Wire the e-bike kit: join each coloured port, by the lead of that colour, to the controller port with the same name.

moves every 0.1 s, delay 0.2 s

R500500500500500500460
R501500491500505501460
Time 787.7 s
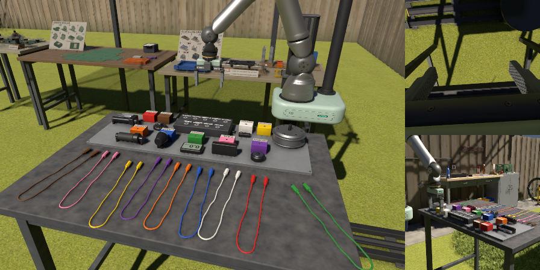C528 R513605575500600500597500476110e582488574

R502500477500512501460
R502500463501520502460
R502500454501527503461
R504500450501530503500
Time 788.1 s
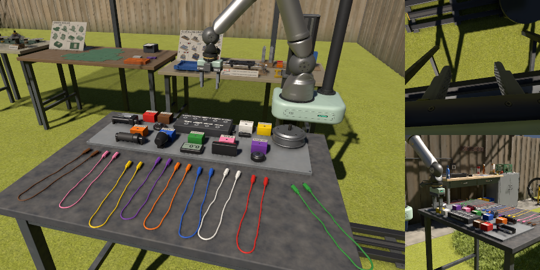C528 R513605565498600501591502459036e583488570

R504500450500531504500
R503500452500531504500
R503500453501532503500
R503501454501532503500
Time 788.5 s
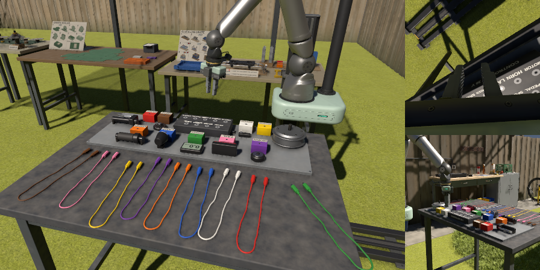C528 R515605543493600504562507422026e585487561

R503500455500531504500
R503500457500531504500
R502500456501532503500
R503500456501532503500
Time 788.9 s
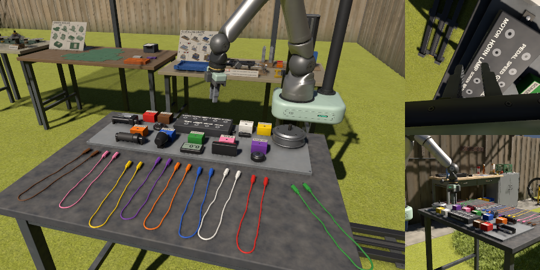C528 R516605526491599508525510404026e584489553

R503500457500531504500
R503500458500531504500e496511474
R502501457501531503500e495513473
R503501457501531503500
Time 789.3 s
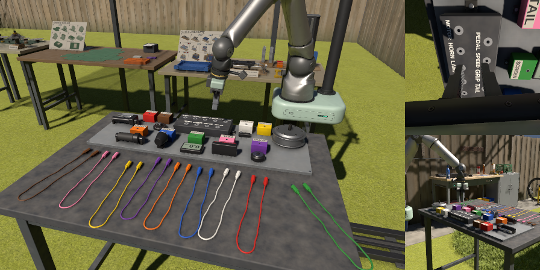C528 R518605504491599514470511405026e583494537

R503500456500531504500
R503500456500531504500
R503501455501531504500
R503501455501531504500
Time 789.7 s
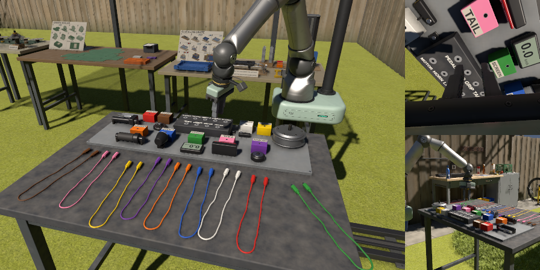C528 R519605484494598519429510430026e582501523

R503501454500531504500
R503502453500531504500
R503504451501531503500
R503508451501530503500
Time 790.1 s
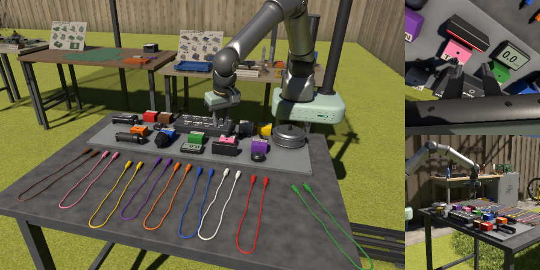C528 R520605466498598522406506465026e581510512

R503513452500530504500
R503516459500523503500
R502517471500514502500
R500513484499507501500
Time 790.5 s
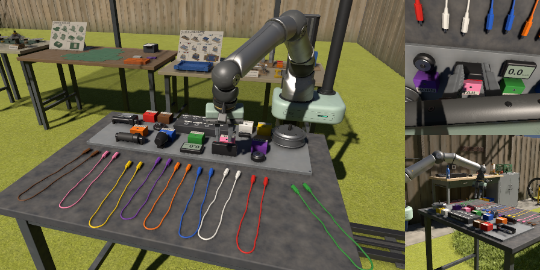C528 R522610443504597523401501513026e578532495

R500505494
hold
hold
hold
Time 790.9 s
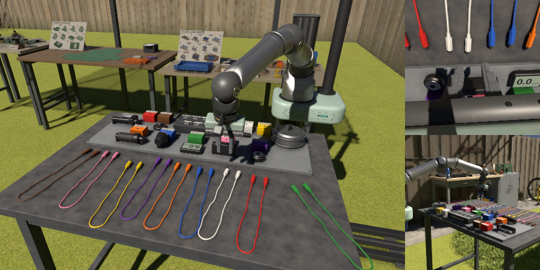C528 R522614439505597522402500520026e577537493

B500497500
B500490500
B500481500
B500471500
B499461500
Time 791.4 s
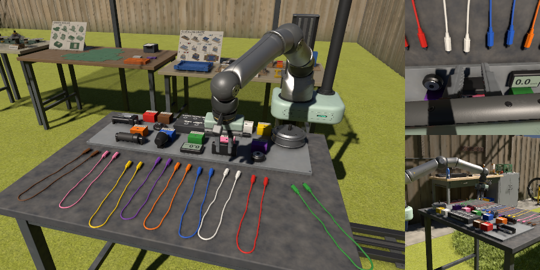C528 R521614439504597522402500519026e575537494

B499454500
B500447500
B500442499
B500438499
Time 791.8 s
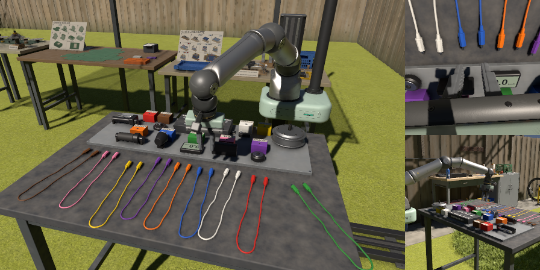C528 R505614443504597522402500519026e559537498

B499435500
B499433500
B500434500
B500435500
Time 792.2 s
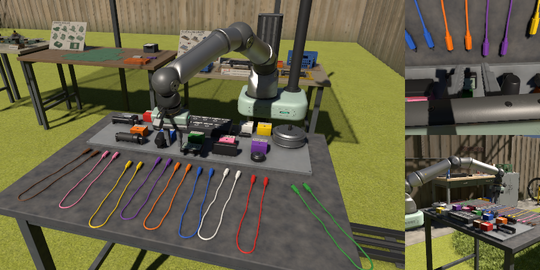C528 R474614451505597522402500519026e525537507

B500438500
B499442500
B499448500
B500455500
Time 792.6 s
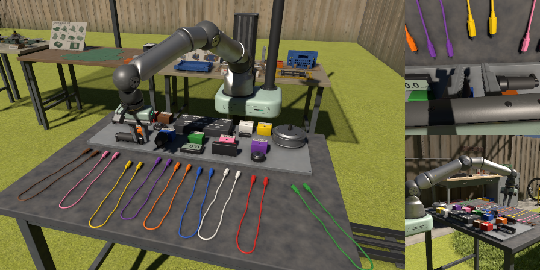C528 R446614458505597522402500520026e498537514

B500463499
B500471499
B500480500
B500490500
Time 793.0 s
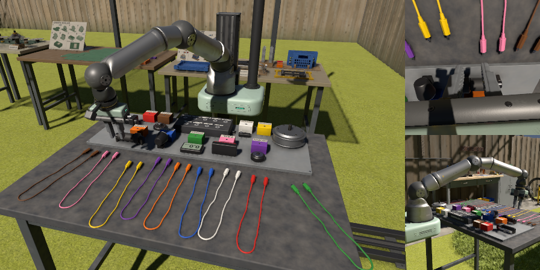C528 R429614463505597522402500520026e484537517

hold
hold
R502516499502500500500 B500500500
R504532498504500499500
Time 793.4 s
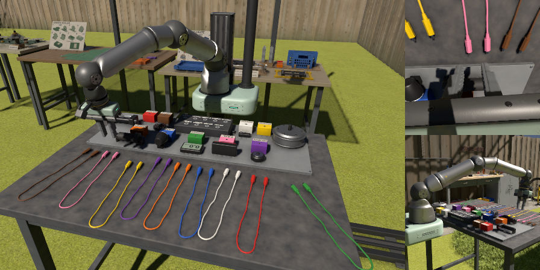C528 R424614464505597522402500520026e479537519

R504539497506500499500
R504537498506500499500
R503531499
R501522500
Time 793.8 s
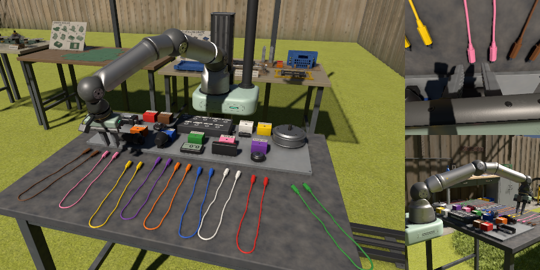C528 R425627463506596528402500520026e477550514

R500510500
hold
hold
R500501500500499500474
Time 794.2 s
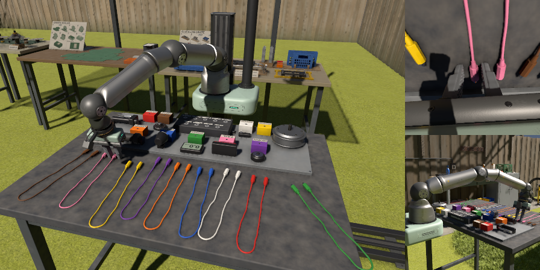C528 R426635463506595530402500520026e476554513

hold
hold
hold
hold
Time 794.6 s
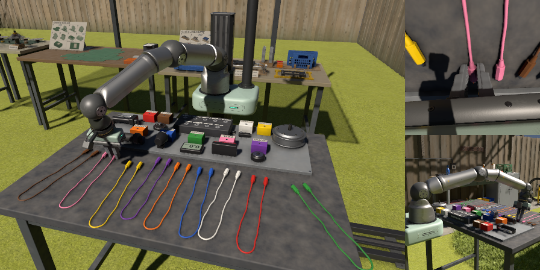C528 R426635463506595530402500519012e476553513

hold
R506486501498501501500
R513471501495502503500
R519460502490503505500
R523460502486504507500
R528462504485505508500
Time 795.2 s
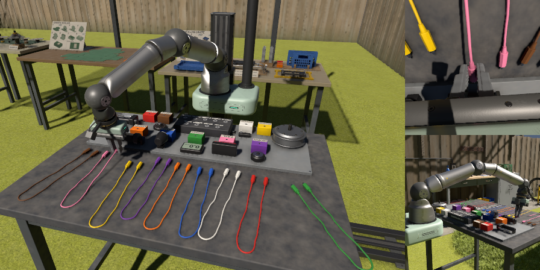C528 R431624464502598522402498522012e484536516

R532467504485506508500
R535474504485505508500
R538480505485505508500
R539487505485505508500e541466528
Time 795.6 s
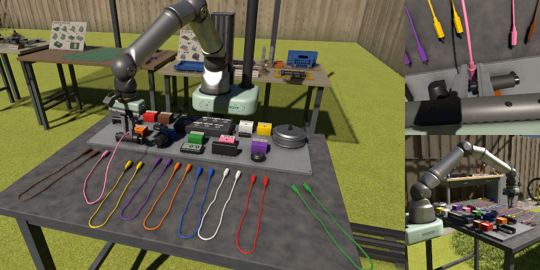C528 R442611465492600501405492530012e496515525

R540492505485505508500e546475524
R540495504485505508500e549481521
R540497504485505508500e549487519
R539499504485505508500e547491518
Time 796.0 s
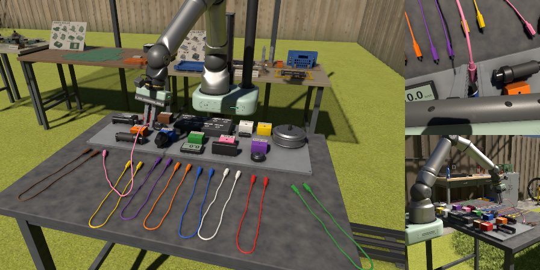C528 R462605467478594476409489540012e520498540

R540500505484505509500e546495517
R540500505484505509500e545498517
R540500504485505508500
R541500503485505508500e535502516
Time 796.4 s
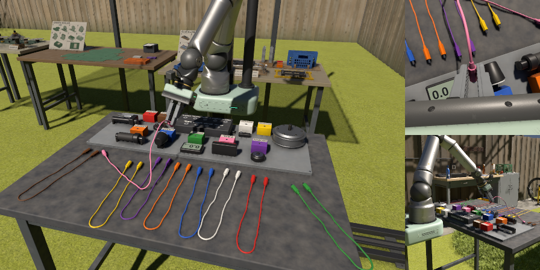C528 R480605469463582456414489550012e541495549

R542500503484505509500e525501514
R541500505484505509500e517501511
R542500505485505508500e522505507
R543500505485505508500e534513505
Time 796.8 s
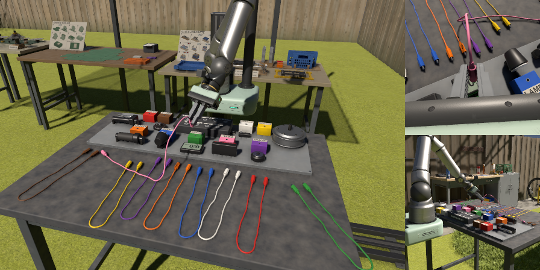C528 R498605471450564442420491559012e553495555

R545502504484505509500
R545508504484505509500
R541514504486504508500
R527518503491503505500e519523485
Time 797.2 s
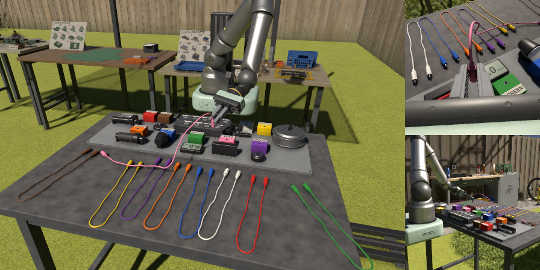C528 R518606474438542433426497567012e571504557

R514519502495502502500e481507466
R506515500497501501500e461499459
R504506499e471498475
R501501499
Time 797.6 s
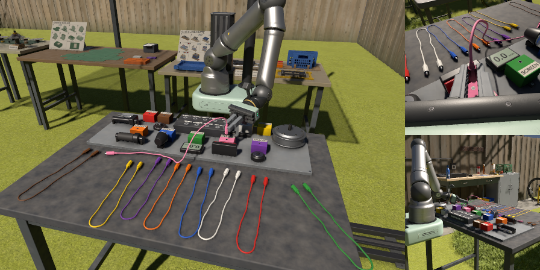C528 R527614475434531432428499570012e568510545

hold
hold
hold
R500501500e497500497
R499504500499500501500e483501484
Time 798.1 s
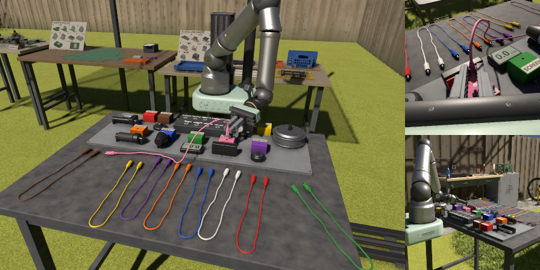C528 R527614475434531432428500570012e566510543

R498506500e468503473
R498507499499500501500e470505475
R499508500e478508479
R501513500e475512476
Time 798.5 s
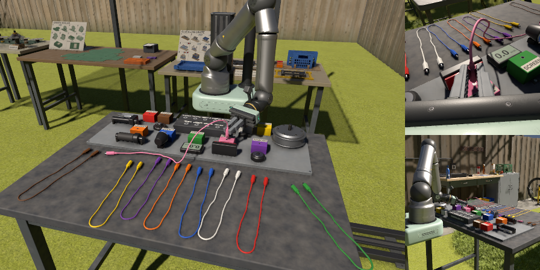C528 R526616475433530432428500570012e556511534

R500517500e472516473
R500514500e481512482
R500510500502499498500
R500505500
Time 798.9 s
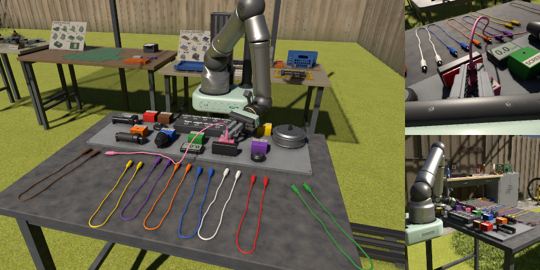C528 R526619475433526431428500570013e546516525

R500500500
R500499500
hold
hold
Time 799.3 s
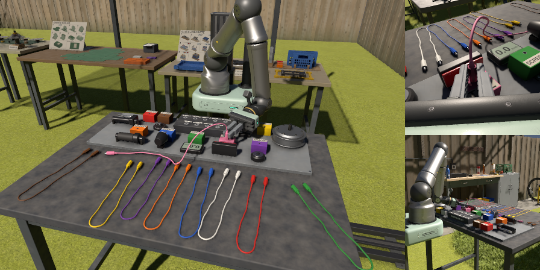C528 R526619475434529431428500569012e545514526

R501499501500500500510
R501499501500500500508
hold
hold
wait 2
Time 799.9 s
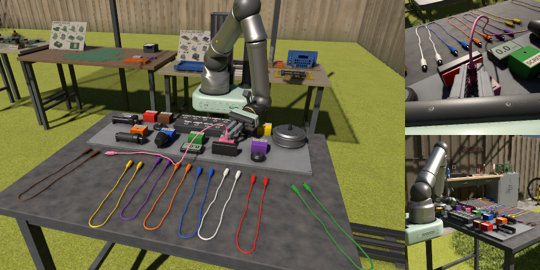C528 R526619475434529431428500569015e545514526

R502493502
R506481506
R505467507503498501506
R497457502507493503500
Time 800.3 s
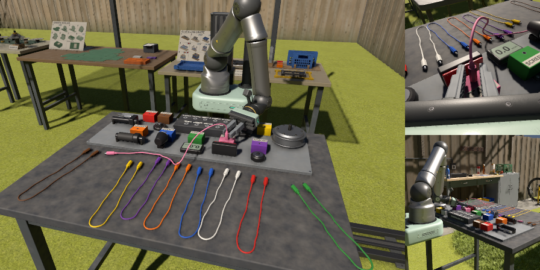C528 R527616476434529431428500569020e544511529

R483457494510489505500
R469468486513487506500
R458482482514486506500
R452493484513486506500
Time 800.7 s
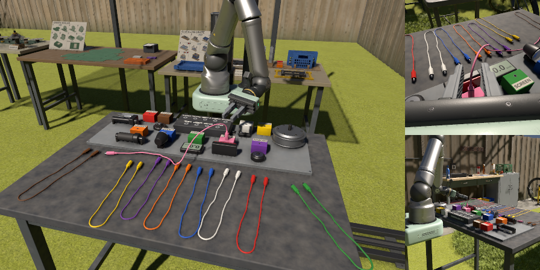C528 R525600476439533428422491561026e537497543

R450499489512486506500
R448501495512486505500
R448501501513486505500
R449501505513486506500
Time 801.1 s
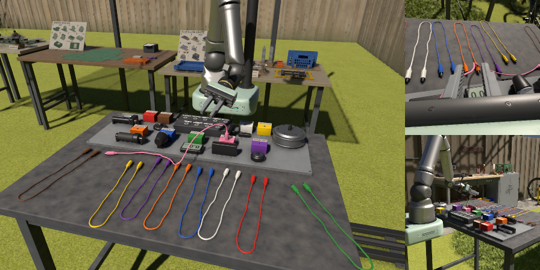C528 R502596469453545424412470536026e520489556

R449501509513486506500
R450501515514485506500
R454501518514485506500
R458501517514485506500
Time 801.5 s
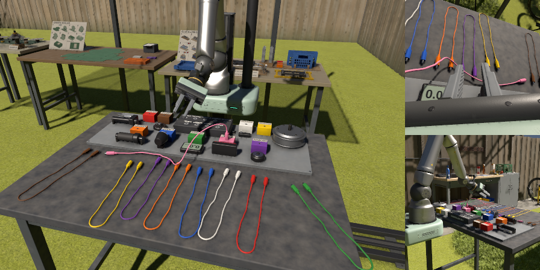C528 R478596472465556425410457510026e510487564

R462502513513486506500
R470501508510489505500
R480501503507493503500
R484500501506494503500
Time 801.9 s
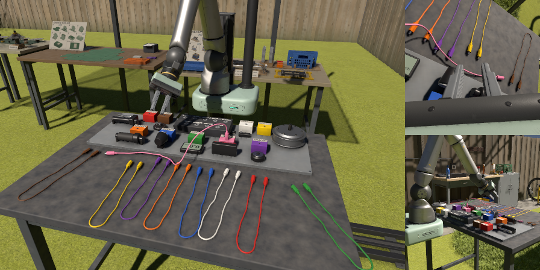C528 R462597478474567431414451484026e503486568

R485501501505494502500
R484502501505494502500
R483501500505495502500
R483502500506494503500
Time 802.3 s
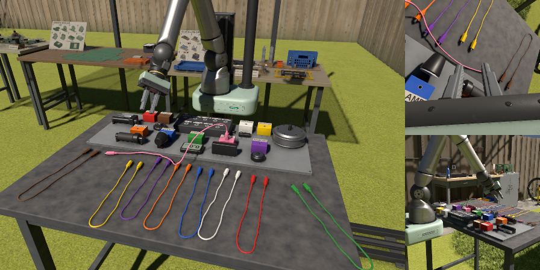C528 R454597479478573435419449470026e494488572

R481501501506494503500e453517525
R479499501505494503500e452520526
R479498501505494503500e461520521
R480499500506493502500e470519514
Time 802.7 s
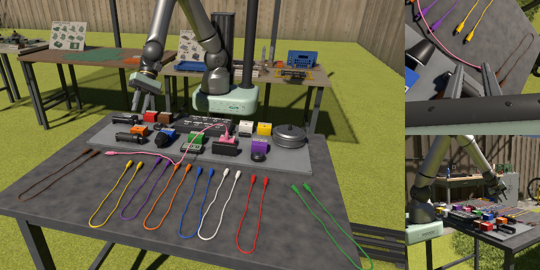C528 R446598479480578441424449459026e477493580

R475500500508491503500e469522511
R461501500511488505500e460532509
R450502501514484507500e458539504
R446502502516483507500e465539495
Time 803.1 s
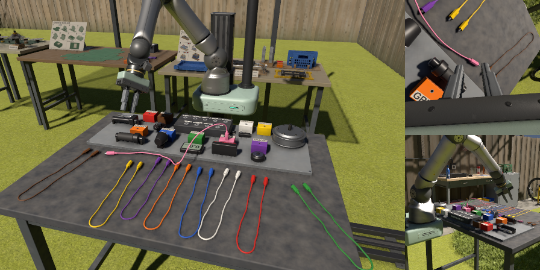C528 R433597480483584448434451443026e456506588

R446502502516483507500e473535486
R446502502516483508500e479531479
R445502502516483508500e484529473
R445502501516484508500e488529468
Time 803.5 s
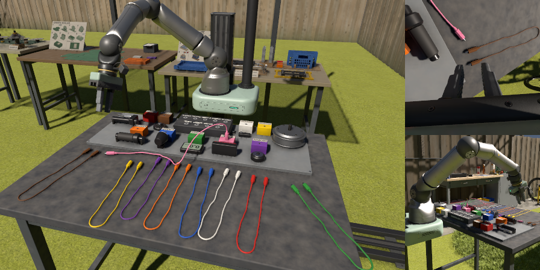C528 R409598481485593465457462418026e443523583

R445505501515485508500
R445509502515485508500
R448516502514485507500
R454525500513486507500
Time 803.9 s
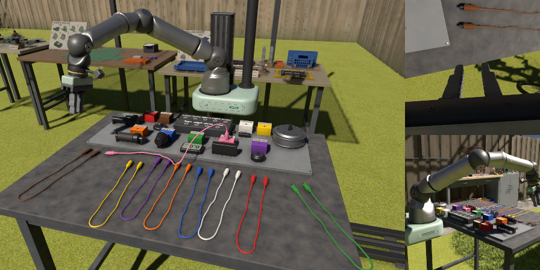C528 R384600481482597483482480404026e438536568

R462529500512488507500
R475527500508492505500
R486520500504496503500
R493509500
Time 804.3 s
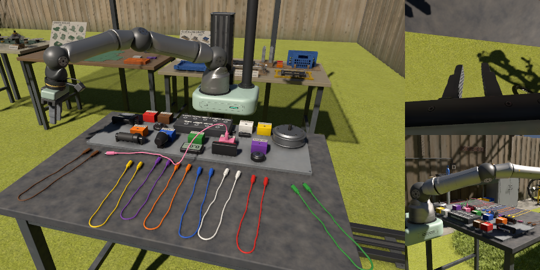C528 R366612482476597498503498400026e439553552

hold
hold
hold
hold
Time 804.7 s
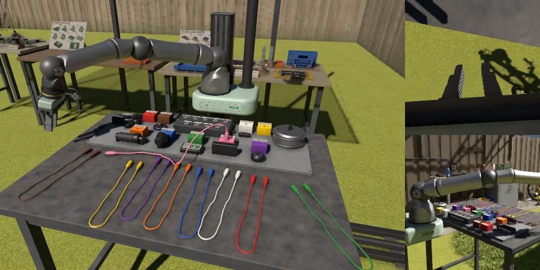C528 R364615482474597499505500400026e439555550

hold
B500505500
B500516500
B500529500
B500541500
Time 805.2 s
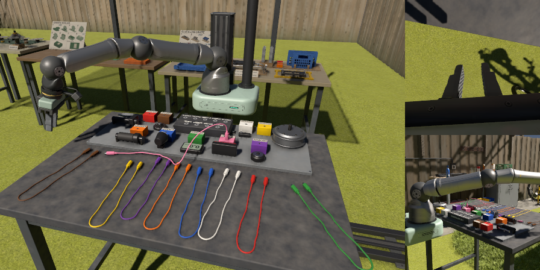C528 R365615482474597499505500400026e442555549

B500550500
B500557500
B501560500
B501560500
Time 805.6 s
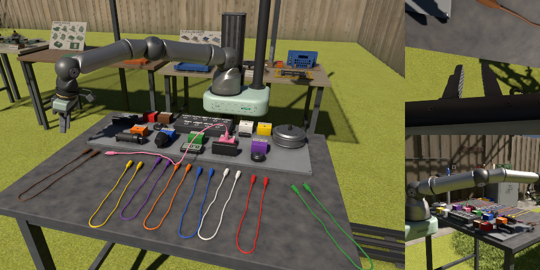C528 R384615477474597499505500400026e463555544

B500558500
B500552500
B500544500
B500534500
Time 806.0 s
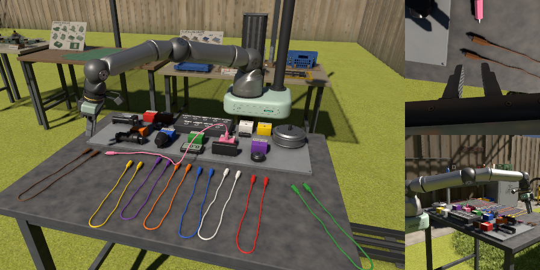C528 R407615471474597499505500400026e482555539

B500522500
B500509500
hold
hold
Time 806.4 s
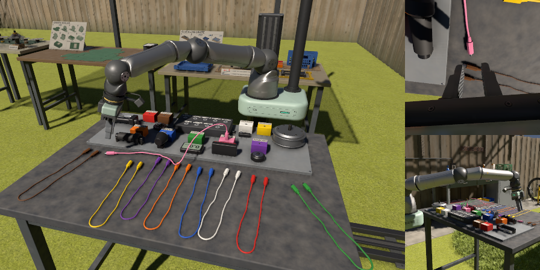C528 R423615467474597499505500400026e498555535

hold
hold
R500515501500500502500
R499529502500500505500
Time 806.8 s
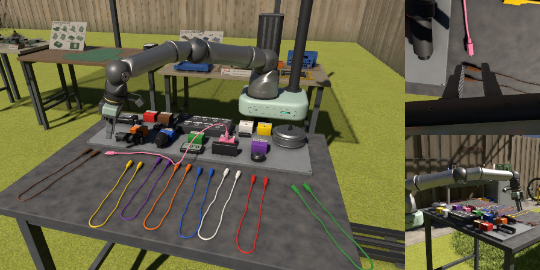C528 R422615467474597499505500400026e498555535

R498535503500501506500
R499534503499501505500
R500528501499500503500
R500519500
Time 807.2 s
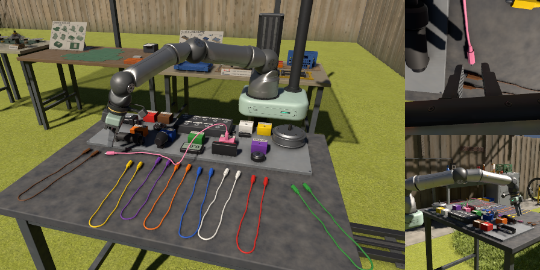C528 R422626468468595499504501400026e496556538

R500510500
R500503500
hold
R500500500500500500474
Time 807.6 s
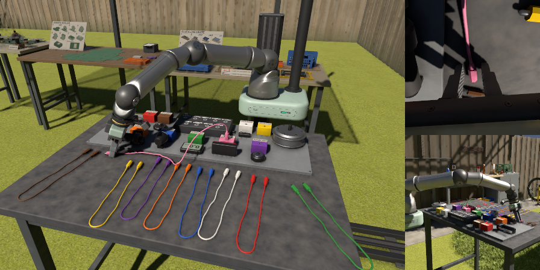C528 R422635468466594499504500400026e495558539

R500500500
hold
hold
hold
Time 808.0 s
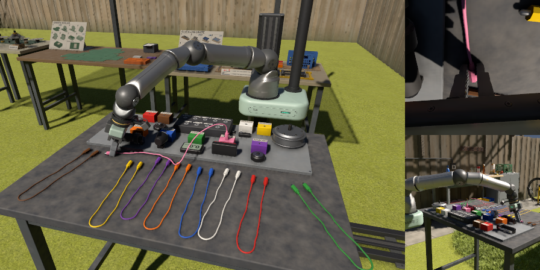C528 R422635468466594499504500400012e495558539

hold
R503486502498502498500e498493507
R507472504496504496500e497484514
R508465506494507493500
R509465505491509489500
R510466505490510488500
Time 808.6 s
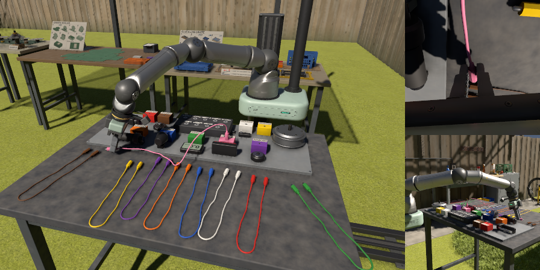C528 R424627469469595496499496400012e494552544

R510468506490510488500
R512471507490510488500
R514472509490511488500
R516474510490511488500e496489529
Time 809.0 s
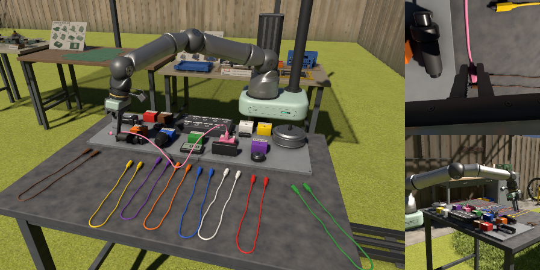C528 R428612472485598485482482403012e494545552

R518478510490510488500
R519481512490510488500
R521482513490511488500
R522486514490510488500
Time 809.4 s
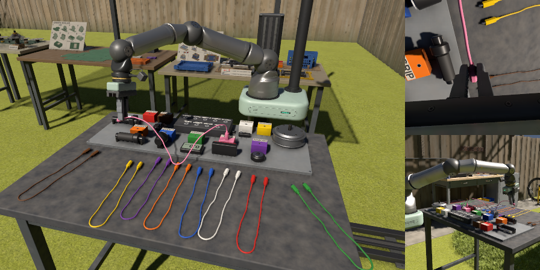C528 R436601476499596471462473411012e493540566

R523489515489510488500
R524492515489511488500
R525494515490510488500e503499542
R525497515490510488500
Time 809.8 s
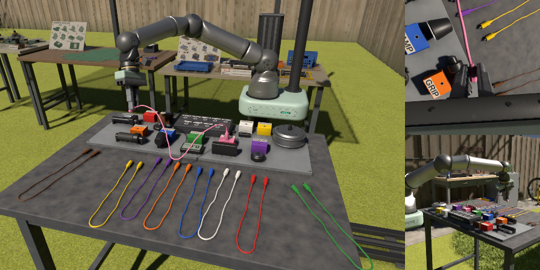C528 R446595483510589455443468424012e494535584

R524499515490510488500
R525499516490510488500
R526500516489510488500
R526500516489510488500
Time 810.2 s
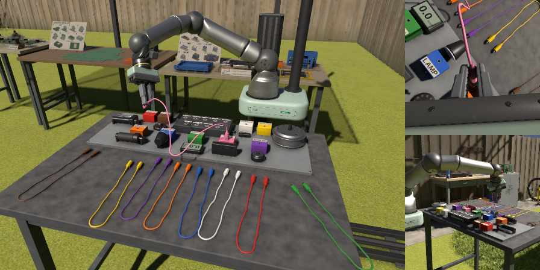C528 R457593489517578440427469439012e496535602

R526500516490510488500
R526500516490510488500e512513539
R527500516490510488500e513516539
R527502517490510488500e515517539
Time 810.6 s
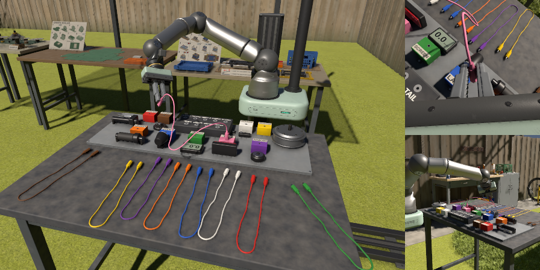C528 R469593497519564426413476457012e502539620

R527505517490510488500e516521538
R526511516490510489500
R523518514490510489500
R518528511490510489500
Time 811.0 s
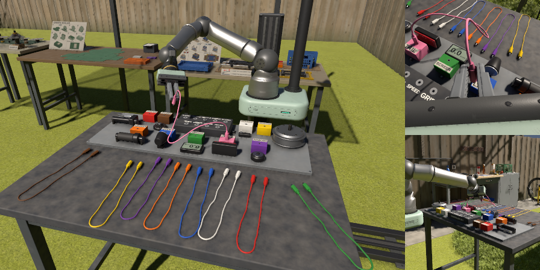C528 R481595504516549414404487475012e509548637

R512535508492508490500
R507534504496504495500
R503528502
R501517501500500500500
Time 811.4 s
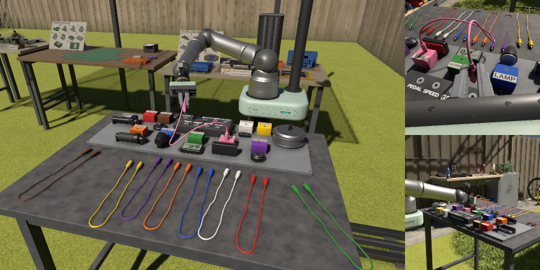C528 R488608508510535407401500489012e512565645

hold
hold
hold
hold
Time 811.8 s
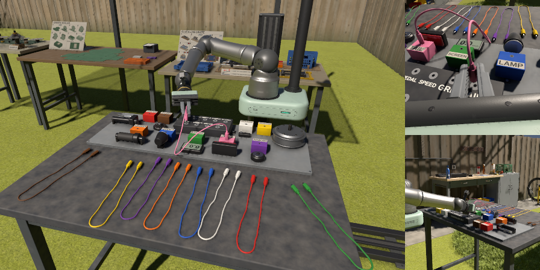C528 R488614509510534407401500489012e511568646

hold
hold
hold
hold
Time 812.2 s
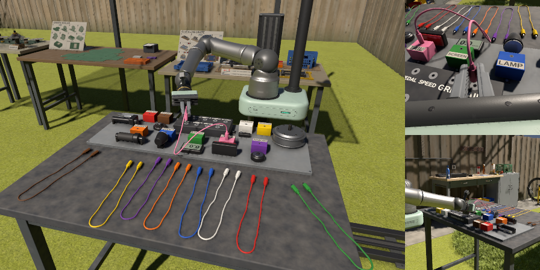C528 R488614509510534407401500489012e511568646

R499502501
R499505501
R499507501
R500509500
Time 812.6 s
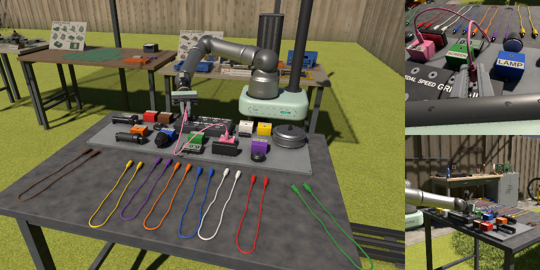C528 R488615509510534407401500489012e511569646

R500513500
R500516500e500515502
R500513500e500511501
Re499500500
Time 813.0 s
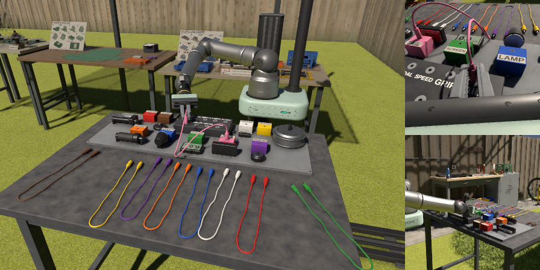C528 R488618509510533406401500489012e511572646

R500504500
R500499500
R500498500502500500500
hold
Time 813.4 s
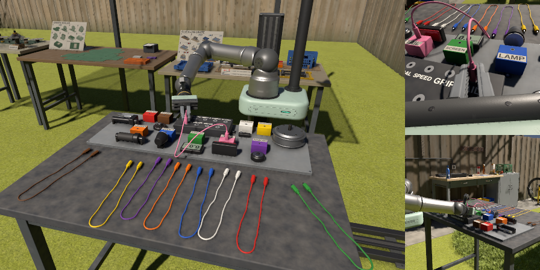C528 R488619509510533406401500489012e512575646

hold
R500498501499500500510
R500498501499500500508
hold
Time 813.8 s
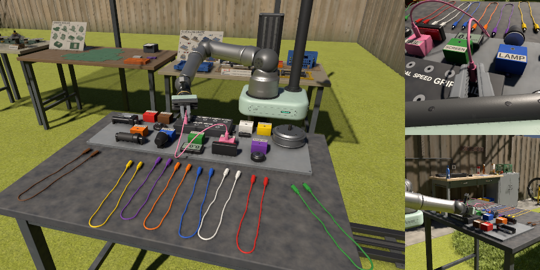C528 R488619509510534406401500489014e511573646

hold
R500494503
R499482509
R499471509504501499506
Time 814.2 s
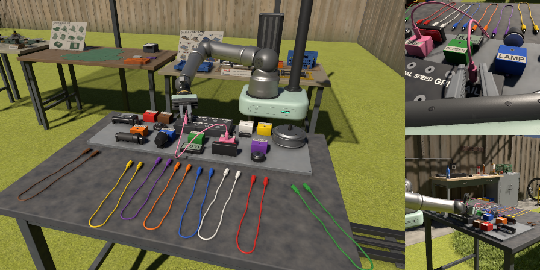C528 R488618509510533406401500489020e511573646

R499463501510502499500
R499464490515502499500
R499471480518503498500
R498480473518503498500
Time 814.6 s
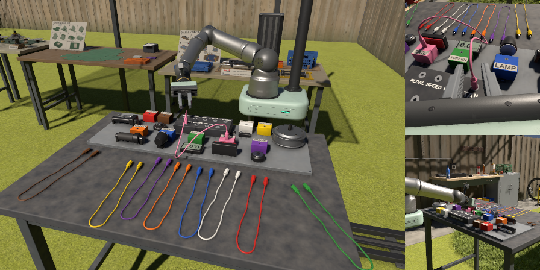C528 R487602510508546412400502492026e514546642

R498489469518503499500e503435436
R497496468518503499500
R498500467518503499500
R498502468518504499500
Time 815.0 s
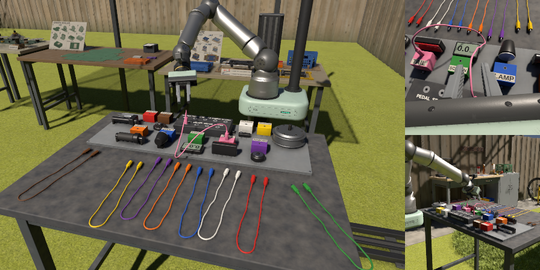C528 R486597497506569428400506498026e515515614

R497502469518504499500
R497501469519503499500e509483434
R498501469519503499500
R498502469518503499500
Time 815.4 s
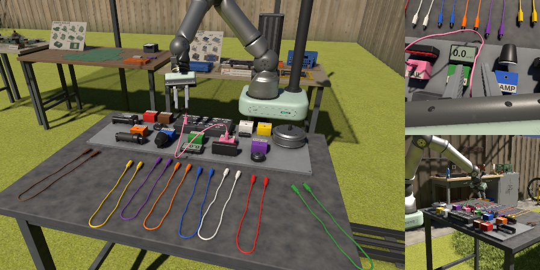C528 R485597485504584446400508504026e518504590

R498503469518503499500
R498506469519503499500
R499509469518503500500
R499512470518503499500
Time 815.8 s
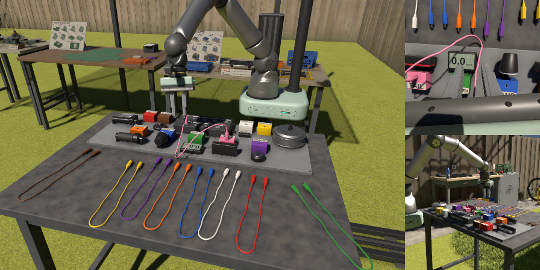C528 R484599469505597476401508512026e520506557

R498515472518503499500
R498520473518503499500
R498523474518503499500
R498526477518503499500
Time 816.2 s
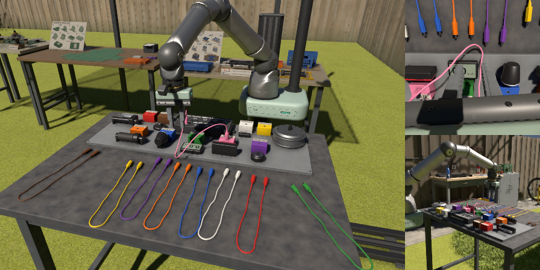C528 R483604458505600500402505518026e518516539

R498528481517503499500
R499528485514503500500
R499527489510502500500
R499521493506501500500
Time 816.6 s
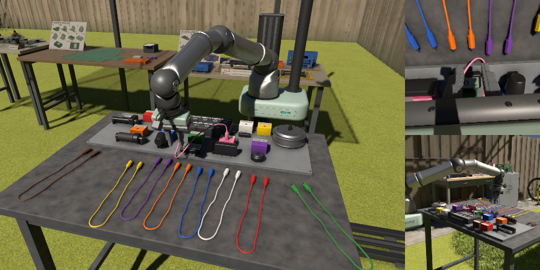C528 R483618448508596528403501524026e521548510

R499511497
hold
R499499500
hold
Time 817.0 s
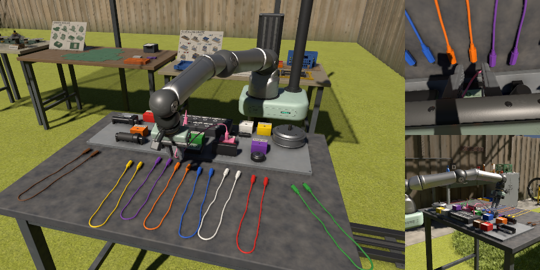C528 R483623446509594533403500525026e523560504

hold
R500514500
R500527500500499500500
R500527500
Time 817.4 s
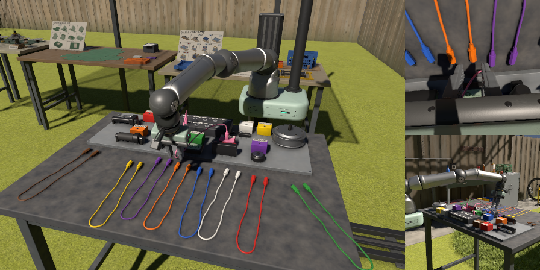C528 R483626446508594533403500525026e523561504

R500519500
R500510500
R500503500
hold
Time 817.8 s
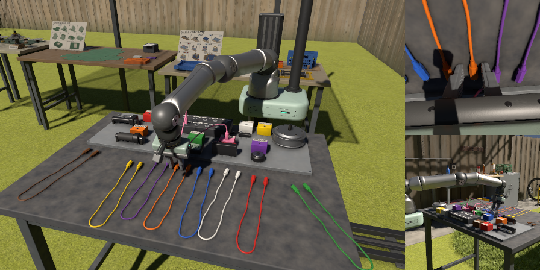C528 R483635446508594533403500524026e523565503

R500500500500500500474
hold
hold
hold
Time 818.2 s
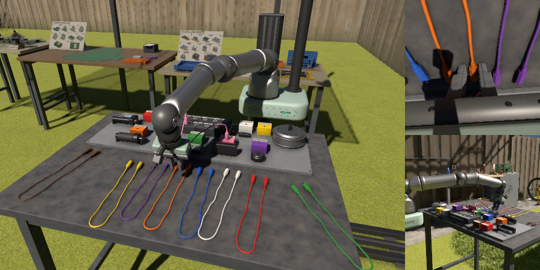C528 R483635446508594533403500524012e523565504

hold
hold
R500486503497499500500
R501471507493499500500
R502462510488498501500
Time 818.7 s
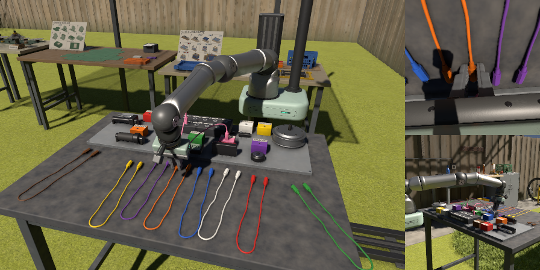C528 R483634446508594533403500524012e522560505

R503463510484497501500
R504463511482497501500
R504466513482497500500
R505469515482497500500
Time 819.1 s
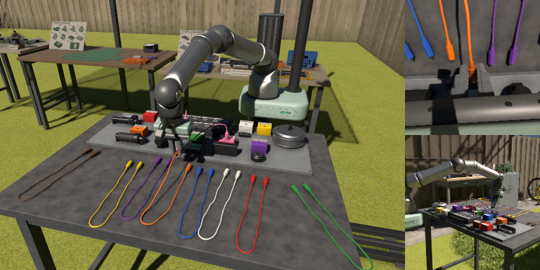C528 R484618450505599514402503520012e519530522

R505471518482497501500
R506474520482497501500
R507478522482497501500
R507481525482497501500
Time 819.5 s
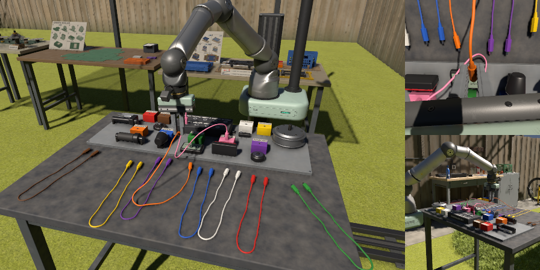C528 R485606456504599489401506515012e520514538

R507484527482496501500
R507487528482496501500
R508491529482497500500
R508494530482497500500
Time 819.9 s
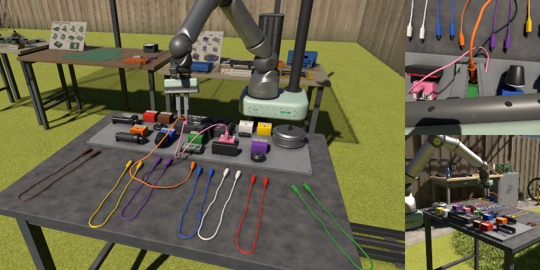C528 R489596469503591459400507507012e525499566

R508497531482496501500
R508498532482496501500e481521571
R507499532481497501500
R507500533481497501500
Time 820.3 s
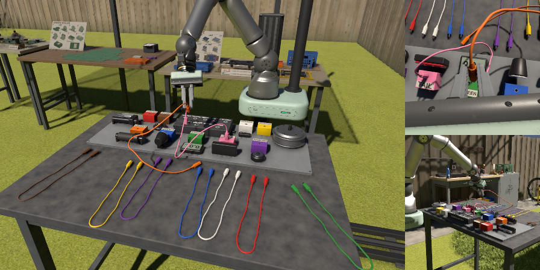C528 R492594480504579438400506501012e523499585

R508503534482497501500
R508510532482496501500
R507518529482496501500
R506528522483497501500
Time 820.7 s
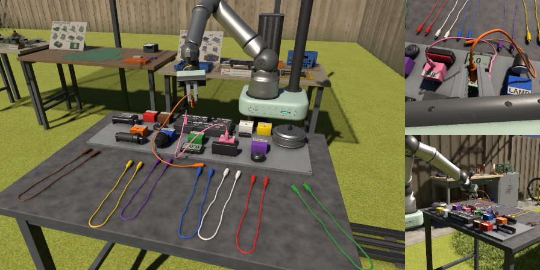C528 R496595497506556417400503495012e514525627

R505536515486498500500
R503536508492498500500
R501529504498499500500
R500516501
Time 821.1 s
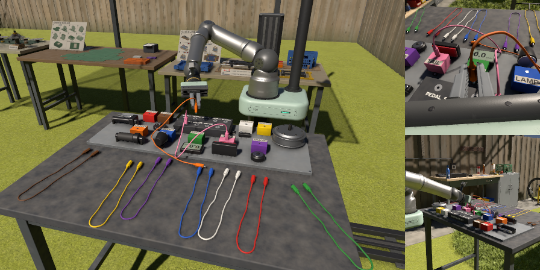C528 R499608506509535407400500490012e511559644

R500505500
R500501500
hold
hold
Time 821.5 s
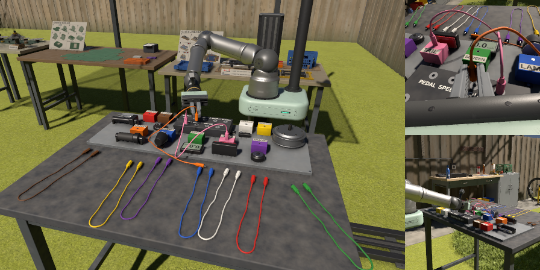C528 R499614506510534407401500489012e511562644

R500504500499500500500
R500507500
R500508501
R500509500
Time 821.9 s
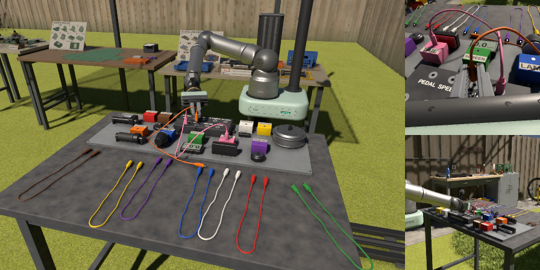C528 R499614506510534406401500489012e511563644

R499513500
R500516500
R500513500
R500510500
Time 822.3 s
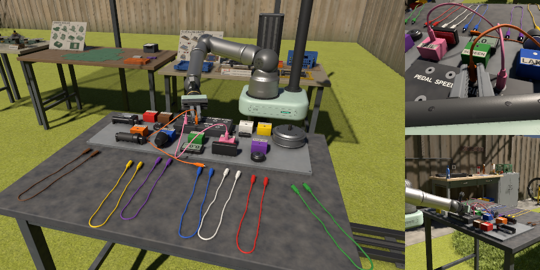C528 R499619506510532406401500489012e510569645

R500504500
R500499500
R500498500
hold
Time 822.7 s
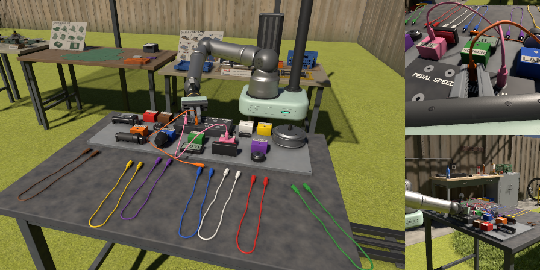C528 R499619506510531406401500490012e511570645

hold
R500498501499500500510
R500498501499500500508
hold
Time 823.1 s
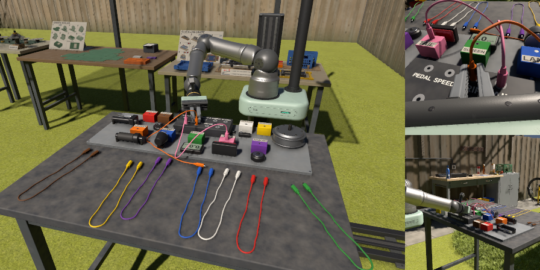C528 R499619506510534407401500490015e510567644

hold
R500494503
R499483509e510488508
R499481510e511485508
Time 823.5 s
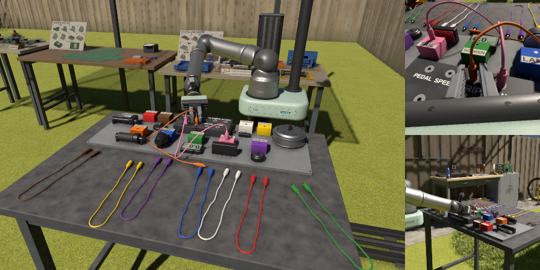C528 R499618507510533406401500489020e511566645

R500490505e505485502
Re499486495
Re498486495
Re498486494
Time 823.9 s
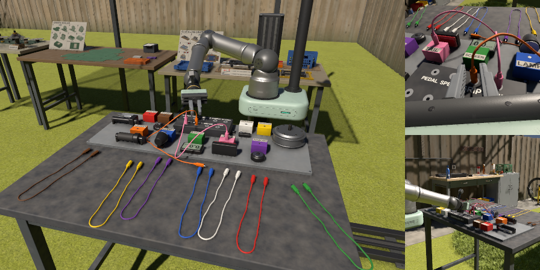C528 R498612510510533406401500490020e514561647

Re498485494
Re498485493
Re498484492
Re498482491
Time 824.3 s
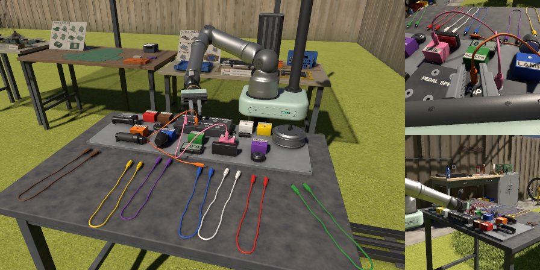C528 R498612510510533406401500490020e513553643

Re498481489
Re499478489
Re498477485
R500496499501502498506e501472484
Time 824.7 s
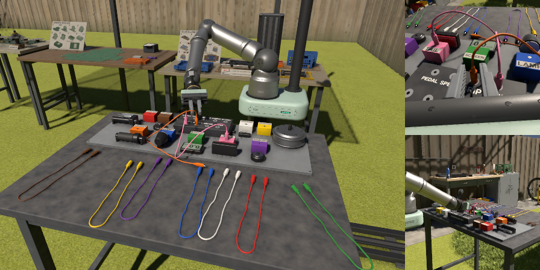C528 R498612510510533406401500490020e512544639

R499480497506508493500
R500466493510514487500
R501466485512518484500
R501475477514519483500
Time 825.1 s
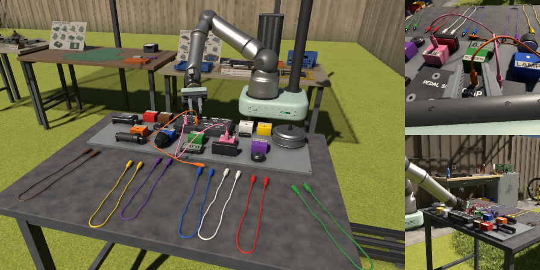C528 R498606509505539408400508498026e517527632

R501485470514520482500e494488479
R502493467513520482500e476514485
R500498469513520482500e478503469
R501501467514520482500e489482450
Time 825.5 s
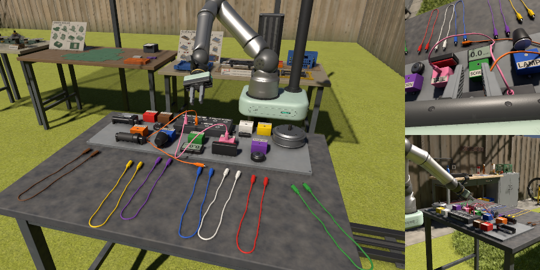C528 R499597497492558419410531531026e516519622

R501502467514520482500e491482445
R501502469514520483500e489491448
R501503469514520483500
R501504468514520482500
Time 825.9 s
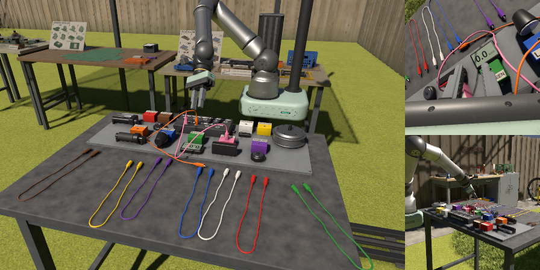C528 R499597483488576437436543563026e510514599

R501507469514520482500
R502510469514519483500
R502514470514519483500
R501517472514520482500
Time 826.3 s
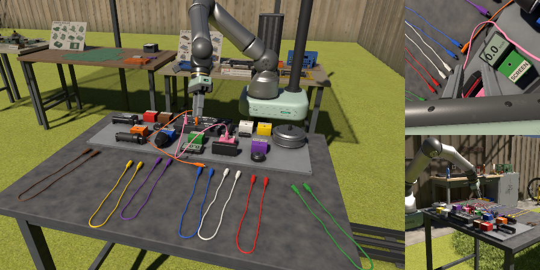C528 R500600469495591458471539587026e504518576

R501522474514520482500
R501526476513520483500
R501530479513520483500
R501532483513518484500
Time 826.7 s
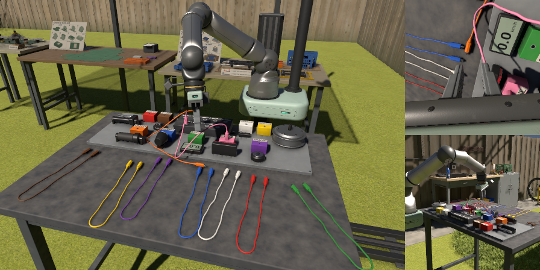C528 R501608457512597478509521597026e500529554

R501530487509512489500e494535474
R500523491504507494500e494528487
R499512497e496514495
R500503499e498504500
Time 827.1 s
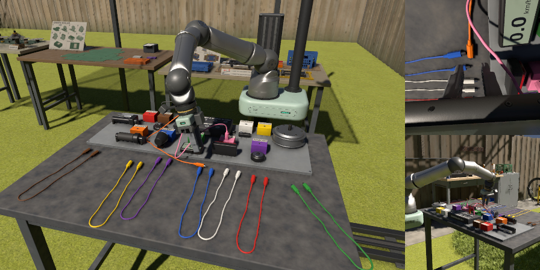C528 R502622450528595489533501594026e498544542

hold
R500500500500500500500
R500503500500500500490
R499515501
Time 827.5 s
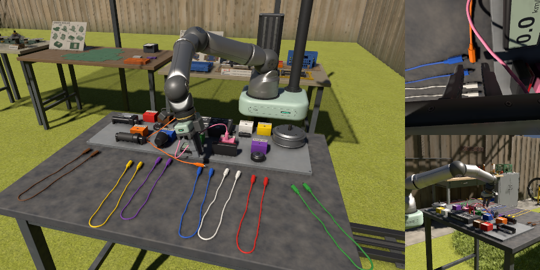C528 R501624449529595489535500594026e497545542

R499526501
R500525500
R500518500
R500510500
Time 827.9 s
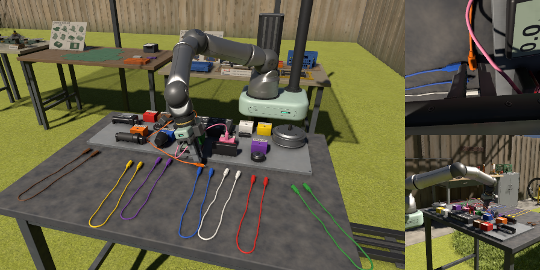C528 R501630449529595489535500594016e497548541

R500503500
R500500500500500500484
hold
hold
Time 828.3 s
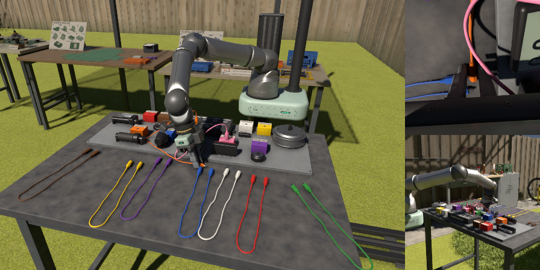C528 R501635449529595489535500594016e496551541

hold
hold
hold
R497486502499498502500
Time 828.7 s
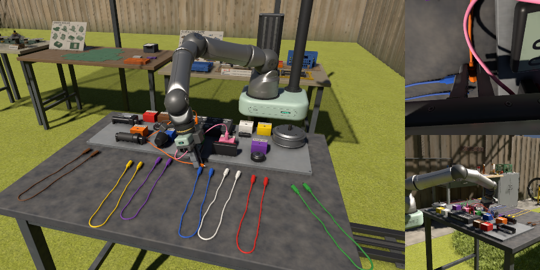C528 R501635449529595489535500594012e496551541

R494473505498496505500
R493467506496493509500
R493467505494490512500
R493468506493489513500
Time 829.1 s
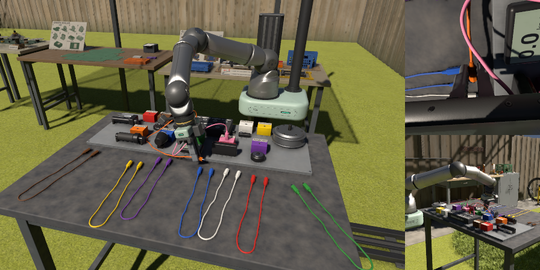C528 R499625451522597487529506596012e497543544

R491469507493489513500
R490471508494489512500
R489473509494489512500e505479522
R487475510493489513500e505481525
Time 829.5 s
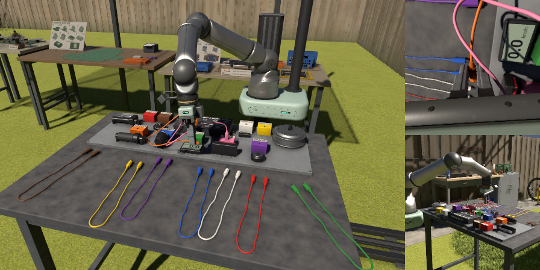C528 R495611454506598480509520598012e500530553

R486478511493489513500
R485480512493489513500
R482482513493489513500
R481485515493490513500
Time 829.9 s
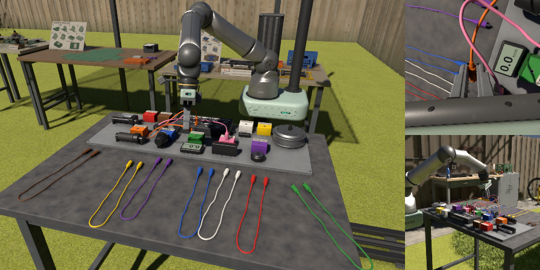C528 R489601459491594469487530595012e503522564

R480487516493490513500
R480490516493489512500
R479493516493489512500
R479495516493489513500
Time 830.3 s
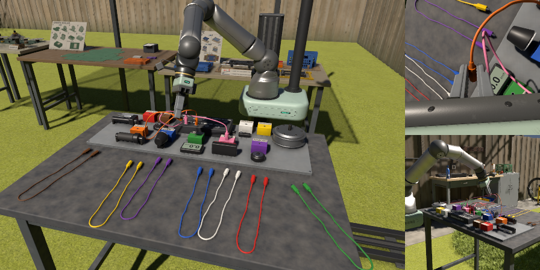C528 R480595466479587456466535587012e505517577

R479496517493489513500e501500528
R478498517493489513500e499503528
R477500517493490513500e500504527
R478500517493490513500
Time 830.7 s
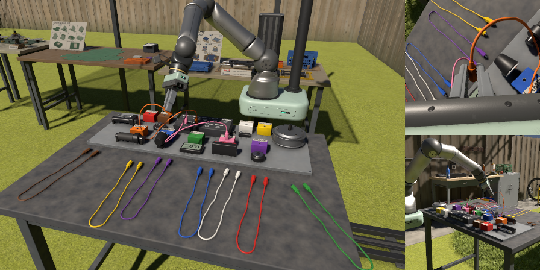C528 R470593473471577443444535575012e506516589

R478500518493489513500
R478500518493489513500
R477500518493489513500e496516527
R477500518493489513500e495518526
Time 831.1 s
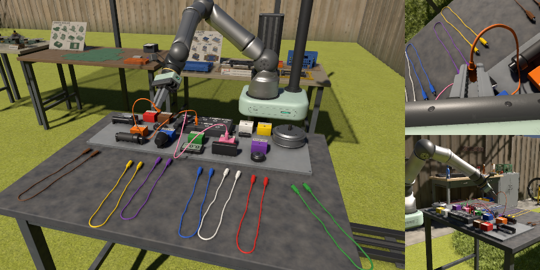C528 R461593481467563430426529561012e506520601

R476500519493489513500e497515522
R476502518493489513500e499510515
R476505518493490513500e498510510
R477512518493490513500e492521513
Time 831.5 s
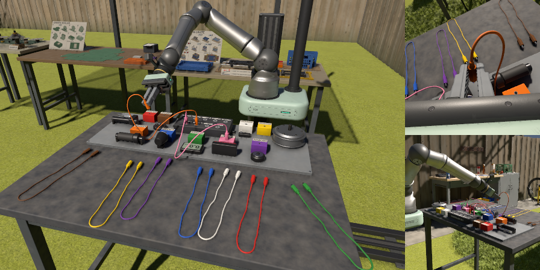C528 R450594489469549418412518544012e505526610

R479519516493490512500e487533515
R485528512494490511500e484543515
R491533507495492510500e485544512
R494533505497495506500e488538507
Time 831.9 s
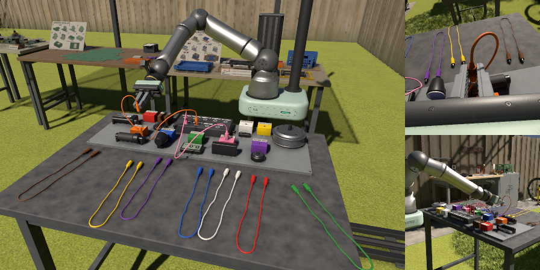C528 R442602496475535410404505528012e500538615

R497528502e492527504
R499515501e496513501
R500505500e499504500
hold
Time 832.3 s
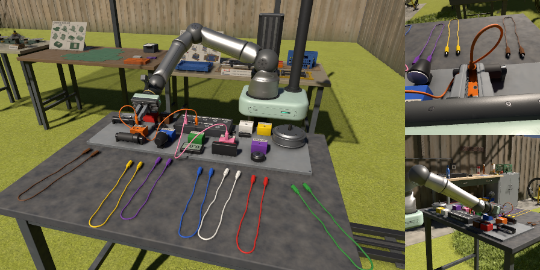C528 R440614497477531408403500524012e496551617

hold
R499503500499500500500
R499507501
R499509501
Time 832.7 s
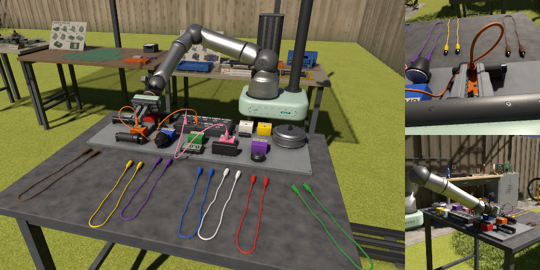C528 R440614497477531408403500524012e496552618

R499509500
R500512500
R500516500
R500515500
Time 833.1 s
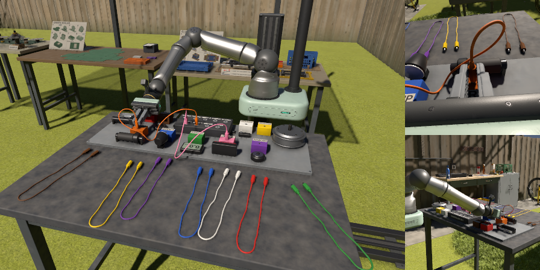C528 R440618497477529407403500524012e495556618

R500510500
R500505500
R500500500
R500499500
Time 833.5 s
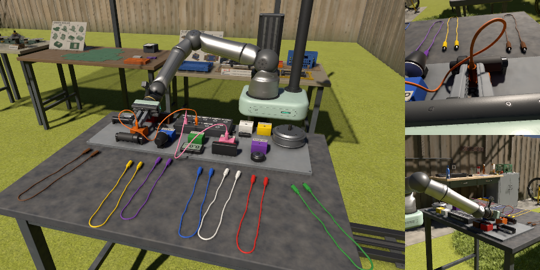C528 R440619497477528407403500524012e495558619

hold
hold
R500499500500500500510
R500499501500500500508
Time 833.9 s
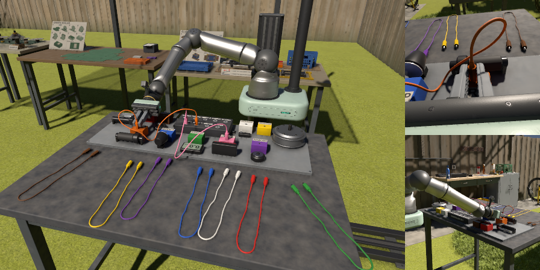C528 R440619497477530407403500524012e495556618

hold
R500500500
R501494503
R502483509
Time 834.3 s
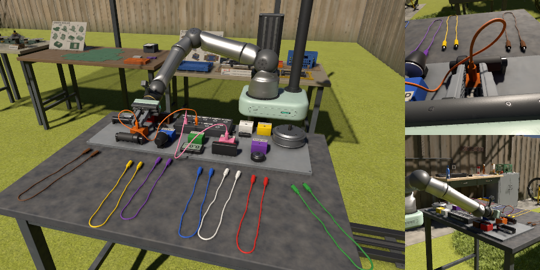C528 R440619497477530407403500524020e495556618

R504470509502500500506
R505460501507498500500
R512459490512497500500
R522466480515496500500
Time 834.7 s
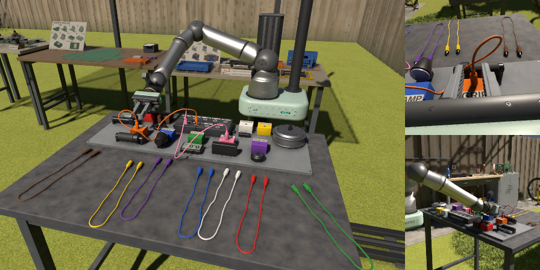C528 R441606500478534409403499523026e500539616

R530479474516496500500
R534491469517496500500
R536499469517496500500
R536502469517496500500
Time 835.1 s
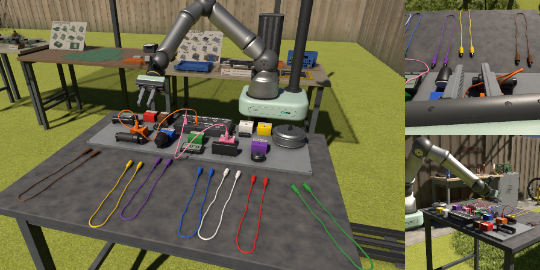C528 R453596489483555418401494516026e511511593

R535502470518496499500
R535501470518496499500
R535501470517496500500
R534502470517496500500
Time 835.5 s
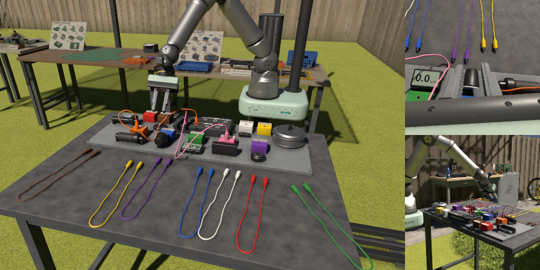C528 R469597476489575435401492508026e526498566

R534502470518496500500
R535502470518496500500
R535502470518496500500
R535502470518496500500
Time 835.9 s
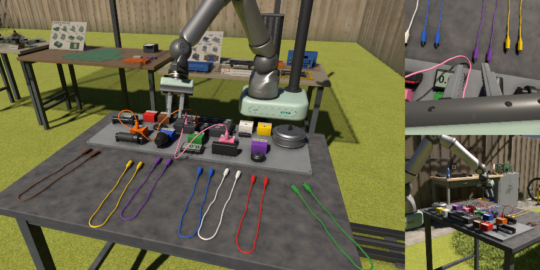C528 R482597464492588454400491500026e537496550

R535502470517496500500e516512464
R535502470517496500500e512516465
R535503469517496499500
R537505468517496499500
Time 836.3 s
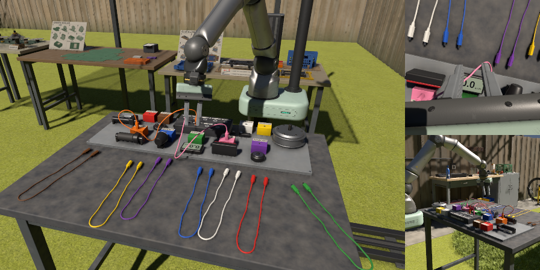C528 R498598451494597478401492491026e547500533

R536509469517496500500
R536514470517496500500
R533521472516496500500
R528527476514496500500
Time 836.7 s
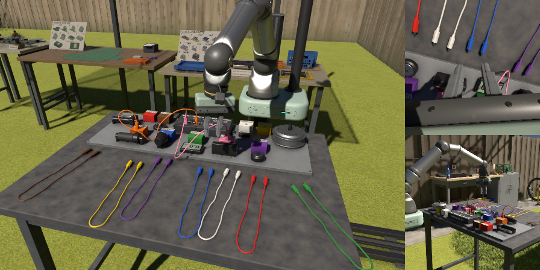C528 R516602435495600508402496483026e554516510

R522528482511497499500
R514525488507499499500
R507517493503500500500
hold
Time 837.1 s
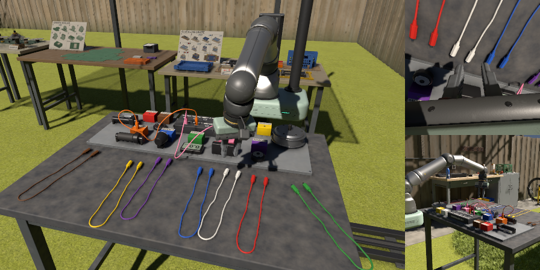C528 R526613427495597525402500478026e557536496

hold
hold
hold
B500503500
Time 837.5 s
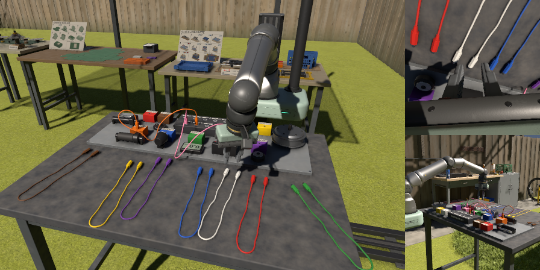C528 R526615426494597525402500478026e557537495

B500513500
B500527500
B500541500
B500551500
B501557500
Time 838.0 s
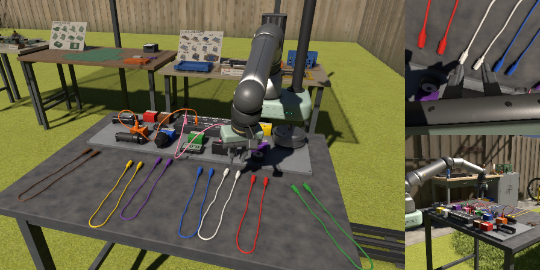C528 R534615425494597525402500478026e567537493

B501559500
B500556500
R500500501 B500550501
B500541501
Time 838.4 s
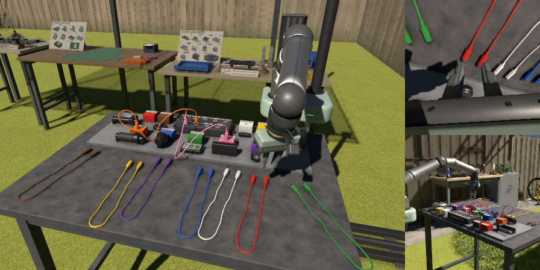C528 R559615418494597525402500478026e592537486

B500530500
B500516500
hold
hold
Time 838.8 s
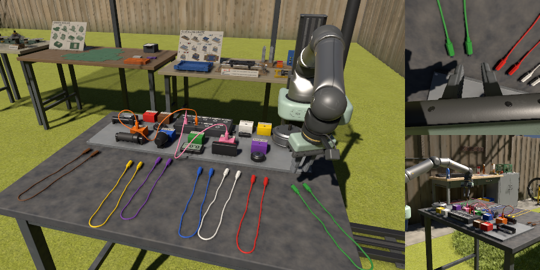C528 R576615414494597525402500478026e606537483

hold
hold
hold
hold
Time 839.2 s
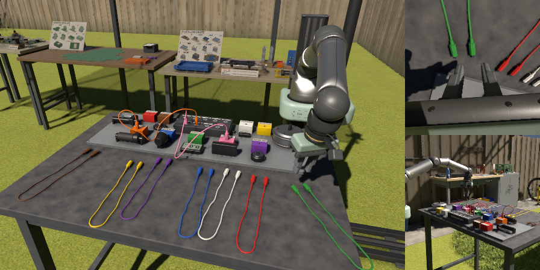C528 R575615414494597525402500478026e606537483

R500515501502500500500
R500529502504500501500
R500536502506500501500
R500535502505500501500
R499529501503500501500
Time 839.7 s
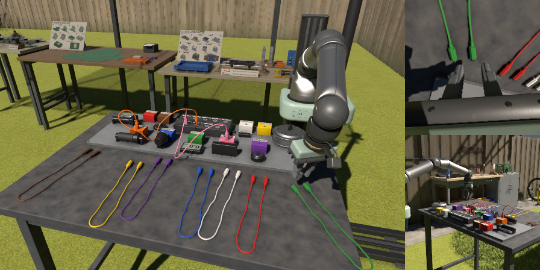C528 R575624414494595529402500478026e606545480

R500519500
R500508500
hold
R500500500500500500500
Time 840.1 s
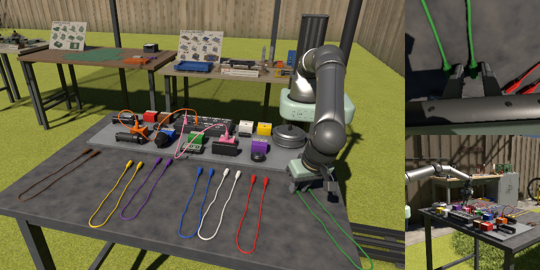C528 R575635415493594533402500478026e606552477

R500500500500500500474
hold
R500500500
hold
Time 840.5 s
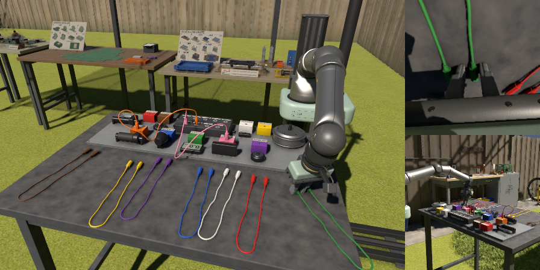C528 R575635415493594533402500478012e606552477

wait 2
R497486502498501501500
R494470505495502501500
R492459508491505502500
R490455509487507504500
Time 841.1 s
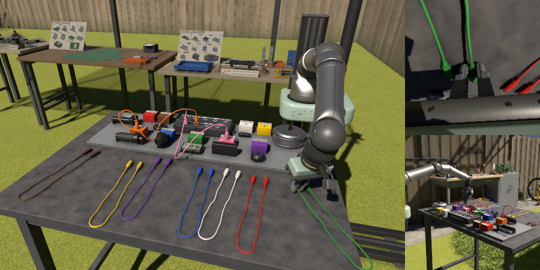C528 R574630415492595531402499479012e606549478

R487455511485507505500
R485458514485508504500
R482463516485508504500e500453537
R479467518485507504500
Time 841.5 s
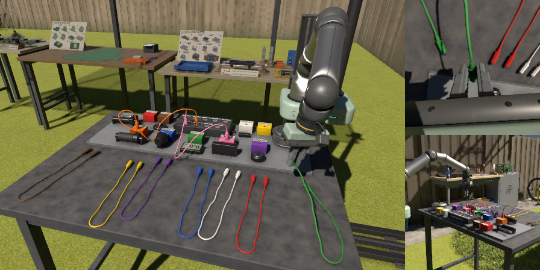C528 R568609421488599510401489492012e608519493

R476473521485507504500
R473479523485508505500
R471485525485508505500
R471490526485507504500
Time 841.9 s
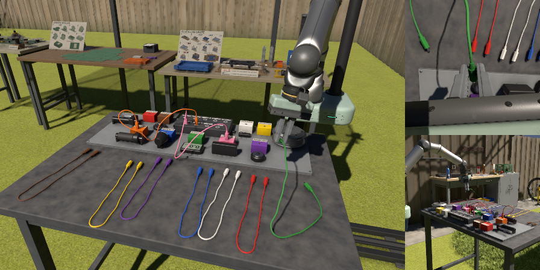C528 R558597430481597488402482508012e608503510

R470494526484507504500
R470497527484508505500
R470499527485508505500
R470500526485508504500
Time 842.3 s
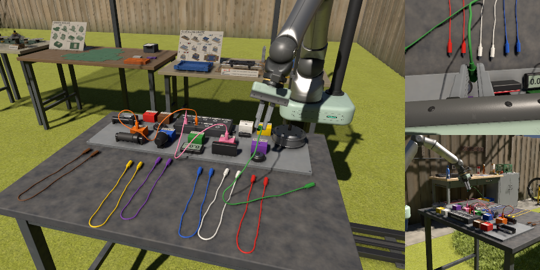C528 R546594440474592470404480522012e607496520

R470500526485507504500
R471500525485507504500
R474500522487506504500
R477500519489505503500
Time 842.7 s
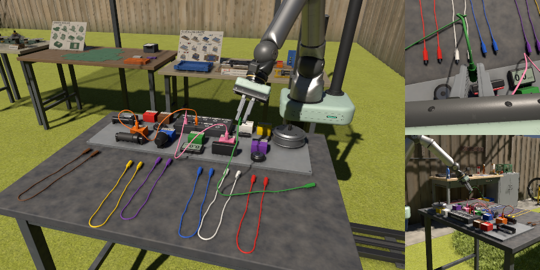C528 R531594453462579451410481539012e600491535

R479500518489505503500
R478500519489506503500
R477499520489506503500
R475500522488505503500
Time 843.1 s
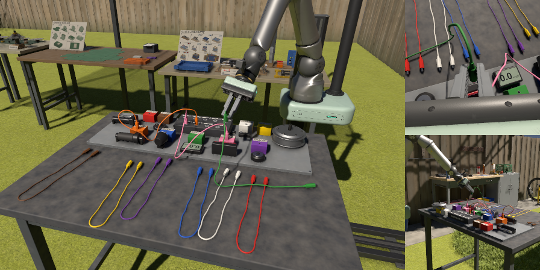C528 R521594462454568443415484550012e587492549

R471500526486506504500
R467502528484507505500
R467510529484508505500
R470520527485508504500
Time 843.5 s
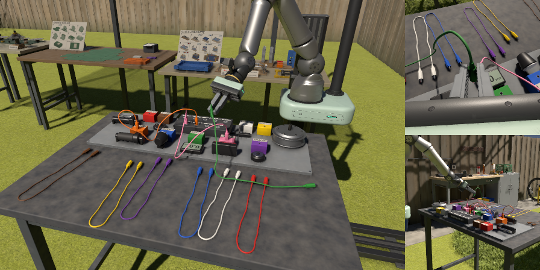C528 R509594473444552435421490560012e572499567

R479532519487506504500e458545525
R487540512490505503500e461547514
R494536506e471537506
R498526502e483523501
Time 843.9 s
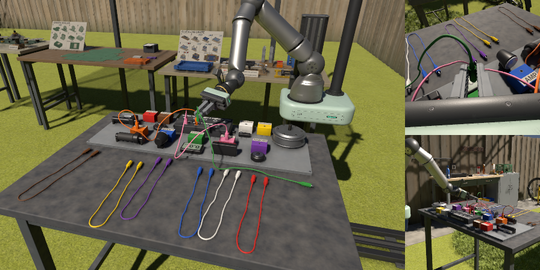C528 R499607482435535432428499569012e554518579

R499513501500500500500e492511499
Re498503499
R500500500
hold
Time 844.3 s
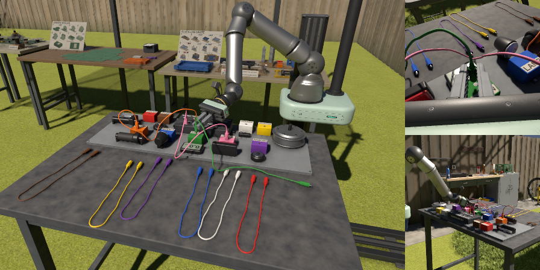C528 R498614482435534432428500569012e549524579

R500501500
R499504501
R498507500499500501500
R498508500
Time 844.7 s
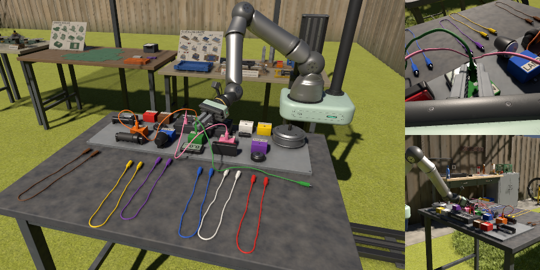C528 R498614482435534432428500569012e549524579

R499510500
R500513500
R500516500
R500514500
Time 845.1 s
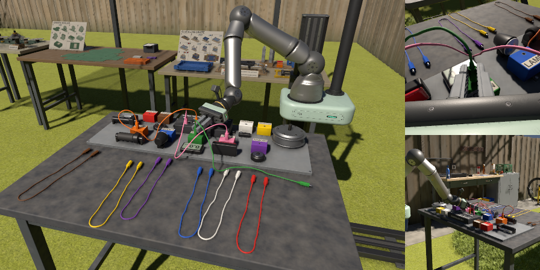C528 R497618482434532432428500569012e546530579

R500510500
R500505500
R500501500
R501500500
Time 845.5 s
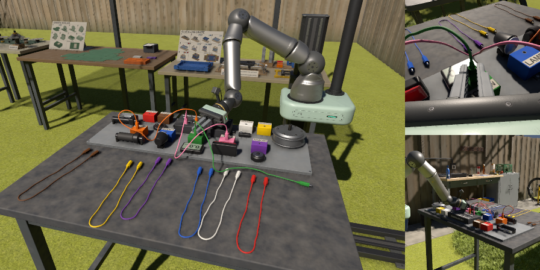C528 R497619482434530432428500569012e545531580

hold
hold
hold
hold
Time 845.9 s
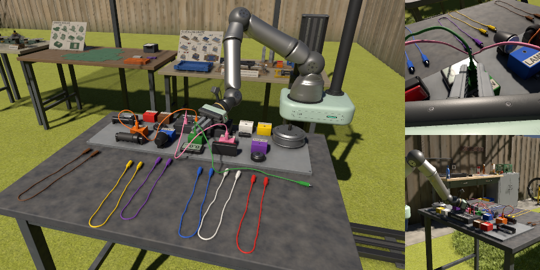C528 R497619482434533432428500570012e546530579

hold
hold
hold
R501500500501500499510
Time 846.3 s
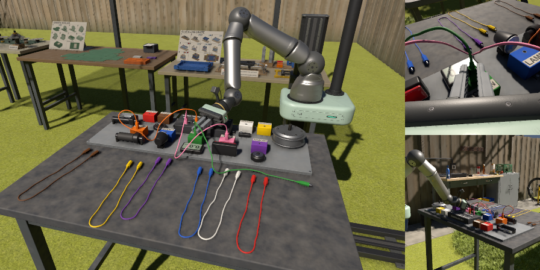C528 R497619482434533432428500570012e546530579

R501500500501500499508
hold
hold
R501497501
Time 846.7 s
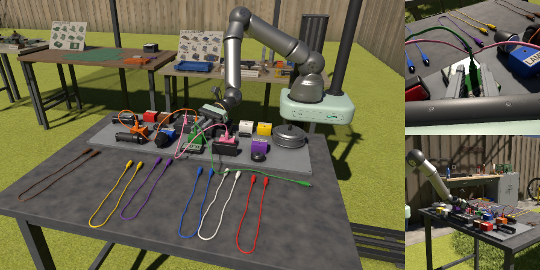C528 R498619482434534432428500570022e546529579

R505486505
R508474508500501499506
R508463504501504494500e530458496
R509460495502506489500e540448484
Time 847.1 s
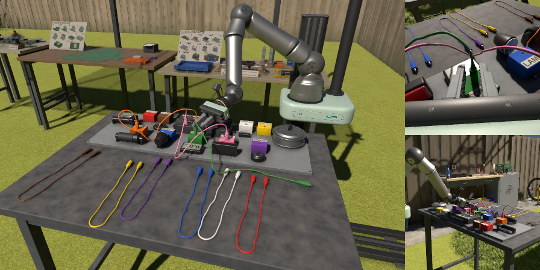C528 R499612484434534433429500570022e550523581

R517465487502508486500e544450473
R524475482502509485500
R528487478503509485500
R530496477503509485500
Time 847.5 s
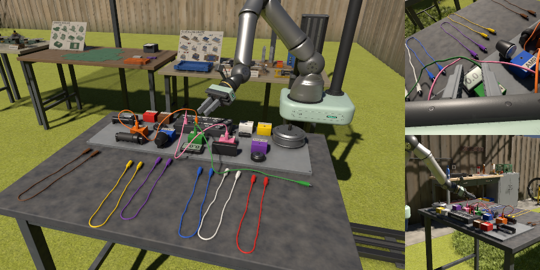C528 R507598480435549441438511578026e569502570

R530500477503510485500
R530501478503509485500
R527501480502508486500
R524501483502508487500
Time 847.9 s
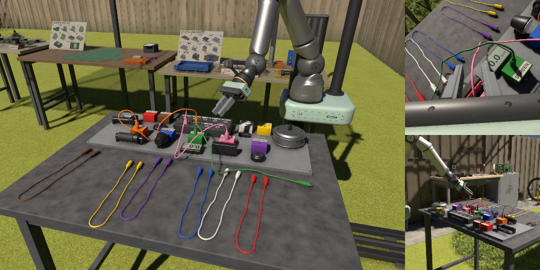C528 R519597471440564451451519585026e580495557

R523501483502508488500e517496480
R523501483502508488500e503501491
R522502484502508488500e493504496
R525503482502508486500
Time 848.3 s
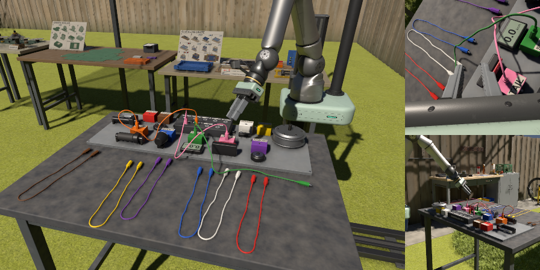C528 R531597462449577461468525591026e590491545

R528503480503509485500
R529502480503509484500
R529502479502509484500
R529502479502509485500
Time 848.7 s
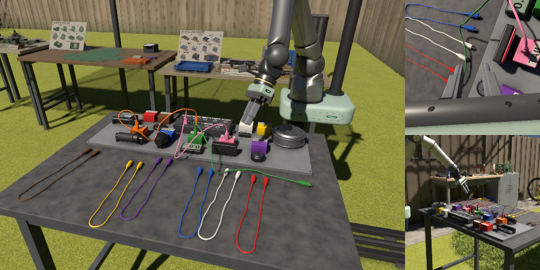C528 R541597454461587469484527595026e586494543

R529502478503509485500
R529501479503509484500
R529502479502509484500
R529504478502509485500
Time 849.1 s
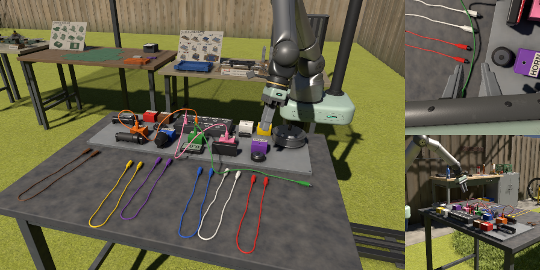C528 R556598443482596478506524597026e579501536

R529507478502509485500
R529512478502509485500e484523481
R528516479503509485500e479529481
R526522481503509485500e477534482
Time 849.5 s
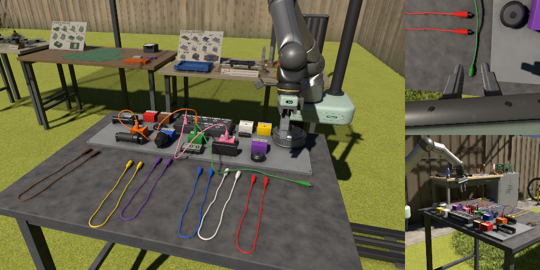C528 R569601434502598482524517595026e573509528

R523527483502509485500e476537483
R520533485502508485500e474542485
R517536487502508486500e477542487
R512531491501506491500e486531490
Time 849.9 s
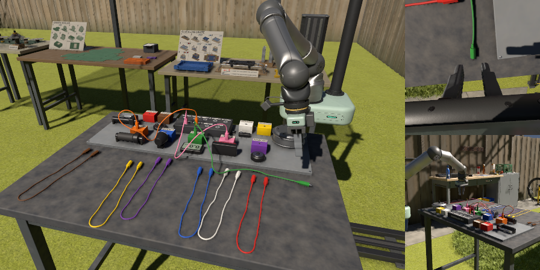C528 R580613426522596485540505592026e563526520

R507522495500503495500
R503512498
hold
hold
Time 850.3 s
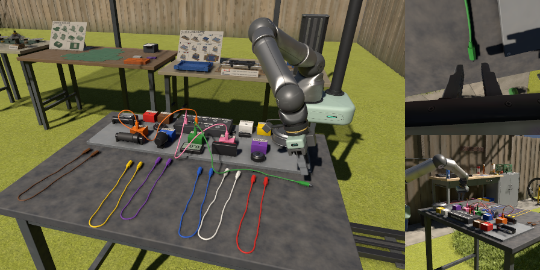C528 R583624423531594485545500589026e558535516

hold
R500514500500499500500
R500527501
R500527501500499500500
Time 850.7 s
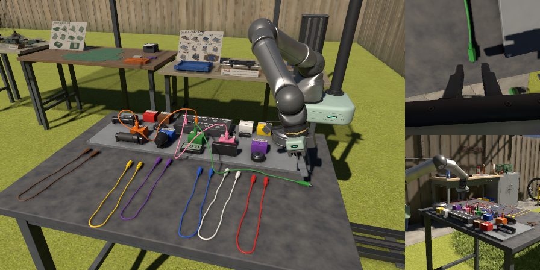C528 R583624423531594485545500589026e558535516

R499519501
R500510500
hold
R500500500500500500474
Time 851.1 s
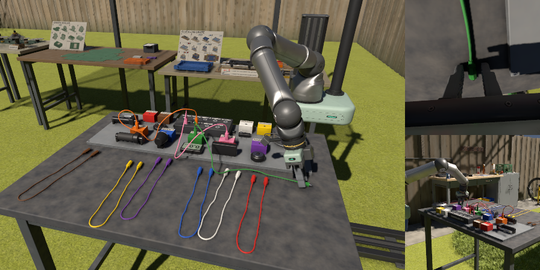C528 R583635423531594485544500590026e557541514

hold
hold
hold
hold
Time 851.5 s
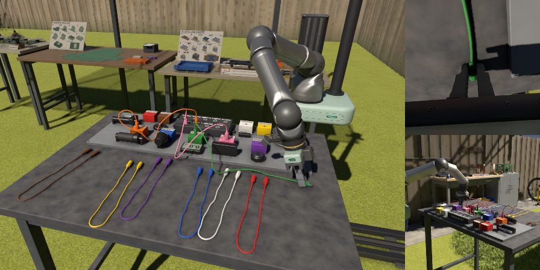C528 R583635423531594485544500590012e557541514

hold
R497486503499499502500
R494470507498497504500
R492459509496493508500
R492455510495490511500
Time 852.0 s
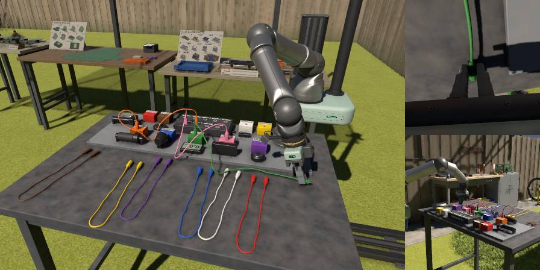C528 R582628425528595484542503591012e558536517

R489455513495489513500
R487458515495489513500
R484463518494489512500
R481468522494489512500
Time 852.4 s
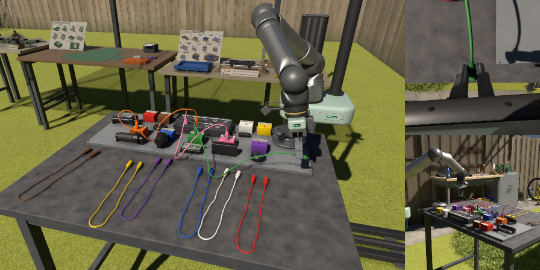C528 R577609430513597479525517595012e563519527

R478474526495489513500
R476480527495489513500e507479537
R474486529494489513500
R473491530494489512500
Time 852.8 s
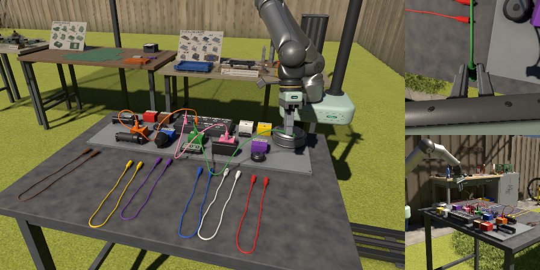C528 R567597441498596472504528596012e567508543

R474495530494489512500
R474498530494490513500
R474499530494490513500
R474499530495489513500
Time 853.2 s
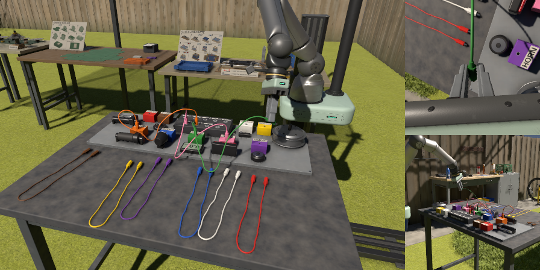C528 R555594455485591461482536591012e571501559

R473500530495489513500
R474500529494489512500
R474500529494489512500
R474500530494490513500
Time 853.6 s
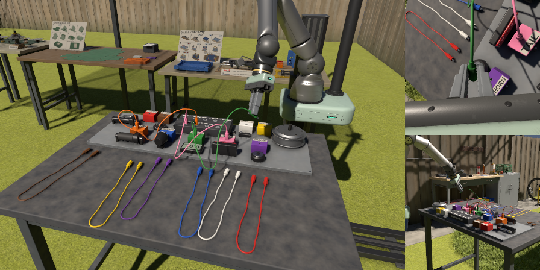C528 R544594468476583450459538583012e576497572

R474500530494490513500
R474501530494489512500
R473501531494489512500e521488492
R474499530494489513500e516490491
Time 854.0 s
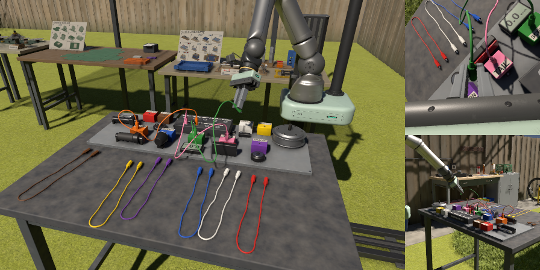C528 R532594482470572438439535571012e582494580

R474497530494489514500
R471499533494490513500
R472500531494490512500
R472500532494489512500
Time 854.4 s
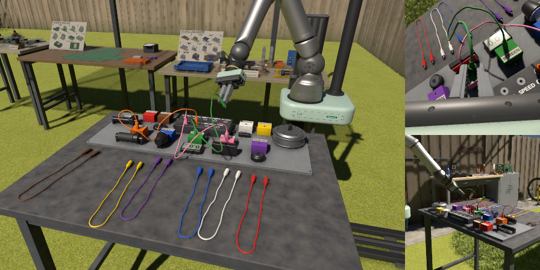C528 R520594496468560427422527556012e584493581

R470500534494489513500
R470502533494489513500e479524532
R471509533494489513500
R473518532494490512500
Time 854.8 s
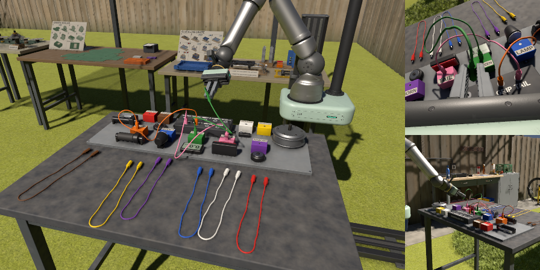C528 R507594510471547416409514539012e576501594

R480530523494491511500
R487539514495493509500
R493536507498496505500
R498528503e486525509
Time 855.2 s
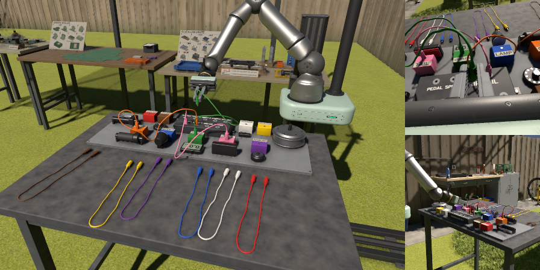C528 R498606521477534409403501525012e563519607

R500515500
hold
hold
R500500500
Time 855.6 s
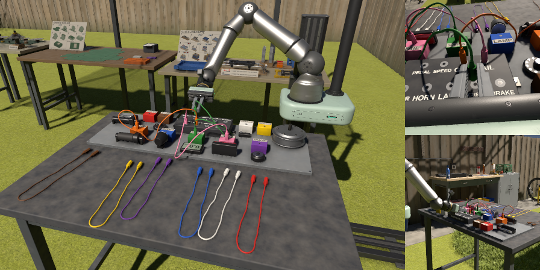C528 R497614522477534409403500524012e559526609

hold
R499504500499500500500
R498508500498500500500
R498509500
R500509500
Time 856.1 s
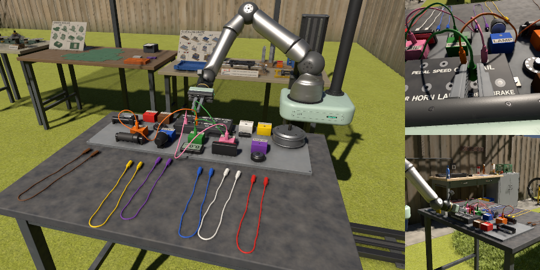C528 R497615522477534409403500524012e558528610

R500512501
R500517501
R500516500
R500510500
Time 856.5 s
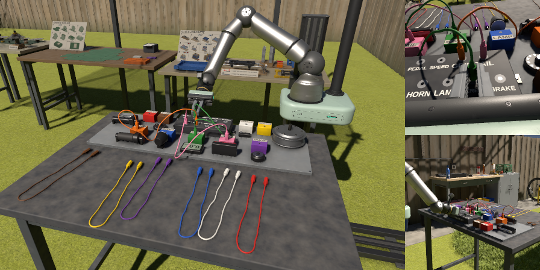C528 R497619522477531408403500524012e556532611

R500505500
R500501500
R500500500
hold
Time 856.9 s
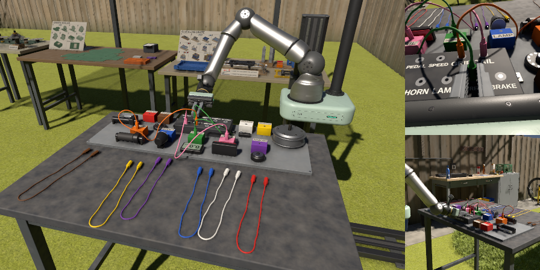C528 R497619522477531408403500524012e557531611

hold
R500499500500500500510
R500499500500500500508
hold
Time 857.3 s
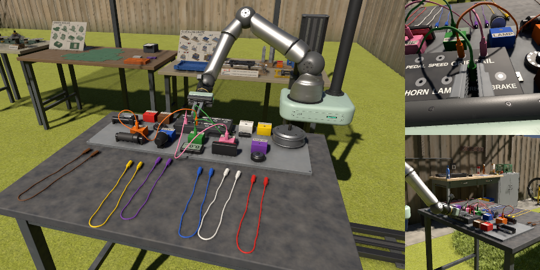C528 R497619522477533408403500524012e557531610

hold
R501494504
R502483510
R503470508503500499506
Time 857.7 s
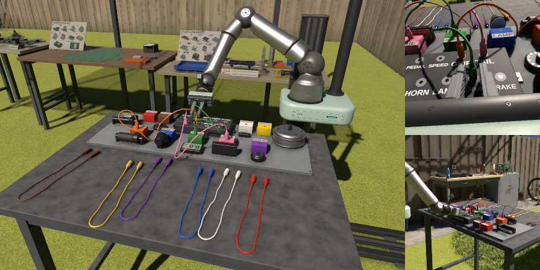C528 R497619522477532408403500524020e557530610

R504459499508500498500
R507459485512500496500
R511466472515501495500e526453457
R514479462516501495500
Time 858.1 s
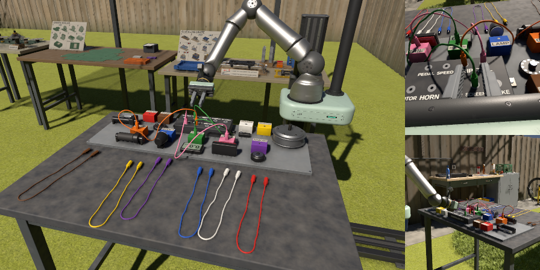C528 R498604523478541411403500525026e567511601

R516492458517501495500
R517500456518501495500
R518502455517501495500
R517502456517501494500
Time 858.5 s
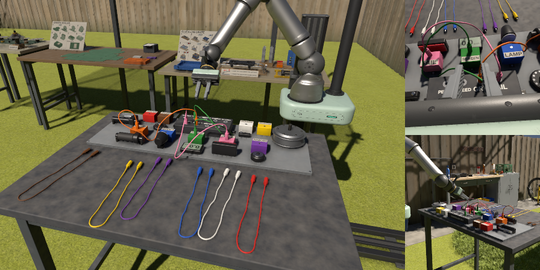C528 R505597506481563425404502526026e576497579

R516501458518501494500
R517501458517501495500e513497450
R517502459517501495500e510501453
R516502459517502495500e509505452
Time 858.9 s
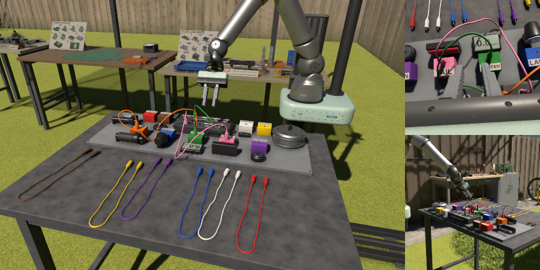C528 R512597487486582445404502528026e581494556

R517502458517502495500
R517503458518501495500
R517503457518501495500
R518506456517501494500
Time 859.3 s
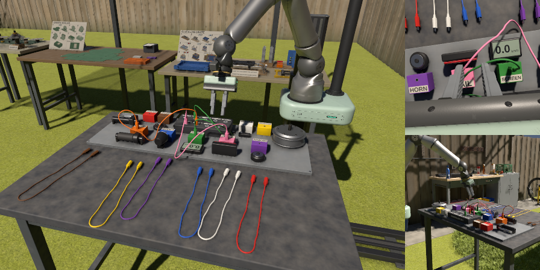C528 R519598469492594468405502530026e585498534

R517510457517501494500
R516518459517501495500
R516526461517501495500
R513532466516501495500
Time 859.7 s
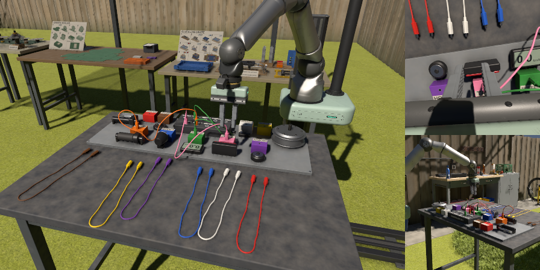C528 R527602450500600495405502532026e583512512

R510538472515501496500
R508537480512501496500
R505530487507500497500
R502520494503500499500
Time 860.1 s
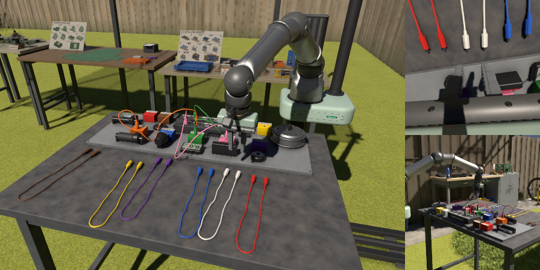C528 R533617436507598519406500534026e580539493

hold
R500502499
R500500500
hold
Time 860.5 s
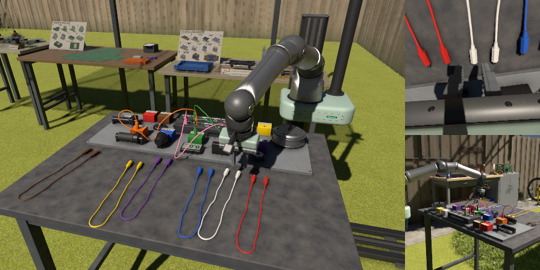C528 R534624434509597524406500534026e579546491

R500506500
R499519500
R499527500
R500523500
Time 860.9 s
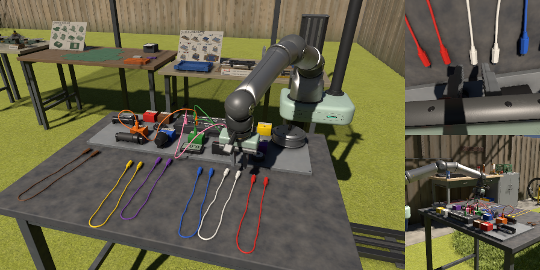C528 R534626434509597524406500534026e579547490

R500515500
R500507499
hold
R500501500500500500474
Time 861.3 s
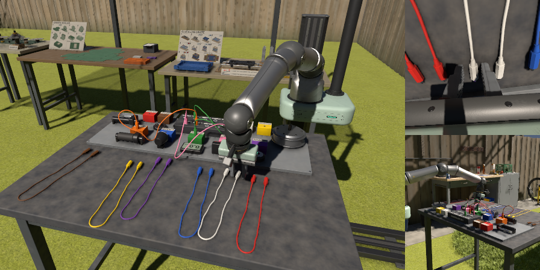C528 R533635434509597524406500534026e579551489

hold
hold
hold
hold
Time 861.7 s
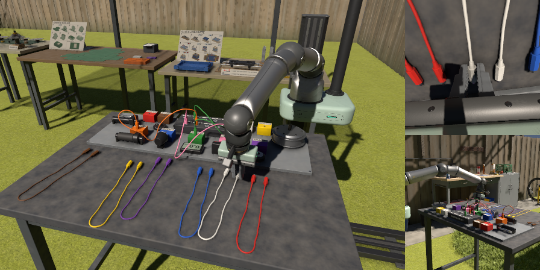C528 R533635433509597524406500534012e579551489

hold
R501487504498499500500e499480508
R502472508495498500500
R502461510489497501500
R503461510485496500500
R503460513483495500500
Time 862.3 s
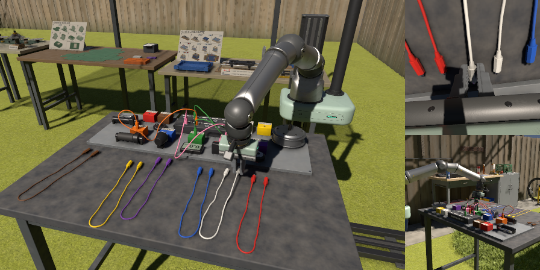C528 R534627436508598518405502532012e580535496

R503463515483495501500
R504466517483495501500
R505469519483494500500
R505473523483494500500
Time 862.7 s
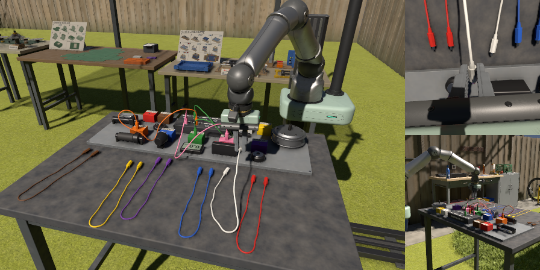C528 R535610442506600493403508523012e583512513

R506477526484495500500
R507481528484495500500
R507485530483495500500e502479548
R507489531483495500500
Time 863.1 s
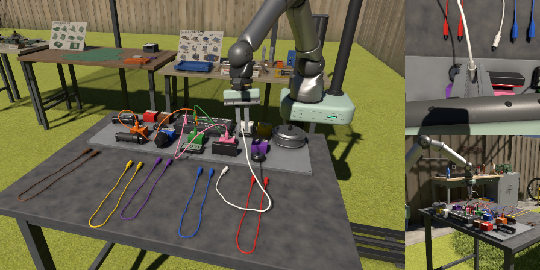C528 R538599452507595468401512512012e586498533

R507492532483494500500
R508495532483494500500
R507498534483494500500
R507500534483494500500
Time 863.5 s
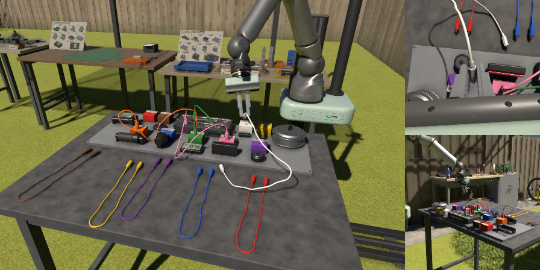C528 R541594466510583445401513501012e586492553

R507500534483494500500
R508500534483495501500e493504535
R508500534483495501500
R508500536483494500500
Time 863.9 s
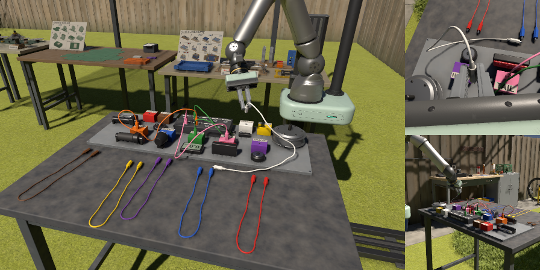C528 R544594482515567427401511490012e584492569

R508503536483494500500
R508510535482494501500
R507519532483495501500
R505530524485495501500
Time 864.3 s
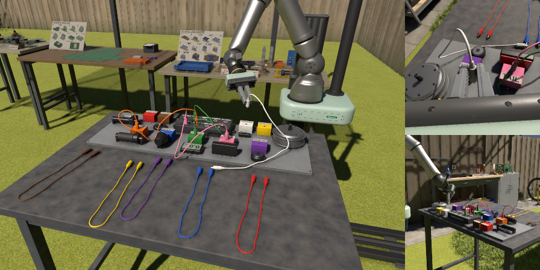C528 R548594495520548415402507481012e580495579

R504537515488495500500e457549533
R502536508493497500500
R501528505
R501515501
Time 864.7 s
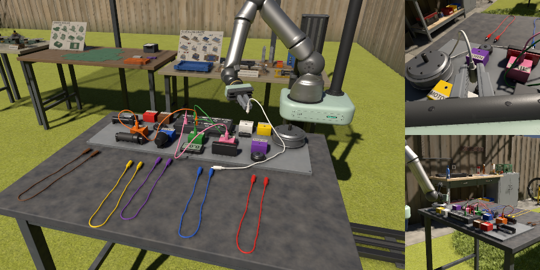C528 R550608507527526407404501472012e560516597

R500505500
hold
hold
hold
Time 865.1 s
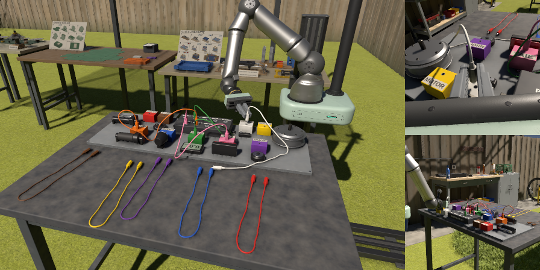C528 R551614508527526407404500472012e558519598

hold
hold
hold
R499503500
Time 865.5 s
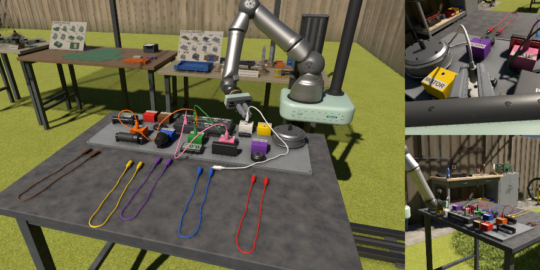C528 R551614508527526407404500472012e558519598

R498506500499500499500
R498508500
R500509500499500500500
R500512500
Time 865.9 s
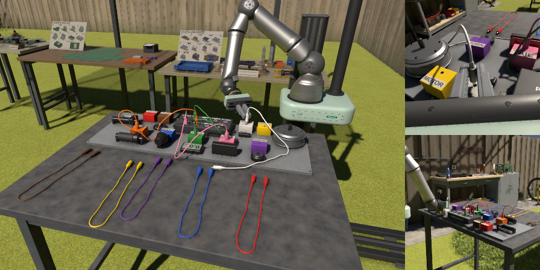C528 R550616508527525407404500472012e556522598

R500515500
R500513500
R500510500
R500504500
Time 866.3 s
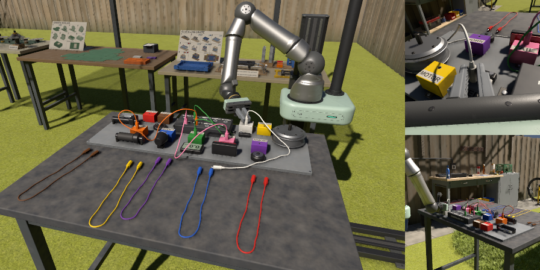C528 R550619507527521406404500472013e553527599

R500499500
R500498500
hold
R500498501
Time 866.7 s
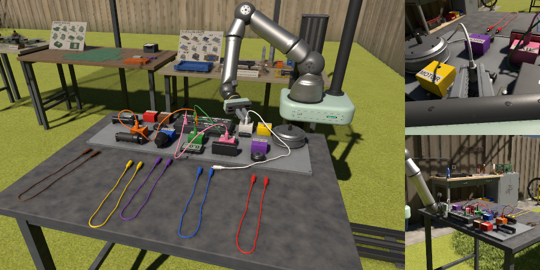C528 R550619507527524407404500472012e555524598

hold
R500498501500500500510
R500498501500500500508
hold
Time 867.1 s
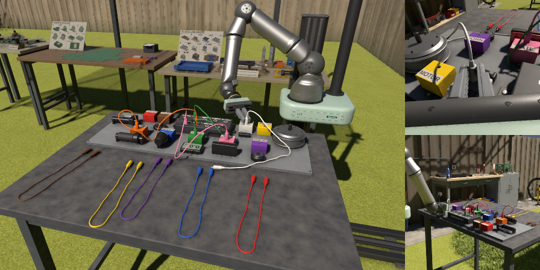C528 R550619507527525407404500472012e555524598

hold
R500498501
R498488506
R497478510500500501506
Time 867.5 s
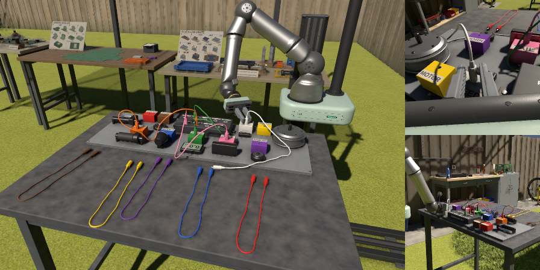C528 R550618508527525407404500472020e555524598

R498470506503497504500
R498466498507494508500
R496469490509493511500e531462476
R493474485510492512500
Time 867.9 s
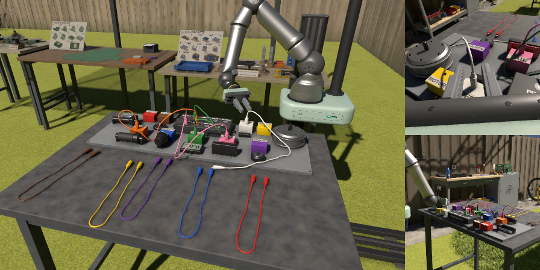C528 R549606510529532410405495468026e566509593

R490481480510492512500
R489488476510492512500
R488495475510492512500
R488499475510492512500
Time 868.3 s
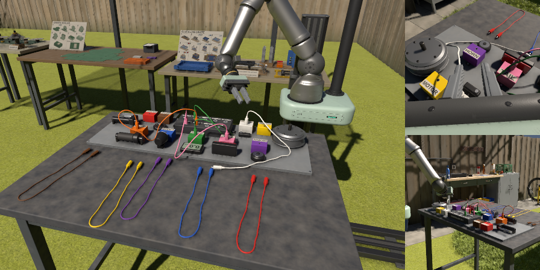C528 R545597501532551420412484455026e575498581

R489501475510492512500
R489501476510492513500
R488501476510493513500
R489501476510493512500
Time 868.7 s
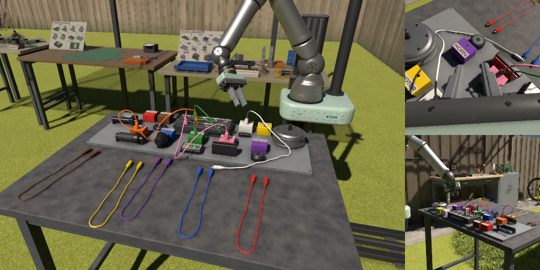C528 R540597490530568433423477441026e576497570

R489502476510492512500
R489502476510492513500
R489502477510492513500
R489502477510492512500
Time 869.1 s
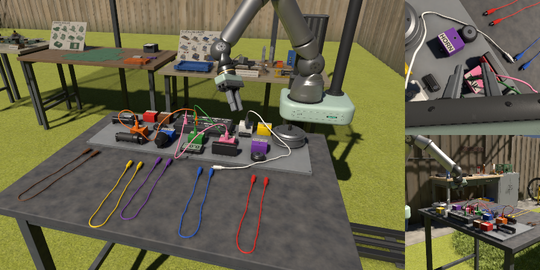C528 R535598479523583448436473428026e577496558

R489503477510492512500
R489503477510492512500
R490504476510493513500
R490506476511493513500
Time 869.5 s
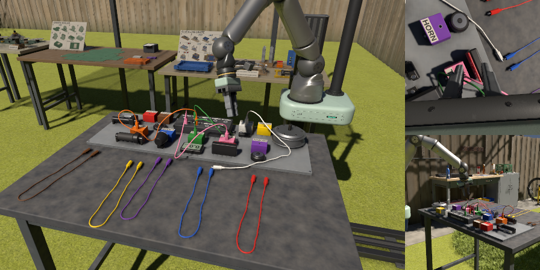C528 R531598470514592462449474418026e577498549

R490508477511492513500
R489511478510492512500e499512471
R490514479510492512500
R490517480510492513500
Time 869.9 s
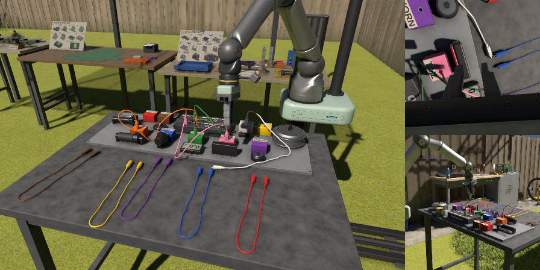C528 R525602459497598480466481408026e578503532

R492520480510492513500
R492523482510492513500
R493526485510492512500
R494528487510492512500
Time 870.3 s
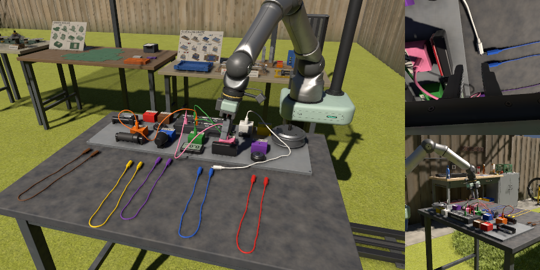C528 R521611450479598495480490402026e580510517

R495526490507494509500
R497522492504497505500
R498513497
R500505499500499501500
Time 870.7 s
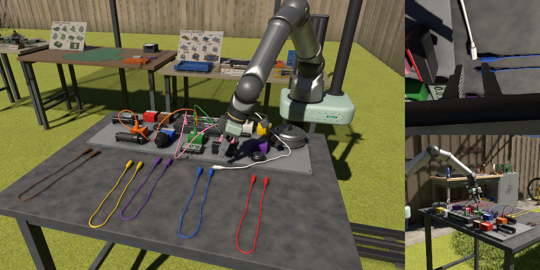C528 R519621445467595502490499401026e582517508

hold
hold
R500514500
R500527501500499500500
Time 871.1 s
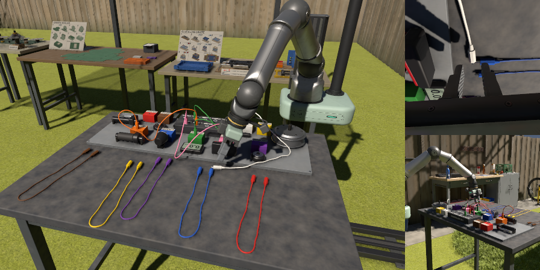C528 R519624445466594503491500400026e583519506

R500527501
R500519501
R500510500
hold
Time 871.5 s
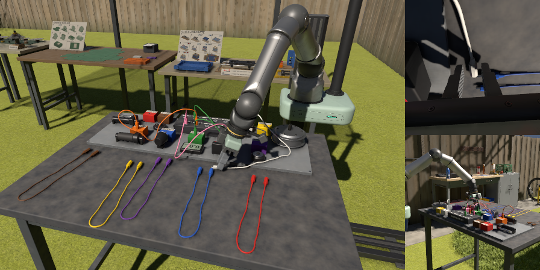C528 R519634445466594502492500400026e581524502

R500500499500500500474
hold
hold
hold
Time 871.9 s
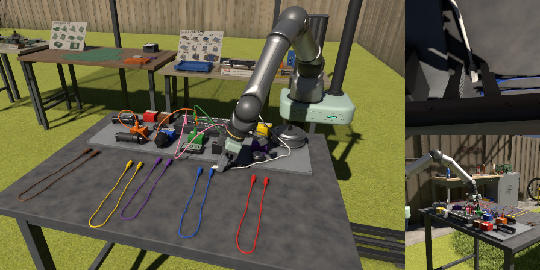C528 R519635445466594503491500400012e581525502

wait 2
R500488504498502499500e496491511
R499476507495504497500e495482520
R498470509492507494500
R499473507490510492500
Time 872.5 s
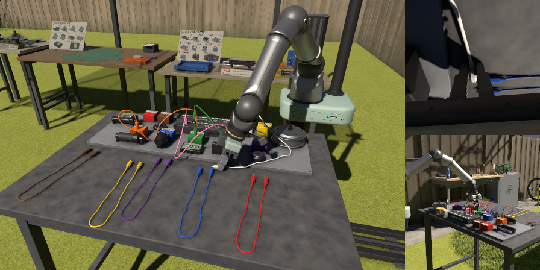C528 R519631446467594501489498401012e580521506

R499474507488511491500
R499474508488511491500
R498475509488511491500
R498477509488511491500
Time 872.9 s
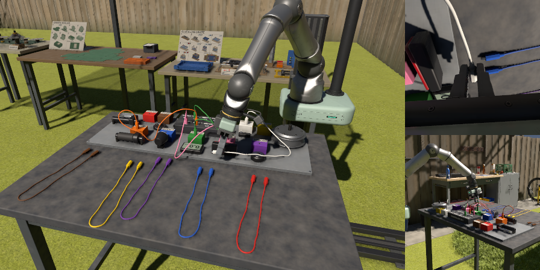C528 R518620449476597491476486404012e578514515

R498479511488511491500
R499479512488511491500
R498481513488511491500
R497482514488511491500
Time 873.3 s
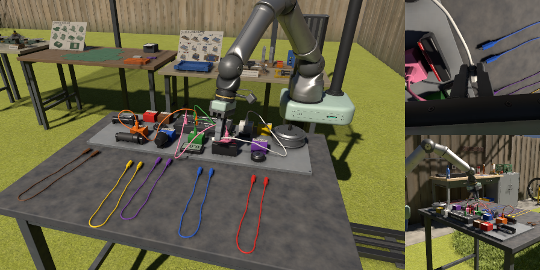C528 R518609454488596475455472415012e575506531

R497484516488511491500
R498485518488511491500
R497487518488511492500
R497489519488511492500e495495534
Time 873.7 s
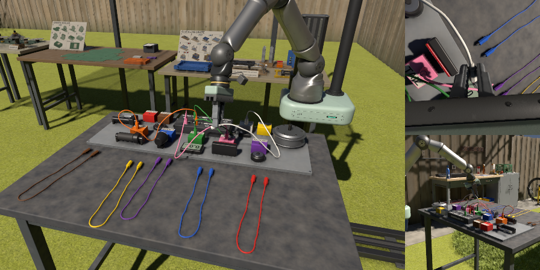C528 R517602460494592461439466429012e573503541

R497491520488511491500
R496492521488511491500
R497493521487511491500
R497495522488511491500
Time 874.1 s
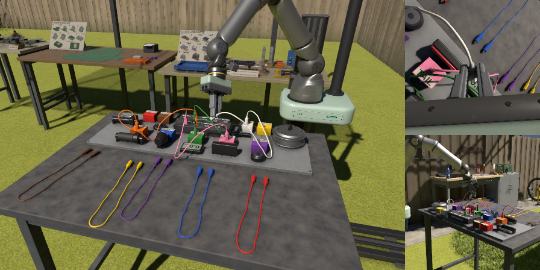C528 R515596470498582443422463450012e571500559

R496497522488511491500
R496498522488511491500
R496499524488511492500
R497499523488511492500
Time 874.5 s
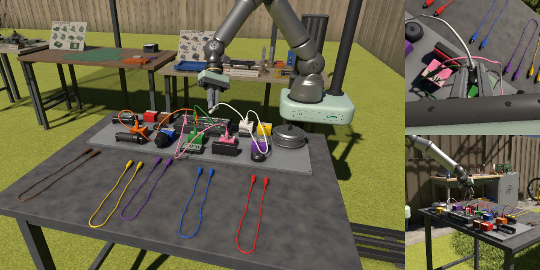C528 R514594478497572431411466469012e570501570

R497500523488511491500
R496502524487511491500e494519544
R496505524487511491500e493525547
R496508523488511492500e493529547
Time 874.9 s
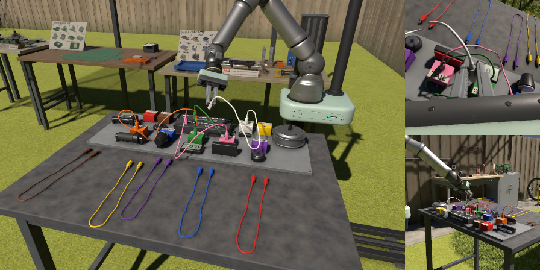C528 R512594490492557418403476493012e567507592

R497514520488511492500
R497520519488511491500
R497525514489510492500
R498529509491508494500
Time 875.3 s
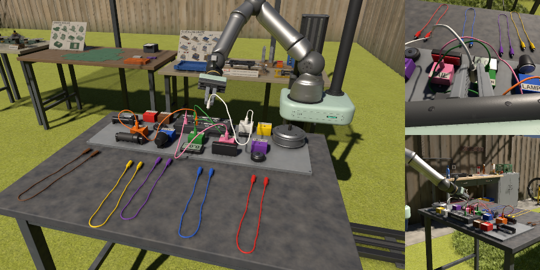C528 R510599500483542411401490514012e564524613

R500531506495505496500
R500528503
R500516501
R500505501500500500500
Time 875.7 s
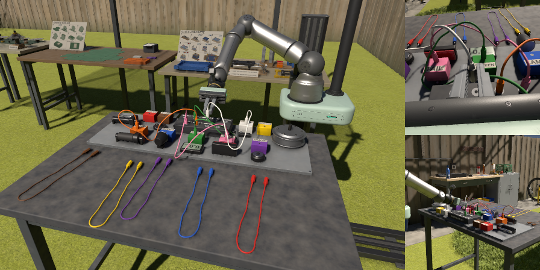C528 R510611504477534409403500524012e559546626

hold
hold
hold
hold
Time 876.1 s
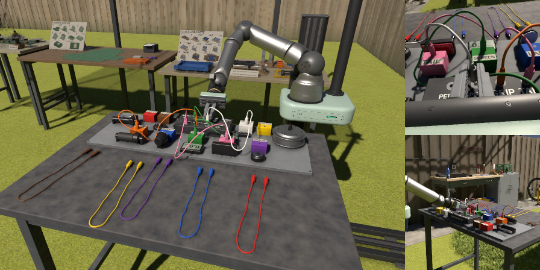C528 R510614504477534409403500524012e559548626

hold
hold
R499503500
R498507499
R498508499
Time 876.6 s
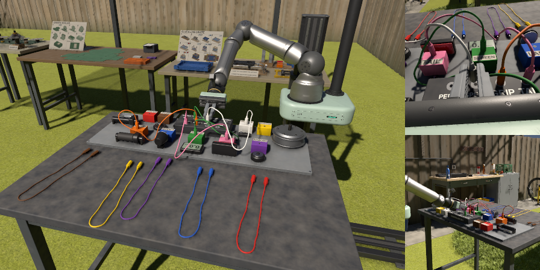C528 R510614504477534409403500524012e559548626

R499509500
R500512500
R500516500500500500500
R500514500
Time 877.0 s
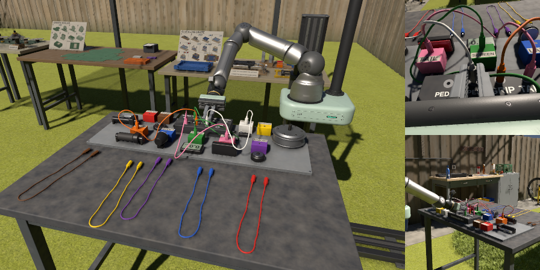C528 R509617504477533408403500524012e558552627

hold
R500506500
R500502500
R500501500
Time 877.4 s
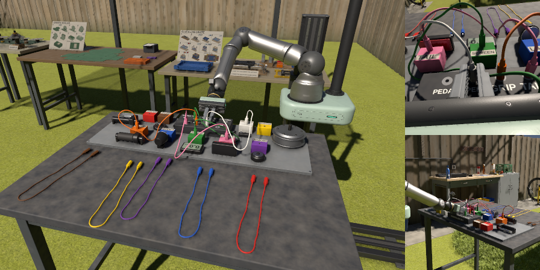C528 R509619504477531408403500524012e558555628

hold
hold
R500500500501500500510
R500500500501500500508
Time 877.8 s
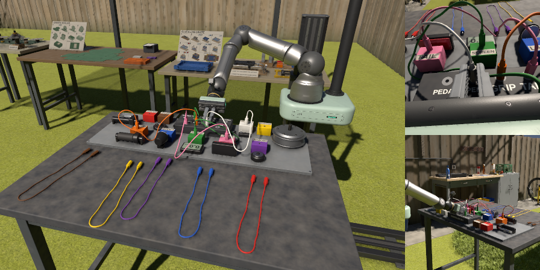C528 R509619504477533408403500524012e558553627

hold
hold
R501494504
R502482509
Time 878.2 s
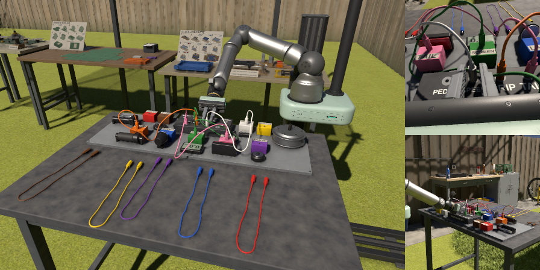C528 R509619504477533409403500524020e558553627

R503469508504500499506e514450490
R503459498510499497500e517426470
R503460484515499496500e517415446
R504471472517500496500e518419424
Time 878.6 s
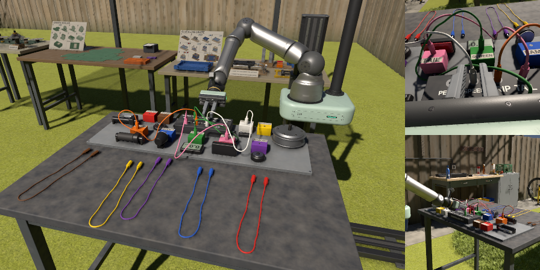C528 R510608506478538410403500524026e563531621

R505483465518500496500e518434415
R506492463517499496500
R505497465516499497500
R505500467515500497500
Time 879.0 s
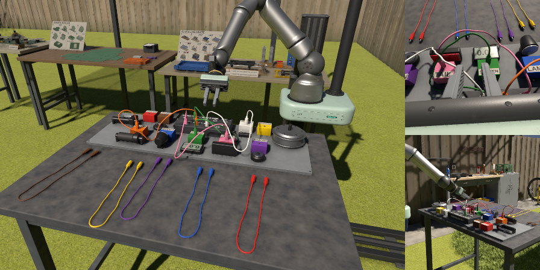C528 R512598496481558421403500523026e569507595

R505501468515500497500
R505502468515500497500
R506502468515500497500
R506502467516500496500
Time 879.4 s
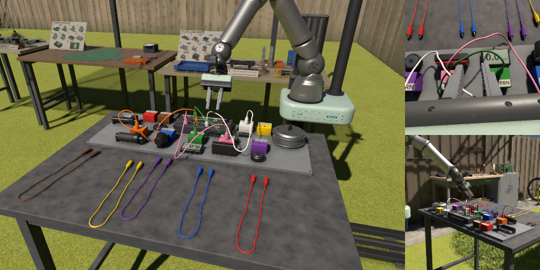C528 R514597479486578439402499522026e578496558

R506502464517500496500
R507504461518500496500
R507506460518499496500
R507509460518499496500
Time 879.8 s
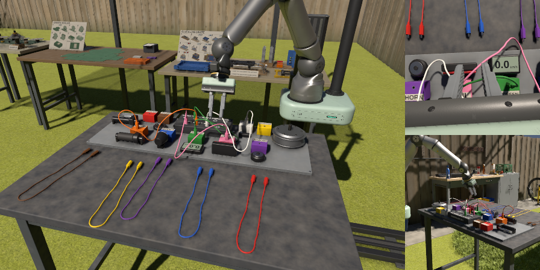C528 R516598464491591460402500521026e581500535

R507513461519500496500e493536450
R507518462518500496500
R505526464517499496500
R505529470515499497500
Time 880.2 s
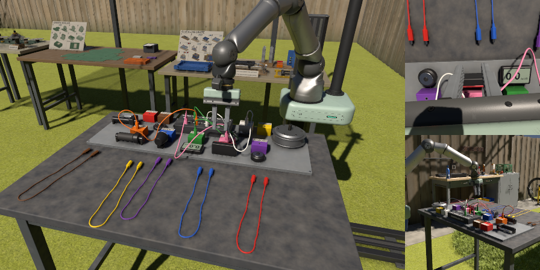C528 R519603446498599488402500520026e579516512

R504527479510500498500
R502519488505500499500
R500509495
hold
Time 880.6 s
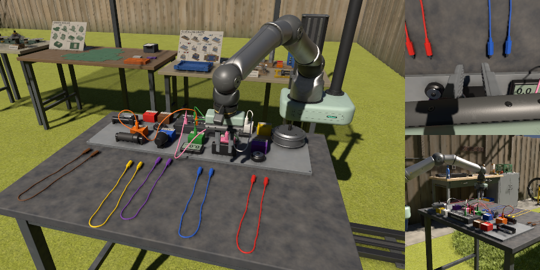C528 R521614435502600508402500520026e576536498

hold
R500500500
B500496500
B500486500
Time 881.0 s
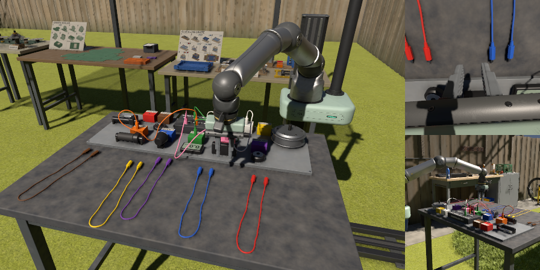C528 R521616434502600508402500519026e576537498

B500471500
B500460500
B500458500
B499467500
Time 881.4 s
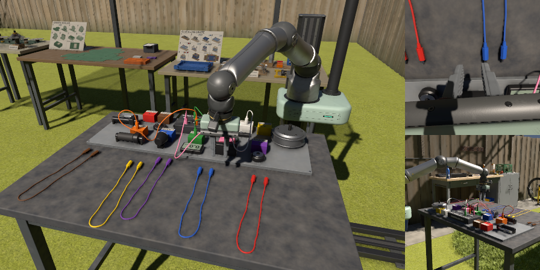C528 R513616436502600508402500519026e565536500

B499483500
hold
hold
hold
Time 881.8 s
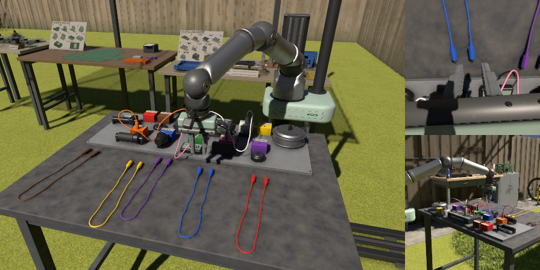C528 R501616440502600508402501519026e556536503

hold
hold
R500514500502500500500
R500529499505500499500
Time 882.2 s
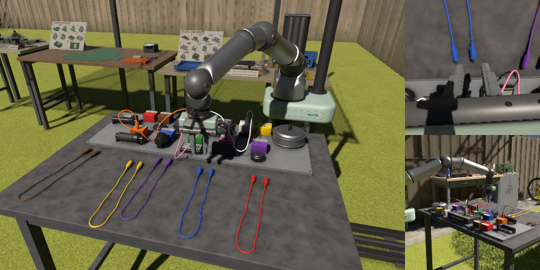C528 R502616439502600508402500519026e556536503

R500537499506500499500
R500535500505500499500
R500528500503500500500
R500520499501500500500
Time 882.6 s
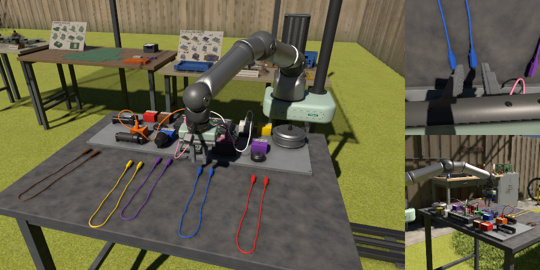C528 R502628439503599515402500519026e555549498

R500509500
hold
R500500500
R500500500500500500474
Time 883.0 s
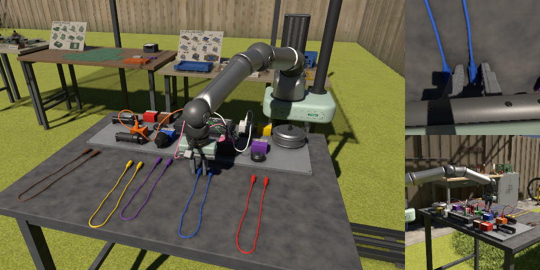C528 R502635439503599517402500519026e554553497

hold
hold
hold
hold
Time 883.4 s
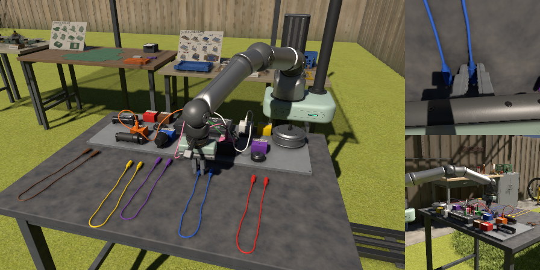C528 R502635439503599517402500519012e554553497

hold
hold
R501500500
hold
R501500499
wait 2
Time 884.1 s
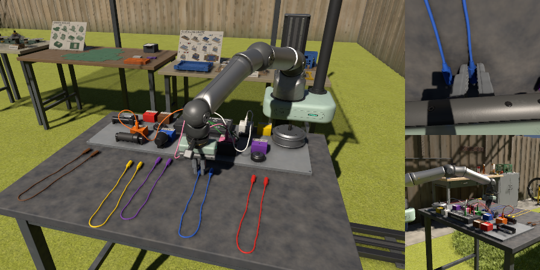C528 R502635439503599517402500519012e554553497

hold
R498486504497499500500
R496472507493499500500
R495464508488499501500
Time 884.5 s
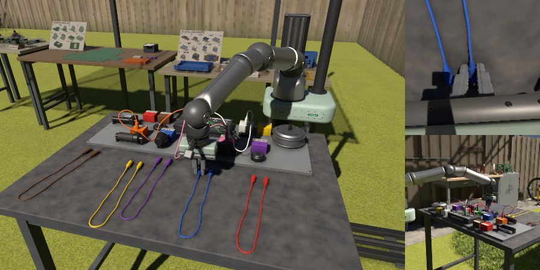C528 R502633439503599515402500519012e554549498

R494464508485498501500
R494464510482497501500
R493466510482497501500
R492469512482497500500
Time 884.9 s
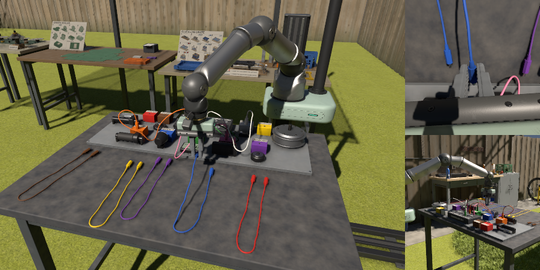C528 R500619443502600497401502516012e555532506

R491471514482497500500e492469543
R489473516482497501500
R488476518482497501500
R487480520481498500500
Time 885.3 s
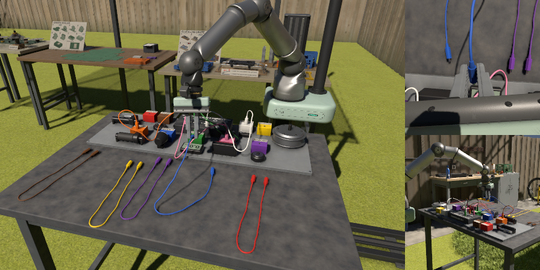C528 R495604449501594466401505510012e552512529

R485483522481498500500
R485487523482497500500
R485490524482496500500
R484493526482497501500
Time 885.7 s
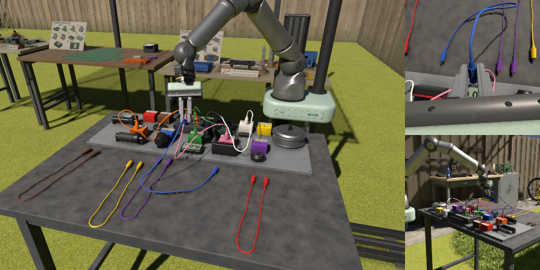C528 R489596459502581441400506504012e547508548

R483495526482497501500
R483497526481497501500e475522551
R481499527481497501500e475528552
R481500529482497500500
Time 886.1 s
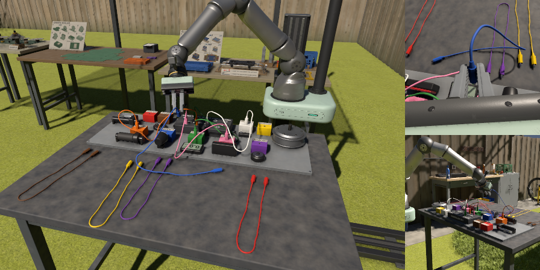C528 R482594470505561421400505498012e537513570

R482504528482497500500
R483511527481497501500
R484519525481498501500
R488529518483498501500
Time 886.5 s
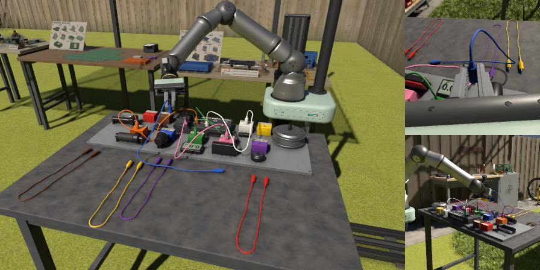C528 R474596483508537407400503493012e528529589

R492535512486498501500
R496534506492499500500
R498529503
R500517501
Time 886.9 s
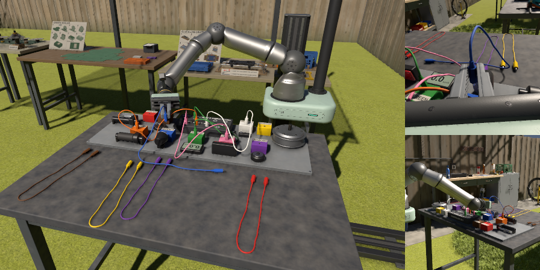C528 R470610489510517402401500490012e520551598

hold
hold
hold
R499503500499499500500
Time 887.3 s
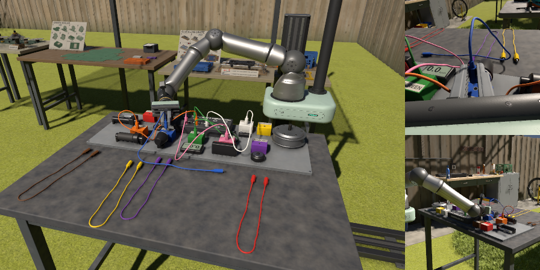C528 R470614489510517402401500490012e520554598

R498507500498500500500
R499509500
R500509500
R500512500
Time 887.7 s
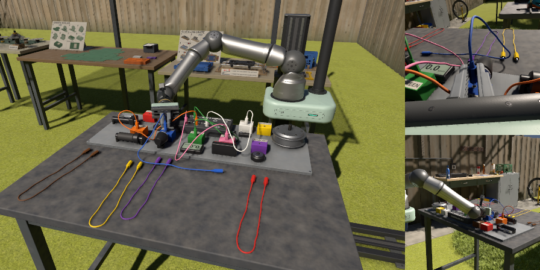C528 R469616489510516402401500490012e519556597

R500516500e497514500
R500514499
R500510500
R500505500
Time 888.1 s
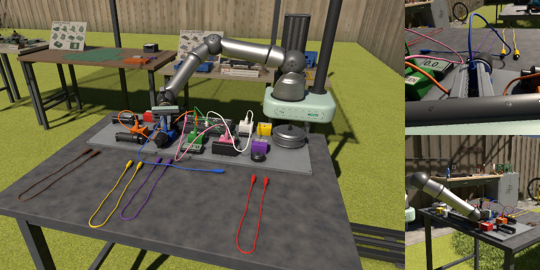C528 R469619489510513401401500490012e518560598

R500501500
R500499500
hold
hold
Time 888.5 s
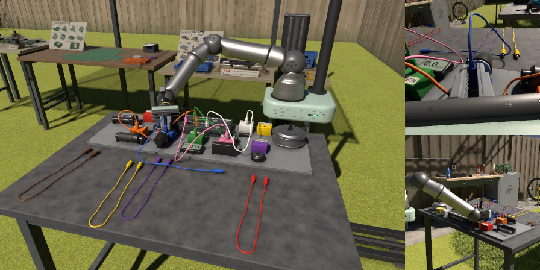C528 R469619489510515402401500490012e518559598

R500499500500499500510
R500499500500499500508
R500500500500500500500
hold
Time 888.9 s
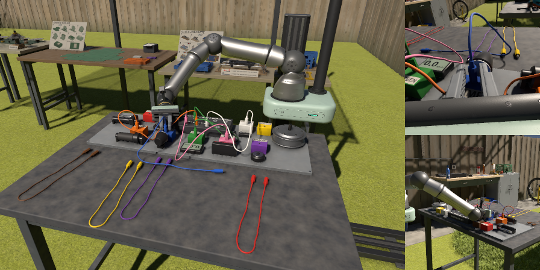C528 R469618489511516402401500489020e518559597

R500499501
R499489506
R499478511500501500506
R499474508502505498500
R500475502504510495500
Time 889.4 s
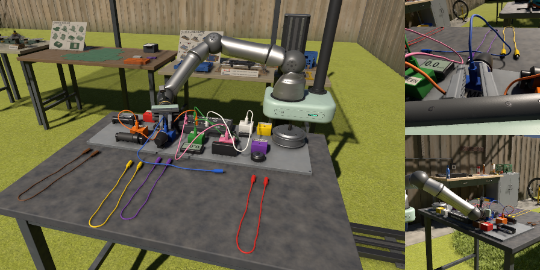C528 R469615491510516402401500490020e520555600

R502479498506514494500
R503482497506515493500
R504484495506515493500
R505485494506515493500
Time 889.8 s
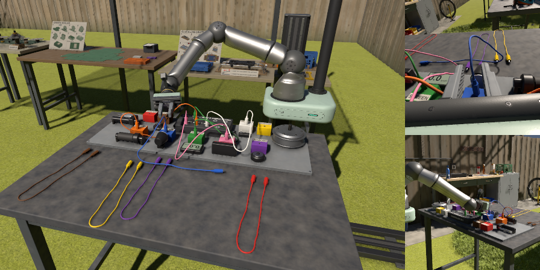C528 R469605492495522403401508507026e526542604

R507487492505515492500e510490512
R508490490505516492500e506505518
R509494490505514492500e499528524
R510497491505511492500e492556528
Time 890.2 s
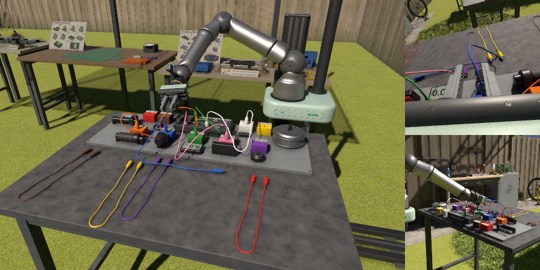C528 R471599489478531407405516528026e530536607

R508497492504512493500e490564521
R510497490504514492500
R509497488504515491500
R509500488504515490500
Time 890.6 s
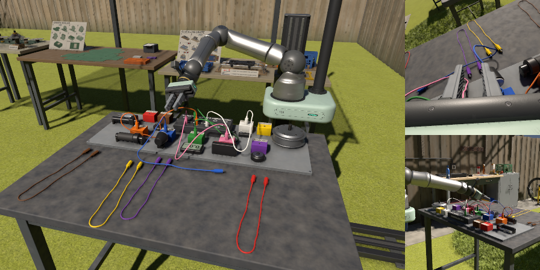C528 R476597484463542417417525550026e526561617

R511501488504515490500
R512502487504515490500
R511501487504514490500
R512502486504514489500e490493471
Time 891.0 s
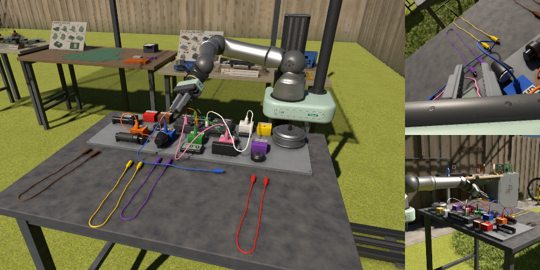C528 R481596479453553430435533569026e522562608

R513501486503514488500e491492469
R513502486503513487500
R513502486503512487500
R514501485503512487500
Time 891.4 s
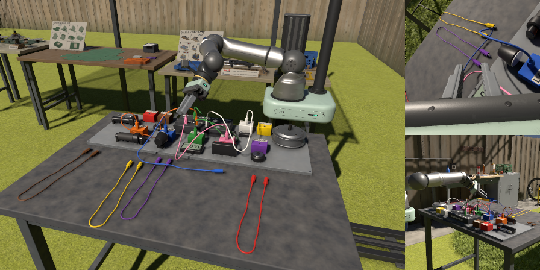C528 R486597473449565443458539582026e518558595

R514501484504511486500
R515501483503510485500
R516502482503509485500
R517502482504508485500e498502469
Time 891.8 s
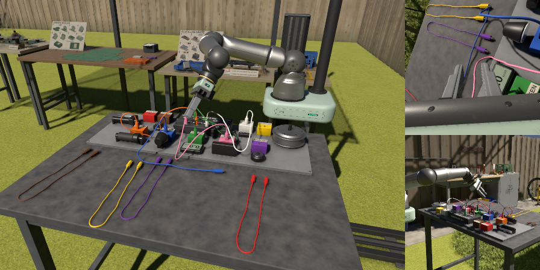C528 R493598466456578455482541589026e516554581

R517503482504506484500
R517505481504504483500
R517507480505503483500
R518510480506502483500
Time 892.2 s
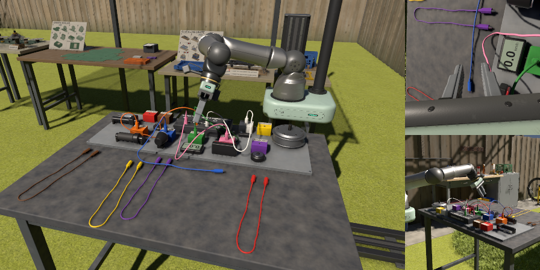C528 R500599458472589464502538593026e516556567

R517512482506500483500
R516515483507498483500
R515519483508497484500
R515522484508496485500e506519464
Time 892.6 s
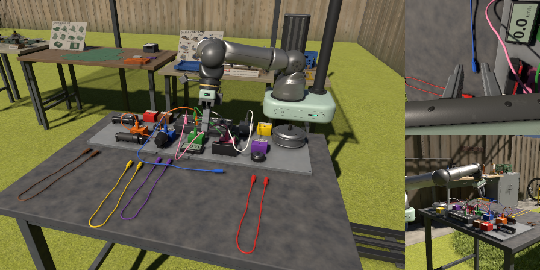C528 R507603450493596472512529595026e516558556

R513523486509496486500e509519465
R511526488510495486500e512518462
R509528490510495488500e514518464
R507526493507496493500e511515474
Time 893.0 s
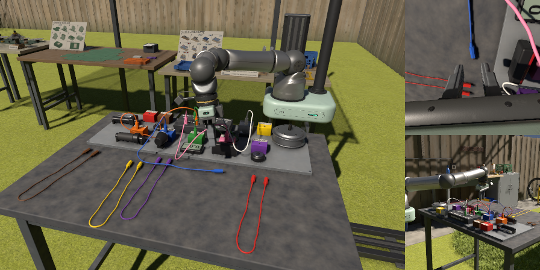C528 R514613443520597487511511599026e521568536

R505520495504498497500e507512485
R502510498
hold
R500500500500500500500
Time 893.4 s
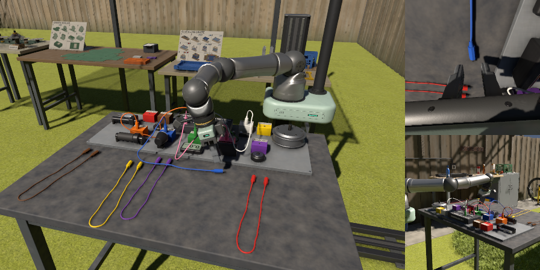C528 R517623440531595498506500600026e524573528

hold
hold
R499513501500499500500
R499527501500498500500
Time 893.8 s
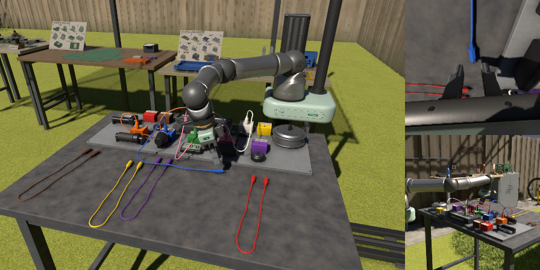C528 R517624440531595498506500600026e524573527

R499527500
R500518500
R500510500
hold
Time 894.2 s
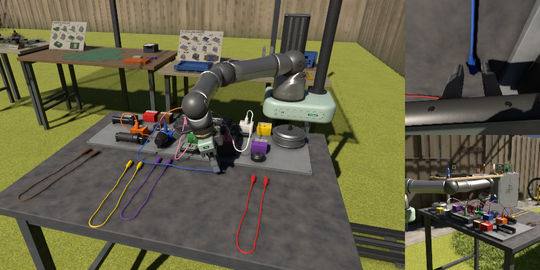C528 R517633440531595499505500600026e525578527

R500500500
R500500500500499500474
hold
R500500500500500500500
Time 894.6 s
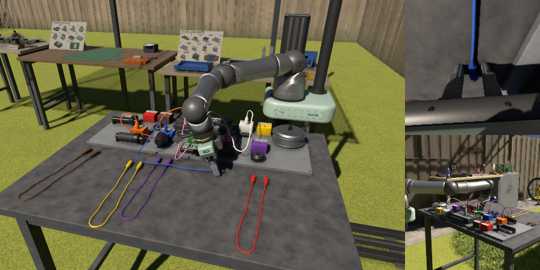C528 R517635440531595499504500600021e525579527

hold
hold
hold
Re500496501
hold
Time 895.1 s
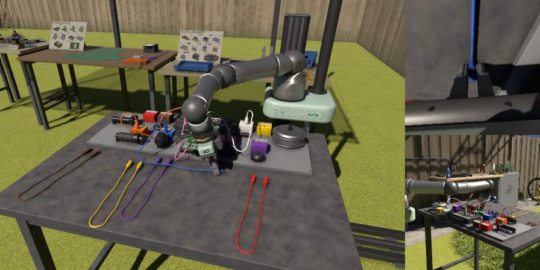C528 R517635440531595499504500600012e525579527

hold
hold
Re503466496
Re507447493
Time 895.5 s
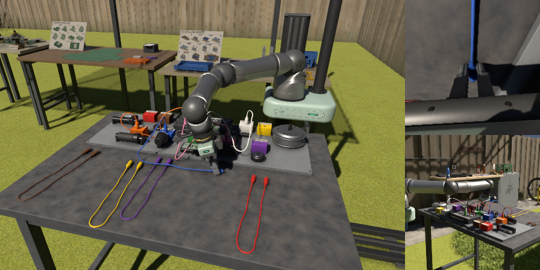C528 R517635440531595499504500600012e525578527

Re509461492
Re509474493
Re509478492
R500499500e510480492
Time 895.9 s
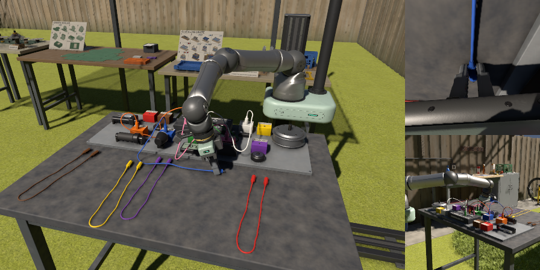C528 R517635440531595499504500600012e528560524

R499489503499499502500e504480502
R499475507497497504500
R499467510494494507500
R499465510493492510500
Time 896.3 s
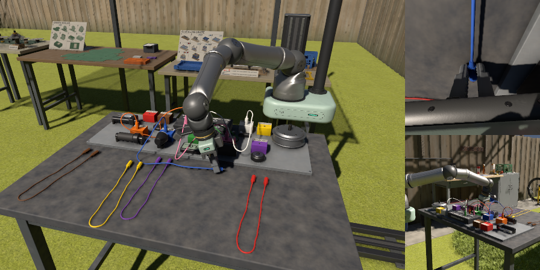C528 R516629441528596497502502600012e530550525

R499465510492491512500
R499466511491490512500
R498468514491490512500
R498471516491490511500
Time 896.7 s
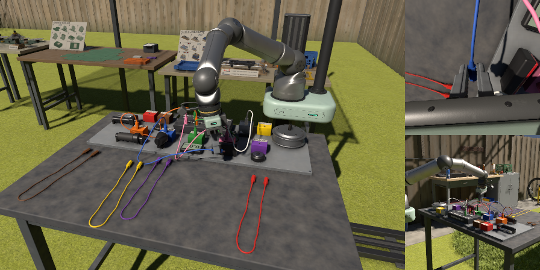C528 R516614446512598488487514598012e531532538

R498474519491491511500
R498476521491491512500
R498479523491490512500
R497482525491490512500
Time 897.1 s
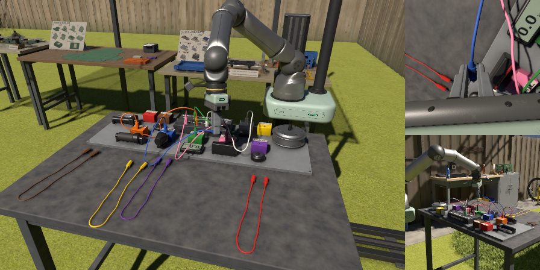C528 R515603453499597476472523593012e534521549

R496486527491491512500
R497489528491491512500e516482539
R497492528491490512500
R496494529491490512500
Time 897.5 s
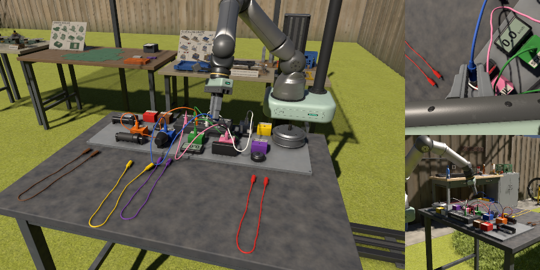C528 R514595466484590459451528583012e543507571

R496496529491490512500
R496499530491491512500
R497500530491491512500
R497500530491490512500
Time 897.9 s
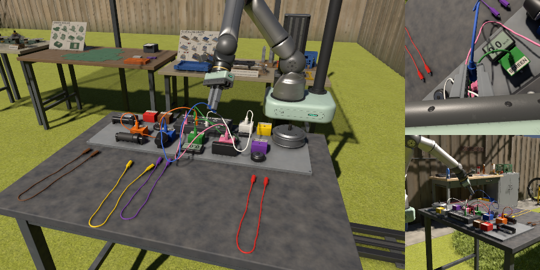C528 R512594478476581446436528571012e549502582

R497500530491490512500
R497500530491490511500
R497499530491490512500
R495500533490491512500
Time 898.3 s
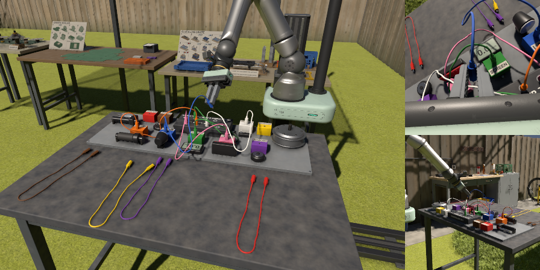C528 R511594491471567432421524557012e562494588

R497501532490491512500
R496503532491490512500
R496510531491490512500
R497518528490490512500
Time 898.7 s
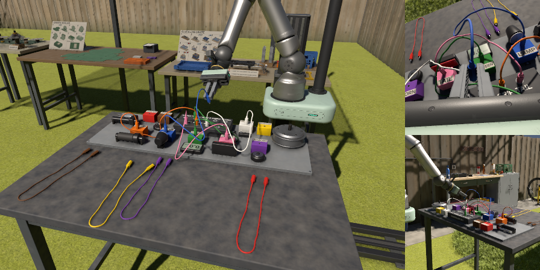C528 R509594508471549418409513539012e566494595

R497527522491491511500
R498534515493493509500e464547536
R499534508496495506500
R500529505
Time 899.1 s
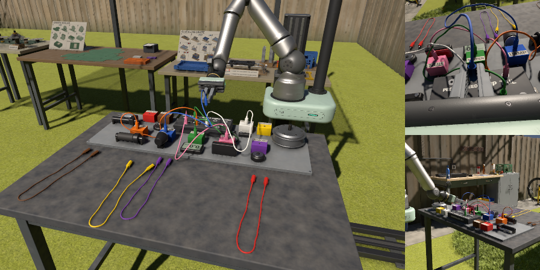C528 R508606518476533408403502526012e551511611

R500518501
R500507500
hold
hold
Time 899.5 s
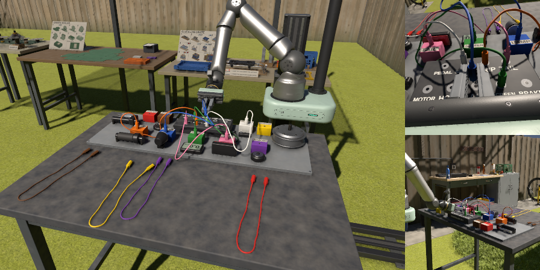C528 R508614519478531408403500524012e545519615

hold
hold
R498502501499500501500
R497504501498500501500
R498505501
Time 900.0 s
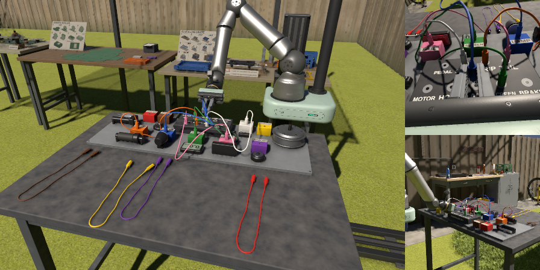C528 R508614519477531408403500524012e545520615

R500505500
R500507500
R500509500
R500512500
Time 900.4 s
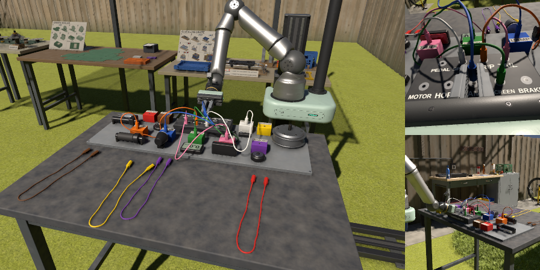C528 R507617519477529407403500524012e543523616

R500516500
R500514500
R500510500
R500505500
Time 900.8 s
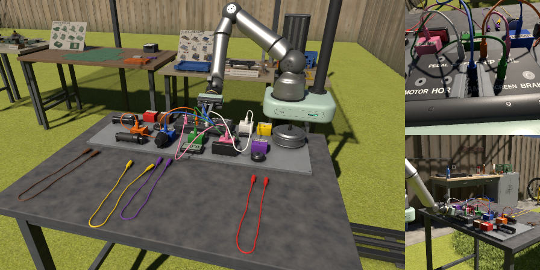C528 R507619519477526406403499524012e540527617

R500500500
R500499500
hold
hold
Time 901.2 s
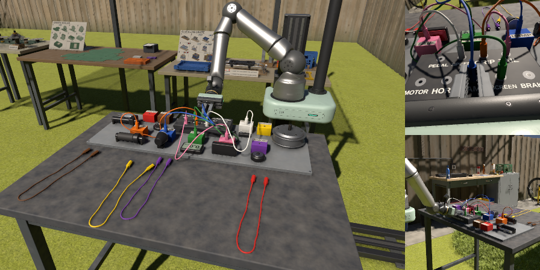C528 R507619519477529407403500524012e541525616

R500499501500500500510
R500499501500500500508
hold
hold
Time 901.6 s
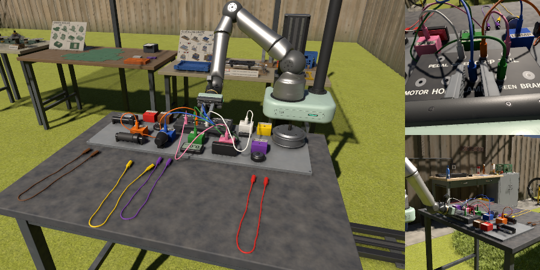C528 R507619519477529407403500524021e542525616

R501494503e505496504
R502483509
R503470508502500499506
R503460500507500498500
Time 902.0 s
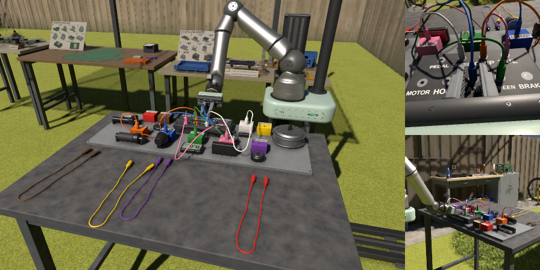C528 R507615521477529407403500524020e545521617

R506459487512500497500
R511467475515501495500
R514478465517501495500
R515490459517500495500e526474455
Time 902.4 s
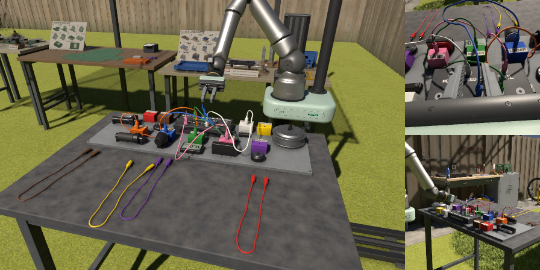C528 R510600518478543412403501524026e557503606

R516498458517500495500e517485462
R516502459517501495500
R515502462516501496500
R512501467514501496500
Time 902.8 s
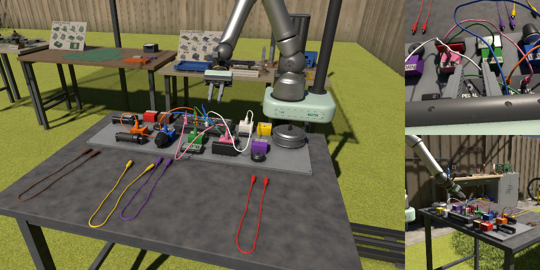C528 R518597498483568429403501525026e571489581

R511501471512501496500e510496465
R511501472512501496500e508498467
R511501473512501496500e507500467
R512501472512500496500e506502468
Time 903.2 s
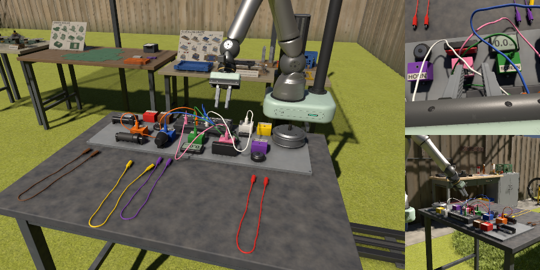C528 R523597484486582444404502526026e575487565

R512501471513500496500e504504467
R512502470514501497500e503506465
R513502467515501496500
R515502464516501495500
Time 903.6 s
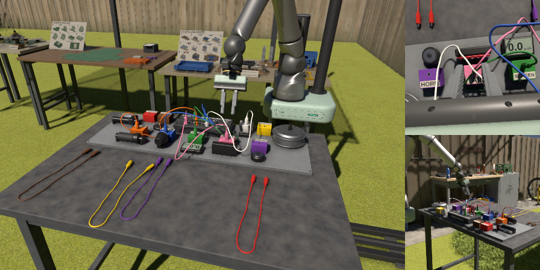C528 R528598471491592462404502527026e577489550

R516503461517501495500
R516503460517500496500
R516506460517500496500e502529446
R516511461517501495500e508536439
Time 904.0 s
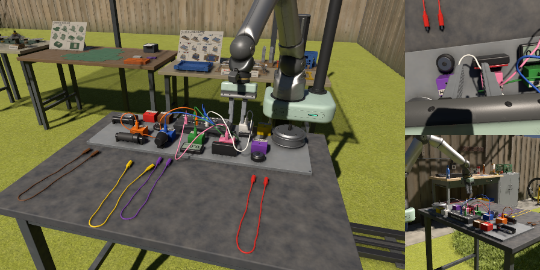C528 R534599454497599487404501528026e575497531

R517518460517501495500e507544439
R514525464517500495500e502553443
R512531468516500495500e498562448
R510536473515500496500e494567456
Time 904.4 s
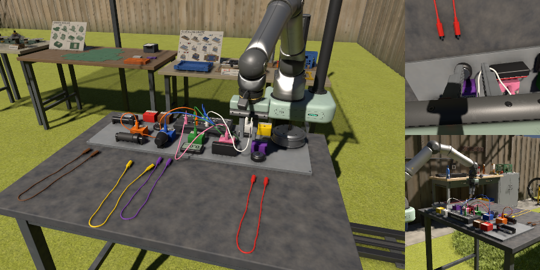C528 R541606437505599514404501530026e578516504

R508536481512500497500e494562466
R505530488507500498500
R503519493503500499500
R500508498
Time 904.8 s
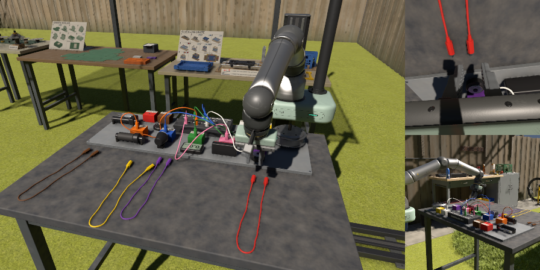C528 R545621428510594532404500530026e576542489

hold
hold
R500500499
hold
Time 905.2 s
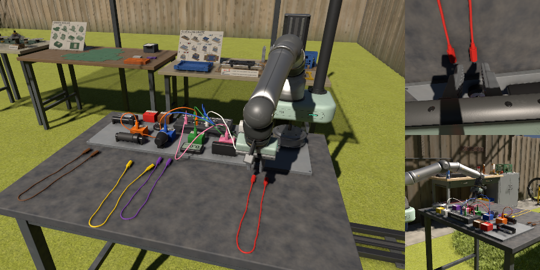C528 R545623428510594532405500530026e576545488

R500500500
R500506500500501500500
R500519500
R500527500
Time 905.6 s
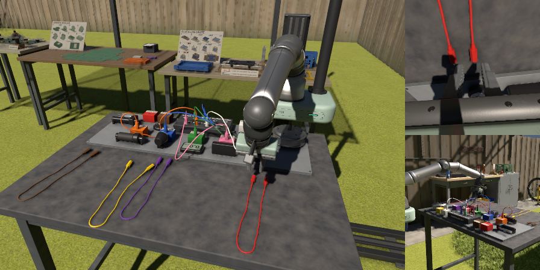C528 R545624427510594532405500530026e576545488

R500524501
R500516500
R500507500
hold
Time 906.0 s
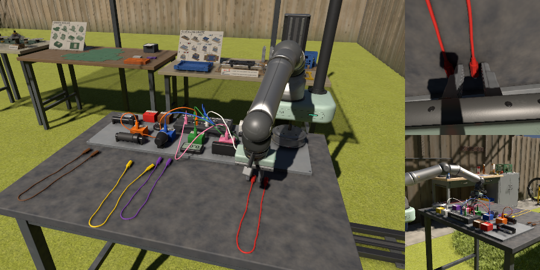C528 R545634428510594532405500531026e575550487

hold
R500500500500500500474
hold
hold
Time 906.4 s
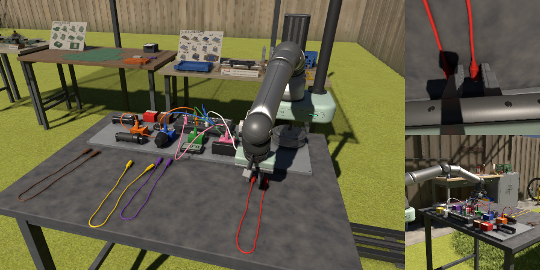C528 R545635428510594532405500531018e575550487

hold
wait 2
R497485503498500500500
R495469507495500501500
R494457511491500503500
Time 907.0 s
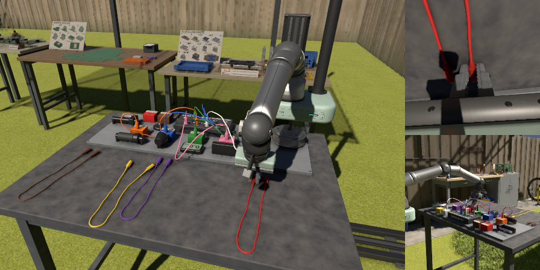C528 R545632428510594531405500530012e575547487

R493453512488500504500
R490451516486500504500
R488454521485499504500
R485460526485499504500
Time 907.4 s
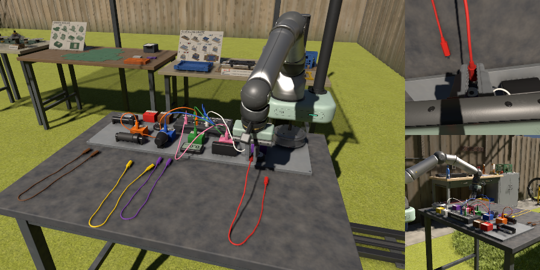C528 R541612434505599514405501530012e578521500

R481466531484500504500
R478474536484500505500
R476481540484499505500
R475489542483499505500
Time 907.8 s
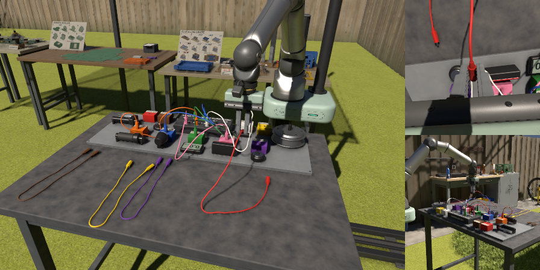C528 R534598445499600492404502530012e580504516

R474495543483499505500
R475498543483499505500
R474500542483500504500
R475500541483500504500
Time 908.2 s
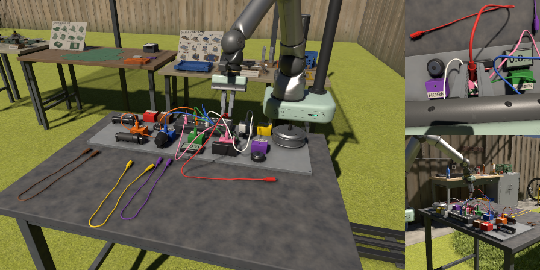C528 R522594466491593463404501528012e580490542

R476500540484499505500
R475500540484499505500
R475500541484499504500
R474500542484499505500
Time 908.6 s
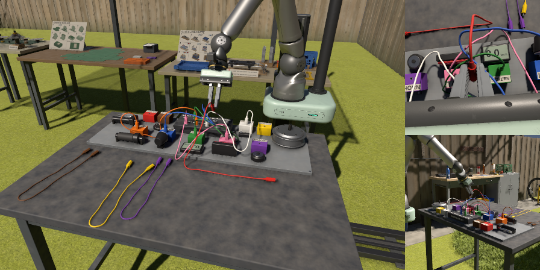C528 R511594485485580441404502527012e575488559

R473499543483499506500
R472499544483499505500
R472500544484499505500
R474506543484499505500
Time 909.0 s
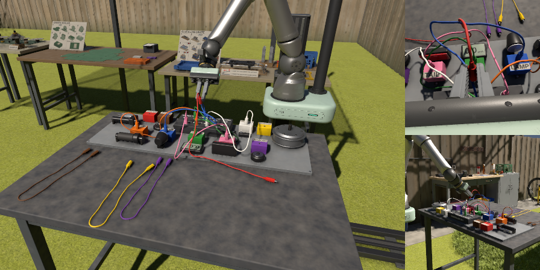C528 R499593504481561423403502525012e567490571

R476514541485500504500e464525533
R480525532486500504500
R487537521488500504500
R493539511493500502500
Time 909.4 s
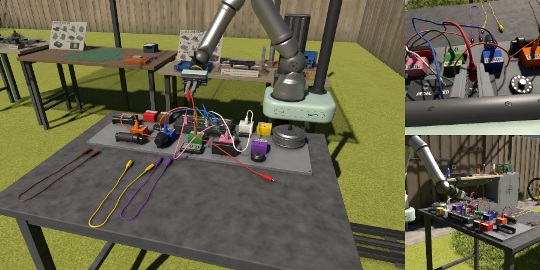C528 R488600521478540411403501524012e551501585

R497533505
R499520502
R500508501
hold
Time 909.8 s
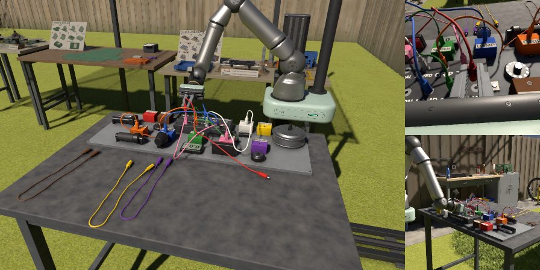C528 R486614524477534409403500524012e539513590

hold
R499504500499500500500
R499507500498500501500
R499509500
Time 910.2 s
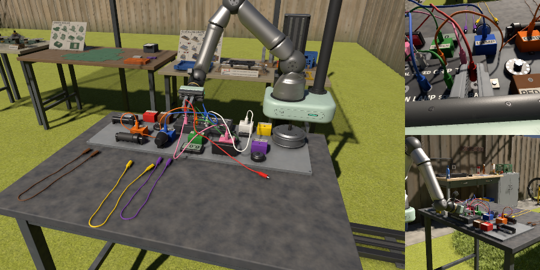C528 R486614525477534409403500524012e539513590

R499509500
R500512500
R500517500
R500514500
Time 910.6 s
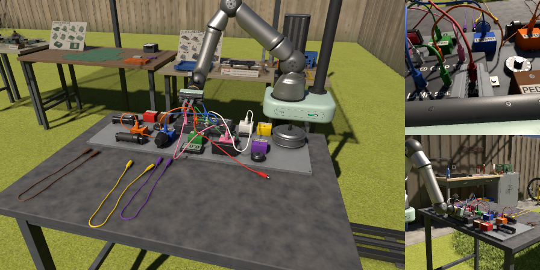C528 R486618525477532408403500524012e537517591

hold
R500505500
R500500500
R500499500
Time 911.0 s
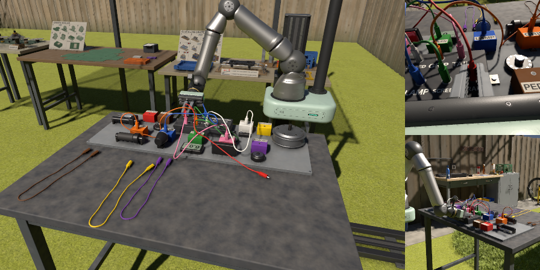C528 R486619525477530408403500524012e535519592

hold
hold
R501499500500500500510
R501499500500500500508
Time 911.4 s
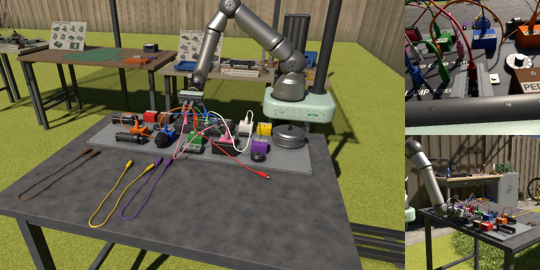C528 R486619524477533408403500524012e536518591

hold
hold
R500493504
R502481509
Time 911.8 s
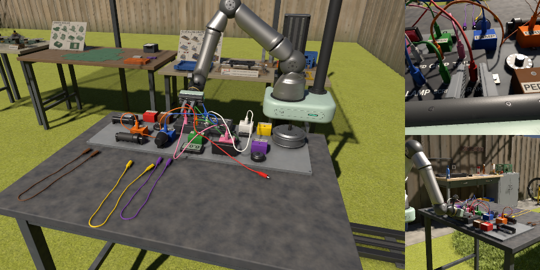C528 R486619524477533408403500524020e536518591

R503479510e514486507
Re508495513
Re503503516
R500497499500501499506e505501513
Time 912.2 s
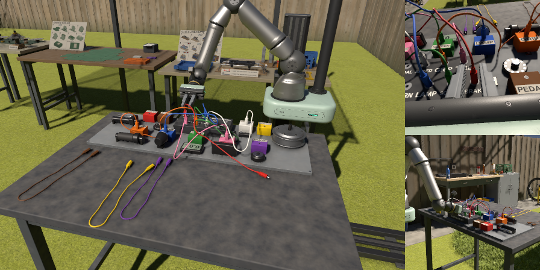C528 R487612528477533408403500524020e541513594

R503478496501505493500e520479498
R507460491503510487500e537459481
R515462478505514484500e544455471
R522475468506516483500
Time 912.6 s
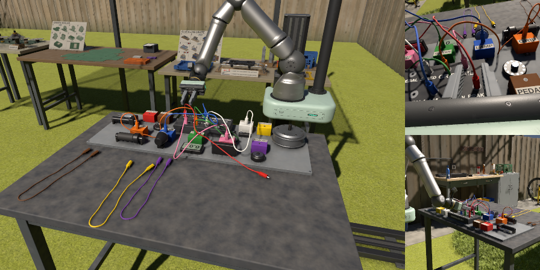C528 R488603526473537411406509532026e550504593

R527488461506516481500
R530497458506517480500
R530502457506518480500
R531502458506519479500
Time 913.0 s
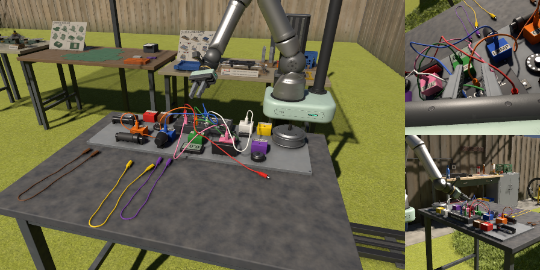C528 R500596509465554423423530556026e567491578

R531502458507519479500e520492481
R531502458507518479500e505498492
R527503463506517480500e486506506
R522502468505515483500e470513514
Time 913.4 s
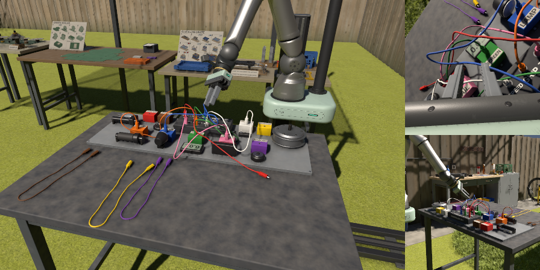C528 R512597492465570438451543576026e574487570

R521500468505515483500e465517508
R525500462505517481500e466518492
R531502457506519478500e468519477
R532503456507520478500
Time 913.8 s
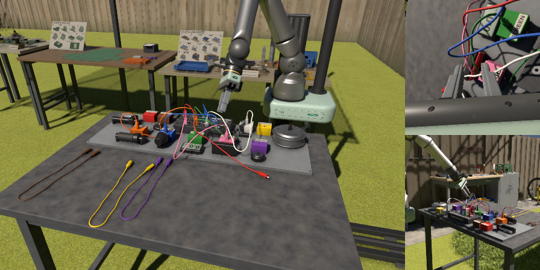C528 R524597475475585454489545589026e561494571

R533504456507519478500
R533507457507519478500
R530512458506519478500
R528521460506518479500
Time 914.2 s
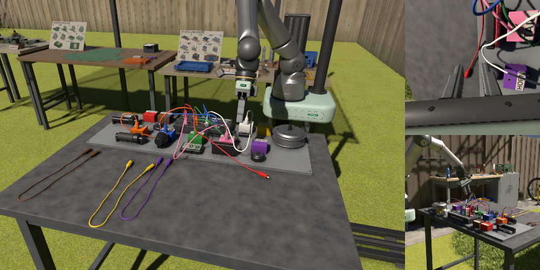C528 R539599455495595469530532590026e550503554

R526530464506517480500
R521538470505516481500e479542466
R516540478504514484500e475546476
R509535487503509490500e482535484
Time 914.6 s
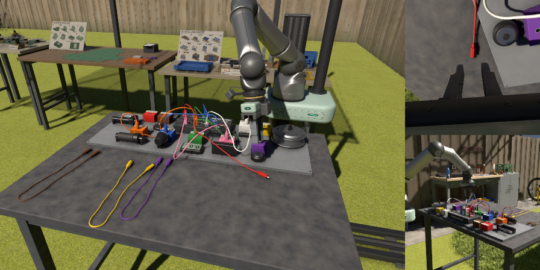C528 R551612439518595476560509579026e541519536

R505524492501505495500e492520490
R503511496
R500503500
hold
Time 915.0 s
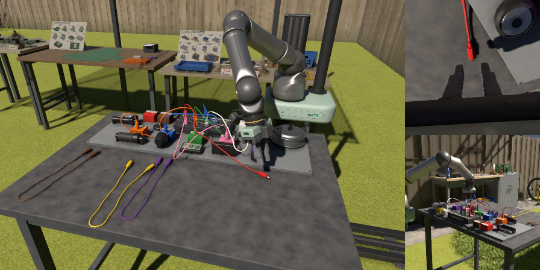C528 R554623435525594477568500573026e536530531

hold
R500500500
hold
R500510500500499500500
R499523500500498500500
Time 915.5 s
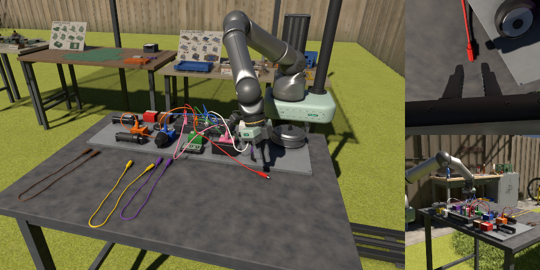C528 R554623435525594477568500573026e536530531

R499527500500498500500
R500522500
R500513500500499500500
hold
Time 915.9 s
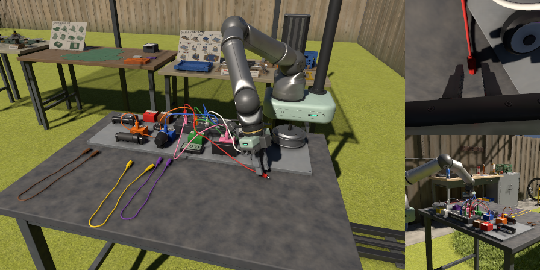C528 R553633435526594477566500575026e534536528

hold
R500500500500500500474
hold
hold
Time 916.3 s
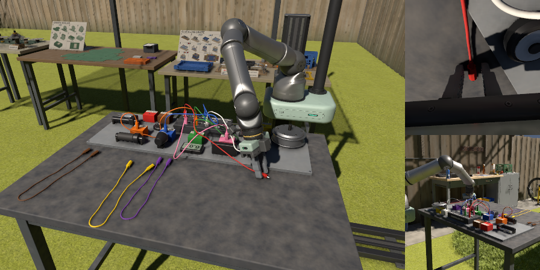C528 R553634435526594478566500576013e534536528

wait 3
R497485503499499502500
R494469506499497504500
R492458509498493508500
R489454509496489511500
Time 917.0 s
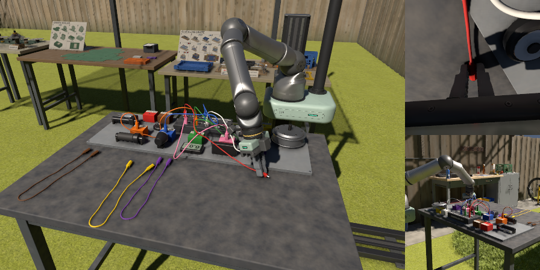C528 R552630436524594477564502576012e535532531

R487454512496488513500
R483457515496489513500
R480462519496489513500
R477468522496488513500e507478531
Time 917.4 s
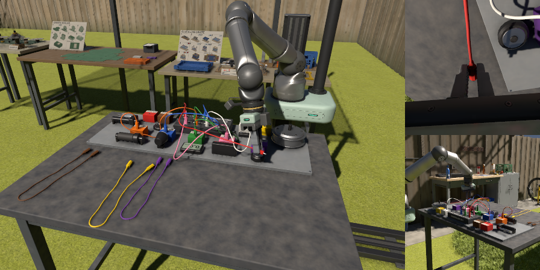C528 R547610441511596474550517585012e541517541

R474475524496488513500
R471481526496489513500
R470487528496489513500
R469492528497488513500
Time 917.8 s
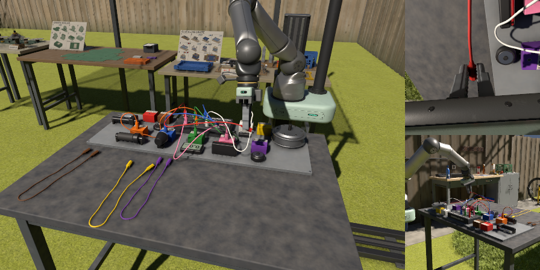C528 R538598449499595470532529590012e544509551

R469496528497488513500
R469499528496489513500
R469500529495489513500
R470500528496488513500e501500532
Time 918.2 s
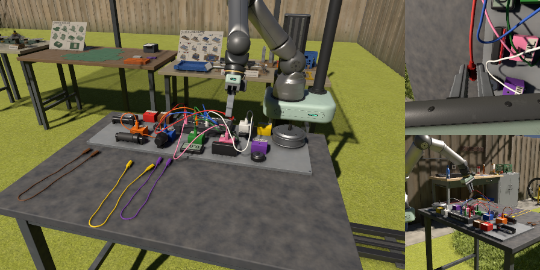C528 R522593463484591462505539592012e547503569

R470500528496488513500
R469500528496489513500
R470500528496489513500
R471500527496489513500
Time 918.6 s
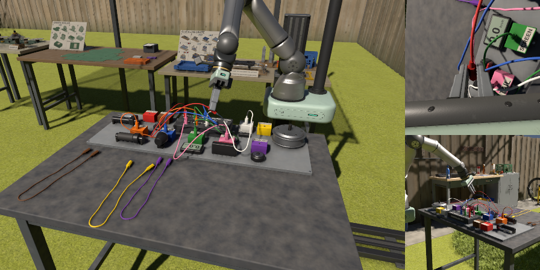C528 R509594476474584452480544588012e548503583

R470500528496488513500
R470500528496488513500
R469501528495489513500
R469500528495489513500
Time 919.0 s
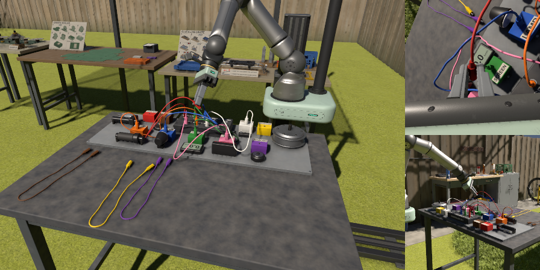C528 R497593487468576443459543580012e547506594

R469500529496488513500
R469500529496488513500
R468500529496489513500
R468500529496489513500
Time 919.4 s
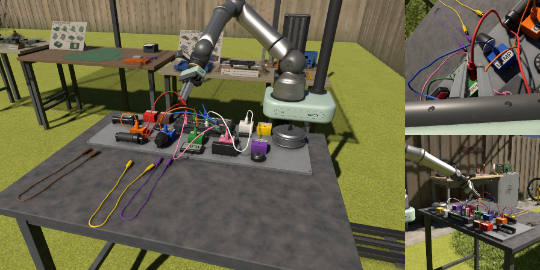C528 R483594500465565432437538568012e543521614

R468500530496488514500
R467500530495488514500
R466500531495488514500
R465502532496488514500
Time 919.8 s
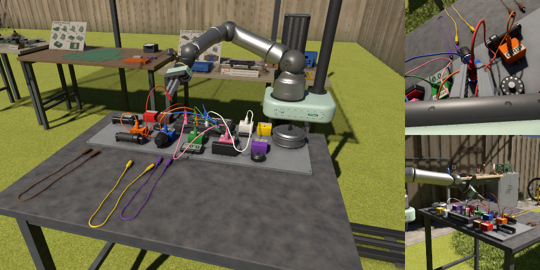C528 R467593515467552421418525552012e539563636

R466509531496488513500
R469518528496489513500
R477531521497490512500
R485539513498492510500e500537488
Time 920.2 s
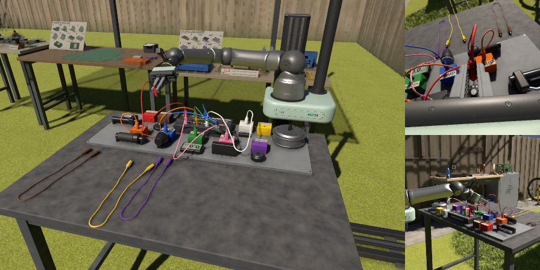C528 R452596529473540412407511534012e538591634

R492537506499495506500e501519494
R497528504e501506499
R499515502e501500501
R500505500e501499501
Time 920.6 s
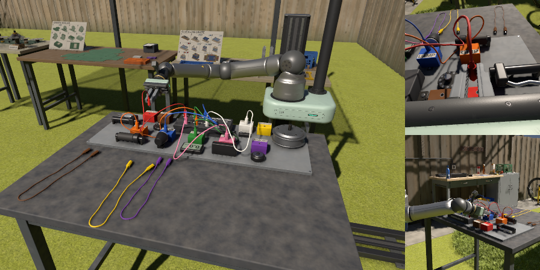C528 R446610534478534409403500524012e538601631

Re500499500
hold
hold
hold
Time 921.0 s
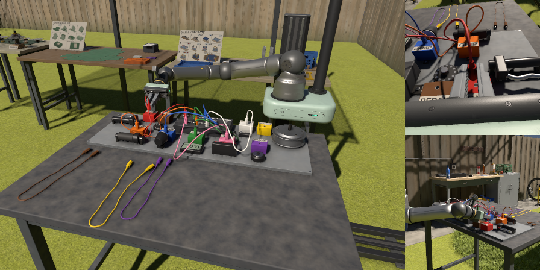C528 R446614534477535409403500524012e538602631

R499502501
R498505502501500499500
R498506501502500499500
R499506500
R500507500
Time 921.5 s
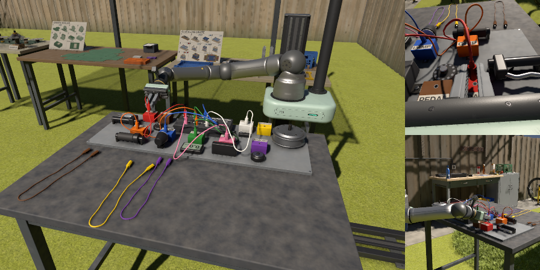C528 R445615535478536409403501524012e538601631

R500508500
R500512500
R500517499e501503500
R500516499e501500501
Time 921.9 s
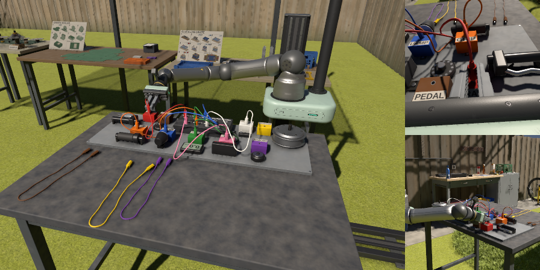C528 R445618535478536409403500524012e538603630

R500511500e500498501
R500506499e499493502
R500501499e499489503
R500500500e499491502
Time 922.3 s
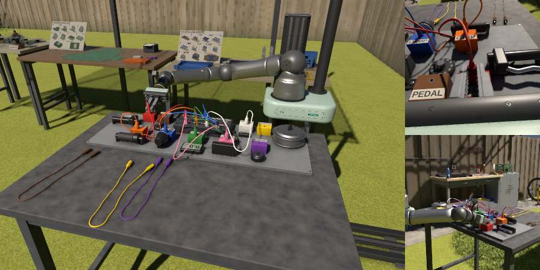C528 R445619535477534409403500524012e538602631

Re500496501
hold
hold
R500500500500500500510
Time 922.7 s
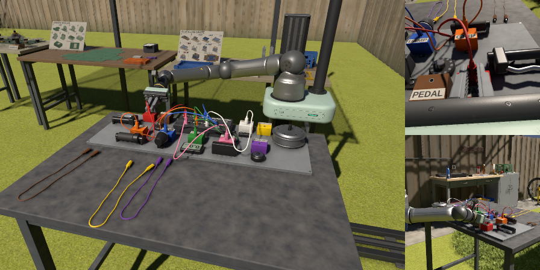C528 R445619535478536409403500524012e538600631

R500500500500500500508
hold
hold
R501493503
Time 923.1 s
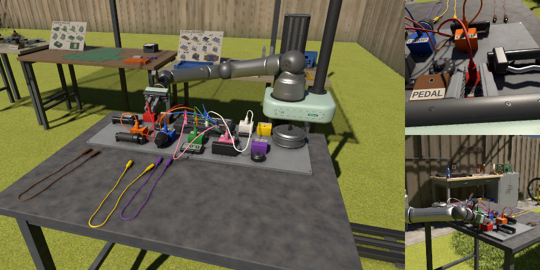C528 R445619535478536409403500524020e538600631

R502482509
R504470509502500499506
R505459502505500498500
R511458490507501498500
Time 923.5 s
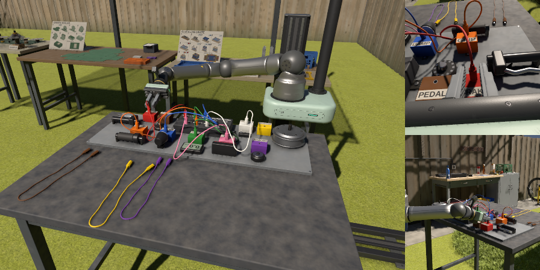C528 R446612537478537410403501524020e539595634

R521466480509501497500
R530478473510501496500
R535490469510501497500
R537498467510501497500
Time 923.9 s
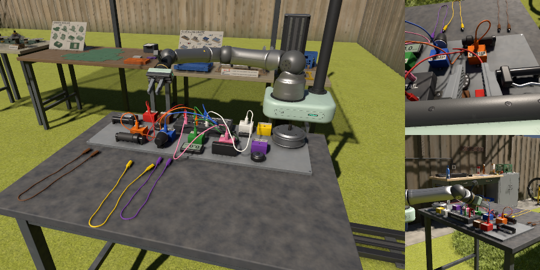C528 R455597530478550416403502526026e538574636

R538500466511501496500e498446486
R538501465511501496500e498443479
R538501465511501496500
R537501466512501496500
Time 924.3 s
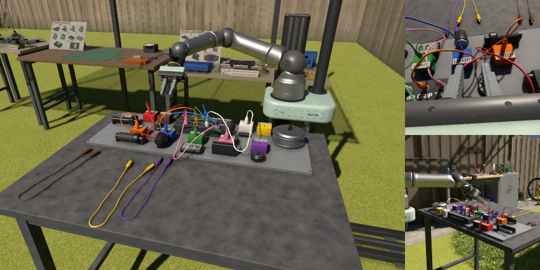C528 R472596514480564426404502528026e537551630

R537501466512501496500
R537501466512501495500
R537501467512501495500
R538501466512501496500
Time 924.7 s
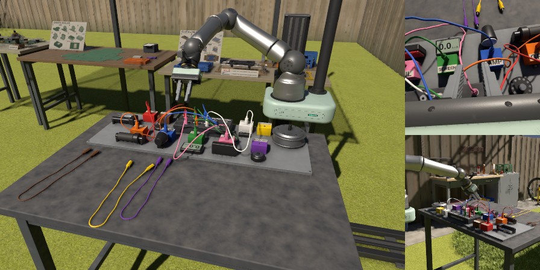C528 R489597499483578439405503530026e537529613

R538501466512501496500
R537501467513501496500
R537501466513501495500
R537501466512501495500
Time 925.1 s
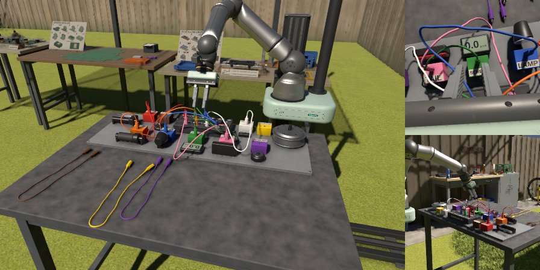C528 R505597484488589455406503533026e538515591

R537501466512501496500
R537500466512501496500
R538501466512501496500
R537501467512501496500
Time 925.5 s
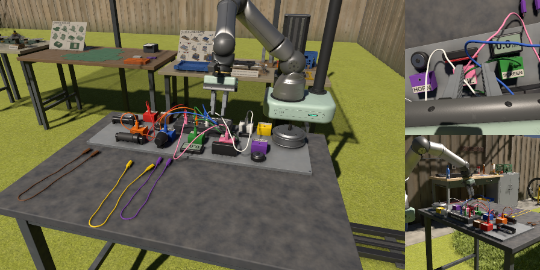C528 R522598469494596473406503535026e539511569

R537501466512501496500
R537501466511501496500
R538501466511501496500
R537502466511501496500
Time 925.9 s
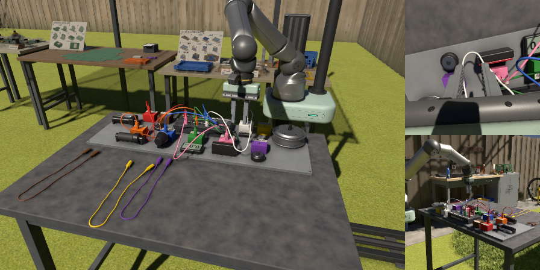C528 R539598454499600491407503537026e541514546

R537504466511501496500
R537507467511501496500
R536512467510501497500
R533519469509501497500
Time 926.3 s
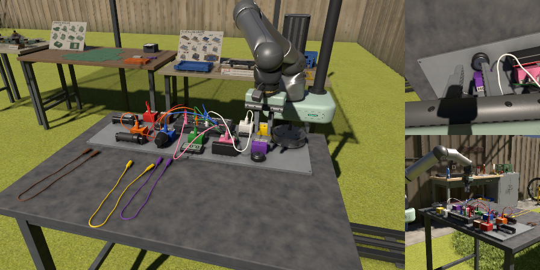C528 R556600439506599509408502539026e547523522

R529526474509500497500
R522528480507500498500
R515526487504500499500
R507517494
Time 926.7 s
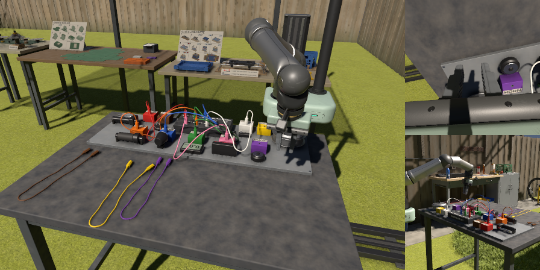C528 R569610427510597522408500540026e556537503

R502508497
R500501499500501500500
hold
R500500500
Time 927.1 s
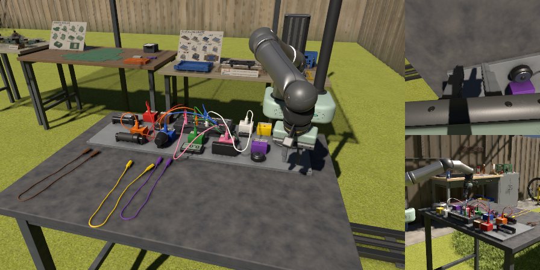C528 R571615425510597524408500540026e557541500

B500499500
B500494500
B500488500
B500481500
B500474500
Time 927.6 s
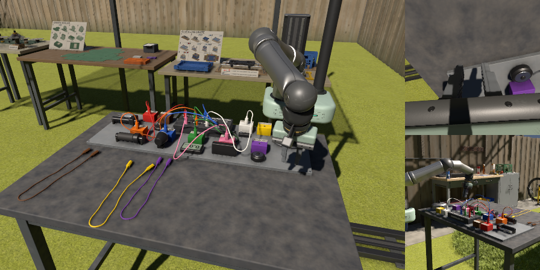C528 R569615426510597524409500541026e555541500

B500467500
B500462500
B500457500
B500452500
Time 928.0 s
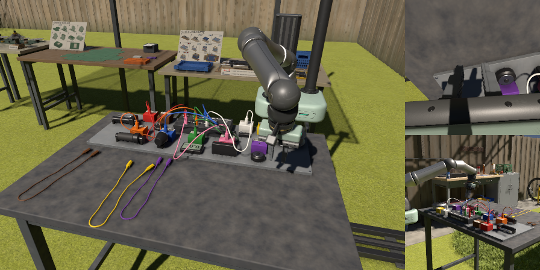C528 R557615429510597524409500541026e541541504

B499447499
B499443499
B500440500
B500437500
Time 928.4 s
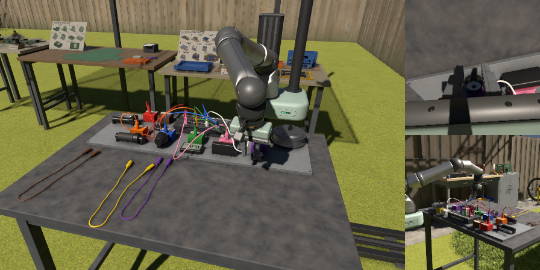C528 R535615434510597524409500541026e519541510

B500434500
B500431500
B500430500
B499429500
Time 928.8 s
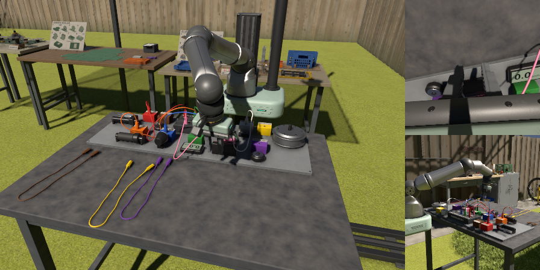C528 R507615441510597524409500541026e490541517

B499429499
B500429499
B500431500
B500433500
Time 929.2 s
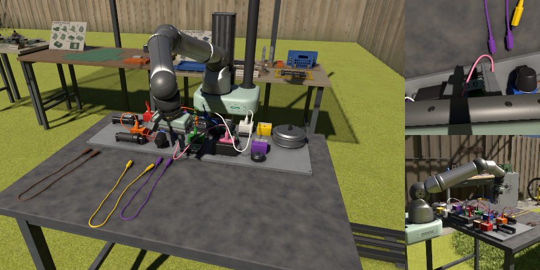C528 R476615450510597524409500541026e459541525

B500435500
B500438500
B500441500
B500445500
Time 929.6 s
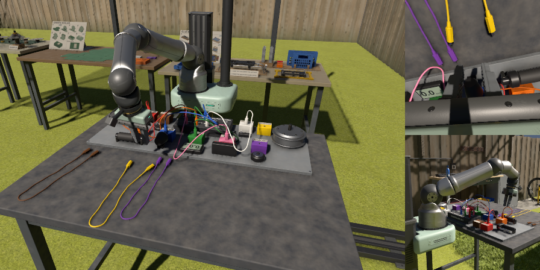C528 R447615457511597524409500541026e430541532

B499449500
B499454499
B501459499
B501464500
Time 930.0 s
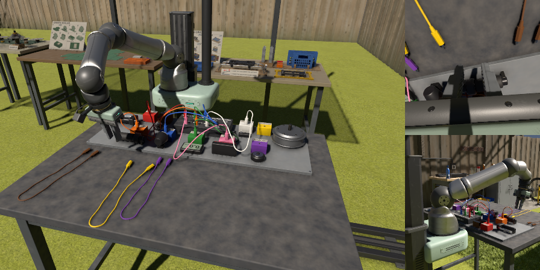C528 R424615463511597524409500541026e408541538

B499470500
B499477500
B500484500
B500490500
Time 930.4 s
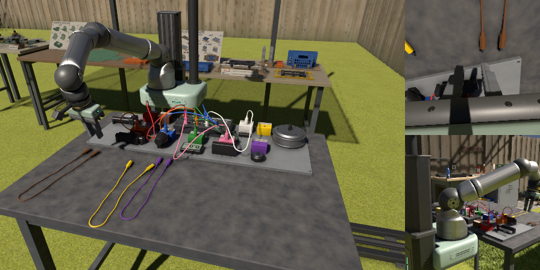C528 R409615467511597524409500541026e395541542

hold
hold
hold
hold
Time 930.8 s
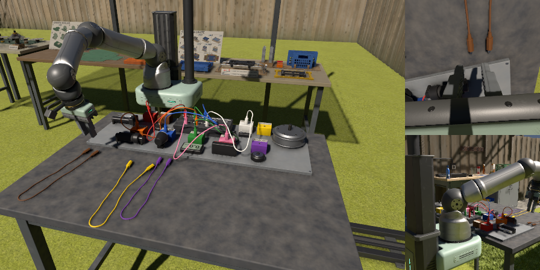C528 R405615468511597524409500541026e392541543

hold
R500515499502500499500
R500530497504500498500
R500537496505500498500
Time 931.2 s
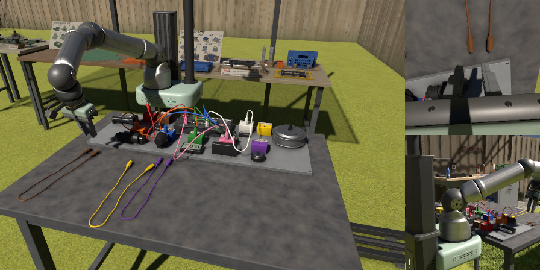C528 R405617468511596525409500541026e392543542

R500535498505501498500
R500529499
R500520499501500499500
R500509500
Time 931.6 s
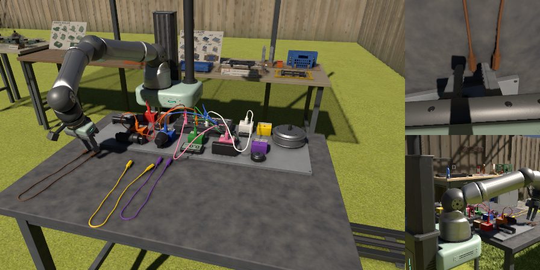C528 R405632466514594531409500542026e394555536

hold
hold
R499500500500500500474
hold
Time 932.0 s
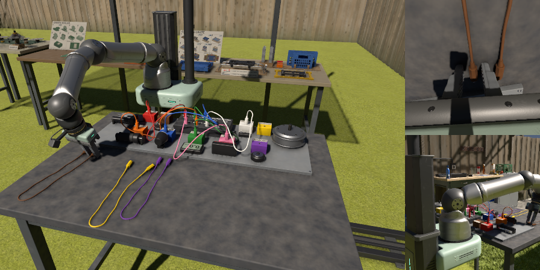C528 R405635466515594531409500542026e394556536

hold
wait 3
R503486503498501502500
R506471506496501504500
R507460508492503507500
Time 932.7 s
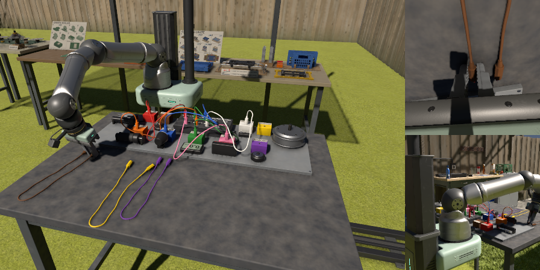C528 R405635466515594531409500542012e394557536

R508458509489505510500
R510457512488505511500
R512460513488505511500
R514465515487505511500
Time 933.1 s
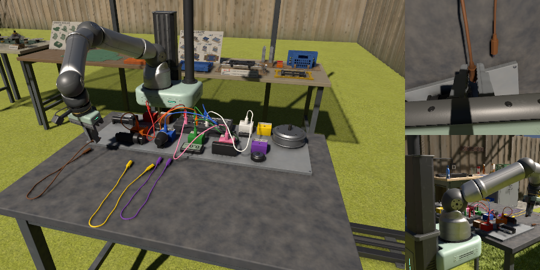C528 R409617470503598517412495547012e392531548

R517468518487505511500
R519473521488505511500
R521478523488505511500
R522483525488505511500
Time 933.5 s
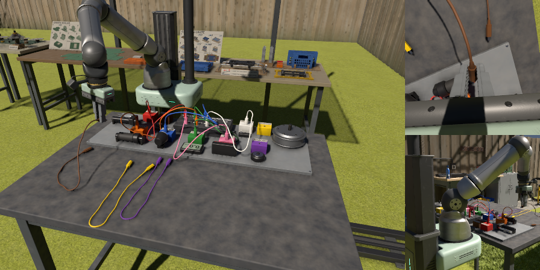C528 R415601478486599497417490555012e400509562

R524487527488505511500e534468527
R524492527488505511500
R524496527488505511500
R525498528488505511500
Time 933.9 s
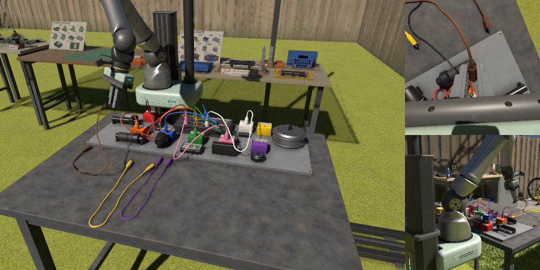C528 R426594489469593480424488564012e416494575

R525499528488505512500
R525500528488506512500
R526500528487506511500
R526499528487505511500
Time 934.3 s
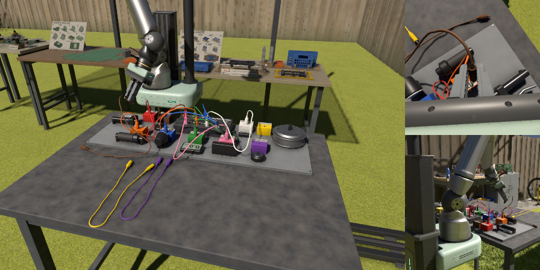C528 R437594502451581466431488571012e432488581

R526499529487505511500e517504485
R527501530487506511500e517509476
R527502530488506511500e522514468
R527509529488506512500e528523456
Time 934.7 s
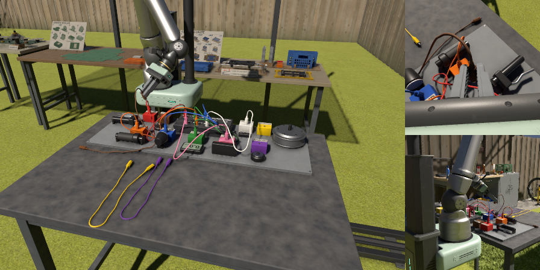C528 R447593513438565457437491578012e439488579

R524517527488505511500e535531450
R515516517492503507500
R506512508496502504500
R501510503498502502500
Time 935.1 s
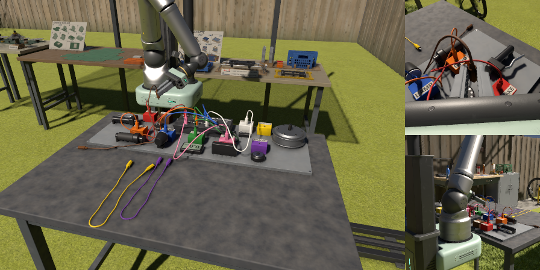C528 R459597526425545452445497583012e451497561

R503510502498501501500
R502511503498501502500e517508495
R502511502498501502500e529501506
R503511503499501502500e540496518
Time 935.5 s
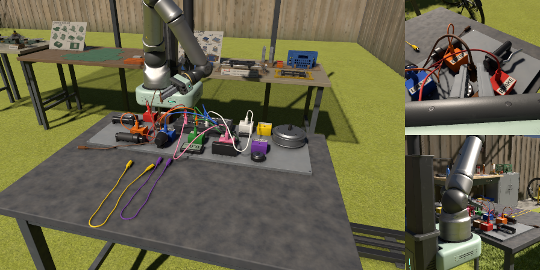C528 R461602529422539451447499585012e457504554

R503511504499501502500e549494529
R503512503498501501500e553497535
R502516502e553503535
R502518501e548508531
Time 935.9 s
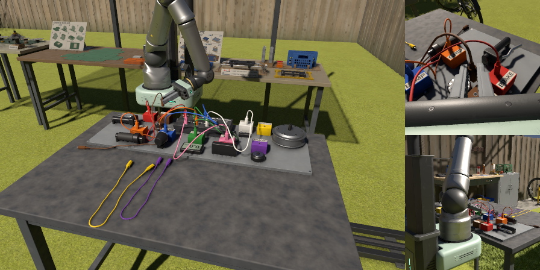C528 R462608530419534452448499586012e480503565

R502511500e528506518
hold
hold
hold
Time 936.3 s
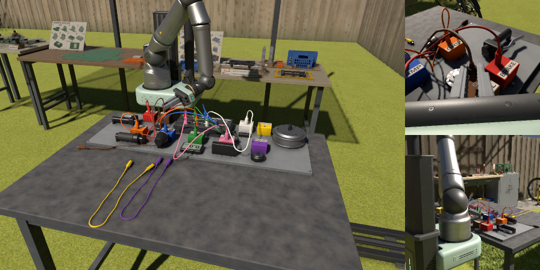C528 R463614530419534452449500586012e493506573

R499504501e510504506
R498507500499500501500e519508511
R500507500e519509511
R500508500e517509510
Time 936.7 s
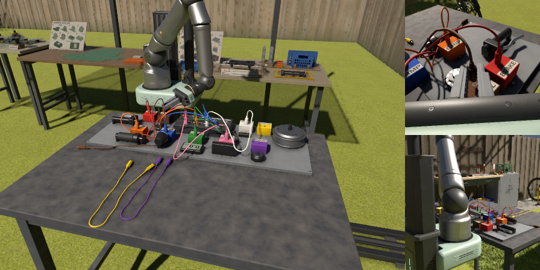C528 R462615531419534452449500586012e498508575

R500513500e522513511
R500516500e525516512
R500513500e516512507
Re504504501
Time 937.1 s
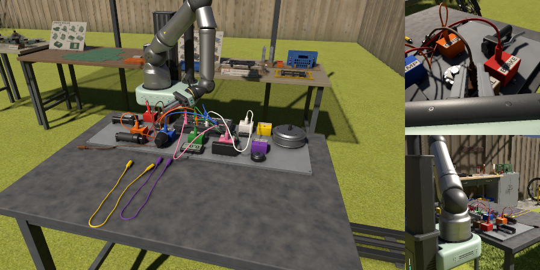C528 R462619531419531451449500586012e507513581

R500504500
R500499500
hold
R500498500
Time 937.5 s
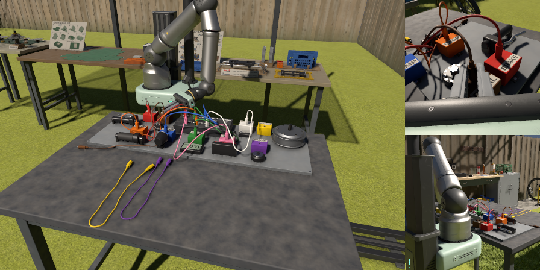C528 R462619530419531451449500586012e507513582

hold
hold
R500498501500500500510
R500498501500500500508
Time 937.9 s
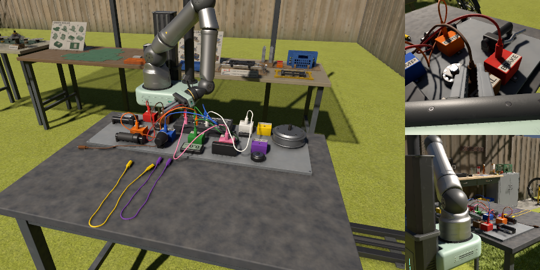C528 R462619530419534452449500586012e506512582

hold
hold
R503494501
R509482504
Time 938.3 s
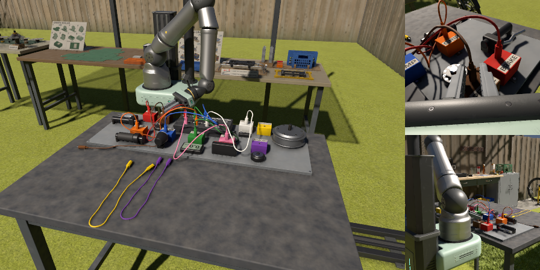C528 R462618531419534452449500586020e506511582

R509469502504495501506
R505458493512488503500
R497459480518483505500
R488469466521480505500
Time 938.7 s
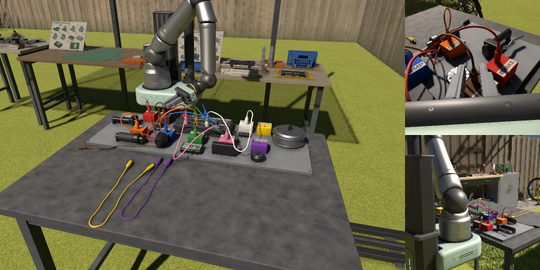C528 R465611531421534450446498584026e500504586

R480482460522478505500
R470493461522478505500
R464500465522478505500
R460502469522478505500
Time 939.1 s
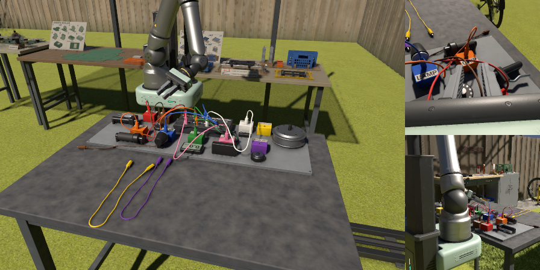C528 R458596516436548440423467555026e473488590

R458502475522478505500
R458502481523478505500
R461502487521479505500
R467502494518482504500
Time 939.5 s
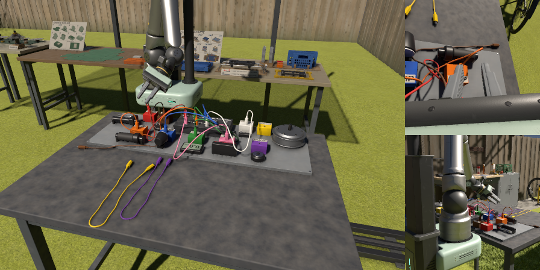C528 R440597504452565441415448513026e459485590

R472502498517484504500
R475501496516485504500
R478501493514486503500
R479501492514486503500e482501490
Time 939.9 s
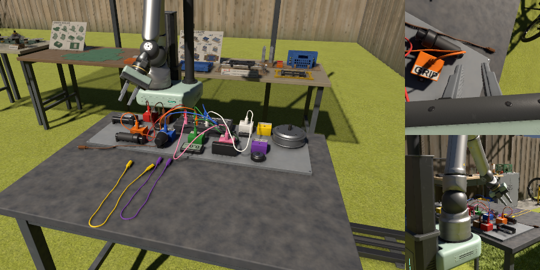C528 R426598501462578450420445475026e453485590

R478501491515486504500e479503487
R477503488515485504500
R478504485515484503500
R475506482517483503500
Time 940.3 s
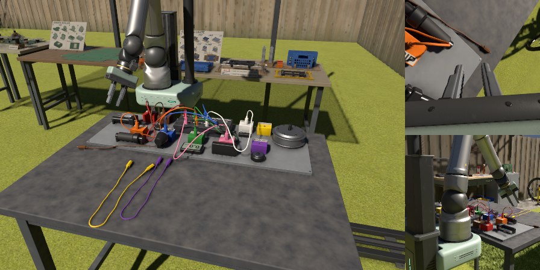C528 R416598497467586460431449448026e445486584

R471511479521480504500
R470518478523478505500e463523460
R470524479522478505500e461529459
R472531481521479505500e469534458
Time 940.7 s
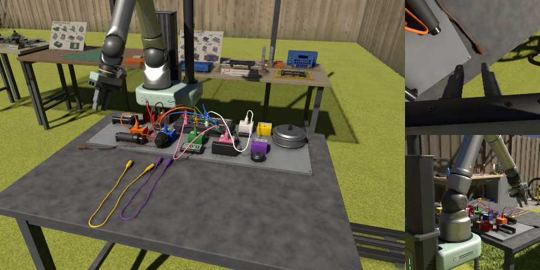C528 R405602488471593478453466419026e432493569

R478538484521479505500e479537457
R483536488517483505500
R489530492510489503500
R495519496504495501500
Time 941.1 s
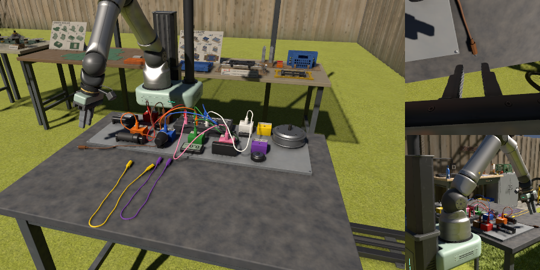C528 R393617480468595499483494402026e421509551

hold
R500501501500500501500
hold
R500500500500500500500
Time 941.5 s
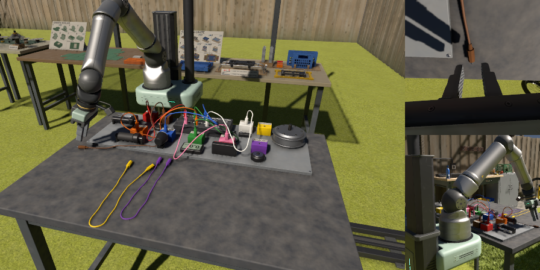C528 R391623478466594503490500400026e420513547

R500508500
R501522501
R501527501
R500522501
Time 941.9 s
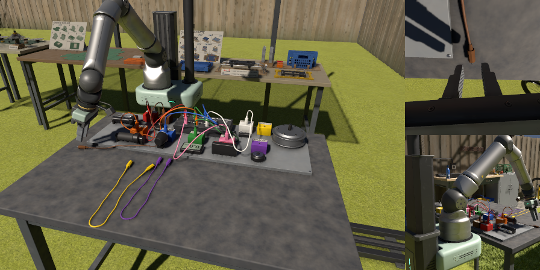C528 R391626479466594503490500400026e420515546

R500513500500499500500
R500506500
hold
R500500500500500500474
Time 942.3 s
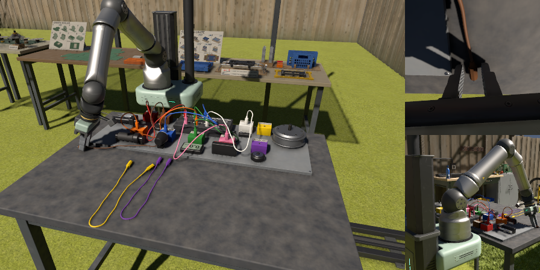C528 R391635479466594503491500400026e419518543

hold
hold
hold
hold
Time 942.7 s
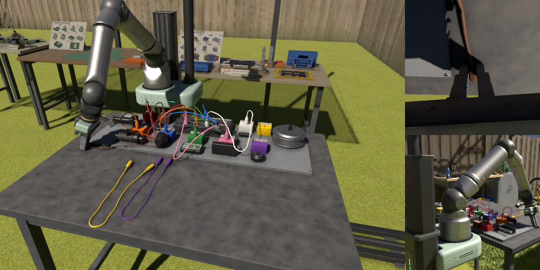C528 R391635479466594503491500400012e419518543

hold
R503485500498502499500
R507468501496503498500
R509456502494506495500e503472525
R510452502492509493500e498471531
R511449502490510493500e492472536
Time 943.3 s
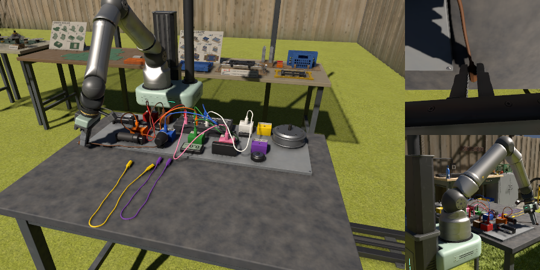C528 R394625479468595500488496401012e420510550

R511449503489510492500e489475539
R515450502489510491500e491477539
R520452503489511491500e496479537
R527457504488511492500e499481536
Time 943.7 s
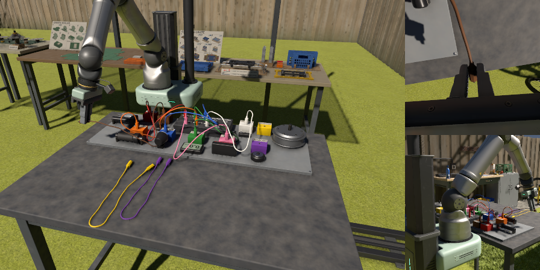C528 R399603480479597489471483406012e417498567

R534464506488511492500e502483534
R539473507488511491500e505485531
R544481507488511491500e507487527
R546488507489510491500e509490523
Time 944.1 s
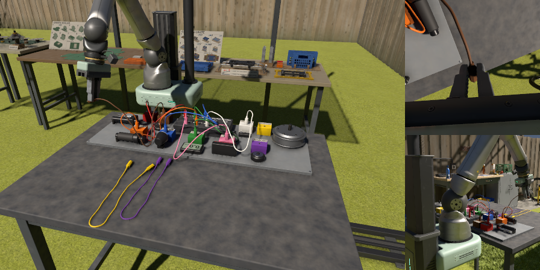C528 R412584482488596474453471417012e418490582

R547494508489510491500e511491520
R548498508488511491500e513492517
R548499508488511492500e521491515
R547500508488511492500
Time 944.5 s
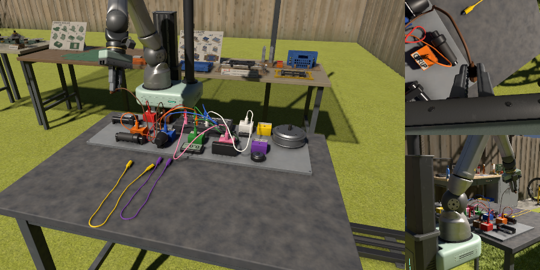C528 R432580486495591458436465432012e423486591

R547500507488511491500
R542500507490510492500
R536500506491508493500
R535500506491508493500
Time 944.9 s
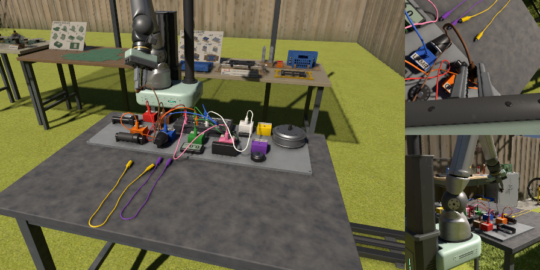C528 R453580489497582443421463450012e438482597

R534500506492509494500
R534500505492509494500
R537500506491509493500
R543500507489510492500
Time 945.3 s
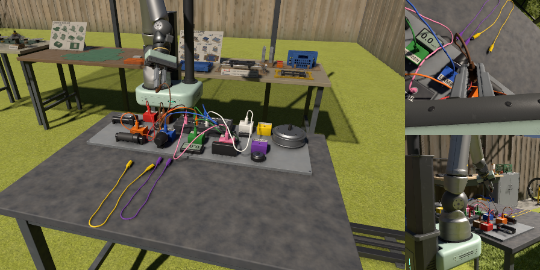C528 R469580492497574433413465465012e444482598

R548499507488511491500
R549499507487511491500
R550500508487511491500
R551500509488511491500
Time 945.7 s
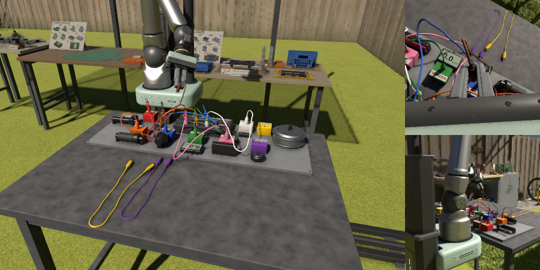C528 R489580496494563422405472485012e446484589

R548506508489511492500
R544517507489511492500e531531445
R534530505489510492500
R520541503489509493500
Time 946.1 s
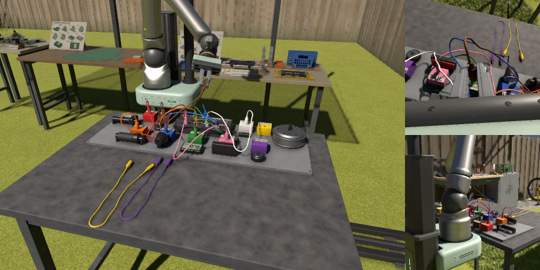C528 R511582499488549414401484505012e457494568

R510547502490509494500
R505549500492508494500
R502544501494506496500
R501535501
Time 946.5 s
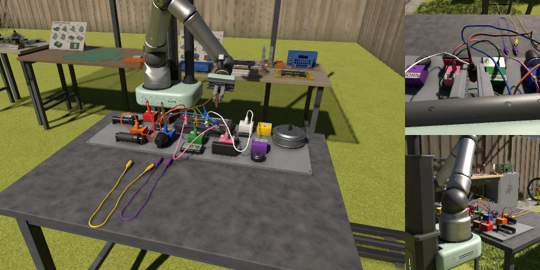C528 R519598501480538410402495519012e470508553

R500522500
R500509500
hold
R500500500
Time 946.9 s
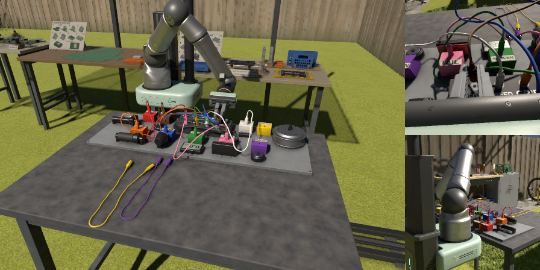C528 R520614501477534409403500524012e480522545

hold
R500502500
R500505500
R499507500499500500500
R499508500
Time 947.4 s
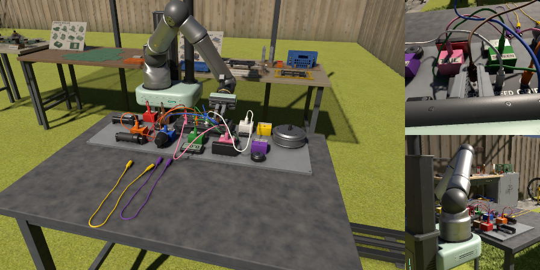C528 R520614501477534409403500524012e480522544

R500511500
R500515500
R500516500
hold
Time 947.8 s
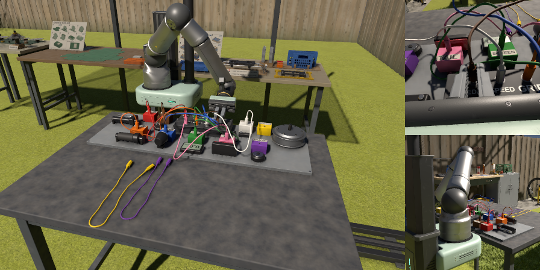C528 R520618501477532408403500524012e482526543

R500508500
R500502500
R500499500
hold
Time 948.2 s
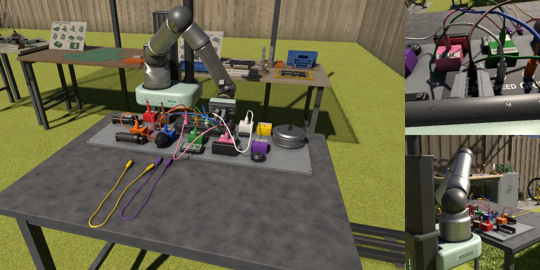C528 R520619501477531408403500525012e483526543

hold
R500499501500500500510
R500499501500500500508
hold
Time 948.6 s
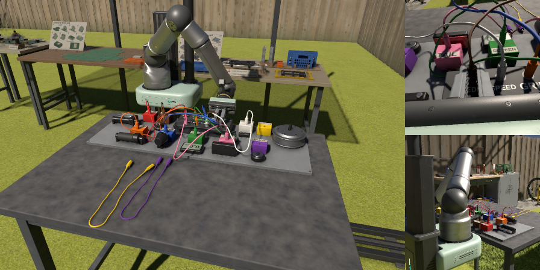C528 R520619501477533409403500524012e482526543

hold
R500499501
R501489506
R502478509501500499506
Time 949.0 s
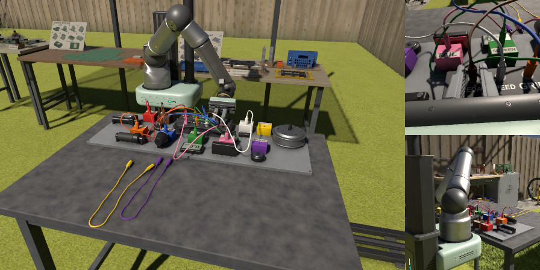C528 R520618501477533409403500524020e482525543

R500467505506500498500e477470513
R497462498511500498500
R490465489515500497500
R485473483517500496500
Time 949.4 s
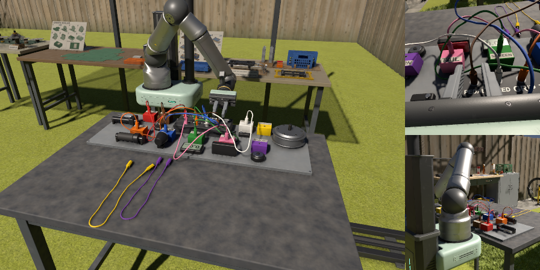C528 R520607503478539411403500524026e473513549

R480483477517500495500
R478492475517500495500
R477498474517500495500
R478500475516500495500e467500496
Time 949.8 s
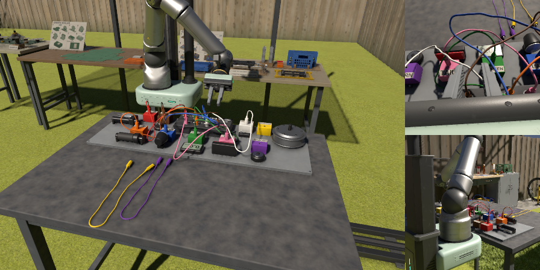C528 R513597495481562424403500524026e454502555

R478502475516500496500
R478503475517500496500
R478502475517500496500
R478502476517499496500
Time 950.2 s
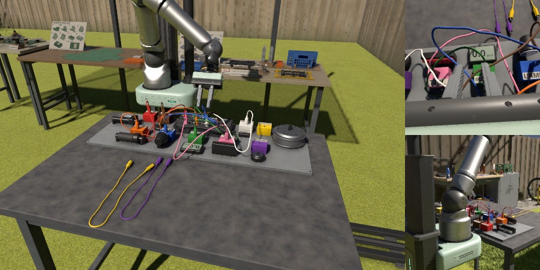C528 R503597484485580442403500525026e441504552

R478504476517499495500
R479505476517500495500
R479507476517500496500
R480509476517500496500
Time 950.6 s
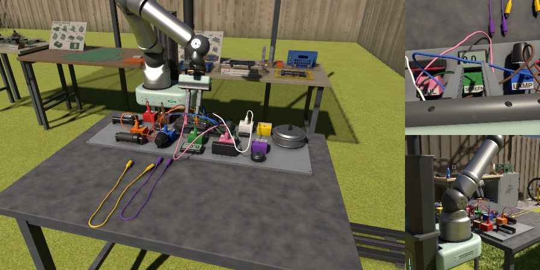C528 R493598473492594466403501525026e430513544

R480513477516500496500
R480518478516500496500
R482523479517500496500
R484527481517500496500
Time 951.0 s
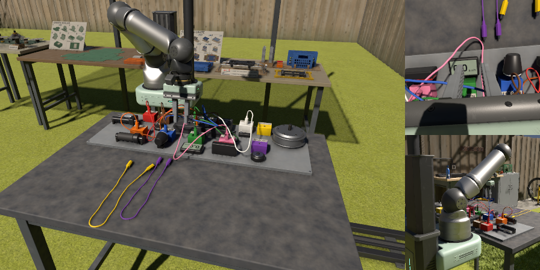C528 R485602464498599488403501525026e427525536

R486530484516500496500
R488532486515500496500
R491530490510500498500
R495523494505500499500
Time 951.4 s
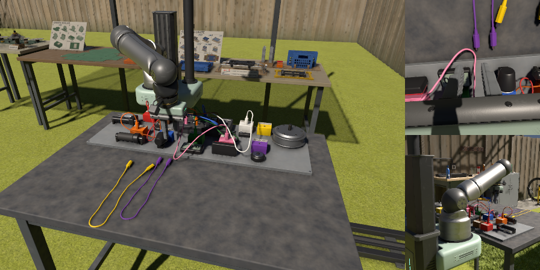C528 R477615455505598517403501525026e434551523

R497511497
hold
R500500500
hold
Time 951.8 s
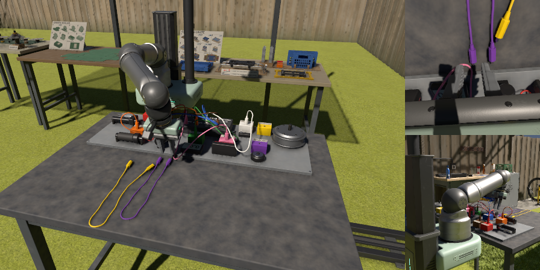C528 R475624452507597525403500525026e437558521

R500502500
R500513500
R500526500
R500527500
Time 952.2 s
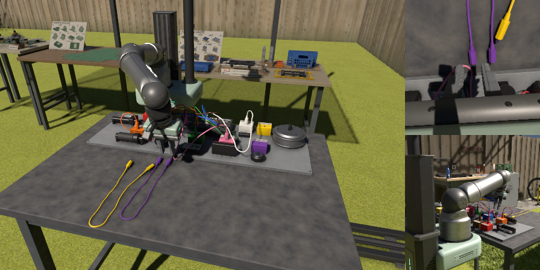C528 R475625452507597524403500525026e437559521

R500519500
R500510500
hold
hold
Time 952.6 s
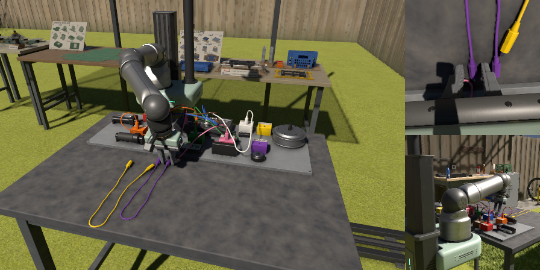C528 R475634452507597525403500525026e437563520

R500500500500500500474
hold
hold
hold
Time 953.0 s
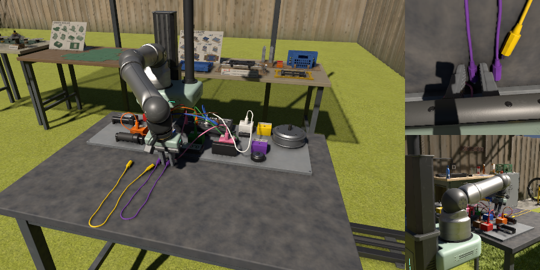C528 R475635452507597525403500525012e437563520

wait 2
R502485503498500501500
R505470506494500502500
R506460509489500503500
R507458510485500503500e475450519
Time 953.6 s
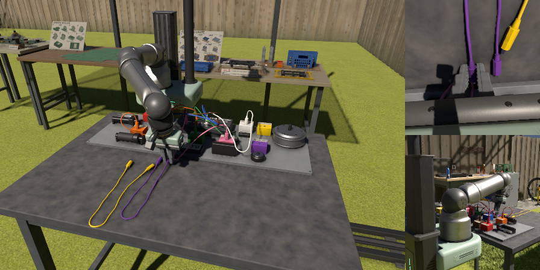C528 R476628454505598520403500525012e433556522

R508458513483500504500
R509460515483500504500
R512464517483499504500
R514469520483500505500
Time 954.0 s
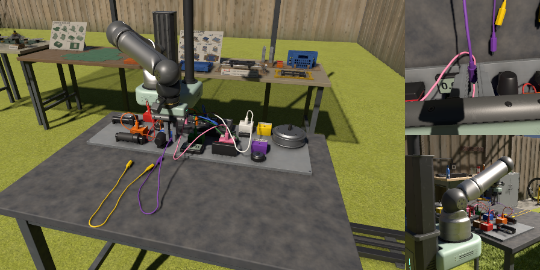C528 R479610459499600495403500525012e425533531

R516474523483500505500
R518478526483500504500
R518483528483500504500
R520487529483500505500e519467529
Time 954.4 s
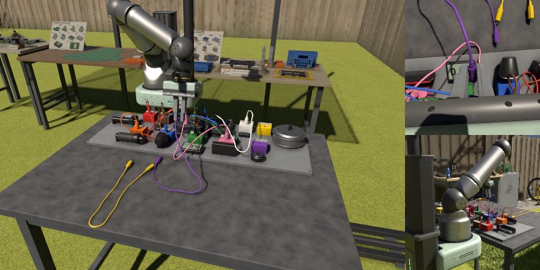C528 R486598469492595468403500524012e427513545

R521492530483500505500e523473526
R521495530482500504500e526477524
R521498531482500504500
R521499532483500505500
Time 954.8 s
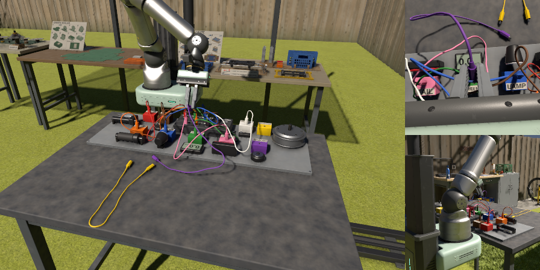C528 R495594483486582444403500524012e437500557

R522499532483501505500
R522500532483501504500
R522500532482500504500
R523502533482500504500e536512490
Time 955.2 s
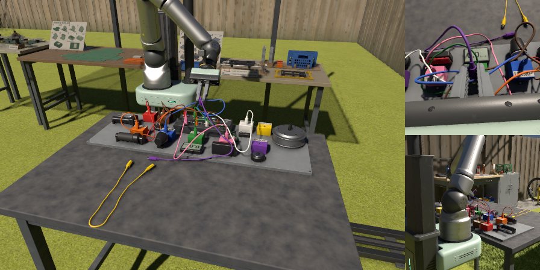C528 R505593497481563424403500524012e451497562

R523509533482501504500
R521518531483501505500
R516529523484500505500
R510538515487500503500
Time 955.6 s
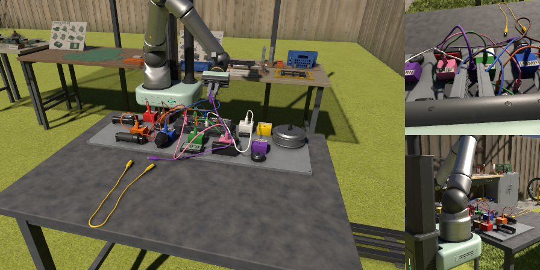C528 R515598512478538410403500524012e470506556

R506537508493500502500
R503529504497500501500
R500516502
hold
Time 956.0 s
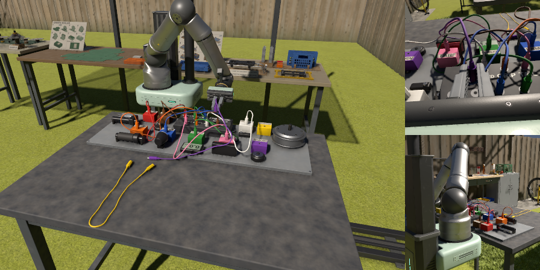C528 R518613516477525406403500524012e487522548

hold
hold
R500504499
R500508499
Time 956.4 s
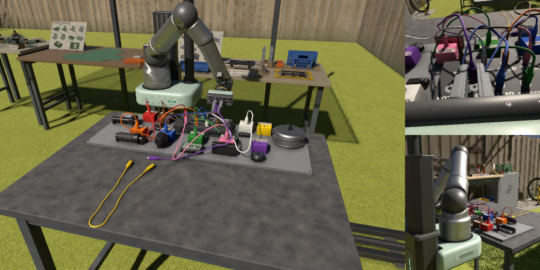C528 R518614516477525406403500524012e488523548

R500509500
R500509500
R500512500
R500516500
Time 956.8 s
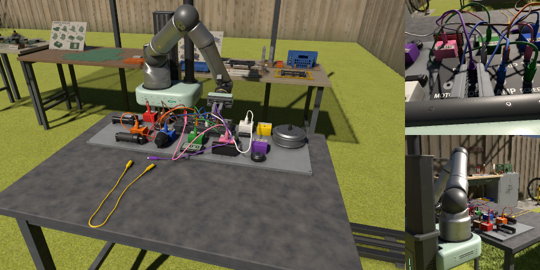C528 R518617516477525406403500524012e489526547

R500514500
R500510500
R500505500
R500500500
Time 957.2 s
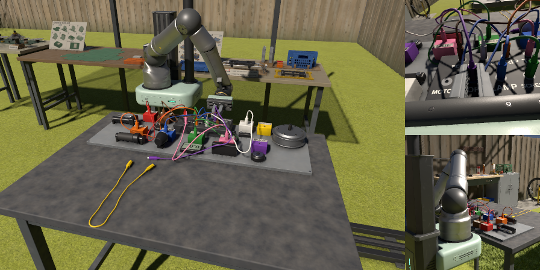C528 R518619516476522405403501524012e491529546

R500499500
hold
hold
R500499500500500500510
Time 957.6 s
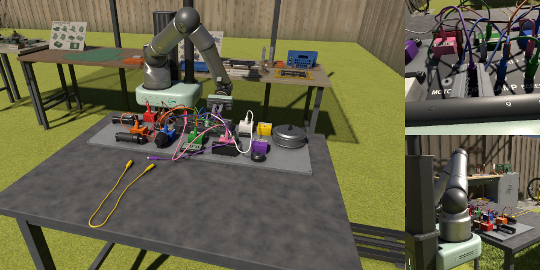C528 R518619516477525406403500524012e490528546

R500499501500500500508
hold
R500500500
hold
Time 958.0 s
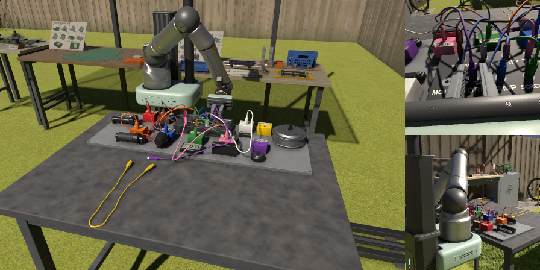C528 R518619516477525406403500524020e490527546

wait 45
R501494503
R503483509
R502473509502498501506e486476510
R499467503507495505500
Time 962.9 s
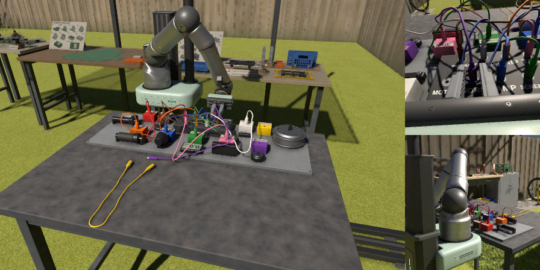C528 R518617517477526406403500524020e489524548

R495467496510492507500
R492470492511490508500
R488477487511490509500
R484484483511490509500
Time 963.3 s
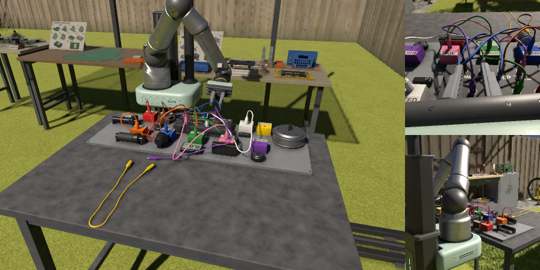C528 R517603518483535408401490514026e474507556

R482490481512490508500
R481496480512490508500
R481499480512489508500
R482501480512489508500
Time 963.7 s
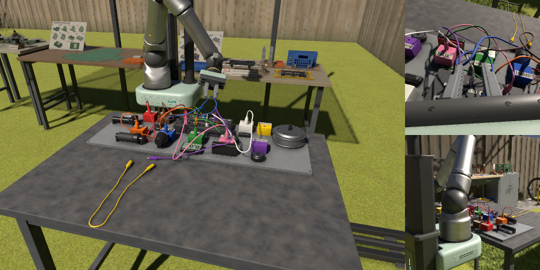C528 R510596510492549413403476496026e457496565

R482501481512490509500
R482502481512490509500
R482502482512490509500
R482501481512490509500e485498504
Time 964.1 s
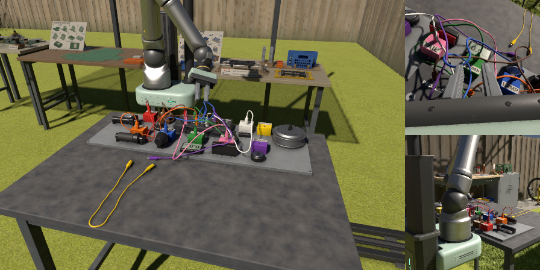C528 R502597501497563423409466475026e448491571

R482502481512489508500e485500499
R482502482512489508500e486502496
R483501482512490509500
R483501482512490509500
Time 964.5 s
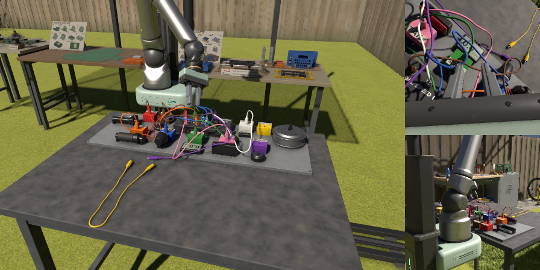C528 R494597493500576435420461455026e442491572

R482501481511489509500
R482502482512489509500
R483502482512489509500
R483502482512489509500
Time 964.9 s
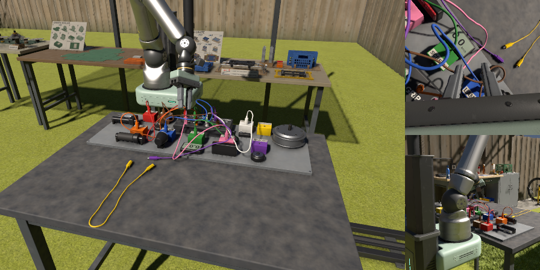C528 R486598484497587450434461436026e434496564

R482504482512489509500
R482506481512489509500
R482508481511489509500
R483510482511489509500
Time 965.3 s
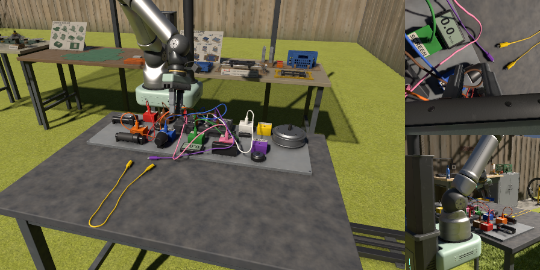C528 R478599476492594466450467420026e427505553

R483512483512490509500
R484516484512490509500
R485519485511490509500
R486521486511490509500
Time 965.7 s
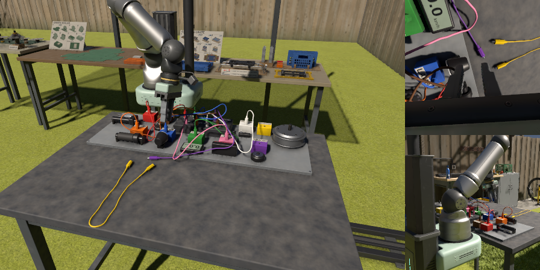C528 R470604468483597482468478408026e426516542

R488524487512490509500
R490527488512489508500
R491527490509491507500
R493525493506494505500
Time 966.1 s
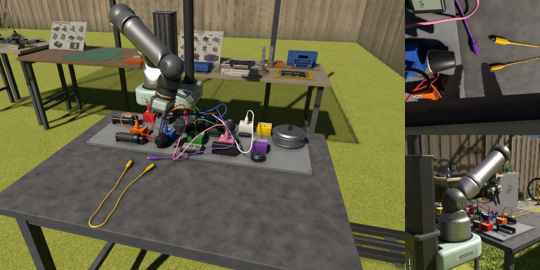C528 R465614462472596497486493401026e431530532

R496518496503497503500
hold
R499501500
hold
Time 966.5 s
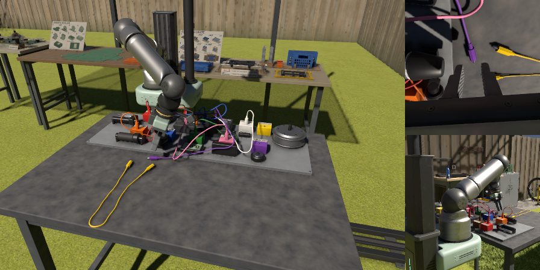C528 R462624460466594502494500400026e434537528

hold
R501513501500495500500
R501526501500490500500
R501527501500492500500
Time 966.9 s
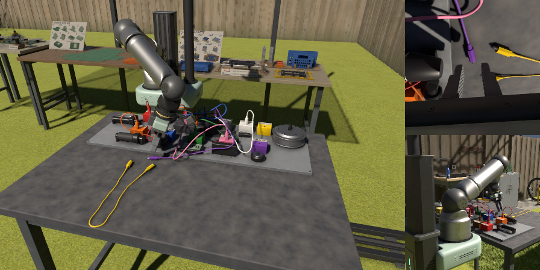C528 R462624460466594502494500400026e433537528

R501519501
R500510500
hold
R500500500
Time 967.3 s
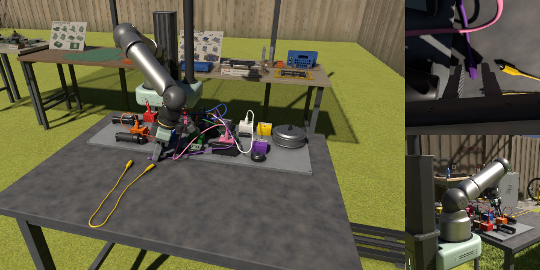C528 R462634460466594498504500400026e433541526

R500500500500500500474
hold
hold
hold
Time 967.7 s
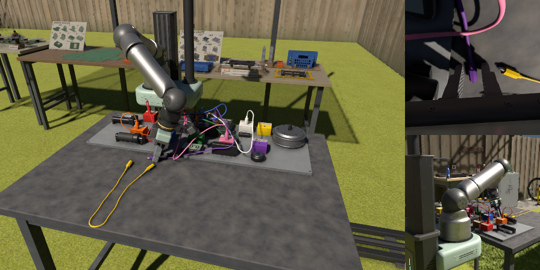C528 R462635460466594498504500400013e433541526

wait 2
R501486495499501499500
R502473488498502498500
R503475476494506496500
R504485465491510493500
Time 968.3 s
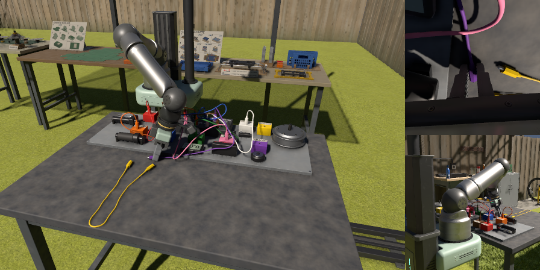C528 R462632459467594498504499400012e433540527

R508487463489511491500
R512485467488511491500
R518479477488511491500
R521475488489511491500
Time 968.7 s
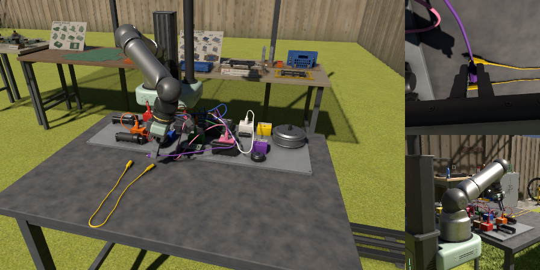C528 R465623444477597489488486402012e435542526

R523473497489511491500
R523474502489512491500
R524475505489512491500
R525476506489511490500
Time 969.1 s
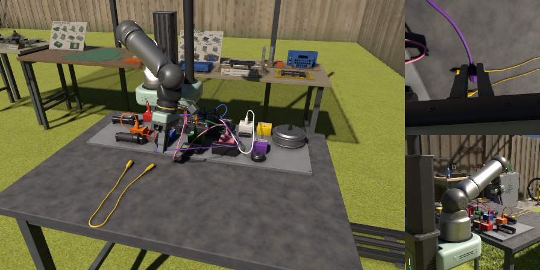C528 R475612439487596475468472409012e435534529

R526479507489511490500
R526481507489511491500
R528483508489511491500
R529485509489511491500
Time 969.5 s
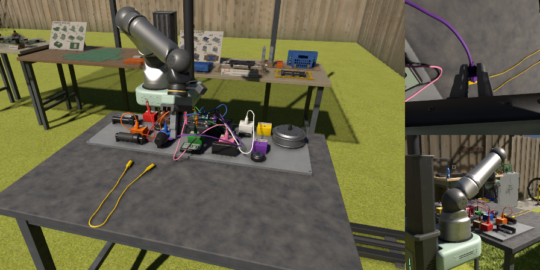C528 R486602442495592461448464423012e436523536

R530488509489511491500
R530491509489512491500
R530493510489512491500
R531494511489512491500
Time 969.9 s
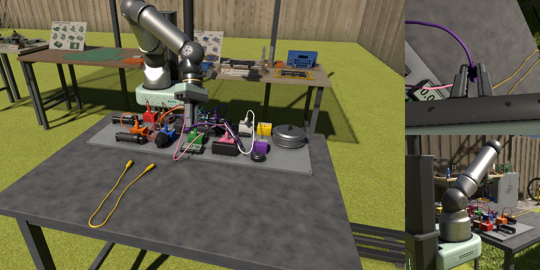C528 R499595446499584446431460440012e443515541

R531497511489512491500
R532499511489511491500
R532499512489511491500
R532500512489512491500e526502503
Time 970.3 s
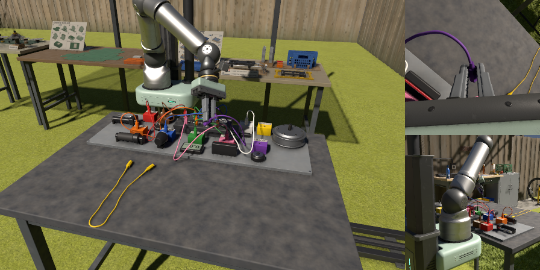C528 R513594451499574433416463460012e455511546

R532500512488512491500
R532500512489512491500
R533500513489512491500
R533500512489512491500
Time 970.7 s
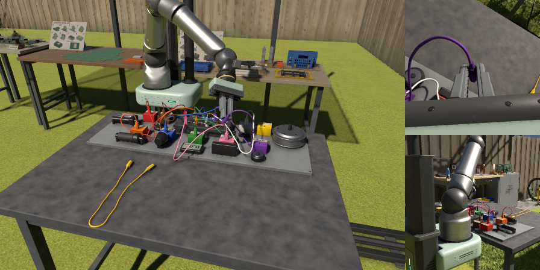C528 R527593457496561421407470482012e467512547

R535501512489511490500
R535503513488511491500
R533510513488512491500
R531518512489512491500
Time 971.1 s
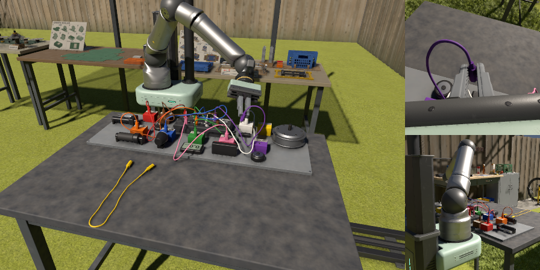C528 R542594462489548413402483503012e482519548

R524529508490510492500
R516537506491508493500
R508535503495505496500
R504528501
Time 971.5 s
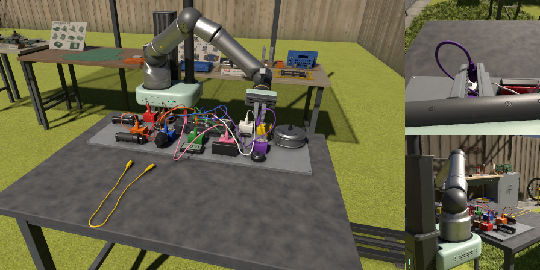C528 R555604467479536409402497521012e498535547

R501516501
hold
R500500500
hold
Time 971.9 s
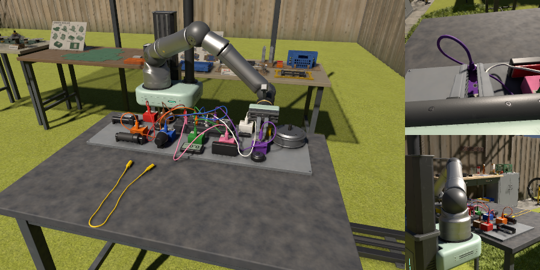C528 R556614467477534409403500524012e500541546

hold
hold
R499503500499500500500
R498507500
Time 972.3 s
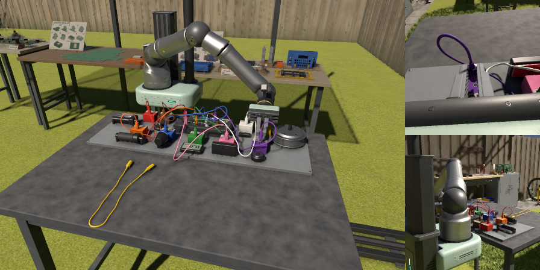C528 R556614467477534409403500524012e500541546

R499509500499500500500
R500509500
R500513500
R500516500
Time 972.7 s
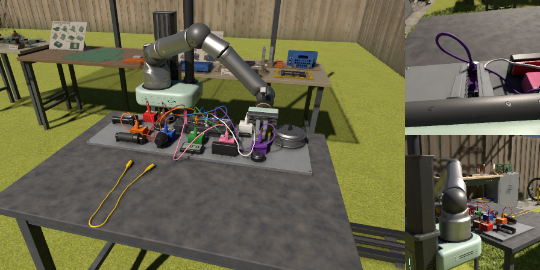C528 R556617467477533408403500524012e501543546

R500514500
hold
R500505500
R500501500
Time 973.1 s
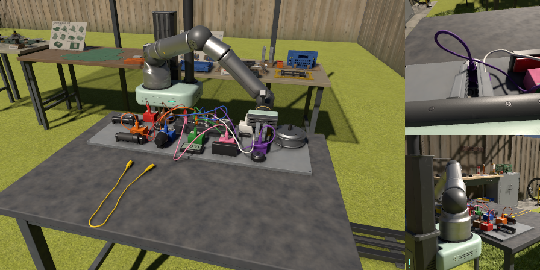C528 R556619467477531408403501524012e502545545

R500500500
hold
hold
R500499501500500500510
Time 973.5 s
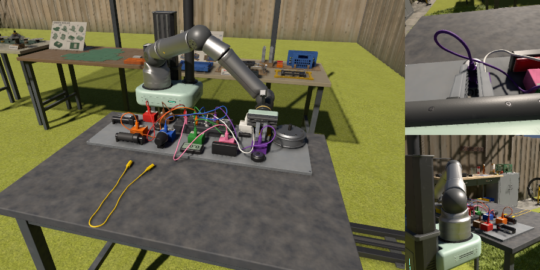C528 R556619467477533408403500524012e502544545

R500499501500500500508
hold
hold
R500494503
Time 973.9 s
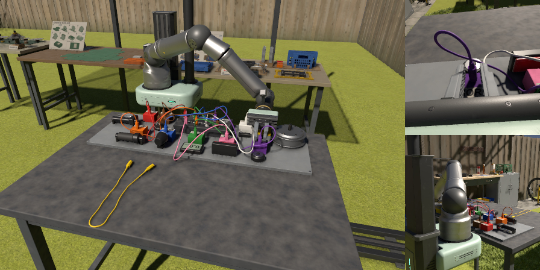C528 R556618467477533408403500524020e502544545

R502483509
R501470509502501499506
R496460504507501497500
R484459497511502496500
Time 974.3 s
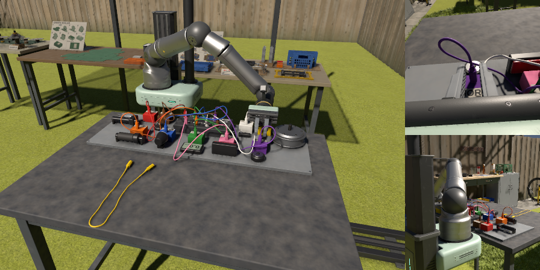C528 R556611470477534409403501524024e500538547

R472466492513503495500
R462480489514503494500
R455491487515503493500
R452499487516503493500
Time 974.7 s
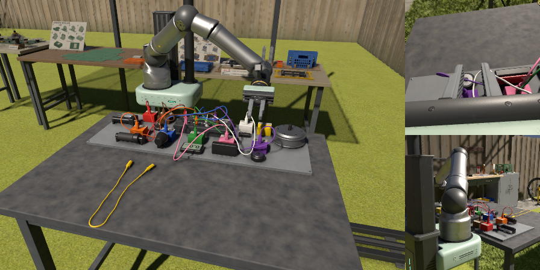C528 R545597467477552418404503528026e485523546

R452502487517503493500
R453502487517503493500
R454502487516503493500
R455502487516503493500
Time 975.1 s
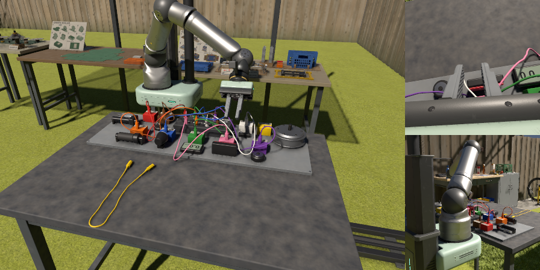C528 R524597462481573435406505534026e465516543

R455502487516503493500
R455502488516504494500
R455502488516504494500e463514488
R455503487517503493500
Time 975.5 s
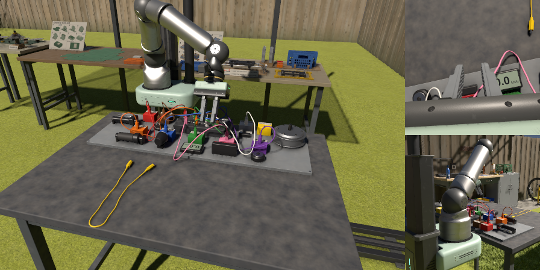C528 R503597456486589456409506540026e448517540

R453504487517503493500
R455506488516503493500
R455512488515503493500
R457520488515503494500
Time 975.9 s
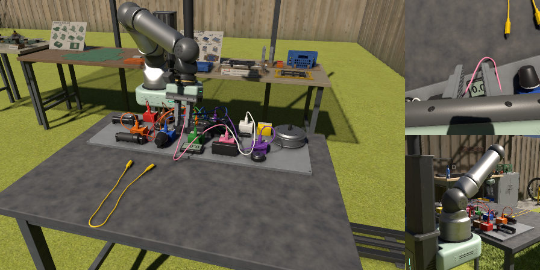C528 R483599450495598480411505546026e434526534

R461527489515503494500
R468533490515503494500
R473538493514503495500
R482537495510502496500
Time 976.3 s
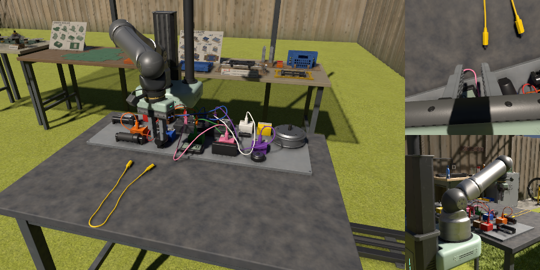C528 R466610445505600504414502551026e429543526

R489530497506501498500
R494519499
R498508499
R499501499500500500500
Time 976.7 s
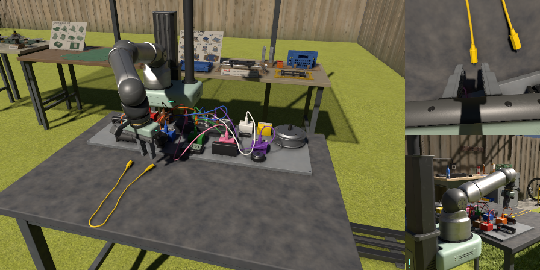C528 R460623444509599515415500552026e430555522

hold
hold
R501513500
R500527500
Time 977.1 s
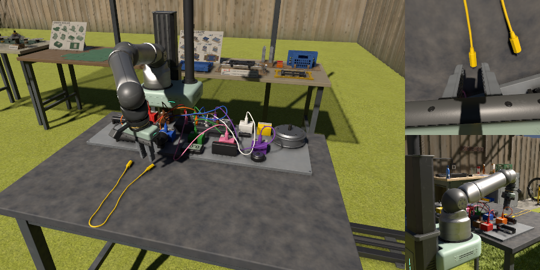C528 R460624444509598515415500552026e431557522

R500527500500499500500
R500518500
R500510501
hold
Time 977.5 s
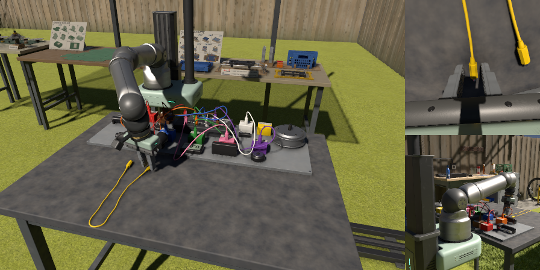C528 R460634444509599515414500552026e430562521

R500500500
R500500499500500500474
hold
hold
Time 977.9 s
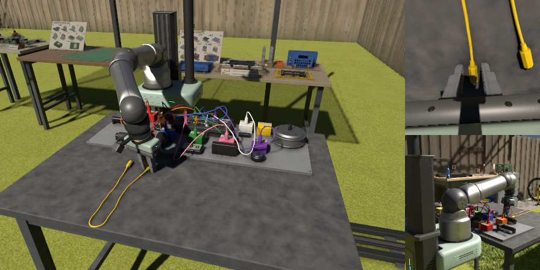C528 R460635444509599515414500552026e430562521

hold
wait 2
R503484503498500501500
R506468506494499502500
R508455509490499504500
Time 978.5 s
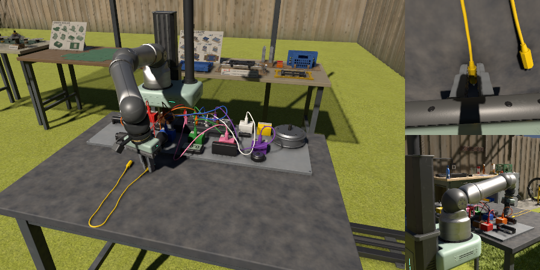C528 R460633444508599514414500552012e429559522

R510452511486498506500
R514451514484497507500
R517454517483497507500
R521461521483497507500
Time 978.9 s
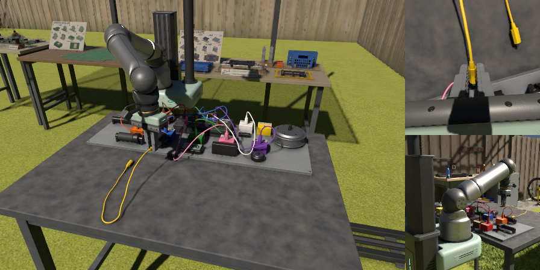C528 R465612449500600493413503549012e423535531

R525467526484497507500
R528475529484498507500
R530482531483497507500
R532489532483497507500
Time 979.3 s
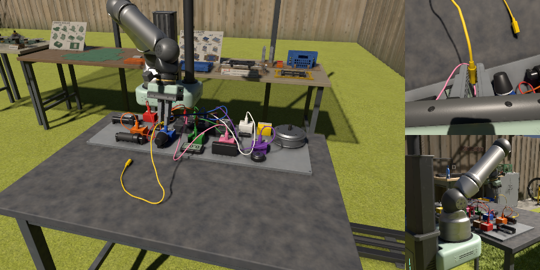C528 R476597460490594467410506544012e428512546

R532494532484498507500
R533498532484497507500e532481521
R533499533483497507500e531487516
R533500533483498507500e532493511
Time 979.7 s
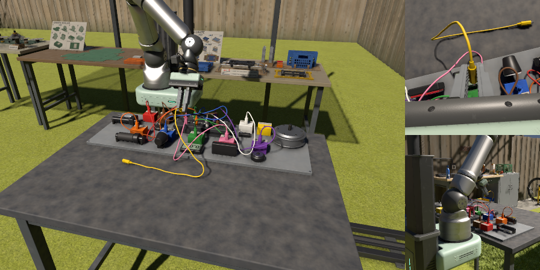C528 R490594474483581443408506538012e441499558

R533500533483498507500e533498505
R533500533483498508500e534503500
R534500533483498508500
R535500534483497507500
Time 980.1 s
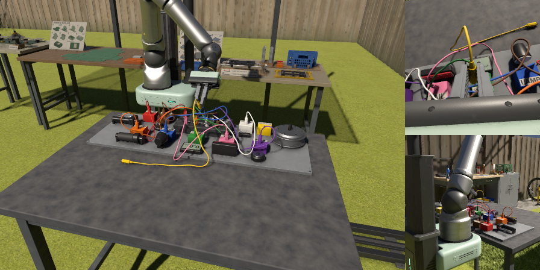C528 R505594489477560424405505532012e456498561

R535501535483497507500
R535507535483498507500
R533516532483498507500
R525529524485498506500
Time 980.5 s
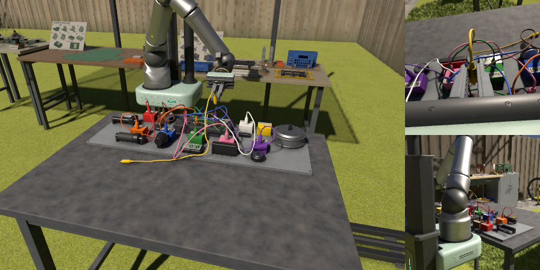C528 R520595505476536410404503527012e475505558

R516539516488498505500
R508539508493499503500
R503530504
R500516501
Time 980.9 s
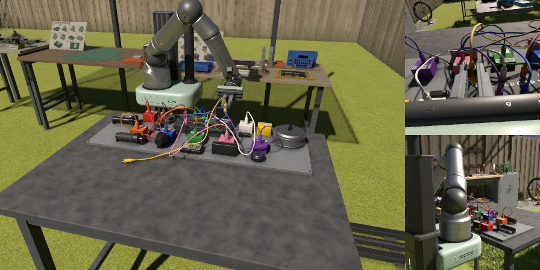C528 R529610513476517404403500524012e496524553

hold
R500501500
hold
hold
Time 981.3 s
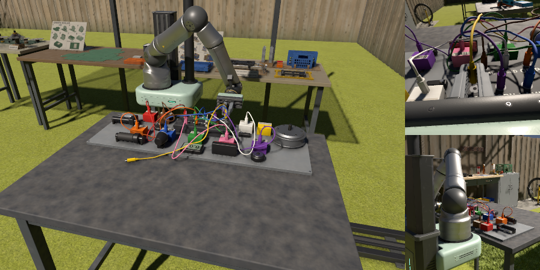C528 R529614513476517404403500524012e498527552

R499503500
R499506500
R500508500
R500509500
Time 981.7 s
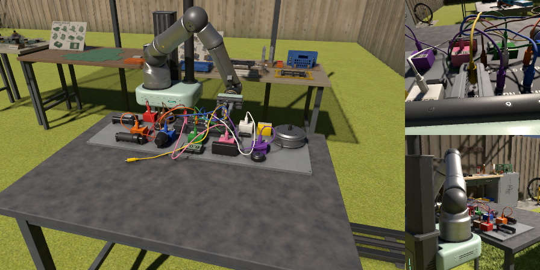C528 R528615513476517404403500524012e498528552

R500513500
R500516500
R500514500
R500511500502499500500
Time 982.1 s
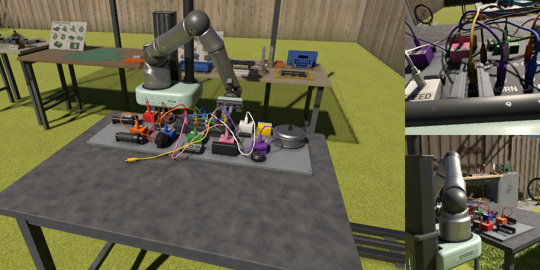C528 R528618513476515404403501524012e500531551

R500505500
R500500500
R500499500
hold
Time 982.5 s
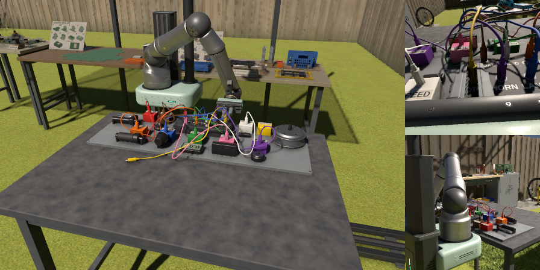C528 R528619513476514404403500524012e501533551

hold
R500498501500500500510
R500498501500500500508
hold
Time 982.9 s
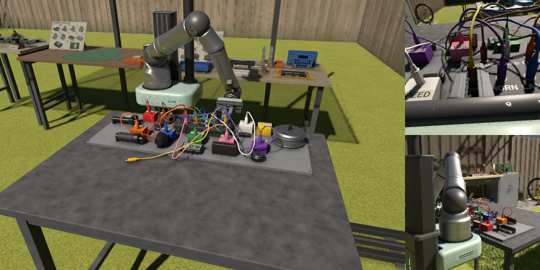C528 R528619513477516404403500524013e500532551

hold
R500494503
R502483509
R501470508503498503506e484473508
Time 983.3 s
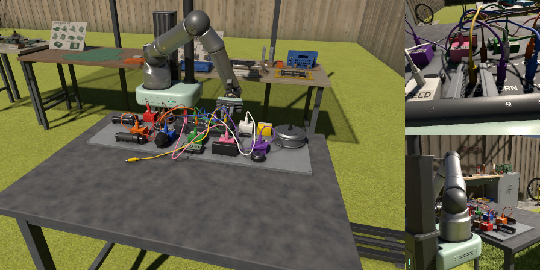C528 R529617514477516404403500524020e499530552

R497459501508493508500
R486458491512488512500
R475467483514486514500
R466480476515484515500
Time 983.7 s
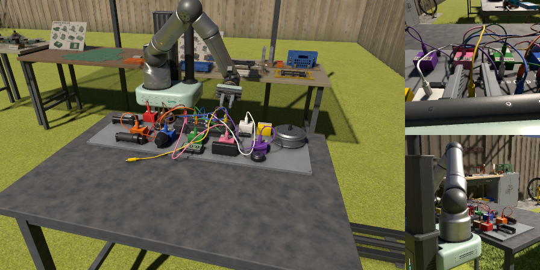C528 R526601514484525404402488513026e486512557

R461492473516483516500
R460500473517483517500
R460503472517483518500
R460502473517482518500
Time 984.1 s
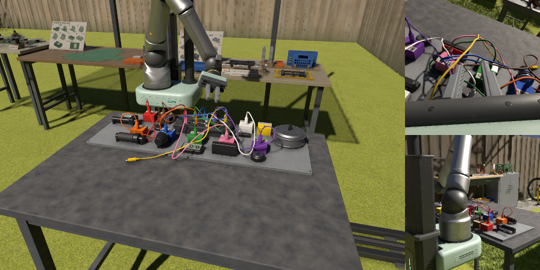C528 R510596503499545411408464483026e461495568

R461502474518482517500
R465502476516484515500
R473502481513487512500
R478502485511489511500
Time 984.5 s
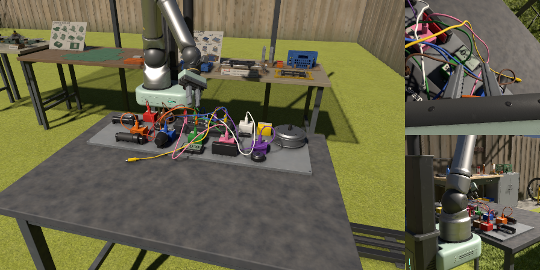C528 R493597491506567426429451450026e449489577

R480501486509490510500
R481501486509491509500
R481501487509491509500
R481501487508491509500e478506485
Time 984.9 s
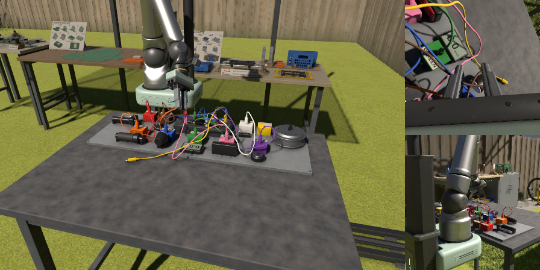C528 R483598484505578438445450433026e448489577

R480502487508491509500e470509481
R475502483511488512500e462515475
R468502478515485515500e459522469
R462505474517483516500
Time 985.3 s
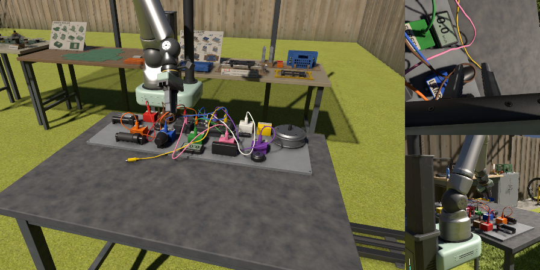C528 R474598478501586450464453419026e435493569

R461510473517482517500
R461518474517482518500
R464527475517482518500
R469534478516482517500
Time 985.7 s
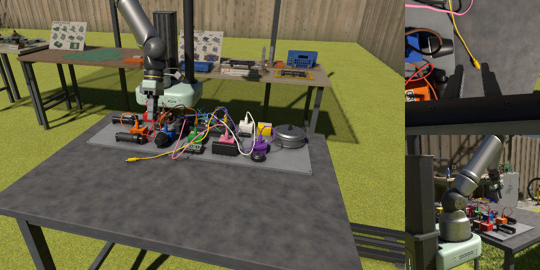C528 R456603466487595473497472404026e423507552

R475539483515484516500
R482537488511488513500
R490530492506492508500
R494518496
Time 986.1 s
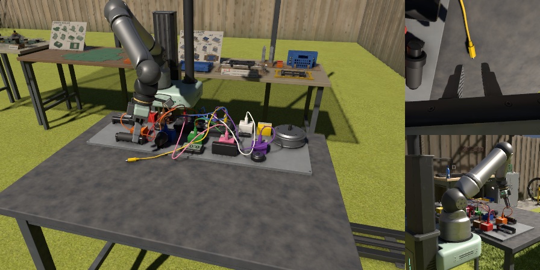C528 R446617458472595489522495403026e423521539

R498507499500499501500
hold
hold
R500502500
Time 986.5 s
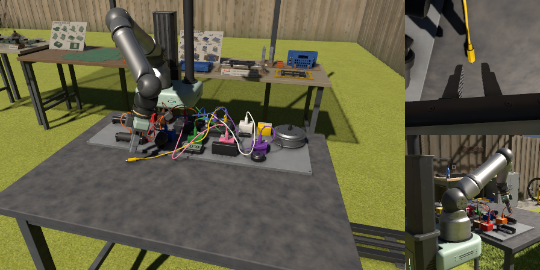C528 R444624457467594491527500404026e425528534

R500514501
R501525501
R501526501500499500500
R500519501
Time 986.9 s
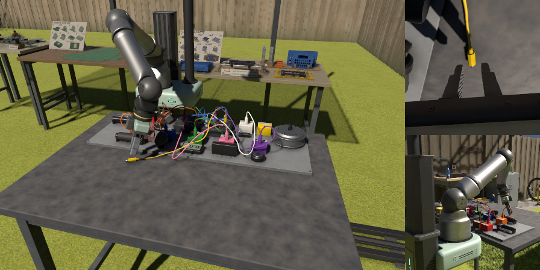C528 R443628457467594490527500404026e425529534

R500510500
hold
hold
R500500500500500500474
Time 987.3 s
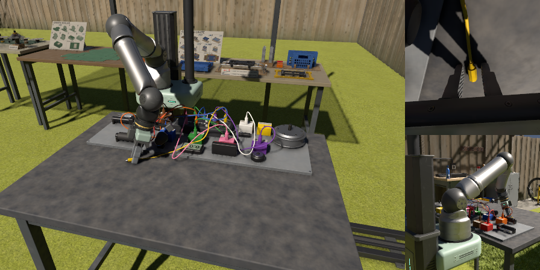C528 R444635457467594490528500404026e426533531

hold
hold
hold
hold
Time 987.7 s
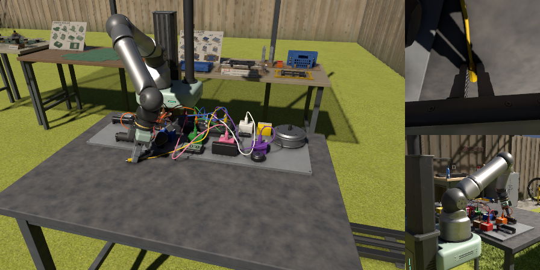C528 R444635457467594490528500404012e426533531

hold
R504488492
R510477481500501499500
R520480469496505496500
R528488460493509493500
R534491460491511491500
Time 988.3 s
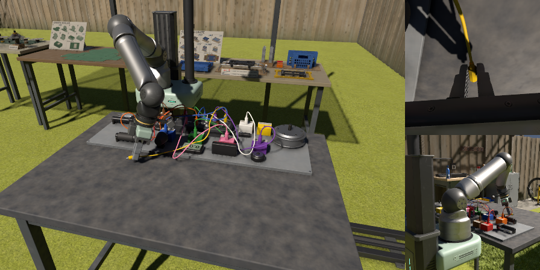C528 R448628449470595489524497403012e429535529

R537491466490512490500
R540490473489512490500
R542489478489512490500
R542487484489512490500
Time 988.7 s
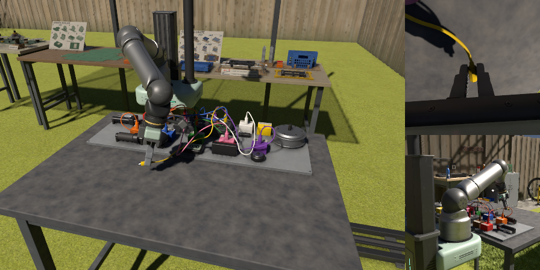C528 R462624435479596482507483402012e436543525

R541484491490512490500
R540480498490512490500
R538477504490512489500
R534474510490512489500
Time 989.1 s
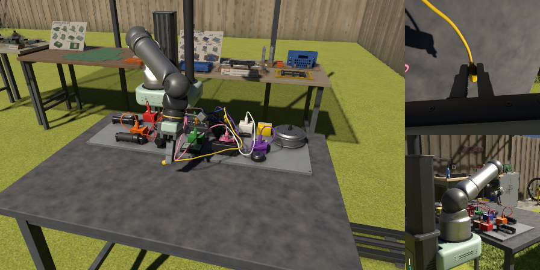C528 R483617430491594468483467407012e446541526

R530473514490512490500
R529474517490512490500e508465520
R529476519491512490500
R530478521491512490500
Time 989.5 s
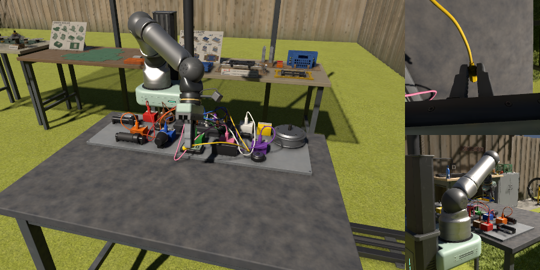C528 R497605436498589454460457419012e448527533

R529481522490512490500
R530485525490512489500
R531488526491513489500
R531491527491513490500
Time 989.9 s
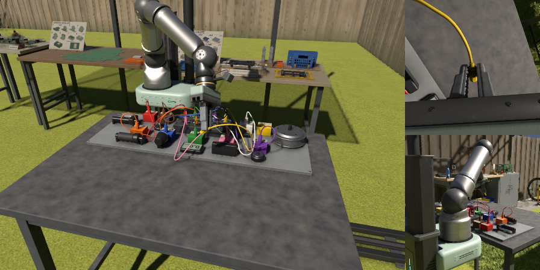C528 R511596446502581441439455435012e455514543

R530494528490512490500
R529497529490513490500
R530499530490513490500
R531499531490513490500
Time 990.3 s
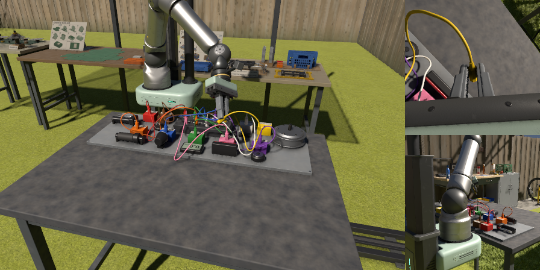C528 R524594458502571430422457455012e467506554

R530500531490513489500
R530500531490513489500
R531500531491512490500
R532500532491512490500
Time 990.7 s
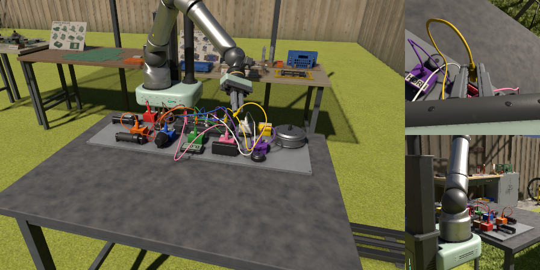C528 R538593472498559419409466477012e479505561

R532501533490513490500
R533500534490513490500
R533501534490512490500
R533507533490512490500
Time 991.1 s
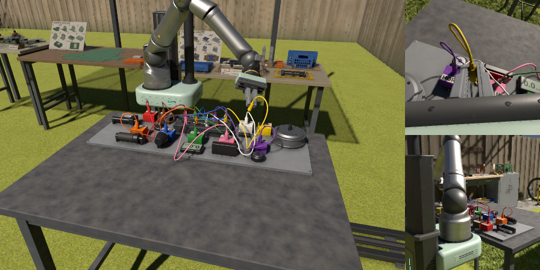C528 R552593487490548413402479500012e492510566

R532516532490512490500
R525530525491511491500
R516540516493509492500
R508538508496505496500
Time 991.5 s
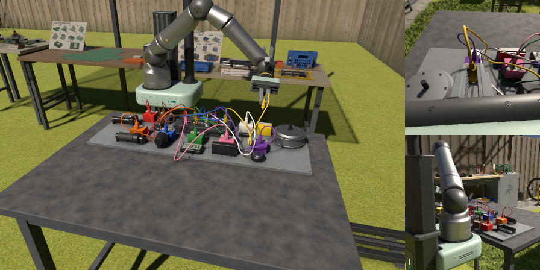C528 R566601501480537409402495519012e508522569

R503529504
R501516501500500499500
hold
R500501500
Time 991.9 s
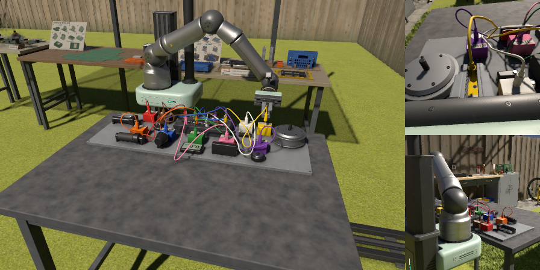C528 R568614503477534409403500524012e515532569

R500500500
R500501500
R499503500498500501500
R499507500497500501500
R499508500
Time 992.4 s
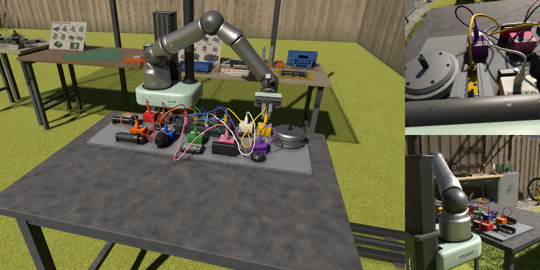C528 R568614503478534409403501524012e516533569

R499509500
R500513500
R500517500
R500515499
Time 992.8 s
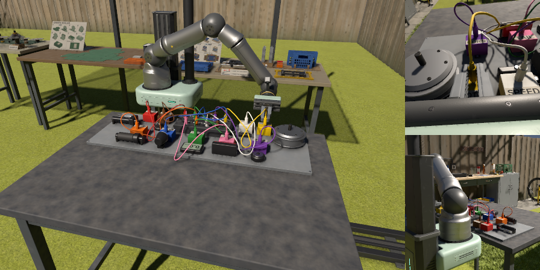C528 R568617503477531408403501524012e518536569

R500511500
R500506500
R500501500
R500500500
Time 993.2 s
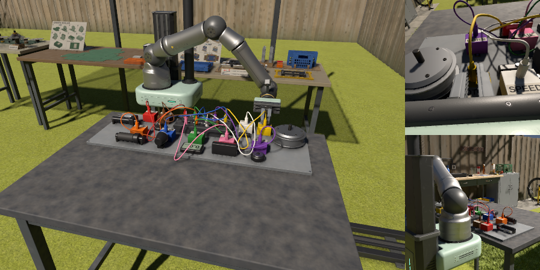C528 R568619503477529407403501524012e519538569

hold
hold
R500500500500500500510
R500500500500500500508
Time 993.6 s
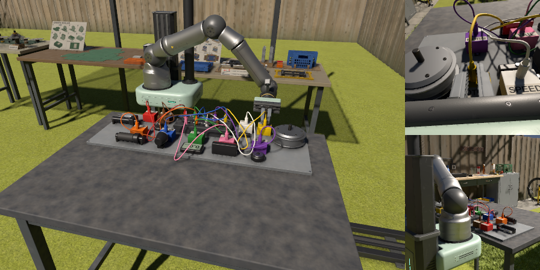C528 R568619503477531408403500524012e518537568

hold
hold
R501494504
R502484510
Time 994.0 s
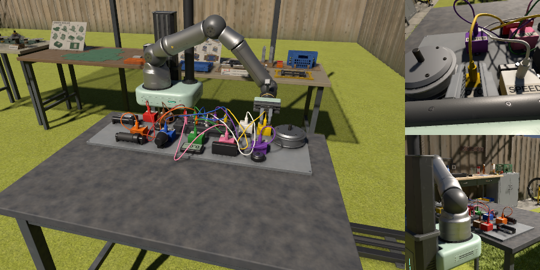C528 R568619503477531408403500524020e518537568

R502474511503500499500
R501468507508500498500
R501466503512500497500
R501469503515500496500
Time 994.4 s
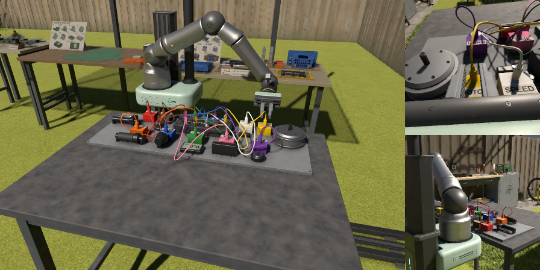C528 R568610507478535409403500524020e513528570

R501471502516500496525
R500471502517500496500
R501473502515500496540
R500477502512500497540
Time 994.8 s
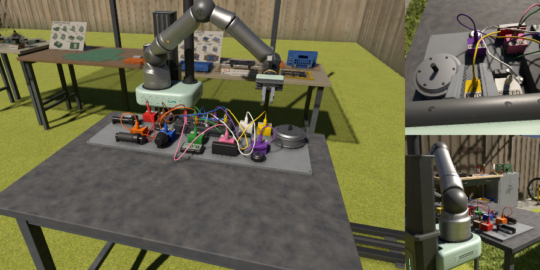C528 R569596508480556419403500524035e502516568

R501484501508500498540
R500493500503500499525
hold
hold
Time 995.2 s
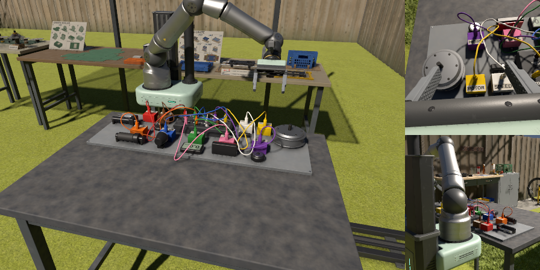C528 R569587508483569429403501524110e497512568

hold
hold
hold
hold
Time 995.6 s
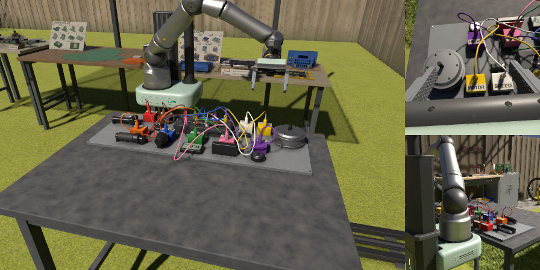C528 R569587509483568429403501524110e497512568

hold
hold
hold
hold
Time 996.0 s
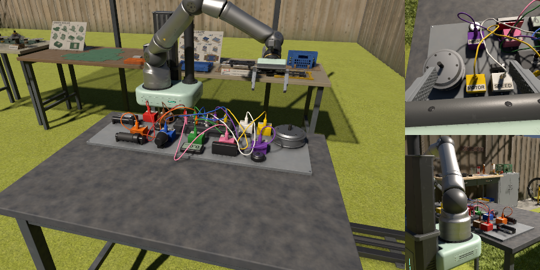C528 R569587509483568429403501524110e497512568

done
